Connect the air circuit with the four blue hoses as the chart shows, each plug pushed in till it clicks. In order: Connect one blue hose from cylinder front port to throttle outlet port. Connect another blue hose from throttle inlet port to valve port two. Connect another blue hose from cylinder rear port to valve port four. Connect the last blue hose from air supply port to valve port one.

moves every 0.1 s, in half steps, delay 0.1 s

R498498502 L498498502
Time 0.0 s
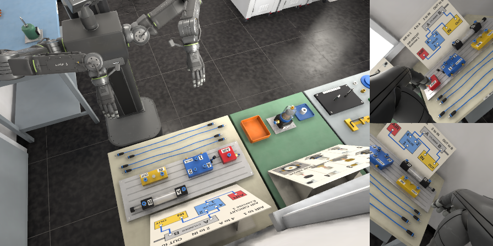C560 R421692385500600500530500405081t513490603i518589604m503589605r489590602l476588586e339638394 L506682418500600500470500595080t513510603i518411604m503410605r489410602l476412586e503646515

R498496502 L498496502
R498486502e502488500 L498486502e500488498
R498474502e500476500 L496474502e500474498
R496458502e500460500 L496456502e500458498
R496444502e500450500 L496442502e500448498
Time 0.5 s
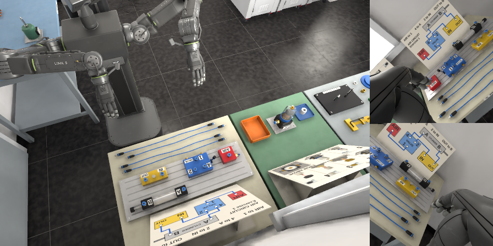C560 R421689385500600500530500405081t513490603i518589604m503589605r489590602l476588586e339635394 L506679418500600500470500595080t513510603i518411604m503410605r489410602l476412586e503643515

R496432502e500442502 L498432502e500442498
R498432502e500442500 L498432502e500440498
R498436502e500442500 L498436502e500440498
R498440502e502442500 L498438502e500442498
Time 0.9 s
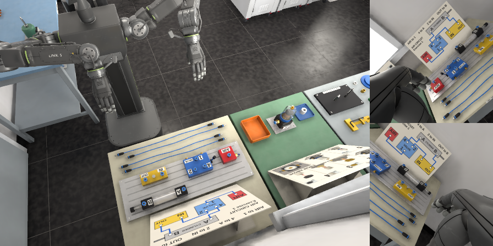C560 R421679385500600500530500405081t513490603i518589604m503589605r489590602l476588586e339627394 L506670418500600500470500595080t513510603i518411604m503410605r489410602l476412586e503634515

R498440502e500442500 L496440502e500442498
R496442502e500444500 L496442502e500442498
R496444502e500444498 L496444502e502444498
R496440500e500442498 L498440502e502442498
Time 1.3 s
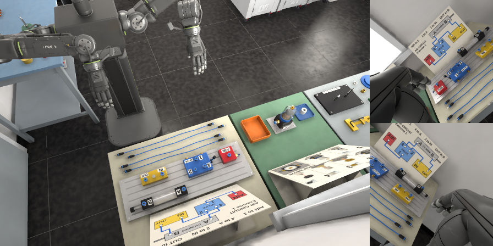C560 R421670385500600500530500405081t513490603i518589604m503589605r489590602l476588586e339618394 L506661418500600500470500595080t513510603i518411604m503410605r489410602l476412586e503625515

R498438500e502440498 L498438502e502440498
R498438500e502438500 L498436502e500438498
R498438502e502440500 L496436502e500438498
R496440502e502442500 L496440502e500440498
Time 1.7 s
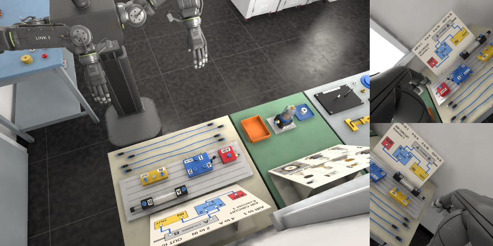C560 R421661385500600500530500405081t513490603i518589604m503589605r489590602l476588586e339608394 L506652418500600500470500595080t513510603i518411604m503410605r489410602l476412586e503616515

R496442502e500444498 L496440502e500442498
R496442502e502444498 L498442502e500442498
R498442502e502442498 L498442502e500442498
R498446502e502444498 L498446502e502442498
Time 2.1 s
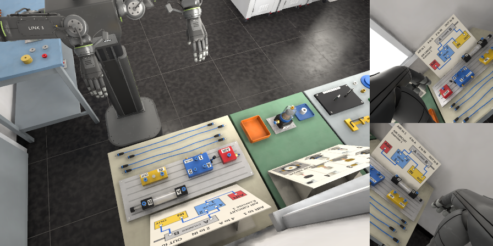C560 R421652385500600500530500405081t513490603i518589604m503589605r489590602l476588586e339600394 L506643418500600500470500595080t513510603i518411604m503410605r489410602l476412586e503607515

R498456502e502450496 L496456502e502448500
R496472502e502464498 L496470502
Re502480498
hold
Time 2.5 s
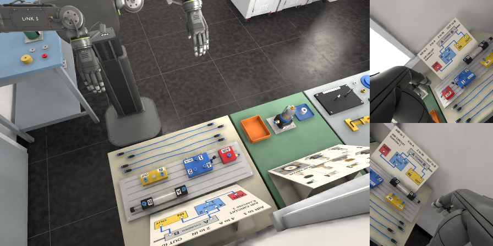C560 R421647385500600500530500405081t513490603i518589604m503589605r489590602l476588586e339593394 L506638418500600500470500595080t513510603i518411604m503410605r489410602l476412586e503601515

R498496502
hold
hold
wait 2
B505505501
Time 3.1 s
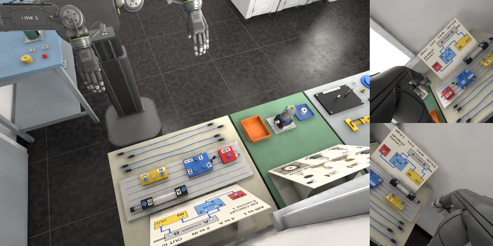C560 R421647385500600500530500405081t513490603i518589604m503589605r489590602l476588586e339593394 L506637418500600500470500595080t513510603i518411604m503410605r489410602l476412586e503600515

B513512501
B523521502
B531529503
B539536504
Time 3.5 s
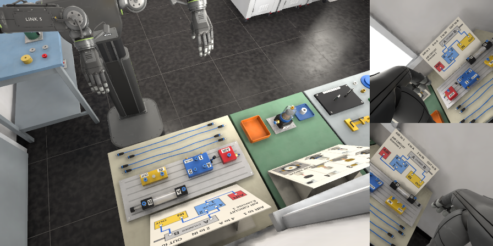C560 R430646380500600500530500405081t513490603i518589604m503589605r489590602l476588586e350593388 L514637414500600500469500595080t513510603i518411604m503410605r489410602l476412586e513600510

B544542505
B548545505
B550547505
B550547505
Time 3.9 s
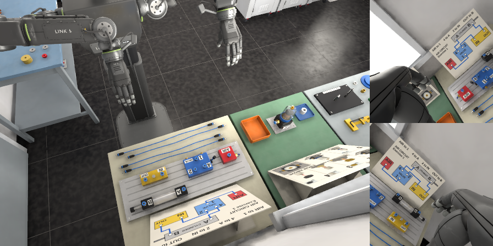C560 R456647367500600500532500405081t513490603i518589604m503589605r489590602l476588586e374593375 L540638402500600500468500595080t513510603i518411604m503410605r489410602l476412586e535600500

B549547505
B546543505
B541539505
B534532504
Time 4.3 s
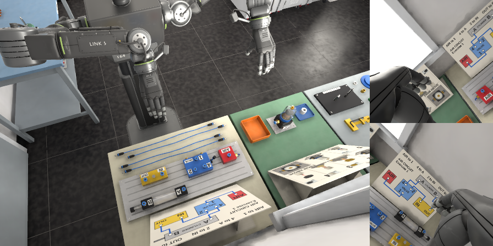C560 R481647356500600500533500406081t513490603i518589604m503589605r489590602l476588586e398593362 L565638392500600500467500594080t513510603i518411604m503410605r489410602l476412586e558600489

B527525503
B518517502
B509508501
hold
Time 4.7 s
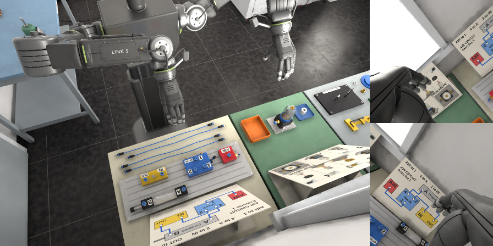C560 R492647351500600500534500406081t513490603i518589604m503589605r489590602l476588586e408593357 L575638387500600500466500594080t513510603i518411604m503410605r489410602l476412586e567600485

hold
hold
hold
hold
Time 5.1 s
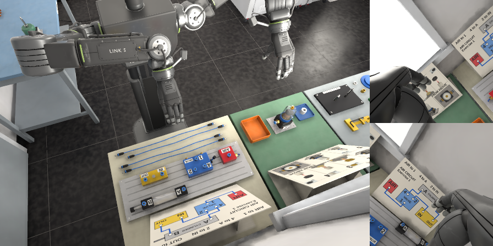C560 R490646351500600500534500406081t513490603i518589604m503589605r489590602l476588586e409593357 L573637388500600500466500594080t513510603i518411604m503410605r489410602l476412586e567600485

hold
R496498502 Li499500500m500511500r500504501
Li497500500m500533492r500524499l501513505
Li496500500m501548473r501551481l504539502
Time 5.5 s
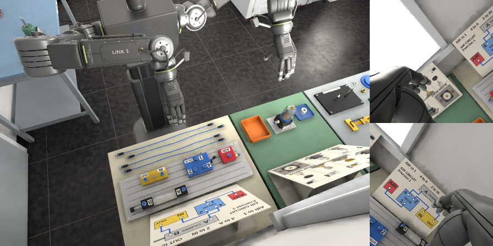C560 R491646351500600500534500406081t513490603i518589604m503589605r489590602l476588586e408593357 L574637388500600500466500594080t513510603i517411604m503425604r489418603l477415587e567600485

Li496500500m502539461r502549459l506553481
Lm502519467r503529457l505539461
Ll503516465
Lm500501494l501501483
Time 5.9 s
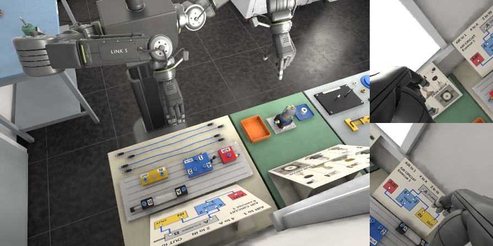C560 R491646351500600500534500406081t513490603i518589604m503589605r489590602l476588586e409593357 L574637388500600500466500594060t513511603i513412604m505463564r491467559l482468556e567600485

Lr500499497l500499494
Lr500500499
Ri499500500m500489500r500496501 Lr500500499
Ri497500500m500467492r500476499l501487505 Lr500500499
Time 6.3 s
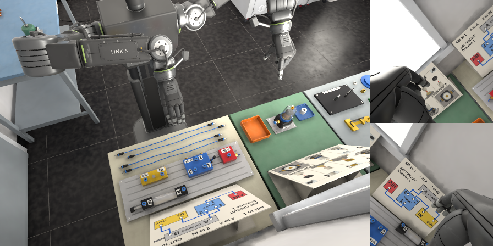C560 R491646351500600500534500406081t513490603i518589604m503587605r489589602l476588586e408593357 L574637388500600500466500594060t513511603i513412604m505464563r491467556l482467550e567600485

Ri496500500m501453473r501449481l504461502
Ri496500500m502461461r502451459l506447481
Rm502481467r503472456l505461461
Rr502494472l503484465
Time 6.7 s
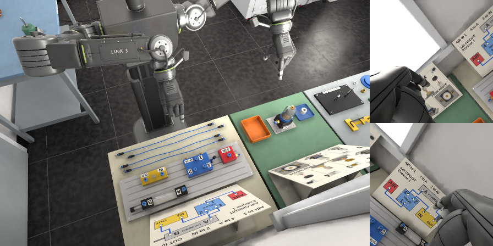C560 R491646351500600500534500406061t513490603i513589604m505538569r492534566l482533570e409593357 L574637388500600500466500594060t513511603i513412604m505464563r491466556l482467550e567600485

Rm500499494r500500490l501499483
Rr500500498l500501494
Rr500500499
L500506500500502498500
L504522498502504496500e513518491
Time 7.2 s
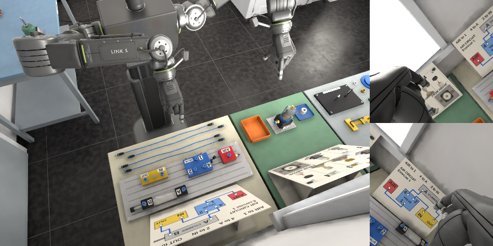C560 R491646351500600500534500406061t513489603i513589604m505537563r492534556l482533551e408593357 L574637388500600500466500594060t513511603i513412604m505464563r491466556l482467550e567600485

L512548493504506494500e525538485
L519576489507510490500e535558478
L525604483509514486500e546586472
L525632481511518483500e548606465
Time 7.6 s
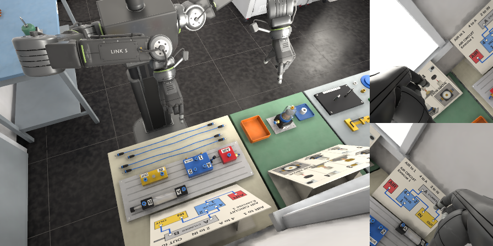C560 R491646351500600500534500406061t513489603i513589604m505537563r492534555l482533550e409593357 L576645386503600502469499595060t513511603i513412604m505464563r491466556l482467550e572607482

L521656479511520481500e548636465
L513680479509522478500e540656464
L499696480507524476500e526678465
L481710481505524474500e506702470
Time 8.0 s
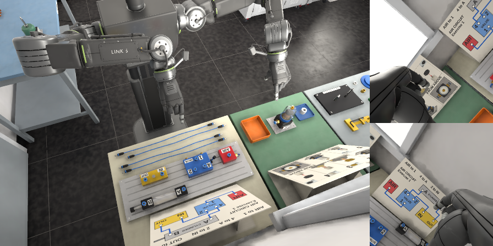C560 R491646351500600500534500406061t513489603i513589604m505537563r492534555l482533550e408593357 L581669383513599507479496598060t513511603i513412604m505464563r491466556l482467550e579629477

L459714488504522472500e481718477
L436712493500518472500e453726489
L416702501498514472500e422726502
L397686510496508472500e391718512
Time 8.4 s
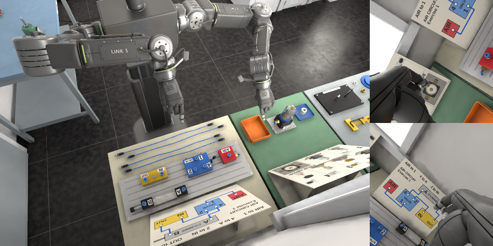C560 R491646351500600500534500406061t513489603i513589604m505537563r492534555l482533550e408593357 L576701381527596507490496599060t513511603i513412604m505464563r491466556l482467550e574661475

L385664518496502472500e363704521
L376636527496496472500e338682527
L374610535496490472500e320656532
L378582541495486474500e308628536
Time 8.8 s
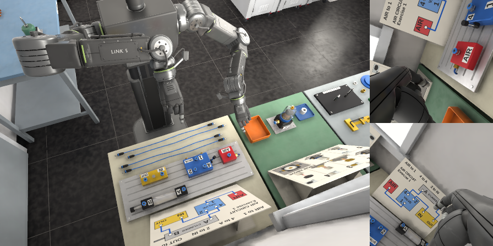C560 R491646351500600500534500406061t513489603i513589604m505537563r492534555l482533550e408593357 L560726383540592504492499600060t513511603i513412604m505464563r491466556l482467550e553690478

L387558546499480474500e304600535
L397536549501478476500e308574532
L409520549503474478500e320552526
L423506550505474480500e337532521
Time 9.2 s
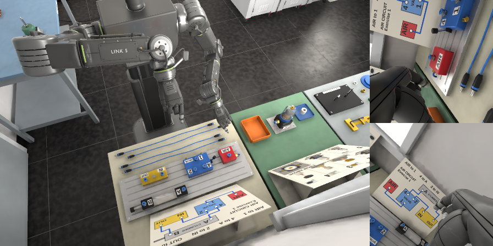C560 R491646351500600500534500406061t513489603i513589604m505537563r492534555l482533550e409593357 L544735390551586508482502598060t513511603i513412604m505464563r491466556l482467550e524704484

L437496545507476482500e357518514
L452492539507480484500e383506510
L464492532507484488500e410502505
L477494523504488492500e438500503
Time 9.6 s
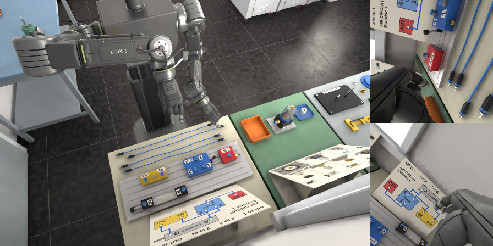C560 R490646351500600500534500406061t513489603i513589604m505537563r492534555l482533550e409593357 L535735396557581517471501596060t513511603i513412604m505464563r491466556l482467550e505706486

L487494513
hold
hold
hold
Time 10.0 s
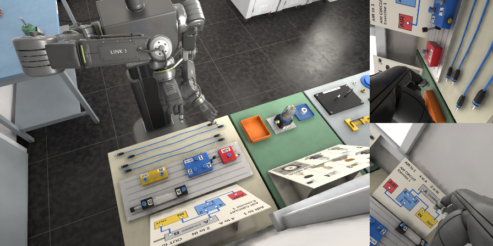C560 R490646351500600500534500406061t513489603i513589604m505537563r492534555l482533550e409593357 L533734399558579520467500594060t513511603i513412604m505464563r491466556l482467550e501706486

hold
hold
L498500502
L498498504
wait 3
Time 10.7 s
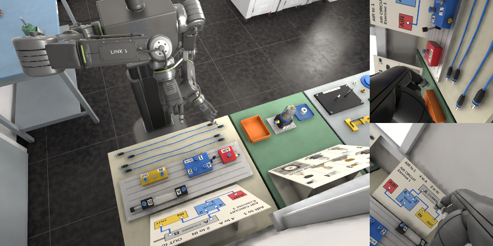C560 R491646351500600500534500406061t513489603i513589604m505537563r492534555l482533550e409593357 L532734399558579520467500594060t513511603i513412604m505464563r491466556l482467550e500706487

hold
R500500502
R504504506500496500500
R511512511500490500500e507518488
R521520517500480500500e513534481
R531530522500472498500e517550473
R541536528500466496500e522564467
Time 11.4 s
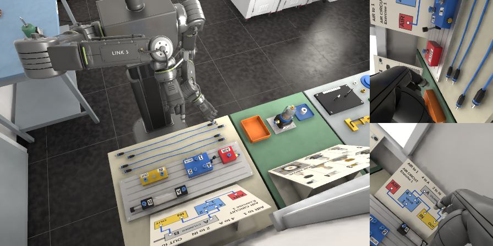C560 R493648352500600500539500408061t513489603i513589604m505537563r492534555l482533550e410597355 L532734399558579520467500594060t513511603i513412604m505464563r491466556l482467550e500706487

R548542537500460494500e526580463
R556544545501454490500e528598461
R561546553501448486500e532614464
R565544558499446480500e528634465
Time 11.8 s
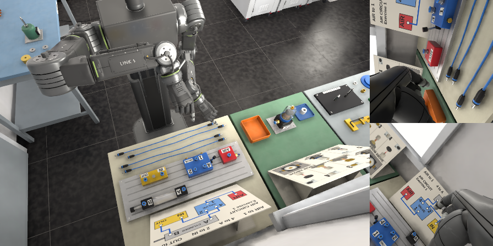C560 R500655357502600501558499418061t513489603i513589604m505537563r492534555l482533550e415610349 L532734399558579520467500594060t513511603i513412604m505464563r491466556l482467550e500705487

R567538560497446474500e531652474
R565532560496448468500e527666481
R563522553496452462500e520680495
R556514541494460456500e517692513
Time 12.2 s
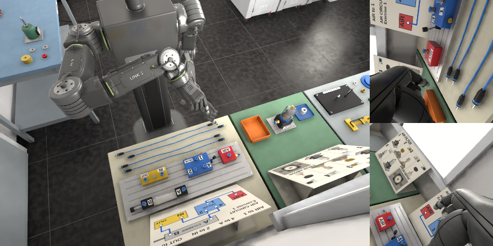C560 R511661366514599502578490438061t513489603i513589604m505537563r492534555l482533550e419633346 L532734399558579520467500594060t513511603i513412604m505464563r491466556l482467550e500706487

R549506527493470452500e512700531
R536504504491484449500e505706552
R519506479489498449500e498706576
R500514454487512453500e489702598
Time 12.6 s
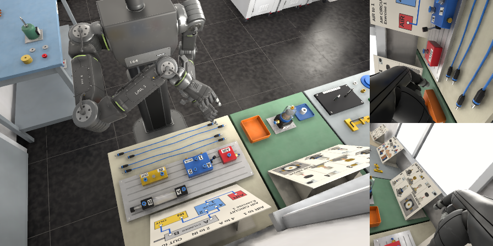C560 R520661370537593502582469452061t513489603i513589604m505537563r492534555l482533550e421662351 L532734399558579520467500594060t513511603i513412604m505464563r491466556l482467550e500706487

R476530429484526461500e480694619
R451552409484538471500e474682641
R424578394485550485500e467664658
R394606388486558499500e463644674
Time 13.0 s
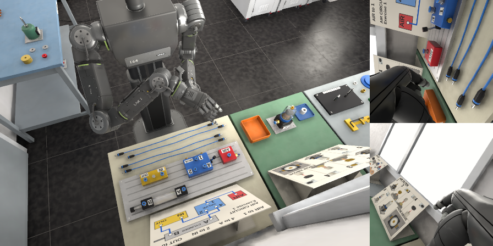C560 R517665359555583491568450446061t513489603i513589604m505537563r492534555l482533550e418690370 L532734399558579520467500594060t513511603i513412604m505464563r491466556l482467550e500706487

R366632393485564515500e458622684
R339656405488568529500e454600692
R314670426490568544500e453576694
R296678451495564556500e454554692
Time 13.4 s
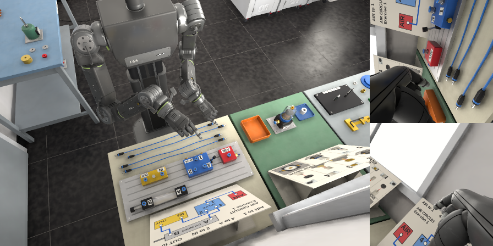C560 R498684342544585470551449431061t513489603i513589604m505537563r492534555l482533550e411707397 L532734399558579520467500594060t513511603i513412604m505464563r491466556l482467550e500705487

R283678480498558566500e456532686
R275670506504552574500e458514678
R276654530508546579500e461498666
R285634550510538577500e466486650
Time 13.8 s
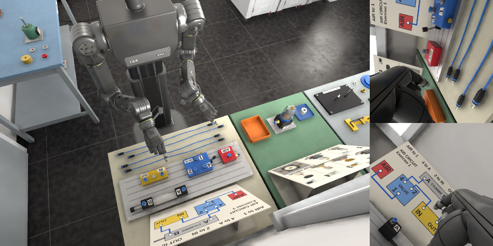C560 R464711338505592462542464417061t513489603i513589604m505537563r492534555l482533550e404711425 L532734399558579520467500594060t513511603i513412604m505464563r491466556l482467550e500705487

R298612561512532575500e469478635
R318590568514524569500e474474617
R340568567515520563500e479472597
R367550561513514553500e484474579
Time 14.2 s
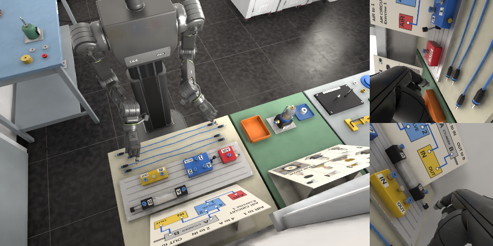C560 R433728347465589470538484409061t513489603i513589604m505537563r492534555l482533550e399708444 L532734399558579520467500594060t513511603i513412604m505464563r491466556l482467550e500706487

R395534550512510543500e489476561
R426522538508508532500e494482544
R455512526e499488526
hold
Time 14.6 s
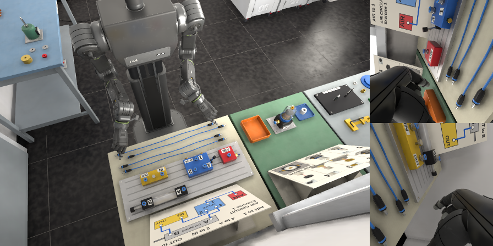C560 R416733355445580478535498406061t513489603i513589604m505537563r492534555l482533550e397705452 L532734399558579520467500594060t513511603i513412604m505464563r491466556l482467550e500706487

R492502506502502504500
hold
hold
hold
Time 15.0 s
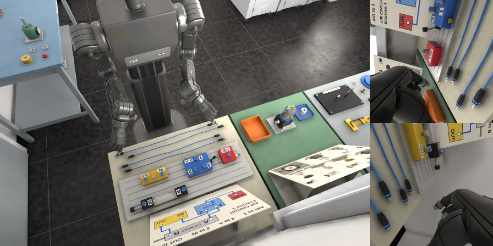C560 R414734356442579479534500406061t513489603i513589604m505537563r492534555l482533550e397705453 L532734399558579520467500594060t513511603i513412604m505464563r491466556l482467550e500706487

R500522500t500505501i500491500e482500491 L502522502t500495501i500505501
R498544500t500509500i500485493e465502484 L502542504t500491500i500510496
R498562500500498500500t500511496i500485489e451502475 L502560506t500489496i500512491
R498568498t500513489i500489488e450502469 L502564506t500487489i500509488
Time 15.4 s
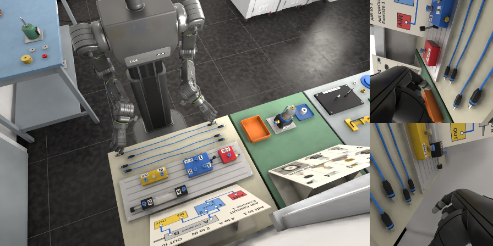C560 R414739356442579479534500406044t513498603i513573598m505537563r492534555l482533550e393705451 L533738399558579520467500594045t513502603i513425602m505464563r491466556l482467550e501705487

R498566500t500512487i501490493e452502465 L500562504t500488487i500509489
R500558500502500500500t500511490i501490497e456502466 L498556502t501489490i501510494
R500540500t501511495i501495499e467500474 L498540500500500500500t501489495i501511497
Rt501510499i501495500 L498524500t501490499i501505500
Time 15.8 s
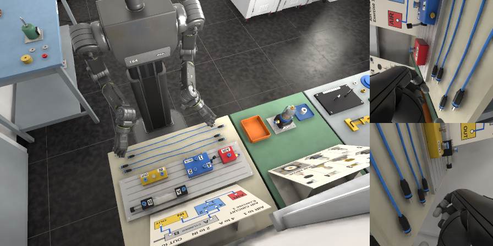C560 R414748356442579479534500406024t513513591i514562591m505537563r492534555l482533550e387705446 L533747400558579520467500594024t514487591i513436591m505464563r491466556l482467550e501705487

R500510500500500500500t500504500i500495500 Lt500496500i501505500
Rt500501500i500496500 Li501504500
R500500502 Li500504500
Rt500502500 Lt500499500
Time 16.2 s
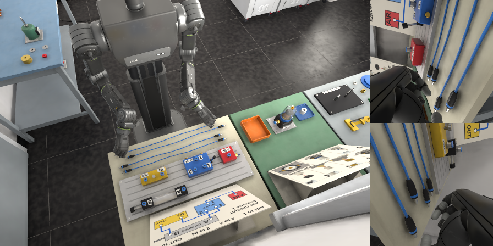C560 R414749356442579479534500406017t514518591i514558591m505537563r492534555l482533550e386705445 L532749400558579520467500594017t514482591i514442591m505464563r491466556l482467550e501705487

Lt501497500i499500500
R500504500t500506498i501493498m500500499r500500499l500500499 L500502500t500494498i501506497m500500499r500500499l500500499
R500518500t501502500i500499500m501500500r499500500l501500500e485502485 L498516496t500498500i500501500m500499500r500499500l501500500e518504493
R498534500500498500500t501505499i501495499m500500499r500500499l500500499e475502477 L498532492t500496499i501504499m500500499r500500499l500500499e533506488
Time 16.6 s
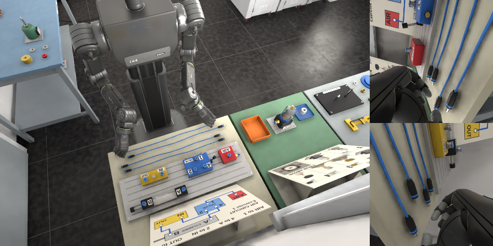C560 R414750356442579479534500406011t514522590i515554590m505536562r492534555l482533550e385705445 L532749399558579520467500594011t514478590i515446590m505464562r492466555l482467550e501705487

R496544498t500499501i499503501m500500501r500500501l501500500e477502475 L498540492t500500501i499497502m500500501r500500501l501500500e531508486
R496544498e487502483 L498540494500502500500e523506489
R498538498e497502490 L498534500i499497501l500500501e516502493
R500528500t500499500 L498528504t500501500e518500497
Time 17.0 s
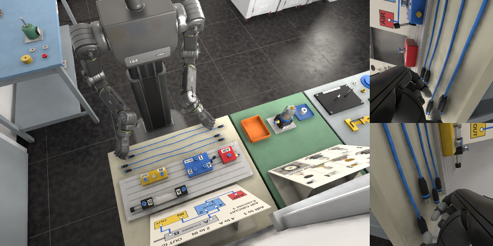C560 R414756355442579479535500406012t514522591i514557591m505536563r492534556l483533550e383705442 L532755398558579520467500594012t514478591i514443592m505464563r492466556l482467550e505706485

R500518500 L498524506e524500497
L500518506500500500500e524500497
L500512504e518500499
hold
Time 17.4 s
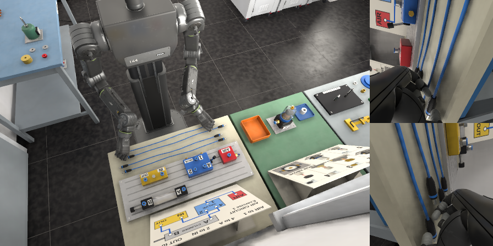C560 R414758355442579478535500406013t514521590i514557591m505536563r492534556l483533550e383705441 L532758399559579520467500595012t514478590i514442592m505464563r492466556l482467550e509706485

hold
Li500501500
hold
Rt501500501
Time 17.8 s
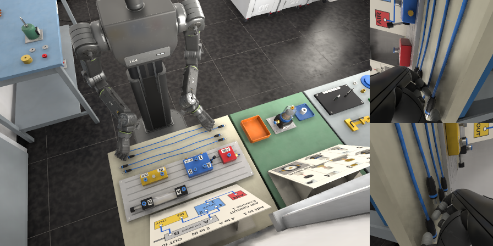C560 R414758355442579478535500406013t514522590i514557591m505536563r492534556l483533550e383705441 L532758399559579520467501594012t514478590i514442591m505464563r492466556l482467550e509706485

Ri500501501
Rt501504501i500497501 Lt501497500i501504500
Rt501505500i500496500 Lt501496500i501505500
Ri501495500
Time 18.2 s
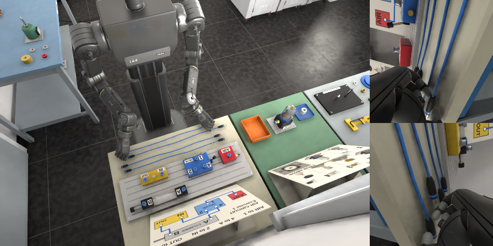C560 R414758355442579478535500406010t514524591i514556592m505536563r492534556l483533550e383705441 L532758399559579520467501594010t514476590i514444591m505464563r492466556l482467550e509706485

Ri501495500 Li500505500
R500502502i501495500 Lt500498500
Rt501501500 Li500505500
Rt500502500i500496500 Lt500498501
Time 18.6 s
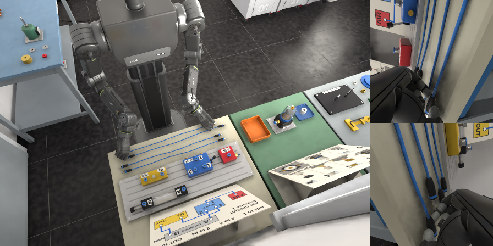C560 R414758355442579478535500406005t514527590i515552591m505536563r492534556l483533550e383705441 L532758399559579520467501594005t514473590i515447591m505464563r492466556l482467550e509706485

R500500504i500496500 L500502502t500498501i500504501
Rt501500500i500500501 Lt500498500i500505500
R500498502t501503498i501496498m500500499r500500499 L500500502t500500499i500502499
R500494502t502511494i502489494m500500497r500500497l500500498 L500498502t502492495i502509495m500500498r500500498l500500498
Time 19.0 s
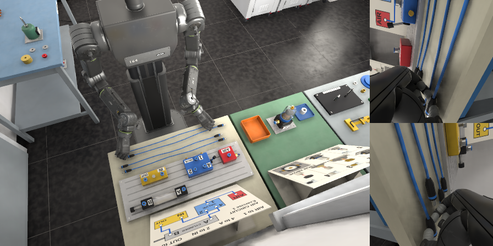C560 R414758355442579479535500406004t515527590i515551591m505536563r492534556l483533550e383705442 L532758399559579520467500594003t514473591i515450592m505464563r492466556l482467550e509706485

R500488502t502516491i503484490 L500490500t502484491i503515490m500500497l501500498
R502480502t501512494i502489494m500500497l500500498 L498480498t503482490i504517489r500500497
R506470504t500507497i501494497m500500497r500500498l501500498 L494468498t502486493i502513492m500500497l501499498
R508462506r500500498 L492458498t501491496i501509496r500500498l501500498
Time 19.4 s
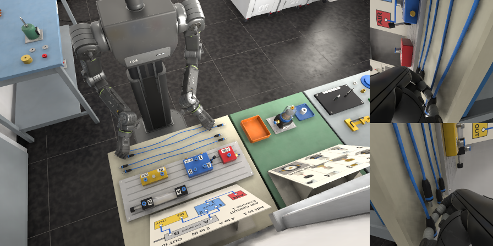C560 R414756356442579479535500406002t515528590i515549591m505536559r492534553l483533547e383705442 L532756399558579520467500594002t515472590i516451591m505464560r492466553l482467548e509706485

R512454509m500500497r500500498l500500498 L490450497t501492496m500500497r500500498l500500498
R512456509t501509496i502491496r500500498l500500498 L490450497r500500498l500500498
R510468507 L492464498m500500497r500500498l500500498
Rm500500498r500500498l500500498
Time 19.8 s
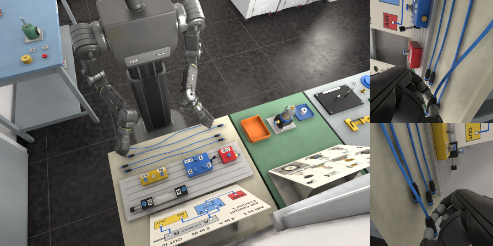C560 R416749357442579479535500406002t515528590i516549591m505537556r492534550l482533545e383705443 L530749398558579520467500595002t515472590i515451592m505463556r492466551l482467546e508706486

R502492502 L498492500m500500498r500500498l500500498
hold
Rm500501498r500501499l500501499 Lm500499498r500499498l500499499
hold
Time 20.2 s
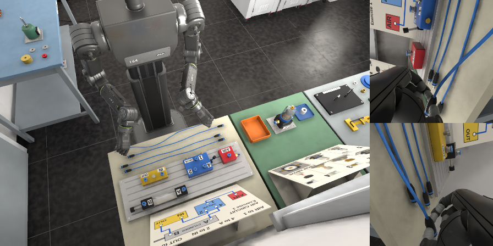C560 R416748357442579479535500406002t515528590i517549591m505537554r492534549l482533544e383705444 L530748398558579520467500594002t515472590i515451592m505463554r492466549l482466544e508706486

hold
hold
Rr499501499l500501500 Lr500499499l500499499
hold
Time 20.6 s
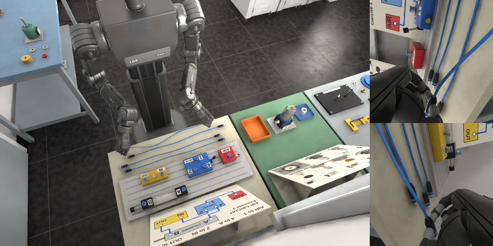C560 R416748357442579479535500406003t515528590i517549591m505538553r492535548l482534543e383705444 L530748398558579520467500594002t515472590i515451592m505463553r492465548l482466543e508706486

hold
hold
hold
R504478498497494486500 L492474494490506507500
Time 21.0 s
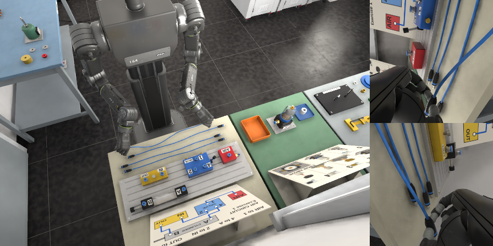C560 R416748357442579479535500406003t515528590i517549591m505538553r491535547l482535543e383705444 L530748398558579520467500594002t515472590i515451592m505463553r492465547l482465543e508706486

R510454497494490472500 L483452487479514517500
R517436489492484460500 L469436478473518525500e510486531
R521430481492482454500 L457434472468520530500e509488525
R524434469495482452500t502510496i501491495r500501499 L446438461470520532500t501490495i502510494r499499499
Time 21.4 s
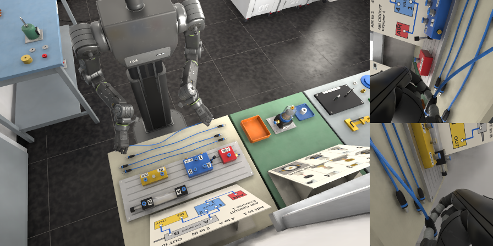C560 R419741356457586473540491409003t514528590i517549591m505538553r491535547l482535543e377703444 L526740395551586507474508596002t515472590i515451591m505462553r492465547l482465543e509704489

R524438459497482450500t502512495i501489493 L437440449472520535500t501488494i502512493
R529444451501484450500t502513494i501487492 L429446438474520537500t502486493i503514492
R531448446505486450500t502515492i501485490 L424450432476518541500t502484491i502515490
R535452438509488450500t503516491i501484489 L418456425480518543500t503483490i501516488e499520448
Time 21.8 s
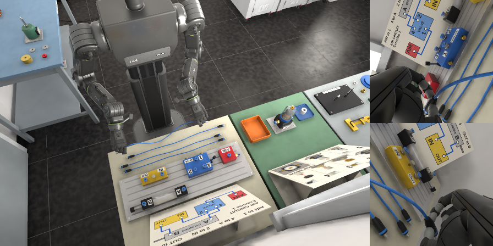C560 R424733349483594470544480413002t514529590i517549591m505538553r491536547l482535543e370701437 L515732386534594490481517597001t513471590i516451592m505462553r491464547l482465543e509705487

R538456432513488449500t504518489i503482487 L412460419482516545500t504482489i504517487e508524430
R540460428515490449500 L406466415484514545500t504482490e523524415
R542464424517492449500 L401470411487512547500e531522404
R542468420519494451500i504483488 L397476406489510547500e538518390
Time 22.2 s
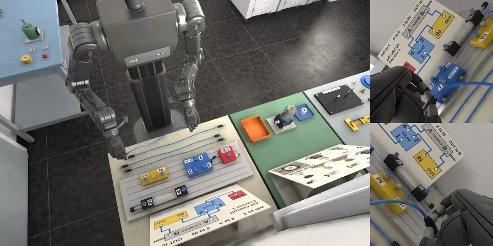C560 R430727338510597477543475413001t516529590i515548591m505538553r491536547l482535543e366701424 L501727373511597479484522596001t514471589i515451591m505463553r491464547l482465543e511709475

R543470414521496451500 L395478400491508550500e541512378
R543474412523498453500 L397482396493506550500e543504370
R541478412525500453500 L401486397495504550500e543496368
R541484414527502453500 L403488397497502550500e537488368
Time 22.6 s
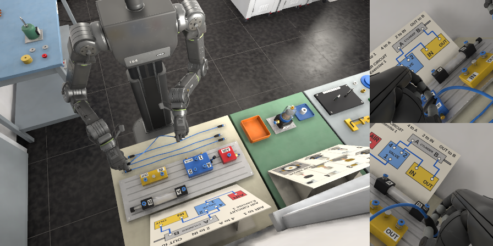C560 R438723326534593488538475411001t516529590i515548591m505538553r491536547l482535543e368701409 L484724358485596476482522596001t514471589i515452591m505463553r491464547l482465543e516711456

R539488414527506453500 L403492399497498550500e531480373
R539492416528508455500 L405498403499496550500e508478386
R540494418528510455500 L405504405499494550500e477482405
R540502420528512457500 L409510407499492550500
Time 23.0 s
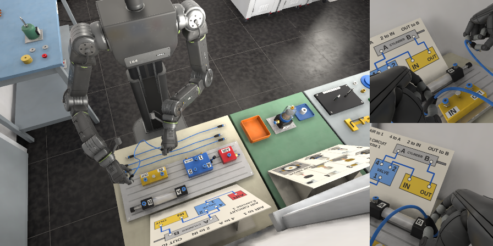C560 R444721313555583500530480407001t516529590i515548591m505538553r491536547l482535543e374700397 L469723342462589475476517596001t514471589i515452591m505463553r491464547l482465543e518708438

R540510424528514457500 L413514409499492550500
R536518428526516457500 L423518414499490550500e435486440
R536522432526516459500 L432522418499488550500e453480439
R531526440524516461500 L446528427500486546500e467478442
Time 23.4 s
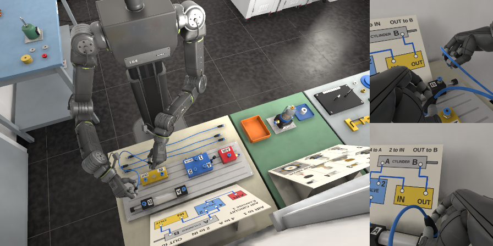C560 R450722301573568507519489403001t516529590i515548591m505538553r491536547l482535543e383701389 L455725328442577473468509594001t513470589i515452591m505463553r491464547l482465543e509706429

R527530447524516463500 L458532434500486544500e477476445
R522534459520516469500t501518490 L471536448500486536500e484480455
R518534469517514477500 L482538461500488530500e492482464
R511530483511510487500 L491534477e497486474
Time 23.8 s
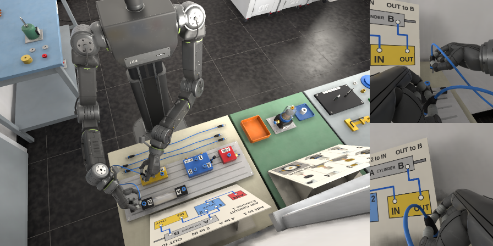C560 R454727293584553508511497401001t516529590i515548591m505538553r491536547l482535543e391701384 L449730319429563469461501592001t513470589i515452591m505463553r491464547l482465543e506703421

R506526492 L499528490e503490482
R504522500 L502522500500498504500e507494488
R502520504t501513493i503486490l500500499 L504518504t504487493i503513492e508494492
R502516504500502500500t500508496i502490494m500501499l500501499 L504512504t503492496i502509495m500499499e510494493
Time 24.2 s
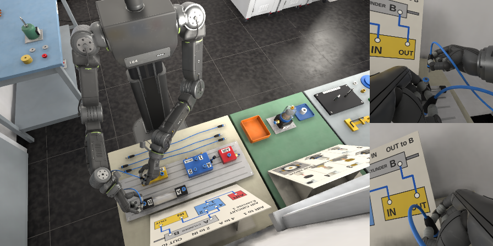C560 R455730292586550507508500400001t515529590i515548591m505538553r491536547l482535543e394701384 L448734317427560467459500591001t514471589i515452591m505463553r491464547l482465543e507702419

R502512504t500507497i502491495 L502510504t503493497i502508496e509494490
R502508504 Le511494491
L502504502
hold
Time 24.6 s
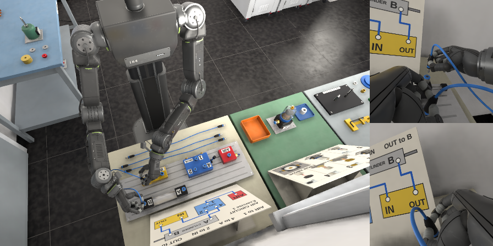C560 R455732292586550506508500400003t514528590i516548591m505539552r491536547l481536542e395701384 L448736318427560467459500591002t515471590i517452591m505462552r491464547l482465543e508701418

R502500502
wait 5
R502496504
R502496506 L502498504
hold
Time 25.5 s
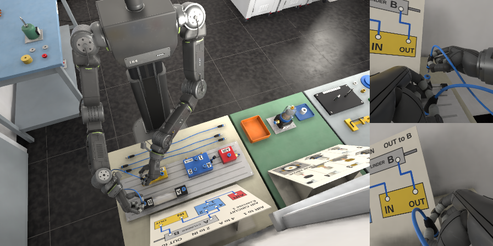C560 R455733292586550506507500400003t514528590i517548591m505539552r491536547l481536542e395701384 L448736318427560467459500591002t515471590i517452591m505462552r491464547l482465543e508701418

hold
hold
L502498502
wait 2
R500500506 L502500506e506498496
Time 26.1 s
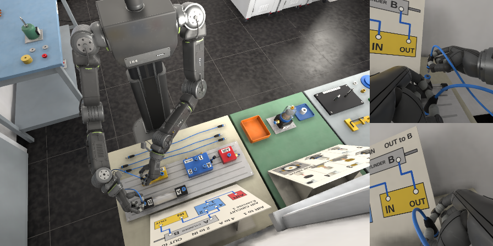C560 R455732293586550506507500400003t514528590i517548591m505539552r491536547l481536542e395701384 L449736318427560467459500591002t515471590i517452591m505462552r491464547l482465543e509701418

R500504508 L501504510e510498499
R500508508 L501508512e512498497
R502510508 L501510510e510498497
Le506498496
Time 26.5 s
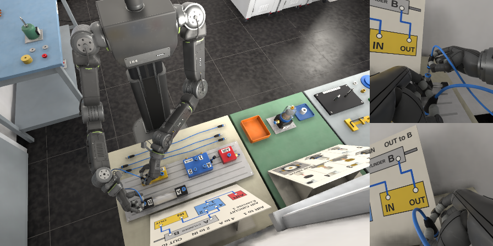C560 R455734293586550506507500400003t514528590i517548591m505539552r491536547l481536542e395701385 L449737319427560467459500591002t515471590i517452591m505462552r491464547l482465543e510701418

hold
hold
L502500504
hold
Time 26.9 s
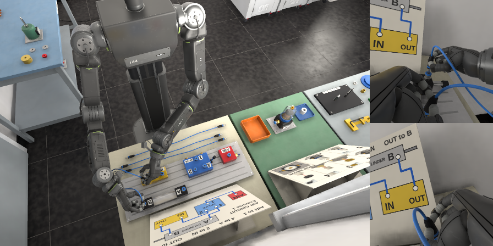C560 R455734294586550506507500400003t514528590i517548591m505539552r491536547l481536542e395702385 L449738319427560467459500591002t515471590i517452591m505462552r491464547l482465543e510701418

Rt502508497m500499501
hold
hold
R502500504 L500500502
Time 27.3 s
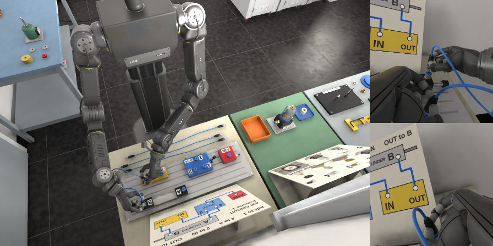C560 R455734294586550506507500400002t515528590i517548591m505538553r491536547l481536542e395702385 L449738319427560467459500591002t515471590i517452591m505462552r491464547l482465543e511701418

R502504502 L498504502
R502508502 L498508502
R502510500 L500510502
R502510500 L502510502
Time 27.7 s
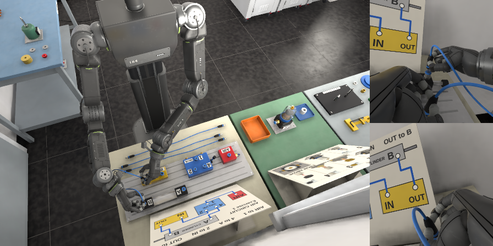C560 R455735294586550506507500400002t515528590i517548591m505538553r491536547l481536542e395702385 L448738319427560467459500591002t516471590i517452591m505462552r491464547l482465543e510701418

R502508498 Lt501490496i500510494
R502508498t501509496i501491494l500499501 L504508502502500498500t502488495i501512493
R500506498t501511495i501489492 L506506502502500494500t501486494i502513492
Rt501513494i501488492 L510506503505500490500t501485493i503515490
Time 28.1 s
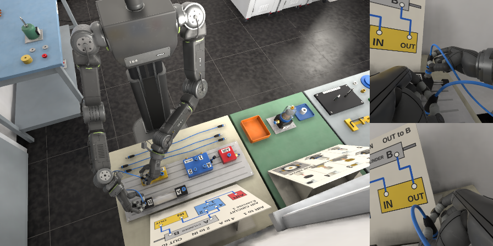C560 R455736293586550506507500400002t517528590i518548591m505538553r491536547l481535543e396701384 L449739319427561468459500591002t517471589i515451591m505462552r491464547l482465543e510701418

Rt501515493i501486491 L512504503505500490500t501484491i504517488
Rt501517491i502485489 L512504503505500490500t501483491i503518487
Rt501519490i503483488 L510504503504500492500
hold
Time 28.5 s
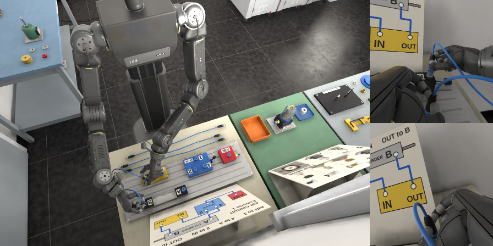C560 R455736293586550506507499400002t517529590i515548591m505538553r491536547l481535543e396701384 L450739319430565469459500591001t518470589i516451591m505462552r491464547l482465543e511700417

R502502504
hold
hold
hold
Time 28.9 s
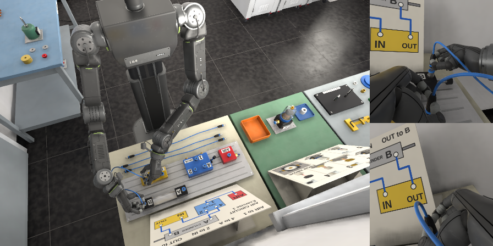C560 R455736293586550506507499400002t517529590i515548591m505538553r491536547l481535543e396701384 L450739319431566469459500591001t518470589i516451591m505462552r491464547l482465543e511700417

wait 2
R500504508 L504506504
R499504510t501521487i505481484 L504510504t499480488i504520483
R497508510t501522487i505480484 L504512504i504521483
R497512510i505480483 L504514504
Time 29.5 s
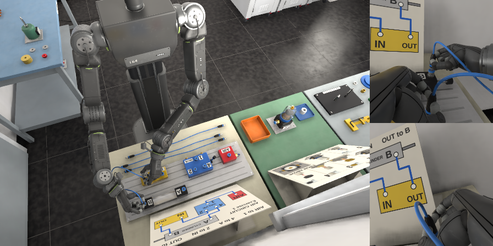C560 R455736293586550506507499400002t516529590i515548591m505538553r491536547l481535543e396701384 L450740319431566469459500591001t518470589i516451591m505462552r491464547l482465543e511700417

R498514508i505479483 L502520506
R500518506 L502524506
R500520506 L502528506e496500498
R498522506 L504530506e500498496
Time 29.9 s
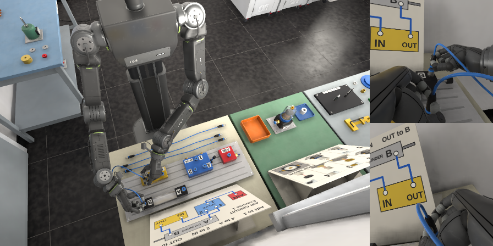C560 R455737293586550506507499400001t516530590i516549591m505538553r491536547l481535543e397701384 L450741319431565469459500591001t518470589i516451591m505462552r491464547l482465543e510700417

R498524506 L504530504e502496494
R498520506 L506524502e504496494
R498518506 Lt501480488i504520485e502498496
hold
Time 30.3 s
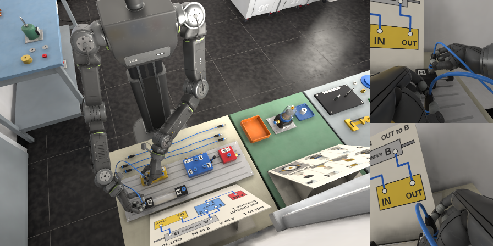C560 R455739294587550506507498400001t516530590i516549591m505538553r491536547l481535543e397701384 L450742319432566469459501591000t517469588i516452591m505462552r491464547l482465542e510699416

Rt502521485i504479484
L504522502502498502500
hold
hold
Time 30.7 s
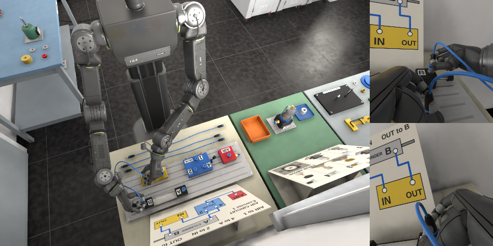C560 R455739294586550506507498400000t517531589i516549591m505538553r491536547l481535543e397701384 L450742319432566469459501591000t517469588i516452591m505462552r491464547l482465542e510699416

hold
L506516502t500485492i503516490
L506510502t500495498i501506497
L506506502t500501500i500501500
L506500500t500501500i500499500
L506496500t500501500i500499500
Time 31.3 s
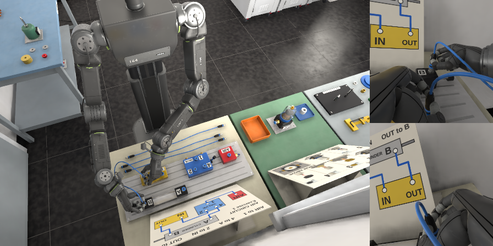C560 R455739294586550506507498400000t517530589i516549591m505538553r491536547l481535543e397701384 L450742320432567469459500591002t518471589i516451591m505462552r491464547l482465542e511699416

L506492498t499501500i500498499
L504492498t499503500i500497499
hold
Lt499502500
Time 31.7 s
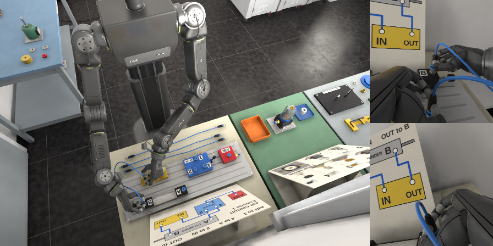C560 R455739294586550506507499400000t517530589i516549591m505538553r491536547l481535543e397701384 L451741320432566469459500591007t517475589i516447590m505462552r491464547l482465543e512699416

Lt499501499
Lt500500499
Lt500499499
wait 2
L498502498
hold
L498502496
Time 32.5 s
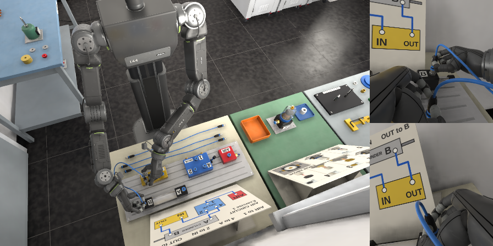C560 R455739294586550506507499400000t518530589i516549591m505538553r491536547l481535543e397701384 L451741319431566469459500591008t517475588i516447591m505462552r491464547l482465543e512699416

Lt501499500
hold
hold
hold
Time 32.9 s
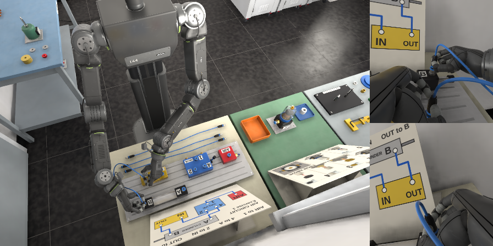C560 R455739294586550506507499400000t518530589i516549591m505538553r491536547l481535543e397701384 L451741319431566469459500591007t518474588i516447591m505462552r491464547l482465543e511699416

hold
L498500498t497501502i499500501m500502507r500502506l501502505
L498498498t497502502i499503501m500502510r501502509l501502508
Li499504501m500501509
Li500505500r500500504
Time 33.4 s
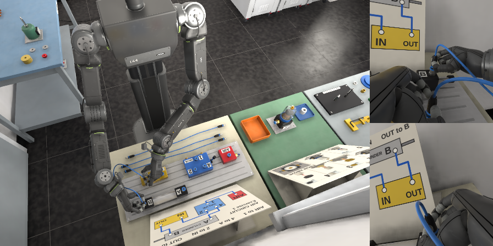C560 R455739294586550506507499400000t518530589i516549591m505538553r491536547l481535543e397701384 L451741319431566469459500591007t516476590i515448592m505464560r492466553l482467548e511699415

Li500505500
Li501505500
Li501505500
Lt500495499i501504498l500500499
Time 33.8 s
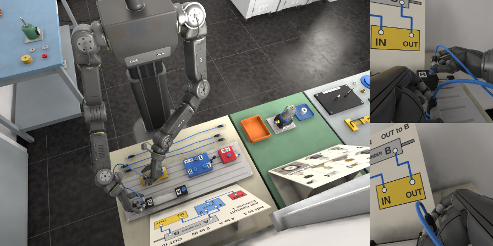C560 R455739294586550506507499400000t518530589i516549591m505538553r491536547l481535543e397701384 L451741319431566469459500591005t515476590i516453592m505463562r492466556l482467550e511699415

Lt501485494i502511492m500500498r500500498l500500498
Lt502477487i504518484m500500497
Lt503476485i505519483r500500497l501500498
Lt503475485i505521482m500500497l501500498
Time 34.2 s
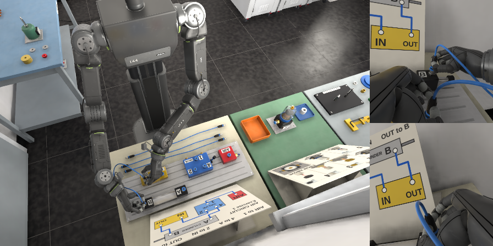C560 R455739294586550506507499400000t518530589i516549591m505538553r491536547l481535543e397701384 L451741319431566469459500591002t515474590i516454592m505463560r492466554l482467548e511699416

Lt503477486i505520484r500500498
Lt502482490i504517488m500500497r500500498l500500498
Lt502487493i503513491r500500498l500500498
L500500498t501488494i502512492m500500497r500500498
L500500496r500500498l500500498
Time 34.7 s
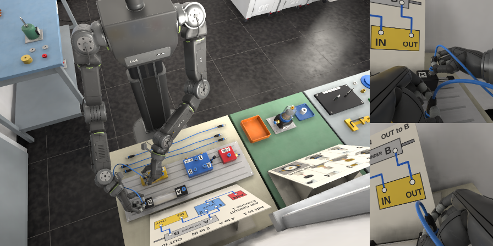C560 R455739294586550506507499400000t518530589i516549591m505538553r491536547l481535543e397701384 L451741319431566469459500591002t515474591i516454592m505463556r492466551l482467546e511699415

L500502496m500500498r500500498
L500504498t502486493i502513491m500499498r500499498l500499498
L500508498t502484491i502515489
L500512500t502481490i503517487
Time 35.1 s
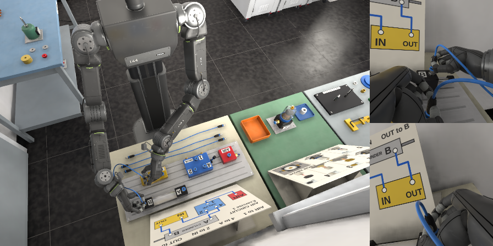C560 R455739294586550506507499400000t518530589i516549591m505538553r491536547l481535543e397701384 L451741319431566469459500591003t515474590i516454592m505463553r492466548l482466544e511699415

L498516500t502479488i504519485r500499499l500499499
L498518502t502477486i505520483
L500520502t502476485i505521482
L500520502t502477486r499499499
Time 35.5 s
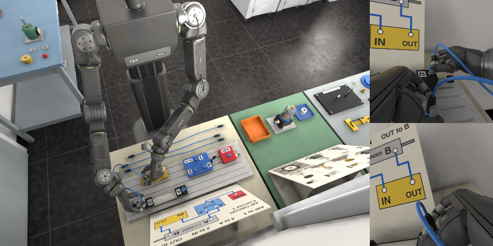C560 R455739294586550506507499400000t518530589i516549591m505538553r491536547l481535543e397701384 L450742319431565469459500591001t516473589i516455591m505462553r492465547l482465543e510699415

L502520502t502478488
Li505520484
hold
hold
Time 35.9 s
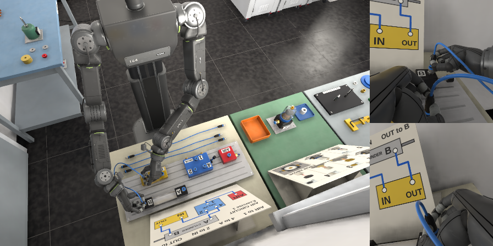C560 R455739294586550506507498400000t518530589i516549591m505538553r491536547l481535543e397701384 L450742319432566469459501591000t517472589i516455591m505462553r491464547l482465542e510699415

hold
L504510502t500485492i503514490
L506504502t500496498i501504498
L506500500t500501500i500499500
L506498498t500501500e510496495
L504496494t499502500i499499500
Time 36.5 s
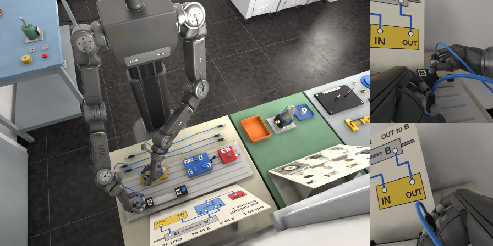C560 R455739294586550506507499400000t518530589i516549591m505538553r491536547l481535543e397701384 L450742319432566469459500591003t518474589i516453591m505462553r491464547l482465542e511699415

L504492494t499502499i500499499
Lt498505499i499492499m500501502r500500501l500500501
Lt497505500i499492500m500500505r500502505l501502504
L502498498t496503500i499494501m500500505r500501504l500501503
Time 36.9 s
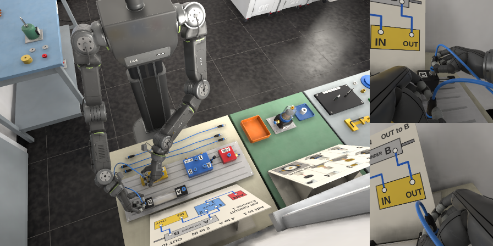C560 R455739294586550506507499400000t518530589i516549591m505538553r491536547l481535543e397701384 L451741318432566469459500591012t516480590i515447591m505463555r491465548l482465544e512698414

Lt496502501m500500505r501502504l501501505
Lt499499501m500501504r500500504l500501503
Lm500501504r500500504l500501503
Lt501498500i500503500r500500503l500500502
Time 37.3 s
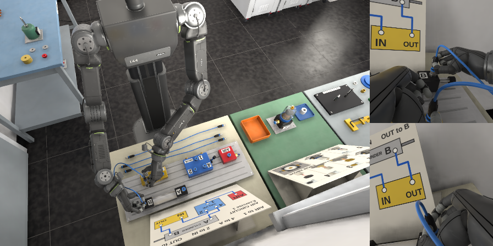C560 R455739294586550506507499400000t518530589i516549591m505538553r491536547l481535543e397701384 L451741318431566469459500591013t514480591i515445591m505464561r492466554l482467548e512698414

L496500502t500500499i500505500
hold
Li501505500
L496500500i500505500
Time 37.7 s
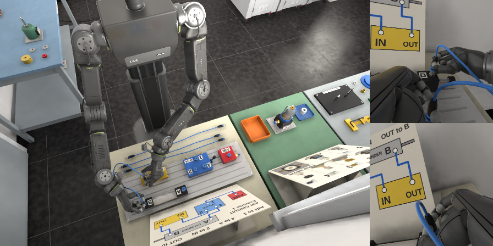C560 R455739294586550506507499400000t518530589i516549591m505538553r491536547l481535543e397701384 L451741318431566469459500591011t514480590i515450592m505464562r492466555l482467550e512698414

Lt500500501i500505500
L498500500i500505500
Li500501499
Lt501492498i501506497m500500499r500500499
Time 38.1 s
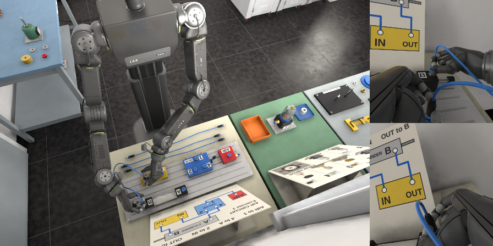C560 R455739294586550506507499400000t518530589i516549591m505538553r491536547l481535543e397701384 L451741318431566469459500591008t514480591i516455592m505464562r492466555l482467550e512698414

Lt500497500i500502500m500499500r500500501
Lt501497500i500500501
Lt501491496i502508495m500500499r500500499l500500499
Lt502482491i504516487m500500497r500500497l500500498
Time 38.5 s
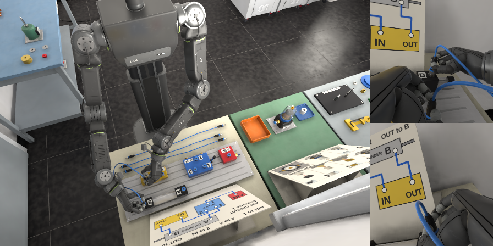C560 R455739294586550506507499400000t518530589i516549591m505538553r491536547l481535543e397701384 L451741318431566469459500591004t515477591i516456592m505463562r492466556l482467550e512698415

Lt502477486i505520481l501500498
Lt502479487i505519482m500500497r500500497l501499498
Lt503477486i506521481m500500497l501499498
Li505521482r500500498
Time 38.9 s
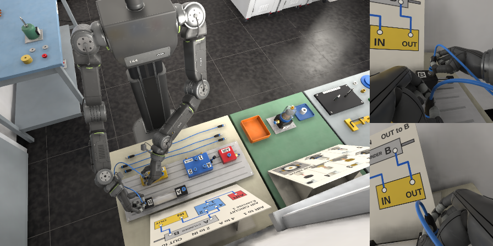C560 R455739294586550506507499400000t518530589i516549591m505538553r491536547l481535543e397701384 L450741318431566469459500591001t515474590i516457591m506463558r492466552l482466547e511698415

Lm500500497r500500498l500500498
L502498498r500500498
L504502500t503477485i505519482m500500498r500500498l500500498
L506506502t502477486i504515485m500499498r500499498
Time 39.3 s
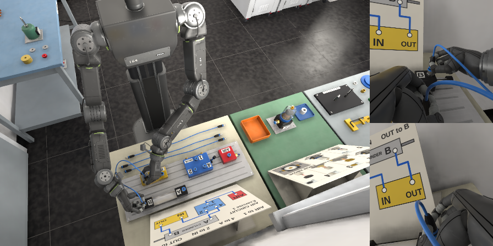C560 R455739294586550506507499400000t518530589i516549591m505538553r491536547l481535543e397701384 L450741318431566469459500591000t516470589i517462589m506463555r492467550l482466545e511698414

L506510502t502477485l500500498
L506516502i504516484l500499499
L508518500t502479486i504515485r500499499
L508520500t502480487i504514486
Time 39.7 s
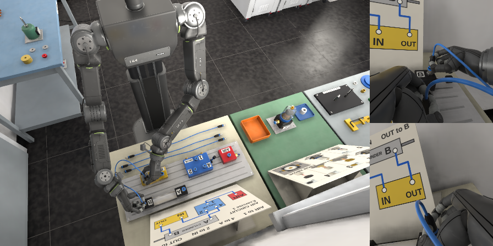C560 R455739294586550506507499400000t518530589i516549591m505538553r491536547l481535543e397701384 L449742318431566469459500591000t516469590i517462590m506462553r492465548l482465543e510698415

L508520502t501481488i503514487r499499499
L508520502e502498498
L508520502m500500501e504498498
hold
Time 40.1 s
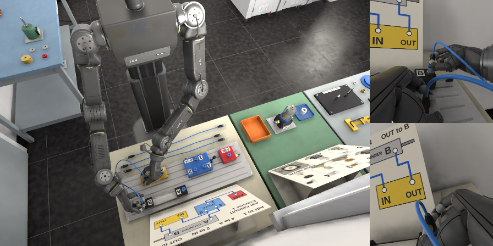C560 R455739294586550506507499400000t518531589i516549591m505538553r491536547l481535543e397701384 L449743318432566469459501591000t517469590i517462590m506462553r491465547l482465543e510698414

Lt502480487i504514486
hold
hold
R498508504t500513493i502486491 L508514504t501481488i504513487r500500501
R498504504t500502499i500497499 L508508506t499490495i501504494m500500502l500501503
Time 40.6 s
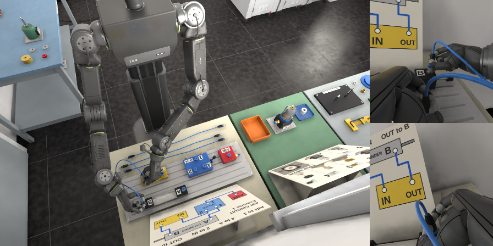C560 R455739294586550506507498400000t518530589i516549591m505538553r491536547l481535543e397701384 L449743318432567469459501591000t517468590i517462590m506462554r491465547l482465543e511698413

R498502504t500499500i500501500 L506506506t498502500i499489500m500501505r500501505l500503504
R500500504t500498500i500501500 L506502506t497510501i497482501m500501507r500501504l500502506
Rt499498500i500501500 L506502506t497512502i498483502m500501507r500501506l499501505
R502496504t500498500i500502500 L506500508t496511500i498490501m499500505l499500505
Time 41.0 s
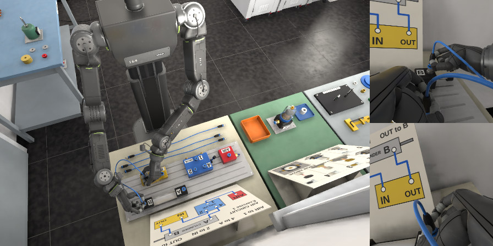C560 R454739294586550506507500400004t518528589i516551592m505538553r491536547l481535543e397702385 L450743318432567470459500591005t516474591i515448591m506463559r492466552l483467547e512698414

R496494504t498493501i499506500m500499503r500499502l500499502 L517500519500500500500
R490490503t498494501i499506499m500499506r500499503l501498503 L530500530502500492500t500500499m500500501l499500503
R482482505498498500500t497496501m500499506r500497504l501499505 L552500547507502484500i500501500
R476474507498496502500i499501500m500500505r500499505 L567498560507502476500i500501500
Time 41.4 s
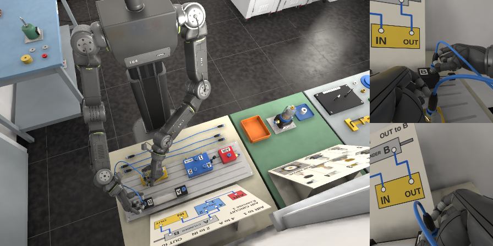C560 R453739294586550506507500400012t516522590i515557591m505536557r491535549l481533545e395702385 L452743321434569470459500591015t514480590i514442591m505463563r492466555l482467551e516699417

R471460510493494512500m500500504l501500503 L586498573510506468500t500499500l500500499e592496537
R469450514489490525500r500500503l501499502 L598502583510508460500e602490540
R471442522482488535500l500500501 L604502586508510456500e604482540
R472440529478486543500r500500502l500500501 L602502586506512454500e598480541
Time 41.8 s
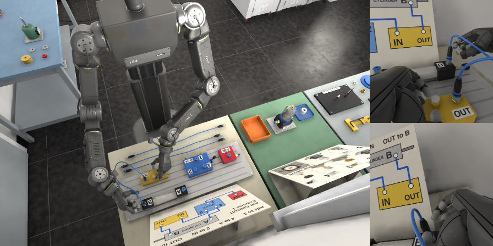C560 R449733295582557507511497401013t515522590i514557592m505536562r491534554l482533549e388701387 L465743331446580475461503592013t514479590i514443591m505463563r492466555l482467551e530699423

R472442535476484545500 L598500579504512454500e588476539
R476444541474482545500 L592500575502514454500
R477450549472482543500 L584498573500514454500
R479456557470482542500 L578500572498514454500
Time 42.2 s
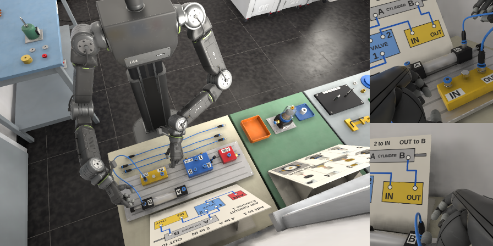C560 R444725300566575505521488403013t515522590i514557592m505536562r491534555l482533550e378699389 L481744343465591479468510594013t514479590i514443591m505463563r492466555l482467551e543696430

R481462563470484540500 L576500572496512456500
R480468567468484540500 L578500572496512456500e556476545
R480472573468484540500 L580500570494512456500e556472547
R480478579466486540500 L583502567494510456500e554472547
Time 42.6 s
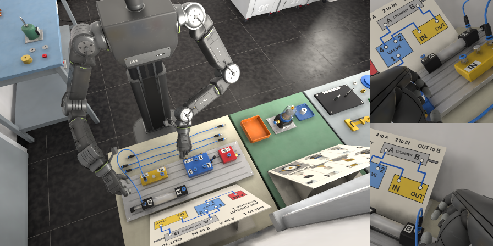C560 R440720309548588496532478408013t515522590i514557592m505536562r491534555l482533550e370698395 L493744354486597479478518596013t514479590i514443591m505463563r492466555l482467551e551692437

R477486585466488542500 L585506567494508456500e547472551
R475492591466490542500 L585506567494506458500e543474552
R477500597468494544500 L582506569496504458500e537476552
R479510599470498544500 L578506568498500458500e531478550
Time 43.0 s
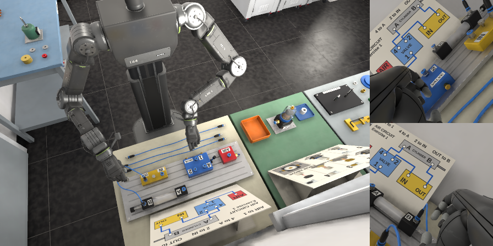C560 R436718321528594482543470415013t515522590i514557592m505536562r491534555l482533550e364698406 L507745363507597476487525596013t514479590i514443591m505463563r492466555l482467551e558688445

R481522599473502547500 L578508568502496458500e526480543
R481532597477506547500 L578510568506492460500e520482539
R481542595481512549500 L575512566510486462500e516486533
R481550591485516549500 L571512566514482463500e506496534
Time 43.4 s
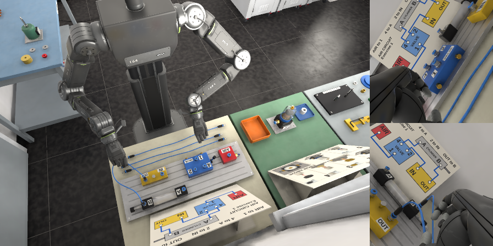C560 R432721335505595468550470419013t515522590i514557592m505536562r491534555l482533550e365700420 L519746374528593477491526596013t514479590i514443591m505463563r492466555l482467551e562685452

R481554583491520552500 L569510562520478465500e496508538
R484558575497522552500 L565508558524476469500e485520547
R490568566503524550500 L563508551528474471500e458542574
R495576556507526548500 L563510549529472474500e425562598
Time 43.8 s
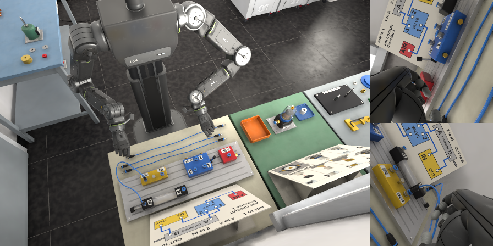C560 R429729347478591464549478415013t515522590i514557592m505536562r491534555l482533550e373703433 L530747383545589490485519597013t514479590i514443591m505463563r492466555l482467551e561687458

R500584546510526547500e590526543 L565510550531470478500e400572607
R502584536512524543500 L569510552531472480500e390568600
R503580524510520537500 L565510552529474482500e406550579
R501570514508516530500 L558510545523480485500e429534554
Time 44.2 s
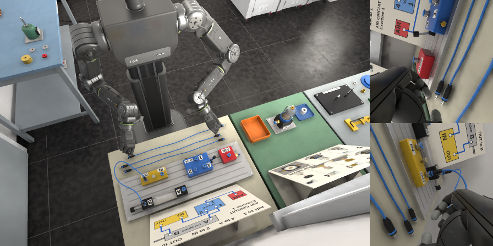C560 R427741354452584473540493409013t515522590i514557592m505536562r491534555l482533550e385707438 L540748390555583510473506596013t514479590i514443591m505463563r492466555l482467551e547697473

R500550508 L538508532e454518532
L521504517508494494500
hold
hold
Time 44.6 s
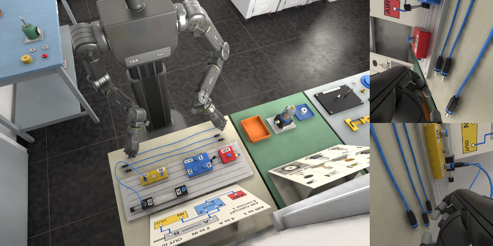C560 R427749355442579478535500406013t515522590i514557592m505536562r491534555l482533550e389708438 L547749395558579520467500594013t514479590i514443591m505463563r492466555l482467551e541699477

hold
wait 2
R498500500
R496502498
hold
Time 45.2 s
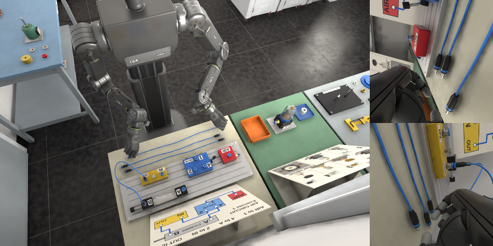C560 R427749355442579478535500406013t515522590i514557592m505536562r491534555l482533550e389708438 L547749396558579521466500594013t514479590i514443591m505463563r492466555l482467551e541699477

hold
hold
hold
R500506496 L496518502500504500500e486506507
R502512492500502500500 L494534502500508500500e471512512
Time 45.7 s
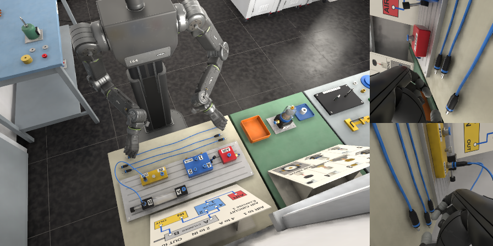C560 R427749355442579478535500406013t515522590i514557592m505536562r491534555l482533550e389708438 L547749396558579521466500594013t514479590i514443591m505463563r492466555l482467551e541699477

R503522490 L494546504e457516516
R502528492500504500500 L494548504500506498500e453518515
R502534496 L496540504e463514512
R500536498 L498530504
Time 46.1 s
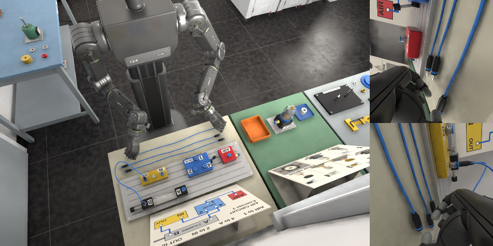C560 R427752354442579479534500406013t515522590i514557592m505536562r491534555l482533550e391709436 L546756396559579519470500595013t514479590i514443591m505463563r492466555l482467551e535702479

R500534500
R498530500 L500508502
hold
hold
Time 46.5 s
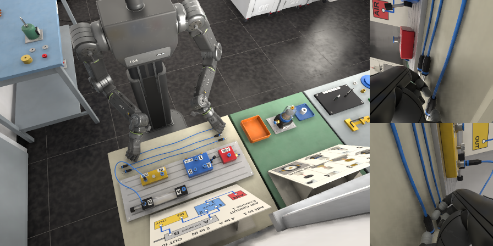C560 R427758353442579479534500406013t515522590i514557592m505536562r491534555l482533550e392709436 L546758396559578518470500595013t514479590i514443591m505463563r492466555l482467551e533702480

R500504500 Lt501500501i500500501
hold
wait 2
Rt500505500i500495500 Lt501496500i500505500
hold
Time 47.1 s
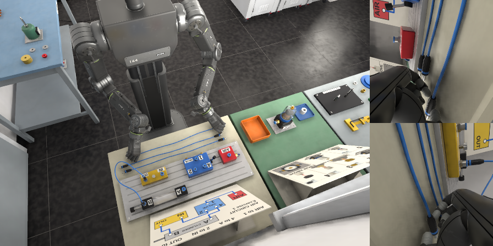C560 R427758353442579479534500406012t514523590i514557591m505536562r491534555l482533550e392709436 L546758396559578518470500595012t514478590i514443591m505463563r492466555l482467551e533702480

Ri501495500 Lt501496500
Ri501495500 Li501505500
L500504502
Rt500501500i500496500 Lt501498501
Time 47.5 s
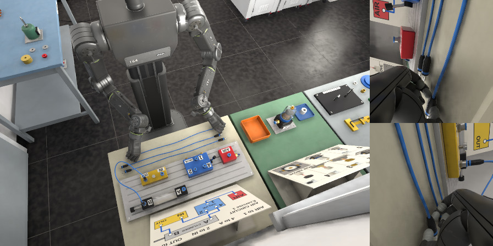C560 R428758353442579479534500406005t514527590i515552591m505536562r491534555l482533550e392709436 L546758396559578518470500595006t514474590i515448591m505463563r492466555l482467551e533702480

Rt500502500i500496500 Li500504501
R498502502i501496501 L498502502t500498500i500504501
R498500502t501501499i501497499 L500502502t501497500
R498498502t502509495i502491495m500500498r500500498l500500498 L502500502t501498499i500503499m500500499l501500499e492500506
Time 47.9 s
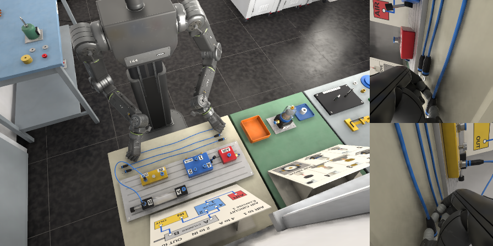C560 R428758353442579479534500406003t514528590i515550592m505536562r491534555l482533550e392709436 L546758396559578518470500595003t514473591i515450592m505463563r492466555l482467551e533702480

R498494502t502516491i503485490m500500497 L502494504t502491495i502509495m500500498r500500498l501500498e487502509
R498488502t502517490i503484489r500500497l501500498 L500488504t502484491i503515490m500500497e481502513
R500476502t502514493i503486492m500500497l501501498 L496478502m500500497r500500497l500500498e477504513
R504466504t501509496i501491495r500500498 L492466500t501488494i502512493m500500497l501500498e467506514
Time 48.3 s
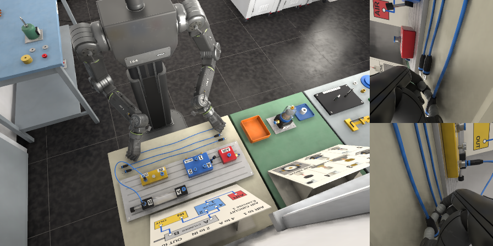C560 R427757353442579479534500406001t514529589i515549591m505536559r492534552l482533548e391709436 L546757396559578519470500595002t514472590i516451591m505463560r492466553l482467549e531703481

R508456504t501507497i501492496m500500497r500500498l500500498 L488456497t501492496i501509496m500500497r500500498e459508514
R512450505r500500498l500500498 L486448495r500500498l500500498e453510513
R510456505m500500497r500500498 L488454495t502490495i502511494m500500497r500500498l500500498e457510510
L492468498t501491496i501510495r500500498l500500498e470508506
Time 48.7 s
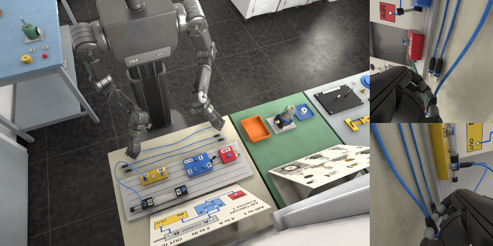C560 R429750354442579479534500406002t514529589i515549591m506536555r492534550l482534545e392709437 L544750395559579518470500595002t514472590i517451592m506463556r492466551l482467546e525704483

R504486502m500500498r500501498l500501498 L496484500500500500500t501489494i500511493m500500498r500500498l500500498
Lt502490495i499510494m500500498r500500498
Lt503492496i500508495r500499498l500499498
Ri502492496m500501499r500501499l500501499 Lt503493497m500499498
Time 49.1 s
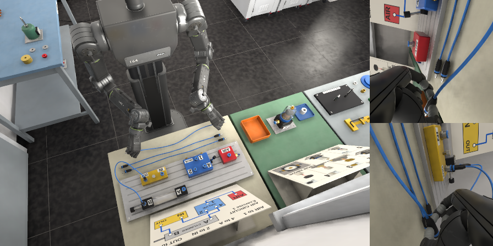C560 R430748354442579479534500406002t514529589i515549591m506536554r492535548l482535543e393709437 L544748395559579519470500596001t514471590i517452592m506463554r492466548l482467544e523705483

hold
Lr499499499l500499499
R502484502496498492500 L496484498496506506500
R506462502489496477500 L490462493489516513500
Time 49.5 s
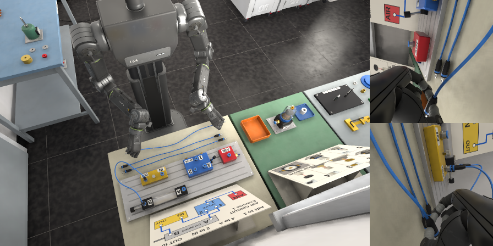C560 R430748354442579479534500406002t514529589i517549591m506537553r492535547l482535543e392709437 L544748395559579518471500596002t515472590i517452591m506462553r491465547l482465543e523704483

R512442501484494465500 L483442487483524521500
R516432497480492457500e455486516 L477434481481530527500
R522434493483494453500t501508497i500491495r500501499e454488504 L473434473482532533500t501491496i500509494r500499500
R527440491485494449500t502510496i501489494 L470438464484532535500t502489495i501511493
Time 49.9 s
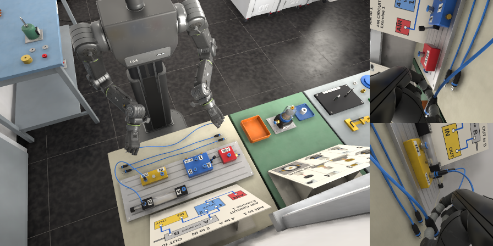C560 R433739354459586470535485408002t514529590i516549591m506537553r492536547l482535543e387707439 L541739392550587504483505598002t515472590i516452591m506462553r491465547l482465543e530701487

R531448488487496447500t502512494i502487492 L468442456486532537500t502487494i502512492
R533452484491498447500t502511495i503489494 L467448450490530540500t502485492i503514491
R535456480493500448500t501509496i501491495 L463452446492528540500t503483491i504515490
R537460476497502446500t501507497i501492496 L459456442496528542500t503482489i504517488
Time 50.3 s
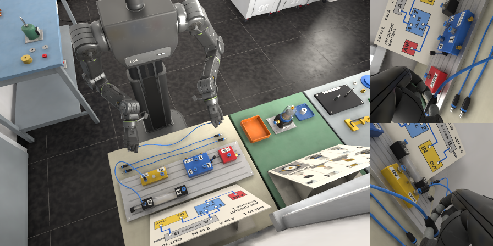C560 R438732351484592465530471409002t515529590i515549591m506537553r492536547l482535543e384706439 L535731385532595492498510600002t515471590i515452591m506462553r491464547l482465543e539698484

R539464474499504446500e499504480 L455462437500526542500
R542466470501506446500e503506474 L456466432502526544500
R544472468503508448500i501492495e511510473 L456472428504524546500t502482490
R544476464505510448500e520512471 L458474424506522546500
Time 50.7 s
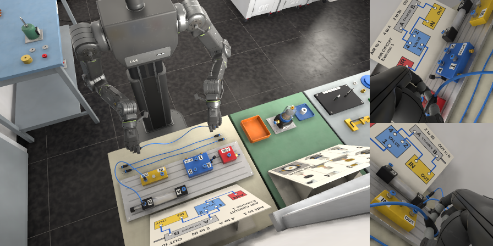C560 R446727347510593465519464409002t515529590i517549591m506537553r492536547l482535543e384707436 L528726375509599489509510599001t516471590i515452591m506462553r491464547l482465543e545698474

R546482464507512448500e518512465 L460478422508518546500
R546484464509514448500e518510461 L462482418510516547500
R548490465511516449500t502509496i501491494e512508455 L458484418511514547500
R546494464513518451500t502511495i501489493e511508451 L454486417513514549500
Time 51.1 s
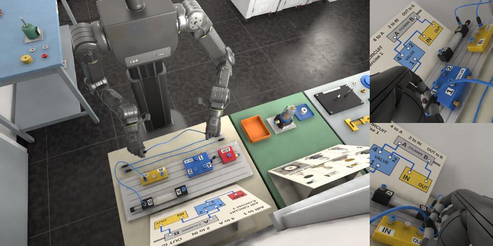C560 R454724341532589467502465406002t515529590i517549591m506537553r492536547l482536543e387709431 L521724363484599494516508598001t516471590i515452591m506462553r491464547l482465543e547698459

R546498464513520451500t502513494i501488492e518508455 L450490419513512549500
R546502464513522453500t502514493i501486491e524508459 L452496421513510549500
R546506464513524453500t503516491i502484489e526506461 L454502423515508549500
R542510464512524455500t502511495i501489493e524506457 L458504424515504549500
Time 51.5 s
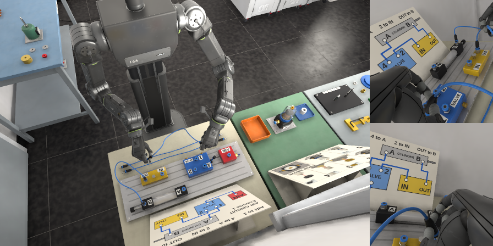C560 R462724335550581469484473405002t514529590i516549591m506537553r492536547l482535543e390710424 L514723351460592504520505598001t516471590i515452591m506462553r491464547l482465543e544699444

R540512464512526457500t502507497i501492495m500501499e524504457 L464506426515502547500
R538514466512528457500e524504461 L470510430515500547500
R534520470512530459500e526502465 L475518437513500547500
R533526474512530459500e528502471 L479526443513498549500
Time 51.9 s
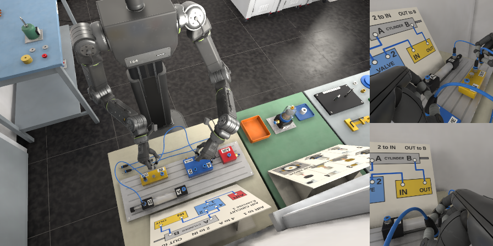C560 R468726330563570466465485407003t515528590i515549591m505538552r492536547l482536543e394711418 L508724340438578512521501598001t516471590i515452591m506462553r491464547l482465543e538699431

R529532476510528462500m500500501e525502475 L483530451512496545500
R523536479510524468500e523502477 L486534459510496539500t501483490i504517487
R515534485507518476500t501509496e513500477 L492532472507496526500e484484455
R507530490505512486500t501508497e503498478 L495530484e496486470
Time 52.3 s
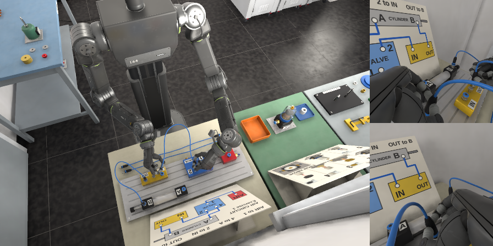C560 R472731326569560460452498413003t515528590i515549591m505538553r492536547l482536543e397711415 L505729333423562515519500598001t515471590i515452591m506462553r491464547l482465543e533697422

R502524496e495496480 L498524492e503488484
R498520500e491496481 L500518498
R498514500e489496481 L500514500t501485492i504515489
R498512500e487496481 L500510500t500490495i503512492r500499499l500499500
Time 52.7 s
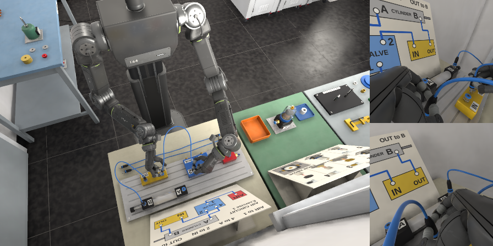C560 R473735325570558459449500414003t515528590i515549591m505538553r492536547l482536543e396710412 L505732332421560515519500598001t515471590i515452591m506462553r491464547l482465543e533696420

Re489496483 L498508500t499494498i502509495
R498506500 L498506502
Lt500493497
hold
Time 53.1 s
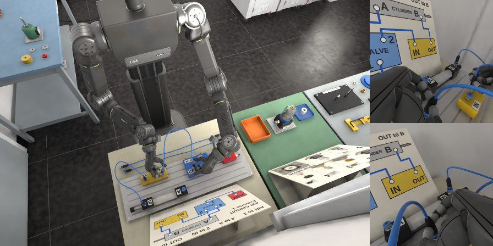C560 R473736325570558459449500414003t515528590i515549591m505538553r492536547l482535543e395710410 L505733332421560515518500598002t513472590i516452591m506462553r491463546l481464542e533695420

hold
hold
hold
hold
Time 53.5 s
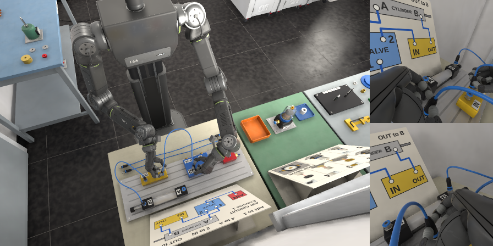C560 R473736325570559459449500414003t515528590i515549591m505538553r492536547l482535543e395710410 L505734332421560515518500598002t513472590i516452591m506462553r491463546l481464542e533695420

L500496504
hold
hold
hold
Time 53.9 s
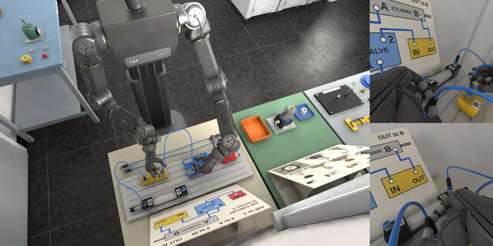C560 R473736325570559459449500414003t515528590i515549591m505538553r492536547l482536543e395710410 L505733332421560515518500598002t513472590i516452591m506462553r491463546l481464542e533696420

hold
R498502504 L500502504
R498504506 L502506504t502492497
R498506506 L504510506
R498506504 L504510506
hold
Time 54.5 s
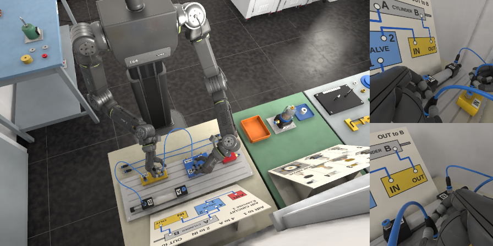C560 R473737325570559459449500414003t515528590i515549591m505538553r492536547l482536543e395710411 L506735333421560515518500598002t514472590i516452591m506462553r491463546l481464542e533696420

hold
R500500502
R500500502t500508497
hold
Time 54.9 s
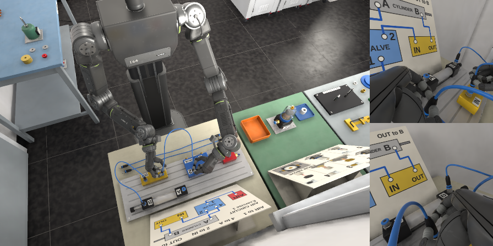C560 R473737325570559459449500414003t515528590i515549591m505538553r492536547l482536543e395710411 L506735333421560515518500598002t514472590i516452591m506462553r491463546l481464542e533696420

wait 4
R500498502
hold
hold
R498498504 L498500504
R498500504 L498502504
R498504502 L498504502
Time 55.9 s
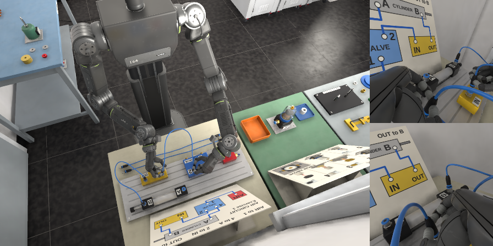C560 R473737325570559459449500414003t515528590i515549591m505538553r492536547l482535543e395710411 L506735333421560515518500598002t514472590i516452591m506462553r491463546l481464542e533696421

R498506500 L498506502
R498508500 L498508500
R498510500 L500510500
R498508502 Lt503492497
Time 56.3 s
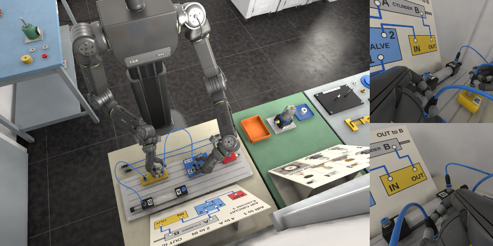C560 R472738325570559459449500414003t515528590i515549591m505538553r492536547l482536543e395710411 L506736333421560515518500598002t514472590i516452591m506462553r491463546l481464542e533696420

R498506504 L500504500500500498500
R496504504 L502502498500500494500
R496504506t500510496i502490494 L506502496498500492500t502490495i501510493r500500501
R494502506t501512495i503488493 L508502494499500490500t502487494i502512492
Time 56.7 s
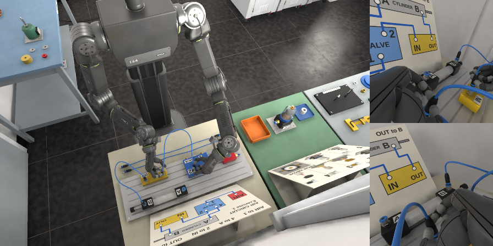C560 R472739325570558459449500414003t515528590i515549591m505538553r492536547l482535543e395710412 L506737332422561515519500598002t515472590i517452591m506462553r491463546l481464542e533695419

R496502508t501514493i503487491 L508500496498500492500t502486493i502513491
R496500506t501515492i503485490 L506500498498500494500t502484492i502515489
Rt502517491i504484488 L504500500t502482491i504516488
R498500504t502518490i504483487 Lt502482490i504517487
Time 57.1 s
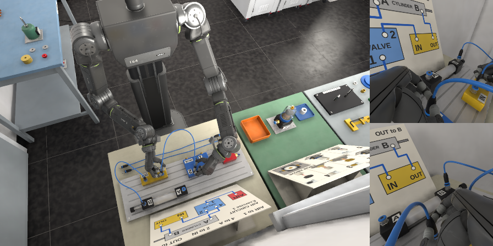C560 R472739326570558459449500414002t515529590i516549591m505538553r492536547l482535543e395710412 L507737331424564515519500598002t516472590i516452591m506462553r491463547l481464543e533695419

hold
hold
hold
hold
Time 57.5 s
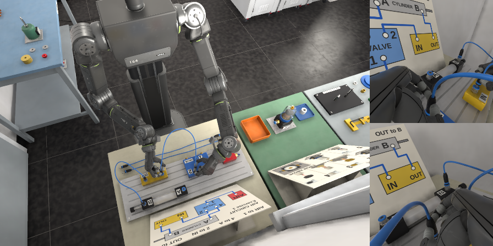C560 R471739326570558459449500414002t514529590i516549591m505538553r492536547l482535543e395710412 L507737331425564514519500598002t516472590i516452591m506462553r491463547l481464543e533695419

hold
R500502502t502520488i504481485 Lt502480488i505519485
Rt503521487i505480484 L498502504t502478487i505520484
R500506502t503522486 L498506504t502478486i505520483
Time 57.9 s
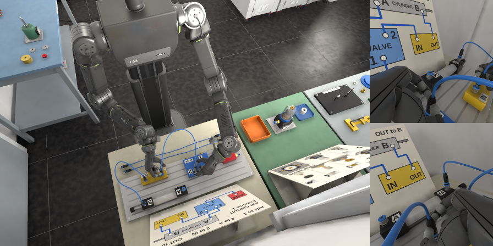C560 R472739326570558459449500414002t515529590i516549591m505538553r492536547l482535543e395710412 L507737331425564514519500598002t516472590i515452591m506462553r491463547l481464543e533695419

R500510504 L500510506
R500514504i505479483 L500514506
R500516506 L502516506
R500518506 L502518506
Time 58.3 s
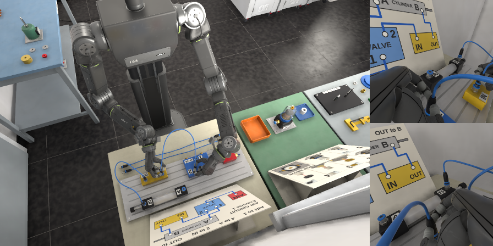C560 R472740326570558459449499414002t515529590i516549591m505538553r492536547l482535543e395710413 L507738332425564514519500598002t516471590i516452591m506462553r491463547l481464543e533695419

R500522504 L502520506
R500524504 L504522506
R500522506 L504520506
R500516506 L504516506
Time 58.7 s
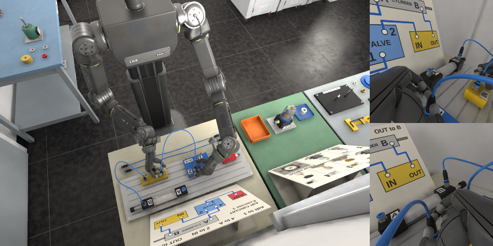C560 R472742326570558458449499414002t516529589i516549591m505538553r492536547l482535543e396710413 L507740332425564514519501598001t516471590i516452591m506462553r491463547l481464543e532695418

Rt502521486i504479485
Lt501479486i504521485
hold
hold
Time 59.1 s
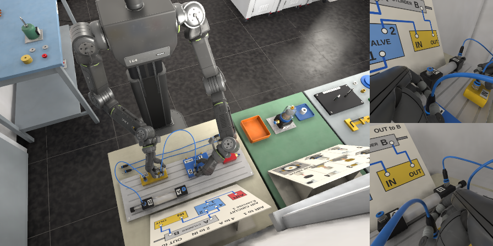C560 R472742326570558458449499414002t517530589i516549591m505538553r492536547l482535543e396710413 L507741332425564514519501598001t517470589i516451591m506462553r491463547l481464543e532695418

hold
R498508504t501516490i503483488 L504504502t501485492i503517489
R498502506t500506497i501493497 L502500502t500495498i501507497
R498500506t500499500i500500501 L502498502t500501500i500500501
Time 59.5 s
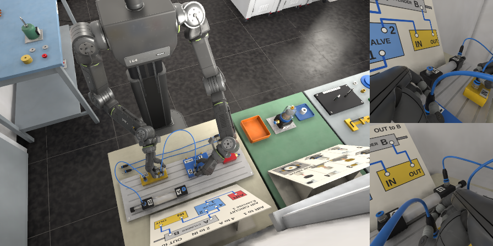C560 R472742326570558458449499414002t517530589i516549592m505538553r492536547l482535543e396710413 L507741332425564514519500598000t517470588i516451592m506462553r491463547l481464543e532695418

R496498506502500502500t500498500i500501500 L504496502t500501500i500499500
R483496511501494510500t500498500i500502500e472496492 L510488503t500502500i500498500
R467494518501490522500t500498500i500502499e453490487 L520478501500500498500t500502500i500498499
R451494525500484534500t499494500i499505499m500499501r500499501l500499501e435484480 L530464502498500492500t499506500i499494499m500500502r500501501l500501501
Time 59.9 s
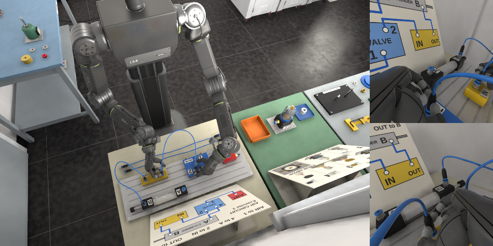C560 R470742328568562460451498413005t517527589i516552592m505538553r492536547l482535543e393710413 L508740332425565514519500598005t518472588i516448592m506462553r491463547l481464543e533695419

R442496527500480542500t498494501i498506499m500499504l500498504 L534452506497500484500t498506502i499494499m500501505r500500503l500501502
R442498527498474544500m500500505r500498505l500499503 L532444510496498472500t497504502i498496500m500502506r500501504l500501503
R445500525496472546500t498498501i499502500m500500505r500499504l501499504 L527440515494498464500m500501506l501502505
R447500525494470546500m500500505l501499503 L525440521492498456500m500500505r500503504l501501503
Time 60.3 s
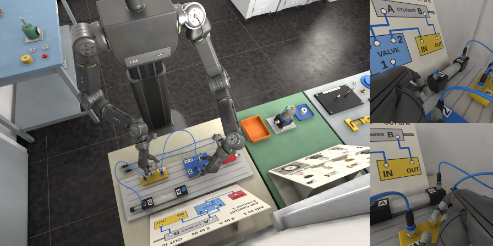C560 R461742332557575467463488408014t515522590i514558591m505538558r492534551l482534546e382707410 L514733333433573513518499598012t515478590i514443591m506464559r492465551l481466546e538695423

R449500525492470546500m500499504r500500502l501499503 L524444529490498453500t499501500r500502503
R451502525490470544500m500499503 L524448537487498451500r500501503l500500501
R455502526488470543500r500500502 L524452543485498451500
R455504524486468543500l500500501e445466479 L523456549483498451500l500500501
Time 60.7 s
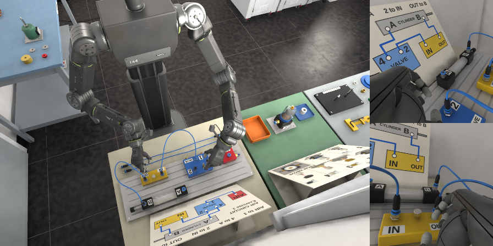C560 R453743335543586471482476405013t514521590i514558591m505536562r492534553l482533549e372703407 L518725337454589507516501599013t514478590i514443592m506464562r492466554l482467548e546694431

R455504522484468543500r500500502e447466479 L525460555483498451500r500500501l500500501
R457506522482470541500e451466481 L527464562481498451500
R457506524482470541500 L528470568481498451500
R457506526482472543500r500500501 L530478574479496453500l501500501
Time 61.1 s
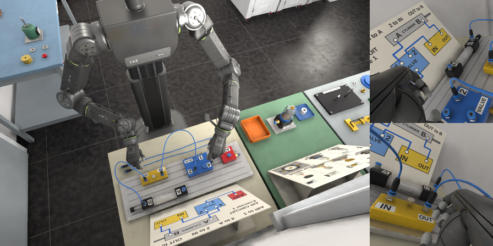C560 R446744338528591468504466406013t514521590i514558591m505536562r492534555l482533550e364697405 L523720345479598497516507599013t514479590i514443592m506464562r492466555l482467549e552693441

R452506527482474543500 L532486578479492453500
R450508527482478545500 L532498580481488453500
R450508527482480545500 L530506580483484451500
R452508527485486547500 L528516582487480451500
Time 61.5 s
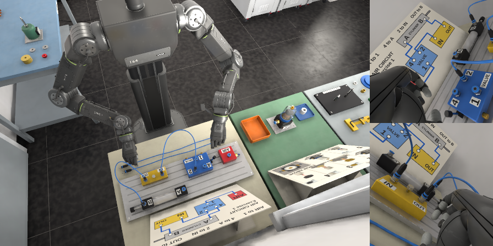C560 R438745342511592462525460412013t514521590i514558591m505536562r492534555l482533550e359693405 L529719357504599486513514598013t514479590i514443592m506464562r492466555l482467550e555693455

R452508527489490549500 L528524582490476453500
R454508528495496552500 L528534580494472456500
R455508526499502552500 L528544574500468458500
R459508524505506550500 L524554567506464460500
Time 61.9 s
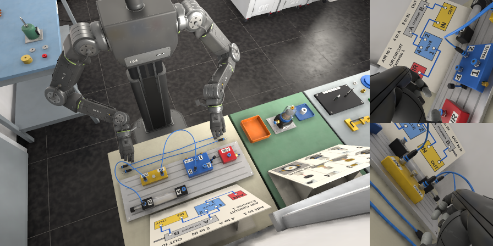C560 R430746346488590458538465414013t514521590i514558591m505536562r492534555l482533550e357692405 L534723368529594484504516599013t514479590i514443592m506464562r492466555l482467550e551694467

R461508520509510551500 L523562563512460463500
R463510518513514549500e527526513 L517570555518458465500
R465510518517516547500e535534528 L513578549522458467500e410550505
R467510516520518543500e545544551 L510586537524460471500e388558496
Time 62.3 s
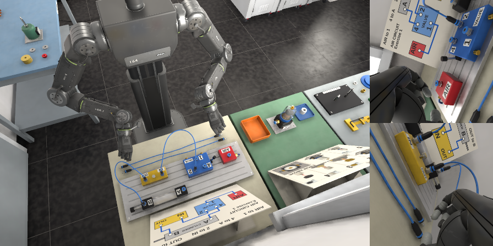C560 R424748349463586464540480410013t514521590i514558591m505536562r492534555l482533550e360695407 L539732377548588498485510598013t514479590i514443592m506464562r492466555l482467550e542700471

R467510514522518539500e558550577 L506590528523462475500e372558489
R469510514520514533500e557548585 L501588520521468479500e379548483
R469508514517510527500e552536579 L499578514519476483500l500501500e395536480
R477506513e535522554 L498556508513486489500e429522484
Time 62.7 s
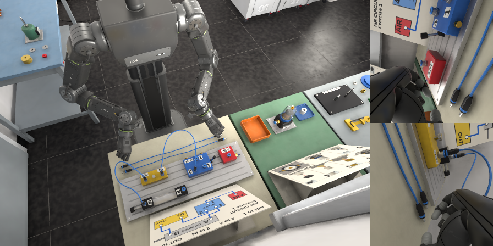C560 R418749351446581477535497406013t514521590i514558591m505536562r492534555l482533550e368702418 L540745381557581516469503595013t514479590i514443592m506464562r492466555l482467550e525708470

R488502507505504510500
hold
R498500502 L498506502
hold
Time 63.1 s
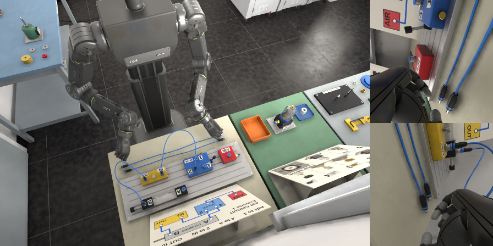C560 R417749352442579480533501406013t514521590i514558591m505536562r492534555l482533550e370703421 L540749382558579521466500594013t514479590i514443592m506464562r492466555l482468550e520709469

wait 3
L500500500
L502500500
hold
hold
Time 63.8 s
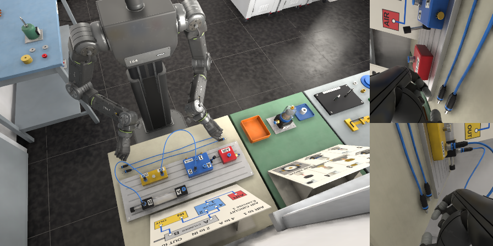C560 R417749352442579480533501406013t514521590i514558591m505536562r492534555l482533550e370703421 L540749382558579521466500594013t514479590i514443592m506464562r492466555l482468550e520709469

L500500502
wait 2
R502506496 L500514504e484502503
R507512490e518508507 L498528506e470504506
R511520479e534516510 L500536508500502500500e470504508
R514522469e545520512 L499536510e479502509
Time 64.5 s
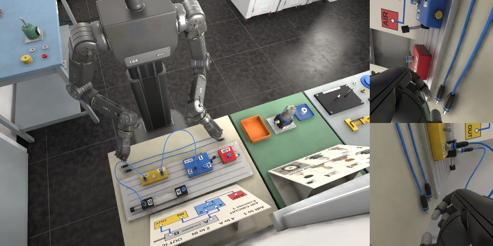C560 R417750351442579480533501406013t514521590i514558591m505536562r492534555l482533550e372704422 L540752382558579521466500594013t514479590i514443592m506464562r492466555l482468550e517710469

R518518459e554522509 L499530514e491500510
R520510455e556522505 L499526518
R518504461e550518505 L497522518
R514502471e540514504 L497520518
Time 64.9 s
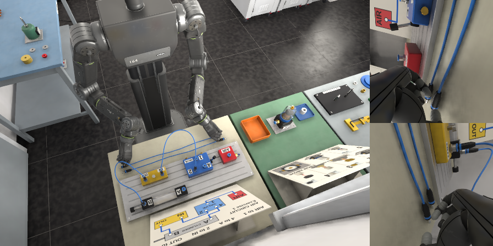C560 R420753345441579480533501406013t514521590i514558591m505536562r492534555l482533550e380707423 L540756384558579520467500594013t514479590i514443592m506464562r492466555l482468550e516709471

R511506483498498500500e532510508 L497516514
R507510490e527508511 L498508508
R502516500e521506519
R497520512e517504527
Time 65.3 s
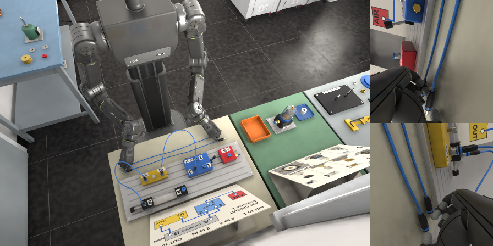C560 R421754342442579480534501406013t514521590i514558591m505536562r492534555l482533550e385709424 L539758385559578520467501594013t514478590i514442591m506464562r492466555l482468550e516709472

R497522518
R495522518
R497516514 Lt500500501i500502500
Lt501500501
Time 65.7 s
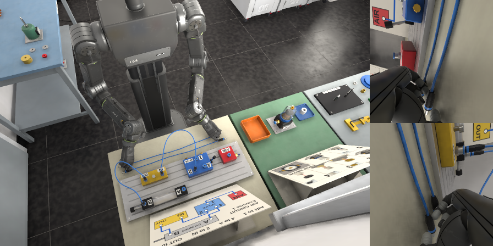C560 R421758344442579479534500406013t514521590i514558591m505536562r492534555l482533550e386709427 L539758385559579520467501594013t514478590i514442591m506464562r492466555l482468550e516709472

hold
Ri500499500
hold
hold
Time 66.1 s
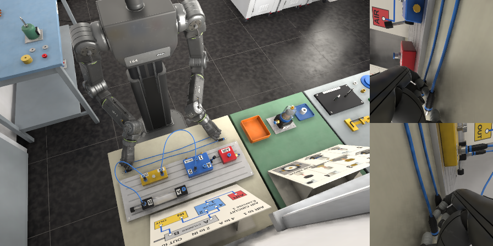C560 R421758344442579479534500406013t514522590i514558591m505536562r492534555l482533550e386709428 L539758385559579520467501594012t514478590i514442591m506464562r492466555l482468550e515709472

hold
Rt501504500i501495500 Lt501496500i501505500
hold
hold
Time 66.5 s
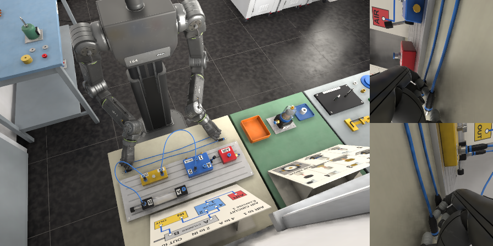C560 R421758344442579479534500406011t514523590i514556591m505536562r492534555l482533550e386709428 L539758385559579520467501594010t514477590i514444591m506464562r492466555l482468550e516709472

R500502500i500496501 Li501504500
Rt500502501i500496501 L500502500i500504501
R500502498i500496501 Lt500498501i500504501
R500502500t500502500i501495500 L500502502t500498501i500504501
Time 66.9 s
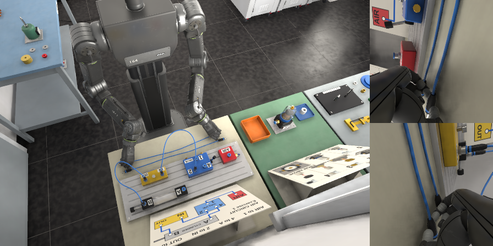C560 R421758344442579479534500406006t514526590i515552592m505536562r492534555l482533550e386709428 L539758385559579520467501594005t514474590i515448591m506464562r492466555l482468550e515709472

R500502500t500503500i500495500 Lt501497500i501505500
R500500502i501495500 L500500504t501502500i501503500
R500498502t501505497i501494497m500500499r500500499l500500499 L500498502t501495497i501506497m500500499r500500499
R500494502t502512493i503488492m500500497r500500497l500500498 L498494502t502487492i502512492m500500498r500500497l500500498
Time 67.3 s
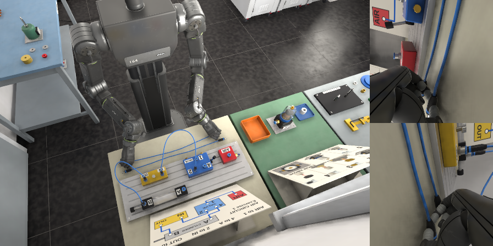C560 R421758344442579479534500406003t514527591i515550592m505536562r492534555l482533550e386709428 L539758385558579520467501594004t514474591i515450592m506464562r492466555l482468550e515709472

R500486500t503518488i504483487 L496486500t502481489i503516489m500500497l501500498
R502474500t502514492i503487492m500500497l501500498 L494476500t502486493i501512493m500500497
R502464502t501509495i502492495m500500497r500500498l501501498 L494466500t503489495i499511494m500500497r500500498l501499498
R504456504t500507496i501493496r500500498e509500513 L492458500t504493498i500508496m500500497r500500498e482500501
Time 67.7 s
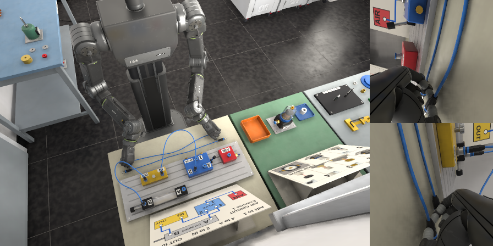C560 R421756344442579479534500406002t515528590i515549591m506536559r492534553l482533547e386709428 L539756385558579520467500594001t513471589i517451591m506463558r492467553l483467548e515709472

R508450504m500500497r500500498l500500498 L488450497r500500498l500500498e472502500
R510456505r500500498l500500498 L488454497t502492497m500500497r500500498l500500498e466502500
R508470504 L490468499t501492496r500500498
Rm500500498r499500498l500500498
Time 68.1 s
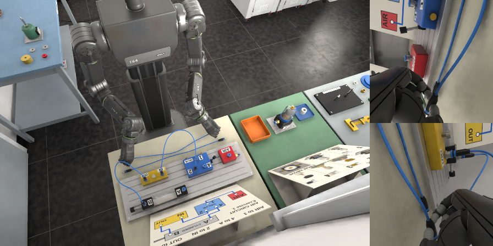C560 R422749344442579479534500406003t515528590i515549591m506536555r492534550l482533545e388709429 L537749385558579520467500594002t515472590i516451591m506463555r492467550l482467545e511710473

R502494502 Lm500499498r500499498l500499498
hold
Rm500501499r500501499l500501499
hold
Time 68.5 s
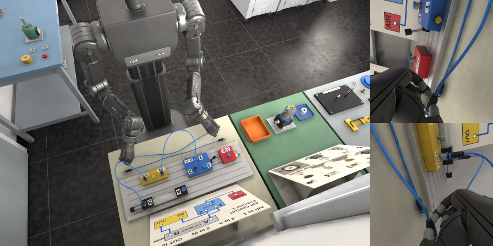C560 R423748345442579479534500406003t515528590i515549591m506537553r491534548l482534543e388709429 L537748385558579520467500594002t515472590i516451591m506462553r492466548l482466543e511710473

R502484502498498494500 L498486500496504504500r500499499l500499499
R508458504497492482500 L496464498489512511500
R518434503496484470500e485494527 L492444496483520521500
R528420498494480460500r500501499l500501500e487494523 L488436491479526527500
R541418490494480456500t501508496i502492496 L487436485478530531500t501491496i501509495r499499500
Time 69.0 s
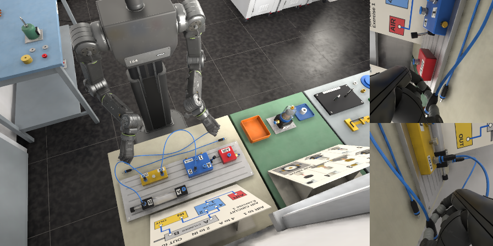C560 R425742345450583476538496408003t515528590i515549591m506537553r492535548l482534543e386708432 L536743384554583513473503596002t515472590i516451591m506462553r492465547l482465542e514708476

R549420485498480454500t501507496i502493496r500501499 L483440477480530535500t502489495i502511494
R557428479501480452500t501508496i502492496 L482444469484530537500t502487493i502513492
R561436475505482452500t501510495i501491494 L480448463486528539500t502485492i503514491
R566444471509482452500t502512494i501489493 L480452459488528541500t502483491i503516490
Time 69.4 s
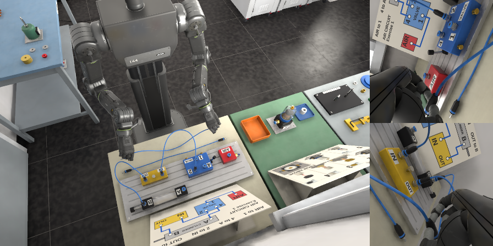C560 R433731342475592471545485412003t514528589i517548591m506537553r492536547l482535543e385708429 L533735380539592497487509599002t515472590i516452591m506462553r491464547l482465542e522707478

R572448466513484453500t502513493i501487492e508504434 L480456455490526544500t503482489i503517488
R576452462515484453500t503515492i503486491e510504422 L481460451494524544500
R584458458519486453500t503517490i503484489e523504417 L481462447498524546500
R589464455521490453500 L479468443500522546500
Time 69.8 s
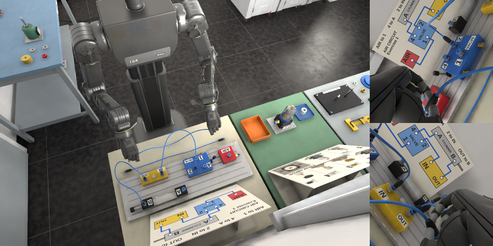C560 R445723337500597476548479415002t514528589i516548591m506537553r492536547l482535543e387709419 L529728373517598488498512599001t515471590i516452591m506462553r491464547l482465542e530706472

R591472455525492453500t503519490i504483489 L477472441501520548500
R590478457525494453500e548498428 L475478439503518548500
R588480457527496453500e542494428 L477482439505516548500
R586484457528498455500e530488424 L477486439507512548500
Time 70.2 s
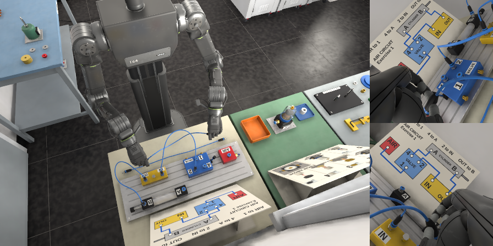C560 R459719330524596488546478414001t515529590i515548591m506537553r492536547l482535543e394709408 L525724364492599489505511599001t515471590i516452591m506462553r491464547l482465542e536705461

R589490455530500456500e532484424 L479490439509510551500e516492423
R589496455530502458500e530482426 L479494437509508551500e522486425
R587504453530504458500e534480432 L481498437509506551500e522482427
R585508452530506458500e532478434 L485504439509504549500
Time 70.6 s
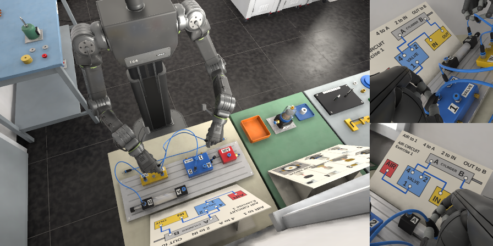C560 R474718324545589503542481411001t515529590i515548591m506537553r492536547l482535543e398707396 L521723354466594495509508599001t515471590i516452591m506462553r491464547l482465542e538703450

R579512452532508458500e535478440 L489508441511502549500
R575516454532512460500e531476444 L489512443511500551500
R571522454532514460500e529474443 L489516445511498551500
R564530457530514462500e525474447 L489522447509498549500
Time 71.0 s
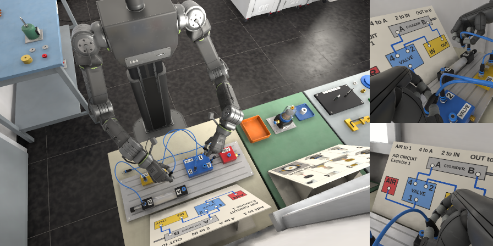C560 R487719317564576515535488407001t515529590i515548591m506537553r492536547l482535543e403703387 L519724345443582501508504600001t515471590i516452591m506462553r491464547l482465542e537702439

R556536461530516462500e522476455 L492530454509496549500
R544540466526516465500e520478461 L494536460508496542500
R531542474521514473500i504482487e516480467 L498536468506494534500
R519540483515510481500e511482475 L497532478505494522500t502483490
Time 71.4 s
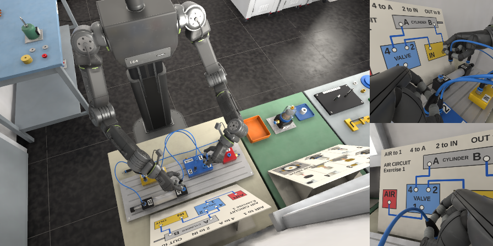C560 R496723311578559520527497404001t515529590i515548591m506537553r492536547l482535543e406700381 L517728338424565504506501600001t515471590i516452591m506462553r491464547l482465542e534700430

R509536490e507488484 L499528490503496512500
R502528498 L498522496
R498524502t502513493i503485491m500501499 L498518502
R500518504t501508496i502490494r500501499l500500499 L498514502t501487494i503514491r500499499
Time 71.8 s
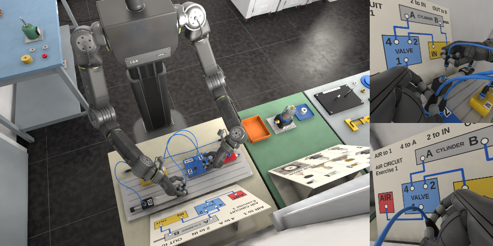C560 R498729309582553520524500403001t515529590i516548591m506537553r492536547l482535543e407699379 L517733335419559504505499600001t515471590i516452591m506462553r491464547l482465542e532700427

R500514502t501507497i502491495 L498510502t500492496i502510494m500499499
L500508502t500493497i502508495
R498506500
hold
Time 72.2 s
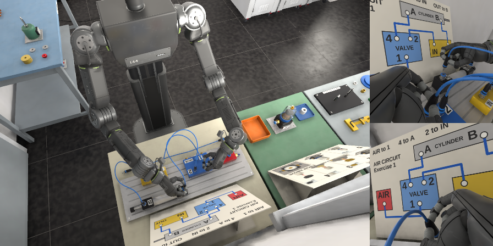C560 R498731309582553520524500403002t514528590i518548592m506538552r492537546l481535542e407699379 L517734335419559504504499600002t514472590i517452591m506462552r491463547l482465542e532700427

hold
R500500502
hold
hold
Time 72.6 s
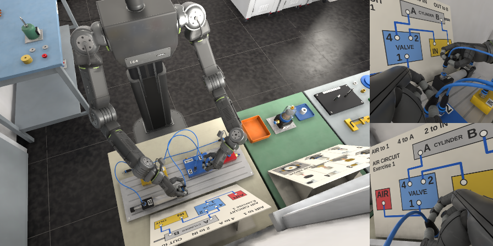C560 R498731309582553520524500403002t514528590i518548592m506538552r492537546l481535542e407699379 L517735335419559504504499600002t514472590i517452591m506461552r491463547l482465542e532700427

hold
hold
hold
L498498502
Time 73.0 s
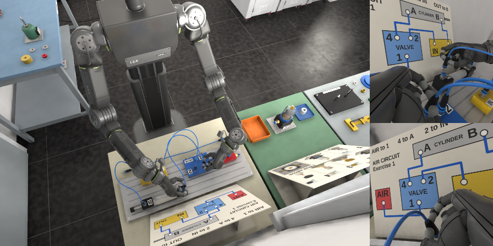C560 R498732309582553520524500403002t514528590i518548592m506538552r492537546l481535542e408699379 L517735335419559504504499600002t514472590i517452591m506461552r491463547l482465542e532700427

hold
Rt503508497r500500501l500500501
hold
L498498502t503492497m500501501
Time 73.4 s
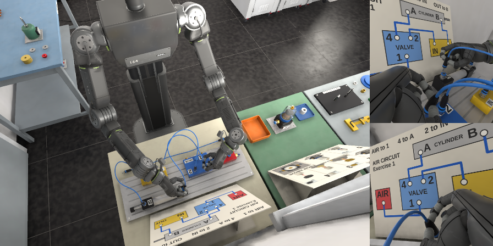C560 R498732309582553520524500403003t515528590i518548592m506538552r492537547l481535543e408699379 L517735335419559504504499600002t514472590i517452591m506461552r491463547l482465542e532700427

hold
hold
hold
hold
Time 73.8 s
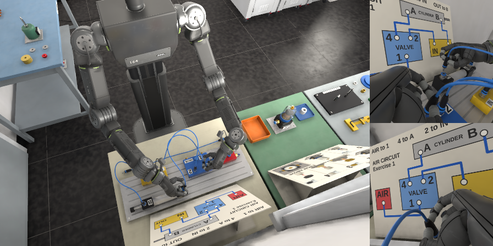C560 R498732309582553520524500403003t515528590i518548592m506538552r492537547l481535543e408699379 L517735335419559504504499600002t515472590i517452591m506462553r491463547l482465542e532700427

hold
R496500504 L500500504
R494502506 L502502504
R492504506 L504504506
R494504506 L504506506
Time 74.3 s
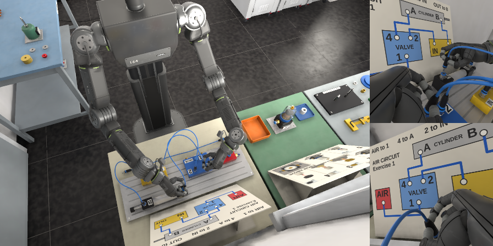C560 R498732309582553520524500403003t515528590i518548592m506538552r492537547l481535543e407699379 L517735336419559504504499600002t515472590i517452591m506462553r491463547l482465542e532700427

L502506504
hold
hold
hold
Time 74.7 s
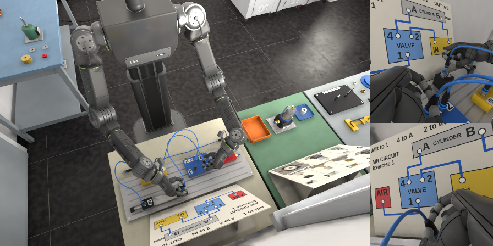C560 R497732309582553520524500403003t515528590i518548592m506538552r492537547l481535543e407699379 L517736336419559504504499600002t515472590i517452591m506462553r491463547l482465542e532700427

Rt503509496
R498498502
hold
R498500502 L500498504
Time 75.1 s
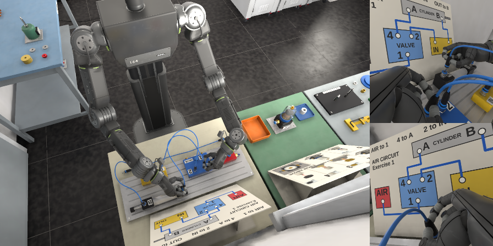C560 R497733309582553520524500403003t516528590i518548592m506538552r492537547l481535543e407699379 L517736336419559504504499600002t515472590i517452591m506462553r491463547l482465542e532700427

R500502502 L500500506
R500506502 L500504506
R500508502 L498508504
R500510502 L498510502
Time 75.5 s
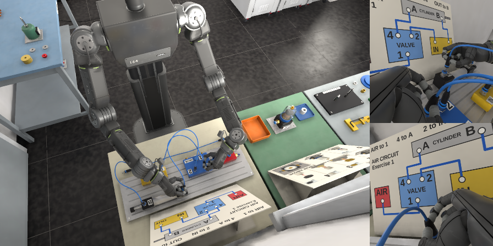C560 R497733309582553520524500403003t516528590i518548592m506538552r492537547l481535543e407699379 L517736336419559504504499600002t515472590i517452591m506462553r491463547l482465542e532700428

R500510502 L500512502
R500508500 L500510500
R500506500 L502506500t503491496
R496504500 L502504500t503490496i500509495
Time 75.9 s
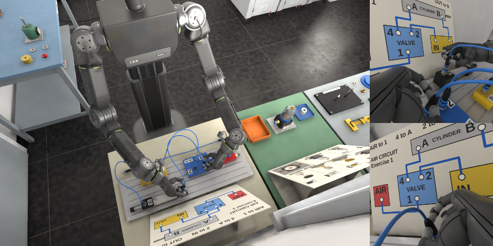C560 R497735309583553520524500403003t516528590i518548591m506538552r492537547l481535543e408699379 L517738336419559504504500600002t515472590i517452591m506462553r491463547l482465542e532700427

R496502498 L504502500t503488495i501511494
R496502498t502511496i500489493l501500500 L506502500t502487494i501512492
R496502498t502513494i500487491 L506502500t503485493i504514491
Rt502514493i501486491 L506500502t503484492i504516489
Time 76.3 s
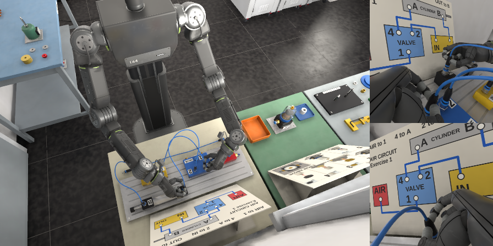C560 R497735309583553520524500403003t517528590i516548591m506538552r492537547l482535543e408699379 L518738336419559504505500600002t516471590i515451592m506462553r491463547l482465542e532699426

Rt502516492i503485490 Lt502482490i504518487
Rt502518490i503483488 L502500504
Ri503482487 Lt502483490
Ri504482487
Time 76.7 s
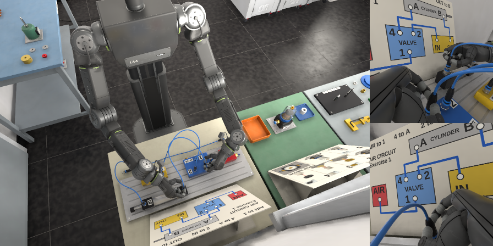C560 R497735308583553520524500403002t517529590i515548591m506538552r492537547l482535543e408699379 L519738336419559504504500600001t517471590i516451592m506462553r491463547l482465542e532699426

hold
hold
hold
Rt503520488i505480485 Lt502481488i505520484
R496500506t503522486i505479483 L502504504t502479487i505521483
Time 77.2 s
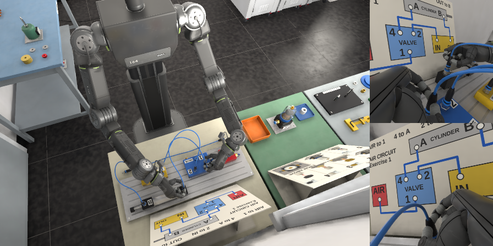C560 R497735308583553520524499403002t517529590i516548591m506538552r492537547l482535543e408699379 L519738336419559504504500600001t517471590i516451592m506462553r491463547l482465542e532699426

R496504506 L502508504i505521482
R496508508 L502512506
R498512508 L502514506
R498516508t502522486 L504516506
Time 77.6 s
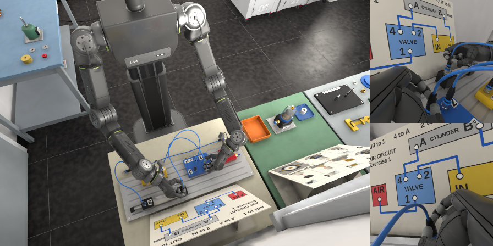C560 R497736308583553520524499403002t517529590i516549592m506538552r492537547l482535543e408699379 L519739335419559504504500600001t517471590i516451592m506462553r491463547l482465542e532699425

R496518506 L504518506
R496520506 L504520508
R496520504 L504520508
R496520504 L504520508
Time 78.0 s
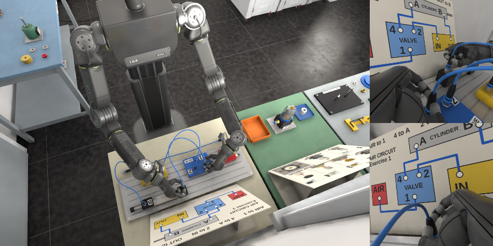C560 R497737309583553520524499403002t517530590i516549592m506538552r492537547l482535543e409699379 L519741336419559503505500600001t517470590i516451592m506462553r491463547l482465542e532699425

R496516504 Le506496498
Lt501479486i505521484
Rt501521485 L504514506
hold
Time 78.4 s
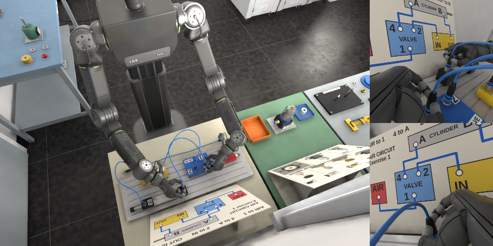C560 R497738309583552520524499403001t517530590i516549592m506538552r492537547l482535543e410698379 L519741336419559503505501600001t518470589i516450592m506462553r491463547l482465542e532698424

hold
hold
R496508504t500511494i502487493 L504508506t500489494i502513493
R496504502t500499500i500499500 L504502506t500501500i500501500
R496502502i500501500 L504500506i500499500
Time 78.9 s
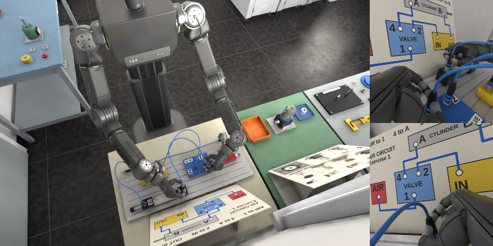C560 R496738309583553520524499403002t518530590i516550592m506538552r492537547l482535543e409699379 L519742336419559503505500600001t519470589i517450592m506462553r491463547l482465542e533698425

R496496502t500498500i500501500 L504494504t499502500i499499500
R486480501500500500500t499498500i500502500 L514482505t499502500i499499499
R470466498498498502500t500498500i500502500 L524468507498502498500t499503500i499498499
R458454502491496512500t498493500i499507499m500499504r500498502l500498502 L532452508497502486500t498506501i499494499m500501504r500501503l500502502
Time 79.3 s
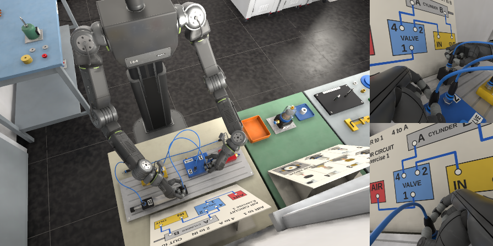C560 R495737308582553520524500403006t517527590i516552592m506538552r492537547l482535543e407699379 L521740336420559504505499600005t518473589i515447592m506462553r491463547l482465542e534699426

R452446505487492523500t498495501i499506499m500498506r500499503l500499502 L534442510498502472500m500501506l500502505
R449442513480490533500t498497500i499504499m500499507r500498505l500498505 L529438514496500460500t498504501i500497500m500501506r500502505l500501503
R449442517476490539500t498499500i499501500m500499506r500499503l500500503 L525438519494500454500t498502500m500500505r500501503l500499503
R447446525472488543500l500500502 L521440523493502452500m500500504r500502503l501500503
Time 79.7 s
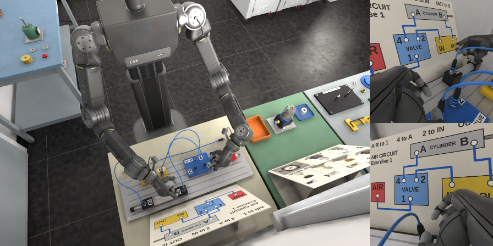C560 R487729309573566518528495404013t515522590i514558591m506537560r492534552l482533547e397698379 L526732338431572503505500600012t515478590i515443591m506464559r491465551l481466546e539698431

R442450531470488542500m500500503r500500502l500500501 L518444529491502449500t499500500r500501503l501501503
R440456537468486542500l500500501 L518446533489502449500
R436460541466486540500l500500501 L518450537487502449500r500500502l500500501
R431466546466486540500r500500502l500500501 L518454541485502451500l500500501
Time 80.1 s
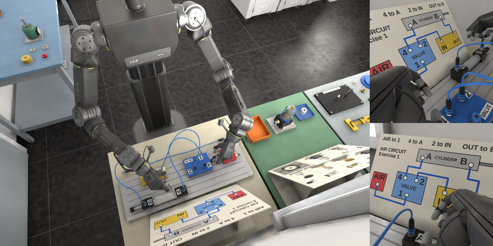C560 R478722314555583510536487408013t514521590i514558592m506537562r492534553l481534548e388697380 L530724342453588499506504600012t515478590i515443591m506464562r491466554l482467549e544698439

R425472550466486538500l501499502 L520462545485502451500r500500501
R421478554464488538500 L521468547485500451500
R419484558464488538500 L521474551483500451500
R414490563464490538500 L519482555483498451500
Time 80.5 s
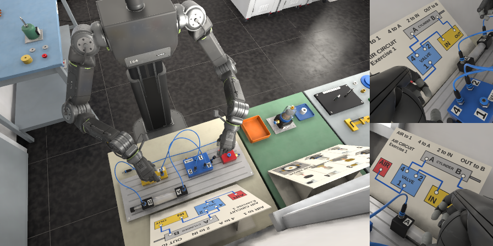C560 R466719321537593496545478414013t514521590i514558592m506537562r492534555l482533550e376695384 L534719349477597491508511599012t515478590i515443591m506464562r491466555l482467550e548697448

R410494567464494540500 L519488561483496451500
R404502573464496540500e415476551 L519498565485490451500
R400510575466500542500 L518508567487486451500
R398522579470506544500 L517520565491482451500
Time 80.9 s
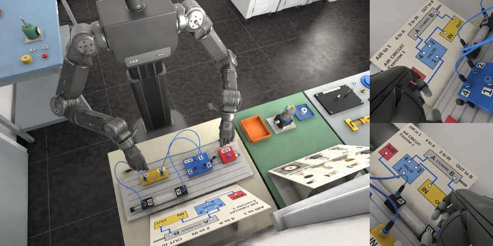C560 R451718330518596478552472419013t514521590i514558592m506537562r492534555l482533550e363692392 L538719357503598482508517598012t515478590i515443591m506464562r491466555l482467550e549698460

R400532579473510547500 L517528565495478452500
R406542577479514547500 L517538561500474454500
R412548573483518549500 L517544557506470456500
R420556566489522547500 L515554551510468460500
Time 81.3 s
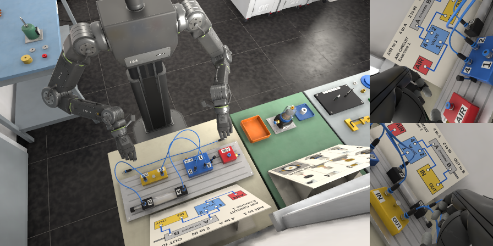C560 R436723341493594466554474420013t514521590i514558592m506537562r492534555l482533550e355690402 L542723367529594483500518598012t515478590i515443591m506464562r491466555l482467550e543700469

R427564558495526548500e511524563 L514562543516466463500
R437572549501528548500e534544572 L512570537520464465500
R448580543505528548500e558558583 L510574531524462467500
R458586538508528546500e577564590 L507580522524464471500
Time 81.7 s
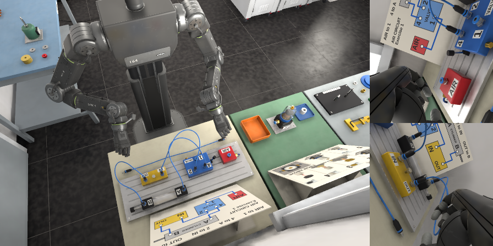C560 R425733349467588467547485413013t514521590i514558592m506537562r492534555l482533550e358695413 L545733373548588498485511598012t515478590i515443591m506464562r491466555l482467550e533705471

R468588532510526543500e587562587 L505584516525466475500e414534463
R481584525510522537500e588554575 L500580508521472479500e408530463
R491574516508516528500e583544559 L496572506519478483500e418524466
R497552510507510518500e560528537 L494550502
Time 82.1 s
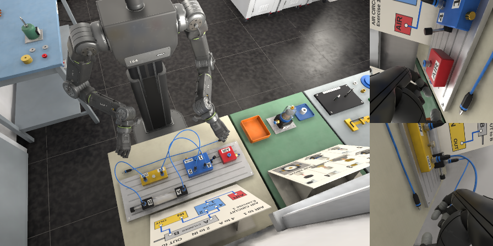C560 R420745353446581476538497407013t514521590i514558592m506537562r492534555l482533550e370703424 L546745376557581516470502595012t515478590i515443591m506464562r491466555l482467550e521709466

hold
L496512502
hold
hold
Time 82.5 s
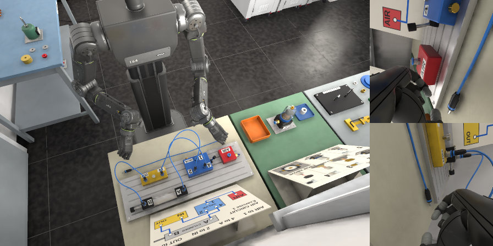C560 R420749353442579478536500407013t514521590i514558592m506537562r492534555l482533550e375705427 L545748376558579520468500595012t515478590i515443591m506464562r491466555l482467550e517710464

hold
L500500502
hold
L502500502
L502502502
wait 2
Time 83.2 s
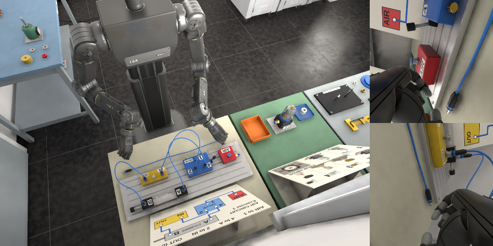C560 R420749353442579478536501407013t514521590i514558592m506537562r492534555l482533550e375705427 L545749376558579520468500595012t515478590i515443591m506464562r491466555l482467550e517710464

hold
hold
R500510492e516506507 L500514502500498500500
R505518480e531512512 L498528504
R510524462e555520511 L500538506
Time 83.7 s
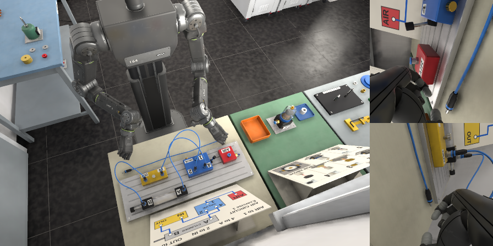C560 R420750352442579479536501407013t514521590i514558592m506537562r492534555l482533550e376706427 L545750376558579520467500594012t515478590i515443591m506464562r491466555l482467550e517710464

R517524445e570524504 L501538510
R522518431e571522482 L501532510
R526510425e562518461 L499528510
R524504431498502500500e547514452 L498524508
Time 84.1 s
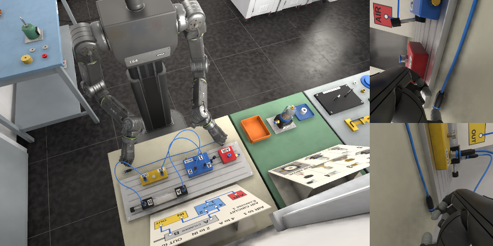C560 R423753343442579479535501406013t514521590i514558592m506537562r492534555l482533550e386709426 L546756377558579521467500594012t515478590i515443591m506464562r491466555l482467550e517710464

R519504443 L496522506
R514510461 L496514504
R509516476500500500500 L498508504
R504520492
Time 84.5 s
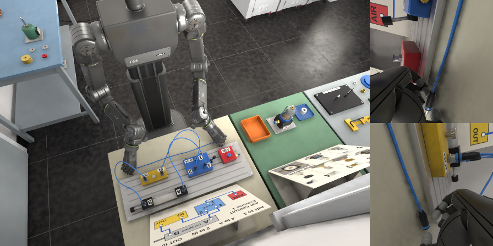C560 R425755335442579479534500406013t514521590i514558592m506537562r492534555l482533550e391710420 L545758377558579520467500594012t514478590i515443591m506464562r491466555l482467550e516710465

R502520500 Lt500501501i499500501
R500518504
R498516506
R498510506
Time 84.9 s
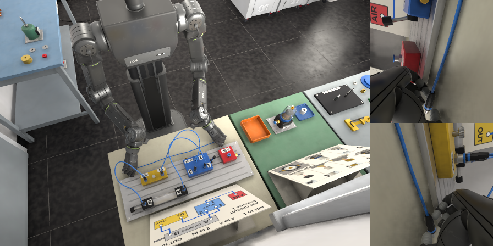C560 R426758335442579479535501406013t514521590i514558592m506537562r492534555l482533550e392710420 L545758377558579520467500594012t514478590i514442591m506464562r491466555l482467550e516710465

hold
Lt501502501
Ri500499500 Li500501501
Rt500500501
Ri500498500
Rt500502500i500497500 Lt501498500i500503500
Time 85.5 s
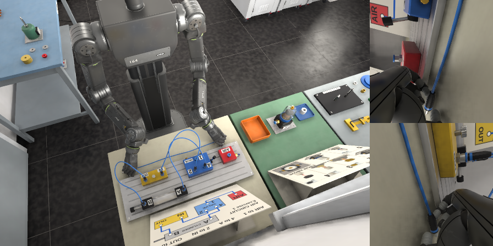C560 R425758335442579479535500406013t514522590i514558591m506537562r492534555l482533550e391710420 L545758377558579520467501594013t514478590i514443592m506464562r491466555l482467550e516710465

Rt501504500i501495500 Lt501496500i501505500
hold
Ri501495500 Lt501496500i501505500
Rt500502500i500496500 Li501505500
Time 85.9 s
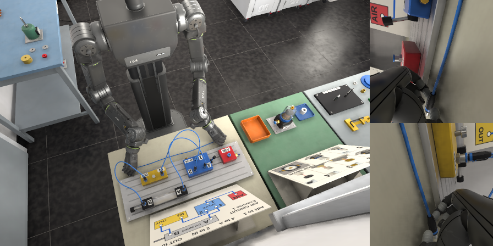C560 R426758335442579479535500406008t514525590i515554591m506537562r492534555l482533550e392710420 L545758378558579520467500594007t514475590i515446591m506464562r491466555l482467550e516710465

R500502500i500496501
Rt500502501i500496501 Lt500498500i500504500
Rt500502501i500496501 Li500504501
Rt500503500i500495500 Lt500500501i500502501
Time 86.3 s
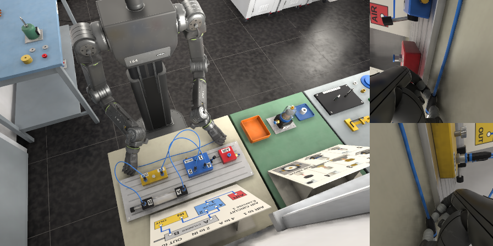C560 R426758335442579479535500406004t514527591i515550592m506537562r492534555l482533550e392710420 L545758378558579520467500594004t514473590i515450591m506464562r491466555l482467550e516710465

R498502504t501502498i501497498 L500502504t501495497i501506497m500500499r500500499l500500499
R498498504t502509494i502490494m500500498r500500498l500500498 L500498504t502488493i502512493m500500497r500500498l501500498
R500492504t502516490i503485490m500500497 L500492502t503482489i504516489r500500497
R502482502t503518490i504484489r500500498l501500498 L498484502m500500497l501500498
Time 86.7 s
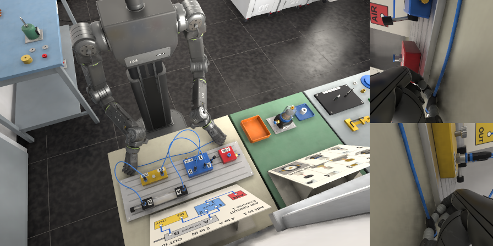C560 R426758336442579479535501406003t515528590i515549591m506537561r492534554l482533549e391710420 L545758378558579520467500594001t514471589i518451590m506464560r492466553l482467548e516710465

R504470502t502515493i503486492m500500497r500500498l501500498 L496472500i501517490m500500497r500500498l501500498
R506460504t501509497i501491496m500500497r500500498 L492460498t503487494i502514493r500500498
R508452506t501507497i502492497r500500498l500500498 L488452497t503492497i502510496m500500497r500500498l500500498
R510448509m500500497r500500498l500500498 L486450497t503493497i502508496r500500498l500500498
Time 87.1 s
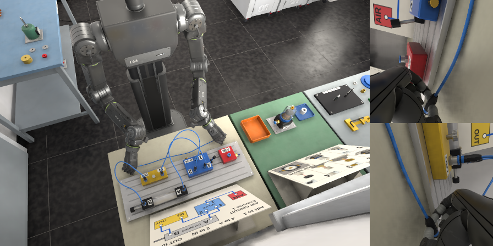C560 R427753336442579479535501406002t515528590i515549591m506537557r492534551l483533546e391710421 L544753377558579520467500594001t514471590i516452592m506464556r492467551l483467546e516710465

R508460506r500500498 L488462497i501508495m500500497r500500498
Lr500499498l500499498
Ri500492495m500500498r499500498l500501498
Lm500499499
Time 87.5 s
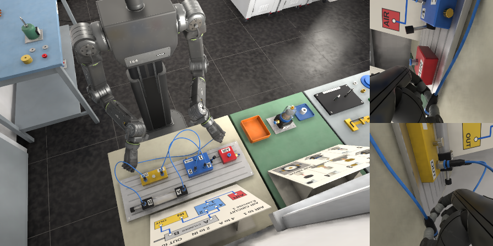C560 R428748336442579479535501406002t515528590i517548592m506537555r492534549l482533545e392710421 L543749377558579520467500594002t515472590i515452591m506464554r492466549l482466544e516710465

R500498502
Rm500501499r500501499l500501499 Lm500499499r500499499l500499499
hold
hold
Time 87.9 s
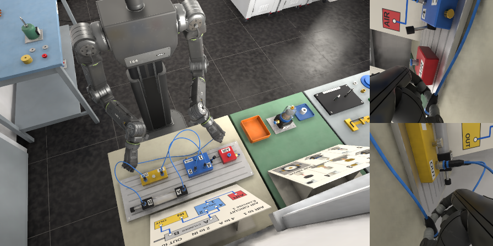C560 R428748336442579479535501406003t515528590i516548591m506538553r492535548l482535543e392710421 L543748377558579520467500594002t515472590i515452591m506462552r491464547l482465543e515710465

hold
L498498500r499499499
Rr500501499l500501500
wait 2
R503482510495496486500 L498476500491508510500
R509466521490490471500 L496452500483518519500
R520454529486488457500 L496434500477526527500
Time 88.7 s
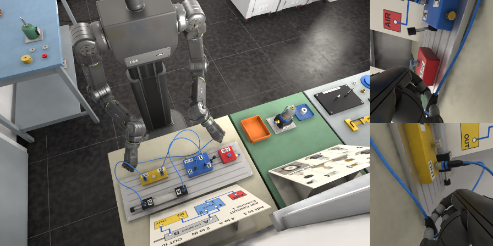C560 R428746337446581477536497407003t515528590i516548591m506538553r492536547l482535543e390710423 L543746376556581516470502595002t515472590i515452591m506462552r491464547l482465543e517710466

R530450532487486451500t501509496i501491495 L496430500476528533500
R542452534491488449500t501512494i502488493 L498432494478528537500t500490495i502510494
R552456535493488448500t502514493i503486492 L501438488480528539500t501488494i503511492
R564462536497488446500t502516492i503485491 L503444482482528541500t501486493i503513491
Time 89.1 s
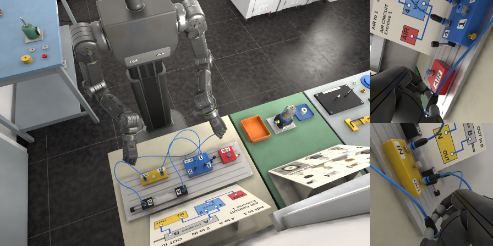C560 R435739342470590469540482410002t514528590i515548591m506538553r492536547l482535543e385708429 L542736375541591499483509598002t515472590i515452591m506462552r491464547l482465543e525707472

R570464534501490446500t503518490i504483489e493494524 L505450480486528543500t502484492i504515490
R576466534503492446500t503519489i504482487e501496518 L507454478488526545500t502483491i504516489
R580468534507494446500e511500519 L509456476491524548500t502482490i504517488
R586472533509496444500e517502511 L509462474495522550500
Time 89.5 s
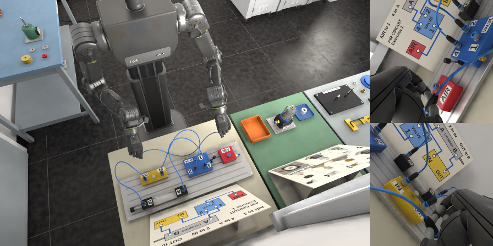C560 R447734347498595469537472412002t514529590i515548592m506538553r492536547l482535543e385708433 L542729371519597489494513599001t515471590i515452591m506462552r491464547l482465543e536703472

R591474529511498447500t503517490i504484488r500501500e516506497 L510464470497520550500
R595476525515500447500t502515492i503485490m500500499e519508485 L510470470499518552500
R599476523517502447500t503517491i504484489e520508471 L510474468501516552500
R601478519519504447500t503519489i504482487e522510463 L512480469503514552500
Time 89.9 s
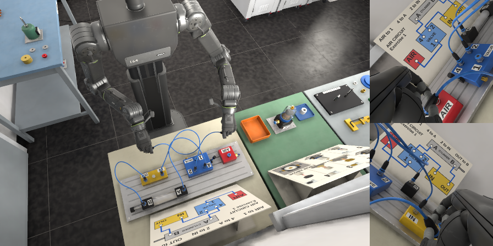C560 R462731351525594475529469410002t514529590i516548592m506538552r492536547l482535543e388709432 L542725367492599487501513599001t514471590i515452591m506462552r491464547l482465543e545699468

R601480515519506449500e524510455 L512482467505512552500
R604484512521508449500e533510454 L514488467505510552500
R604488510523510451500e539508454 L514490467507508552500t502487493i503513491
R604490506523512451500e546508456 L514498469507506552500t502492496i502509494r500499499l500499499
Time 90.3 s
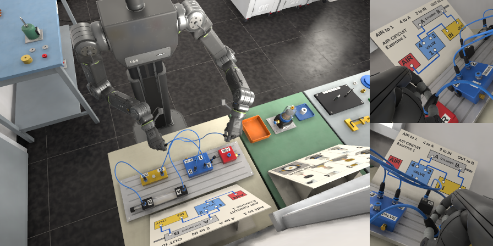C560 R479728353548586483517472406002t514529590i516548592m506538552r492537547l482535543e393710425 L544723361465593492504510599001t514471590i515452591m506462552r491464547l482465543e549697460

R600490501523514451500e550506459 L512504469509504553500t502493497i502508495l500499500
R596494497523518453500e552506463 L512508469509502553500e505494440
R592498495523518453500e554504465 L512512469509500553500t501490496i501509494e513486443
R587504491522520455500e556502467 L512516469509498553500t501491497i500509495e513484445
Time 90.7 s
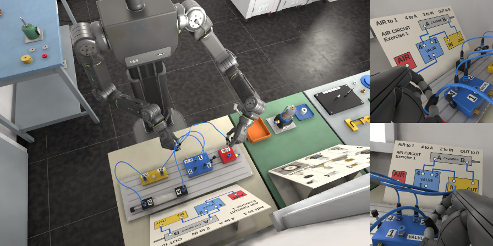C560 R495727353566574488503481402002t514529590i516548592m506538552r492537547l482535543e400711419 L545724357440580497504506600002t514472590i516452591m506462552r491463546l481464542e550696451

R583510484522522455500e558500469 L512522471507496552500t501492497i501508496e513482443
R576514472520522455500e561498475 L512528471507494550500e503484440
R568518466518522459500e567496486 L511532473507494548500t502490495i502510494r500500501e499484438
R550520461516518467500e557494483 L509530476506492538500t502488494i502511492e497486442
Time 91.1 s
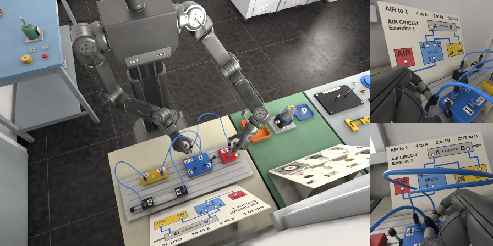C560 R508728349580558487489493401001t514529590i516548592m506538552r492537547l482535543e410711416 L546727352420560499501502600002t514472590i515452591m506462552r491463546l481464543e551694442

R536520464511514477500e541494476 L509526480505494526500t503486493i503513491e499486452
R519520475e525494477 L505524488503496514500t503485492i503514490
R509520486 L500522494t503483491i501516489
R500520494t503517490i504483488 L498518498i503517488
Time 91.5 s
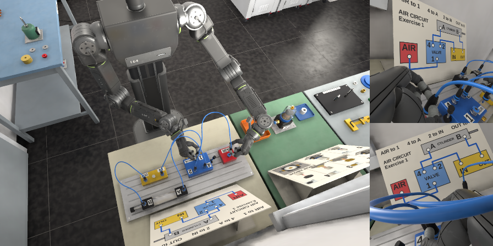C560 R513732345585550485482499402001t514529590i516548592m506538552r492537547l482535543e415710413 L548731349414550499498500600002t514472590i516452591m506462552r491464547l481464543e551692436

R496518498t502513494i502487492r500500499l500500499 L498514502t503484492i503515490
R496514502t502509496i502490495 L498510502t503489495i502511493r500500499
R498512502 L498508502t502493497i501508495
L498506502
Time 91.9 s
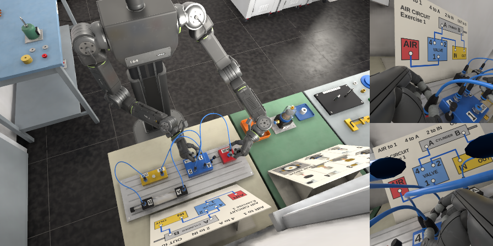C560 R513734344585550484482499402002t514529590i517548592m506538552r492536546l481535542e415710413 L548733349414550498498500600002t514472590i515452591m506462552r491464547l481464543e550692435

R498504502l500500501
L498502502
hold
hold
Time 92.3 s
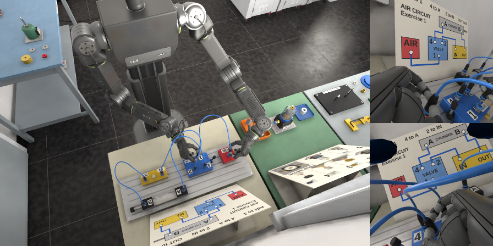C560 R513735344585550484482499402002t514529590i518548592m506538552r492536546l481535543e416710413 L548734349414550498498500600002t514472590i515452591m506462552r491464546l481464543e550692434

hold
hold
hold
R496498502 L496496502
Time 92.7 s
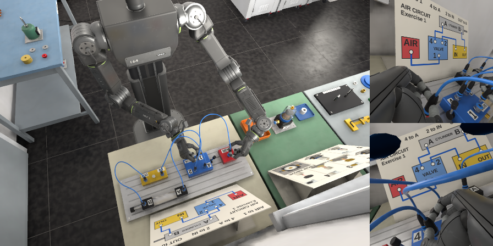C560 R513735344585550484482499402002t514529590i518548592m506538552r492536546l481535543e416710413 L548734349414550498498500600002t515472590i515452591m506462552r491464546l481464543e550692434

hold
hold
L496498502
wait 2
R496500502 L496500498
R496504504 L496504496
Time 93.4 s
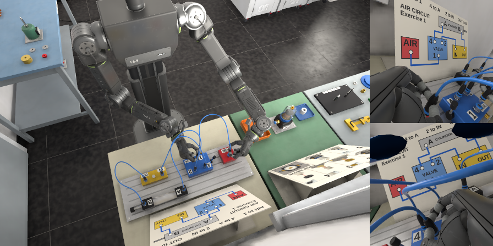C560 R513735345585550484482499402002t514529590i518548592m506538552r492536546l481535543e415710414 L547734349414550498498500600002t515472590i515452591m506462552r491464546l481464543e550692434

R494506504 L498508496
R494508504t504509496i500490494 L498510498
R496506504
hold
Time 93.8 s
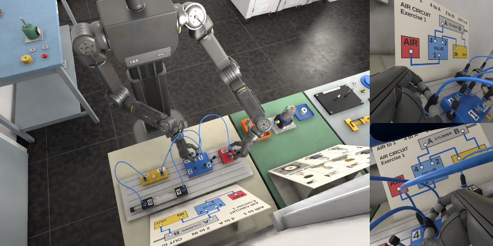C560 R512736345585550484482499402002t515529590i519548592m506538552r492536546l481535543e415710414 L547736349414550498498500600002t515472590i515452591m506462552r491464546l481464543e549692433

hold
Ri497489493
hold
hold
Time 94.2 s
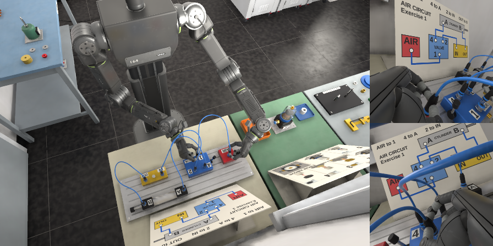C560 R512736345585550484482499402001t515529590i522547592m506538552r492536546l481535543e415710414 L547736349414550498498500600002t515472590i515452591m506462552r491464546l481464543e549692433

hold
hold
hold
Rt505510496i495490493
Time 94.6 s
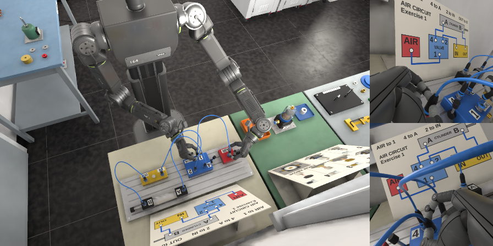C560 R512736345585550484482499402001t515529590i523546592m506538552r492536546l481535543e415710414 L547736349414550498498500600002t515472590i515452591m506462552r491464546l481464543e549692433

hold
hold
Rt502510495i502491495
hold
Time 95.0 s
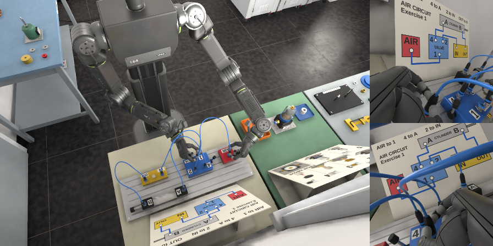C560 R512736345585550484482499402002t519528590i515547592m506538552r492536546l481535543e415710414 L547736349414550498498500600002t515472590i515452591m506462552r491464546l481464543e549692433

hold
hold
Rt499510496
hold
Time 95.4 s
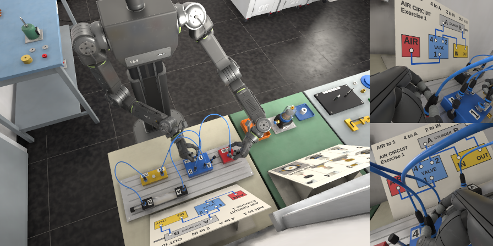C560 R512736345585550484482499402002t519528590i516548592m506538552r492536546l481535543e415710414 L547736349414550498498500600002t515472590i515452591m506462552r491464546l481464543e549692433

R496500498
R494500494
R493502490
R493502490
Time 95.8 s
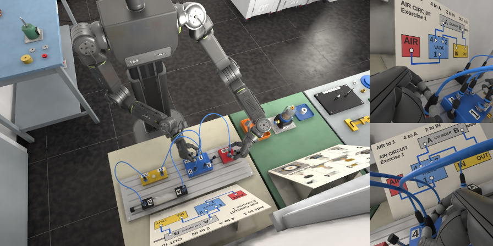C560 R512737345585550484482499402002t517528591i516548592m506538552r492536546l481535543e415710414 L547736349414550498498500600002t515472590i515452591m506462552r491464546l481464543e549692433

hold
R496500496
hold
hold
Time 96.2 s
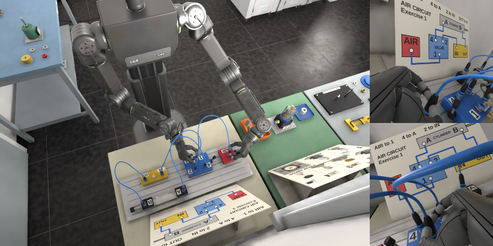C560 R512737343585550484482499402002t517528591i516548592m506538552r492536546l481535543e415710413 L547736349414550498498500600002t515472590i515452591m506462552r491464546l481464543e549692433

Rt499510495
hold
hold
hold
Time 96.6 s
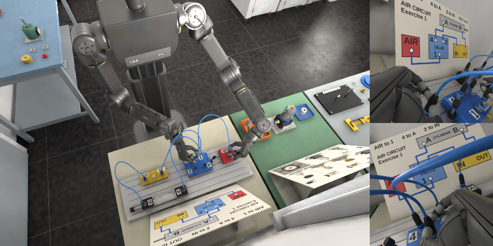C560 R512737343585550484482499402002t516528590i516548592m506538552r492536546l481535543e415710413 L547736349414550498498500600002t515472590i515452591m506462552r491464546l481464543e549692433

hold
hold
hold
hold
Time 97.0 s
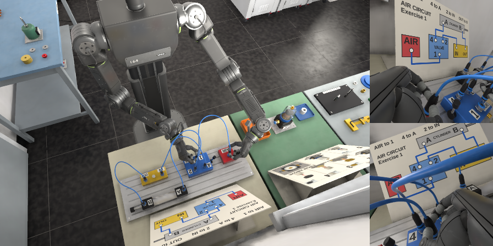C560 R512737343585550484482499402002t516528590i516548592m506538552r492536546l481535543e415710413 L547736349414550498498500600002t515472590i515452591m506462552r491464546l481464543e549692433

hold
hold
hold
hold
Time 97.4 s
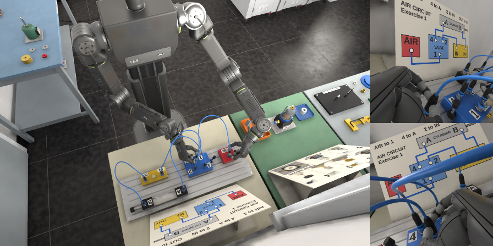C560 R512737343585550484482499402002t516528590i516548592m506538552r492536546l481535543e415710413 L547736349414550498498500600002t515472590i515452591m506462552r491464546l481464543e549692433

hold
hold
R498496504
R500494506
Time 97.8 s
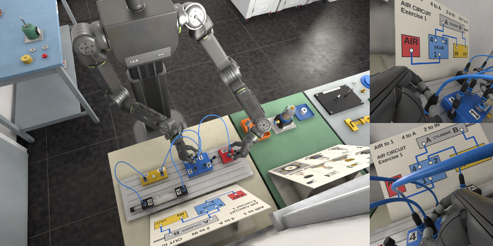C560 R512737343585550484482499402002t516528590i516548592m506538552r492536546l481535543e415710413 L547736349414550498498500600002t515472590i515452591m506462552r491464546l481464543e549692433

hold
R502496506
hold
hold
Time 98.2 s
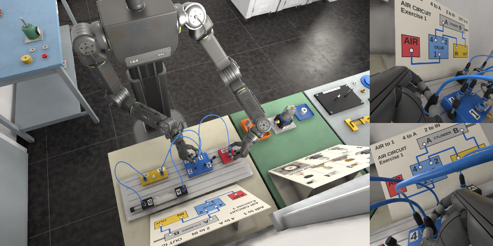C560 R512736344585550484482499402002t516528590i516548592m506538552r492536546l481535543e415710414 L547736349414550498498500600002t515472590i515452591m506462552r491464546l481464543e549692433

R498498502
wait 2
L498498502
R500500502 L500500500
R498504502 L498504500
R498506502 L498508500
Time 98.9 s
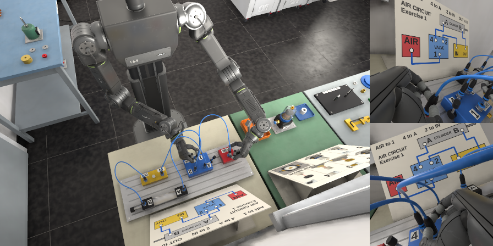C560 R512737344585550484482499402002t516528590i516548592m506538552r492536546l481535543e415710414 L548736349414550498498500600002t515472590i515452591m506462552r491464546l481464543e549692432

R496508502e498500492 L496510500
R496508502e495500488 L498510500
Re493500484 L498508500
R498504500
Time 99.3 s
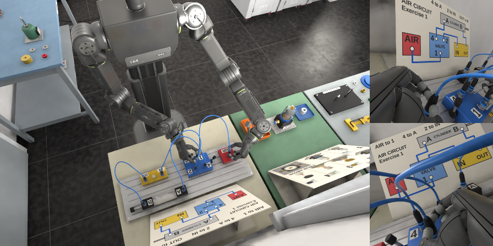C560 R512738344585550484482499402002t516528590i516548592m506538552r492536546l481535543e415710413 L548738348414550498498500600002t515472590i515452591m506462552r491464546l481464543e549691431

R496504502e495500488 L500504502
R496502502e494500492 L502504502t500491497i502510494
R494502504e494500494 Lt500489495i503512492
Rt500512494i502489494r500500501 L502502502t500487494i503513491
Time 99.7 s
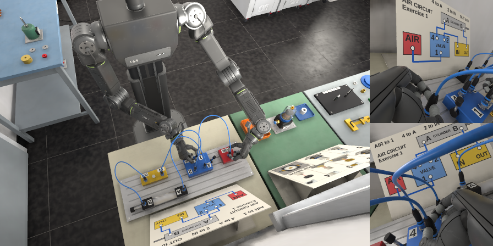C560 R512738344585550484482499402002t516528590i516548592m506538552r492536546l481535543e414710412 L548738348414550498498500600002t515472590i516452591m506462552r491464546l481464543e549691430

Rt500514493i502487492 L502500504t500485493i503515490
Rt501516491i503485490 Lt501483491i504516488
Rt502518490i504483489 Lt501482490i504517487
Rt502519488i504482487
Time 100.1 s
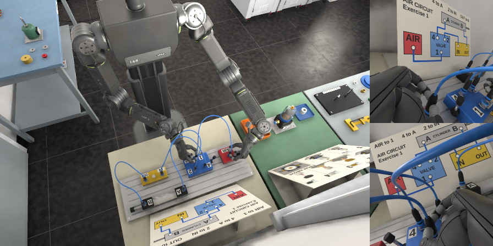C560 R512738344585550484482499402002t515529590i516548592m506538552r492536547l481535543e413710412 L548739349414550498498500600002t515472590i516452591m506462552r491464546l481464543e549691430

Rt502520487i504481486 Lt502482491
hold
Rt502520488
hold
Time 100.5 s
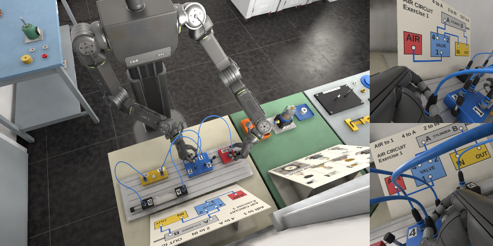C560 R512738344585550484482499402002t515529590i515548592m506538552r492536547l481535543e413710411 L548738349414550498498500600002t515472590i516452591m506462552r491464546l481464543e549691430

Rt502522486i505479484 Lt502480489i505519485
R498502502t502523484i505478482 L496500502t502479487i505520483
R498504504 L496502502
R498506504 L496506502t502478487
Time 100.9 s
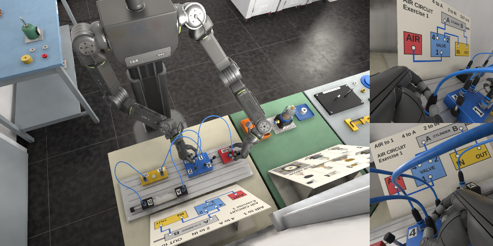C560 R512738344585550484482499402002t515529590i516548592m506538552r492536547l481535543e414710412 L548739349414550498498500600002t515472590i515452591m506462552r491464546l481464543e549691430

R496510504 L498508502
R498514502 L498512502
R498516502 L498516504
R498518504 L498518504
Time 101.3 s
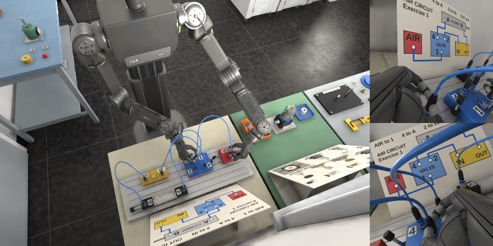C560 R512739345585550484482499402001t515529590i516548592m506538552r492536547l481535543e414710412 L548739349414550498498500600001t515471590i516452591m506462552r491464546l481464543e549691429

R498522504 L498520504
R498522502 L498520504
R496522502 L498518504
hold
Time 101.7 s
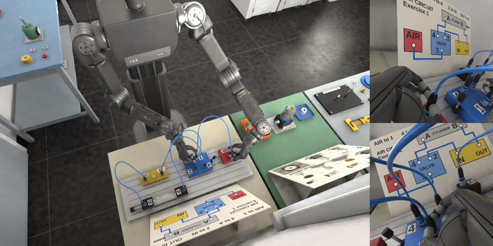C560 R512741345585549484482499402001t515530590i516549592m506538552r492536547l481535543e415710413 L548741349414550498498500600001t515471590i516452591m506462552r491464546l481464543e548690427

Lt502479486i504520485
hold
hold
L498512502
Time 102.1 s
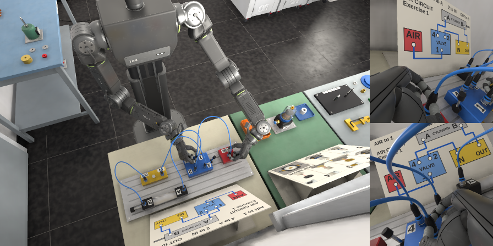C560 R512741345585549484483499402001t516530589i516549592m506538552r492536547l481535543e415710413 L548741349414551498498501600001t517470589i516452591m506462552r491464546l481464543e548690427

hold
hold
hold
R498510504t502517489i503481487 L498506502t501484491i503516489
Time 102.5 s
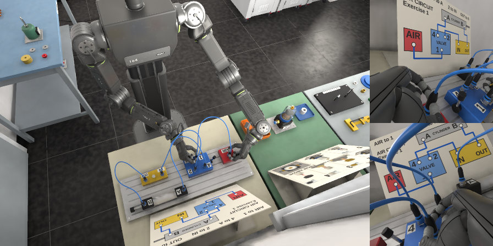C560 R512741345585549484483499402001t516530589i516549592m506538552r492536547l481535543e415710413 L548741349414551498498501600001t517471589i516452591m506462552r491464546l481464543e548690427

R498504504t501506497i501493496 L498502504t500494497i501506497
R498502504t500499500i500500501 L500500504t500501500i500500501
R496500504i500501500 L500498504t500501500i500499500
R488496505t499498500i499501500 L508494504t500502500i500498500
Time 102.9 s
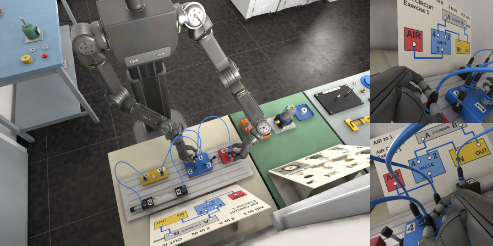C560 R512742345585550484482499402003t516528589i516551593m506538552r492536547l481535543e415711413 L548742349414551498498500600003t517472589i516450592m506462552r491464546l481464543e548691428

R475490509t499498500i499502499 L520488505t500502500i500498499
R459484512t499494501i499505499m500500502r500499501l500499501 L536480506t499506501i499494499m500500502r500501501l500501501
R449480515t499490501i499510498m500499505r500500503l501498502 L544476508t498508502i498491500m500501505r500503503l500501502
R445480517t499493501i499508499m500500506r500498505l500499502 L546474508t497506501m500502506r500501504l500501503
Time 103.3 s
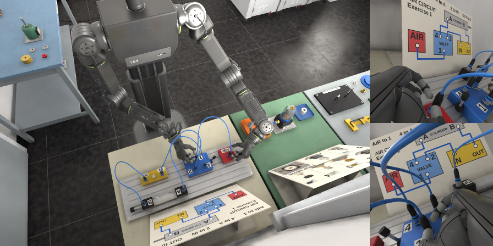C560 R507740346585550484482499402012t515523590i515556592m506537554r492536548l481534544e410711414 L553739350414550498498500600012t516478590i515444591m506463555r491465548l481465543e550688427

R447482517i499504500m500500505r500499503l501499505e446502507 L544476508m500501506r500501503l501502505
R461486512t499499500m500500505r500498503e460500504 L530482506m500500505r500500505l501501503
Rr500499503e476500499
R490496503m499499503 Lr500500504l500500501
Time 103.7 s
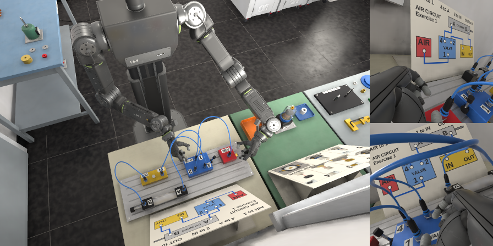C560 R501738348585551484482499402017t514519590i514560592m506537561r492534553l482533549e402711415 L559737350414550498498500600016t514481590i514440591m506464561r491466553l482467548e553684424

Rl500500501 L500496502r500500502l500500501
Rm500500501r500500502 Ll500500501
R498498502 Ll500500501
hold
Rt511506502i500506502m500500505r500500501
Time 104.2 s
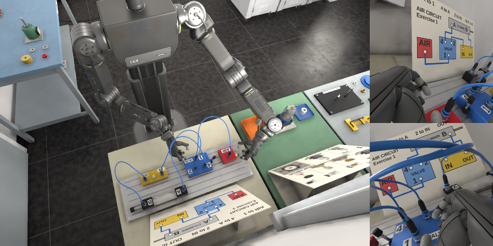C560 R501737348585550484482499402017t514519590i514560592m505537562r492533556l482533550e402711415 L559736350414550498498500600016t514481590i514440591m506464562r491466555l481467549e553684423

Rt531521500i500523507m498509526r499499513l500499506 Ll501500501
Rt540537491i503544501m497545542r497521540l498505524
Rt531549478i507550488m498582524r494565539l489534537
Rt505550471i507535483m500582495r494583515l481563520
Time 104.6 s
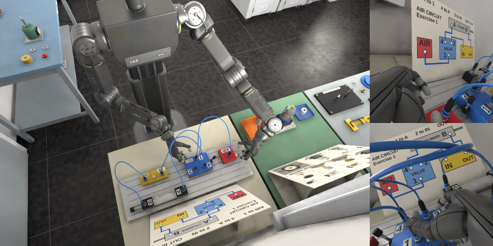C560 R501737348585550484482499402026t556552585i516603594m502578607r489554596l480539576e402711415 L559737350414550498498500600016t514481590i514440591m506464562r491466555l482467550e553684423

Rt495534477i506516488r496568486l486560500 Ll500501500
Rt489517489i503505495l495536487
Rt493506496i502502498l500514490
R496498506t494502500l501506494 L496496506
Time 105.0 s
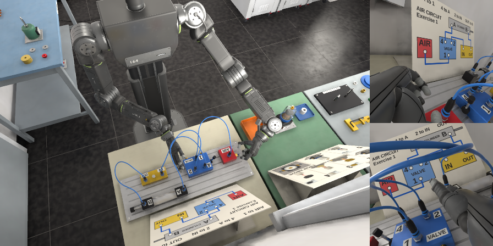C560 R501737348585550484482499402026t550586562i522620582m503628586r485621583l465600575e402711415 L559737350414550498498500600016t514481590i514440591m506464562r491466555l482468550e553684423

R487490523r500502497 L493490526e509522557
R473480549l501500499 L485482551e520532607
R460470578l501499500 L470470580e530534652
R449460599r500501499l500502497 L456462602e529524670
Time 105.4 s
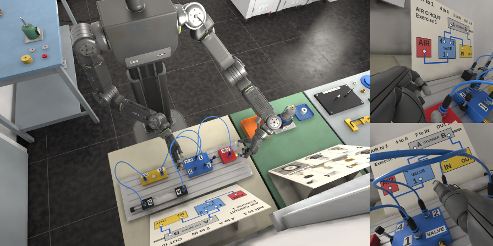C560 R498735354585550484482500402025t546587562i523620582m503628586r485621583l467600575e398711420 L559735355414551498497499600016t514481590i514440591m506464562r491466555l482468550e555688436

R440452609t500501500r500502498 L450454613e525508672
R434448611r500501498 L452448614e521492659
R434448601r500502498 L456448608e516478641
R439454589r500500499 L461450600
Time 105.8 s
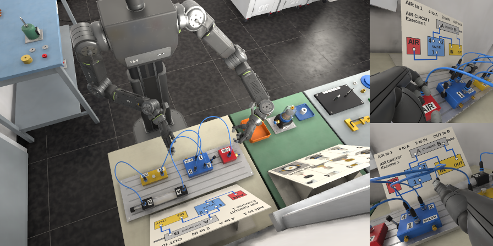C560 R489728370585551484482499402024t546587562i523620582m503628586r485622582l467601574e388709432 L552728372414551498497500600016t514481590i514440591m506464562r491466555l482468550e559688461

R446462575r500499500 L467456590
R455470564r500499501e451472551 L472462577
R468480544 L479472553
R481488525
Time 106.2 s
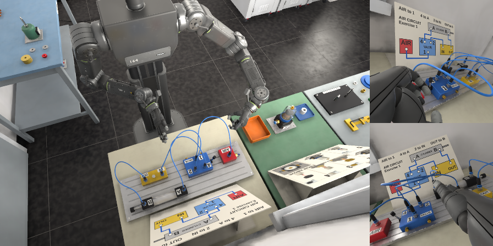C560 R482723381585550484482499402024t546588562i523620582m503628586r485622582l467601574e380704441 L548722385414551498497500600016t514481590i514440591m506464562r491466555l482468550e560684476

hold
hold
hold
hold
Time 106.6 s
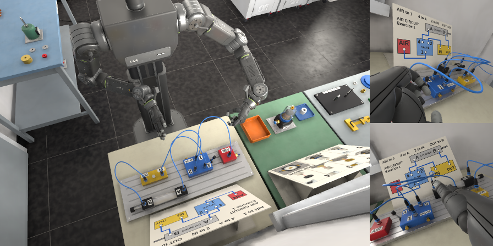C560 R481722382585550484482499402024t546588562i523620582m503628586r485622582l467601574e379704442 L547721386414550498498500600016t514481590i514440591m506464562r491466555l482468550e561683477

hold
hold
hold
hold
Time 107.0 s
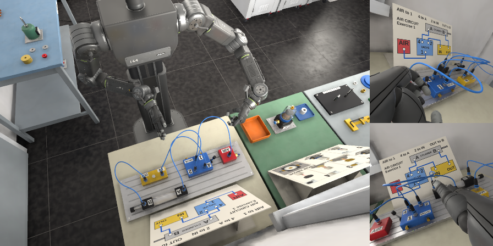C560 R481722382585550484482499402024t546588562i523620582m503628586r485622582l467601574e379704442 L547721386414550498498500600016t514481590i514440591m506464562r491466555l482468550e561683477

hold
hold
hold
hold
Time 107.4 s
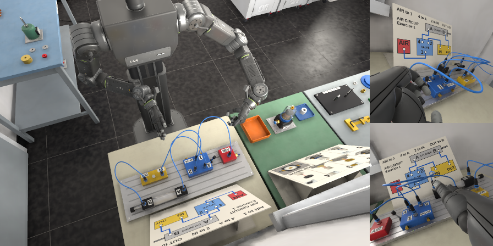C560 R481722382585550484482499402024t546588562i523620582m503628586r485622582l467601574e379704442 L547721386414550498498500600016t514481590i514440591m506464562r491466555l482468550e561683477

done
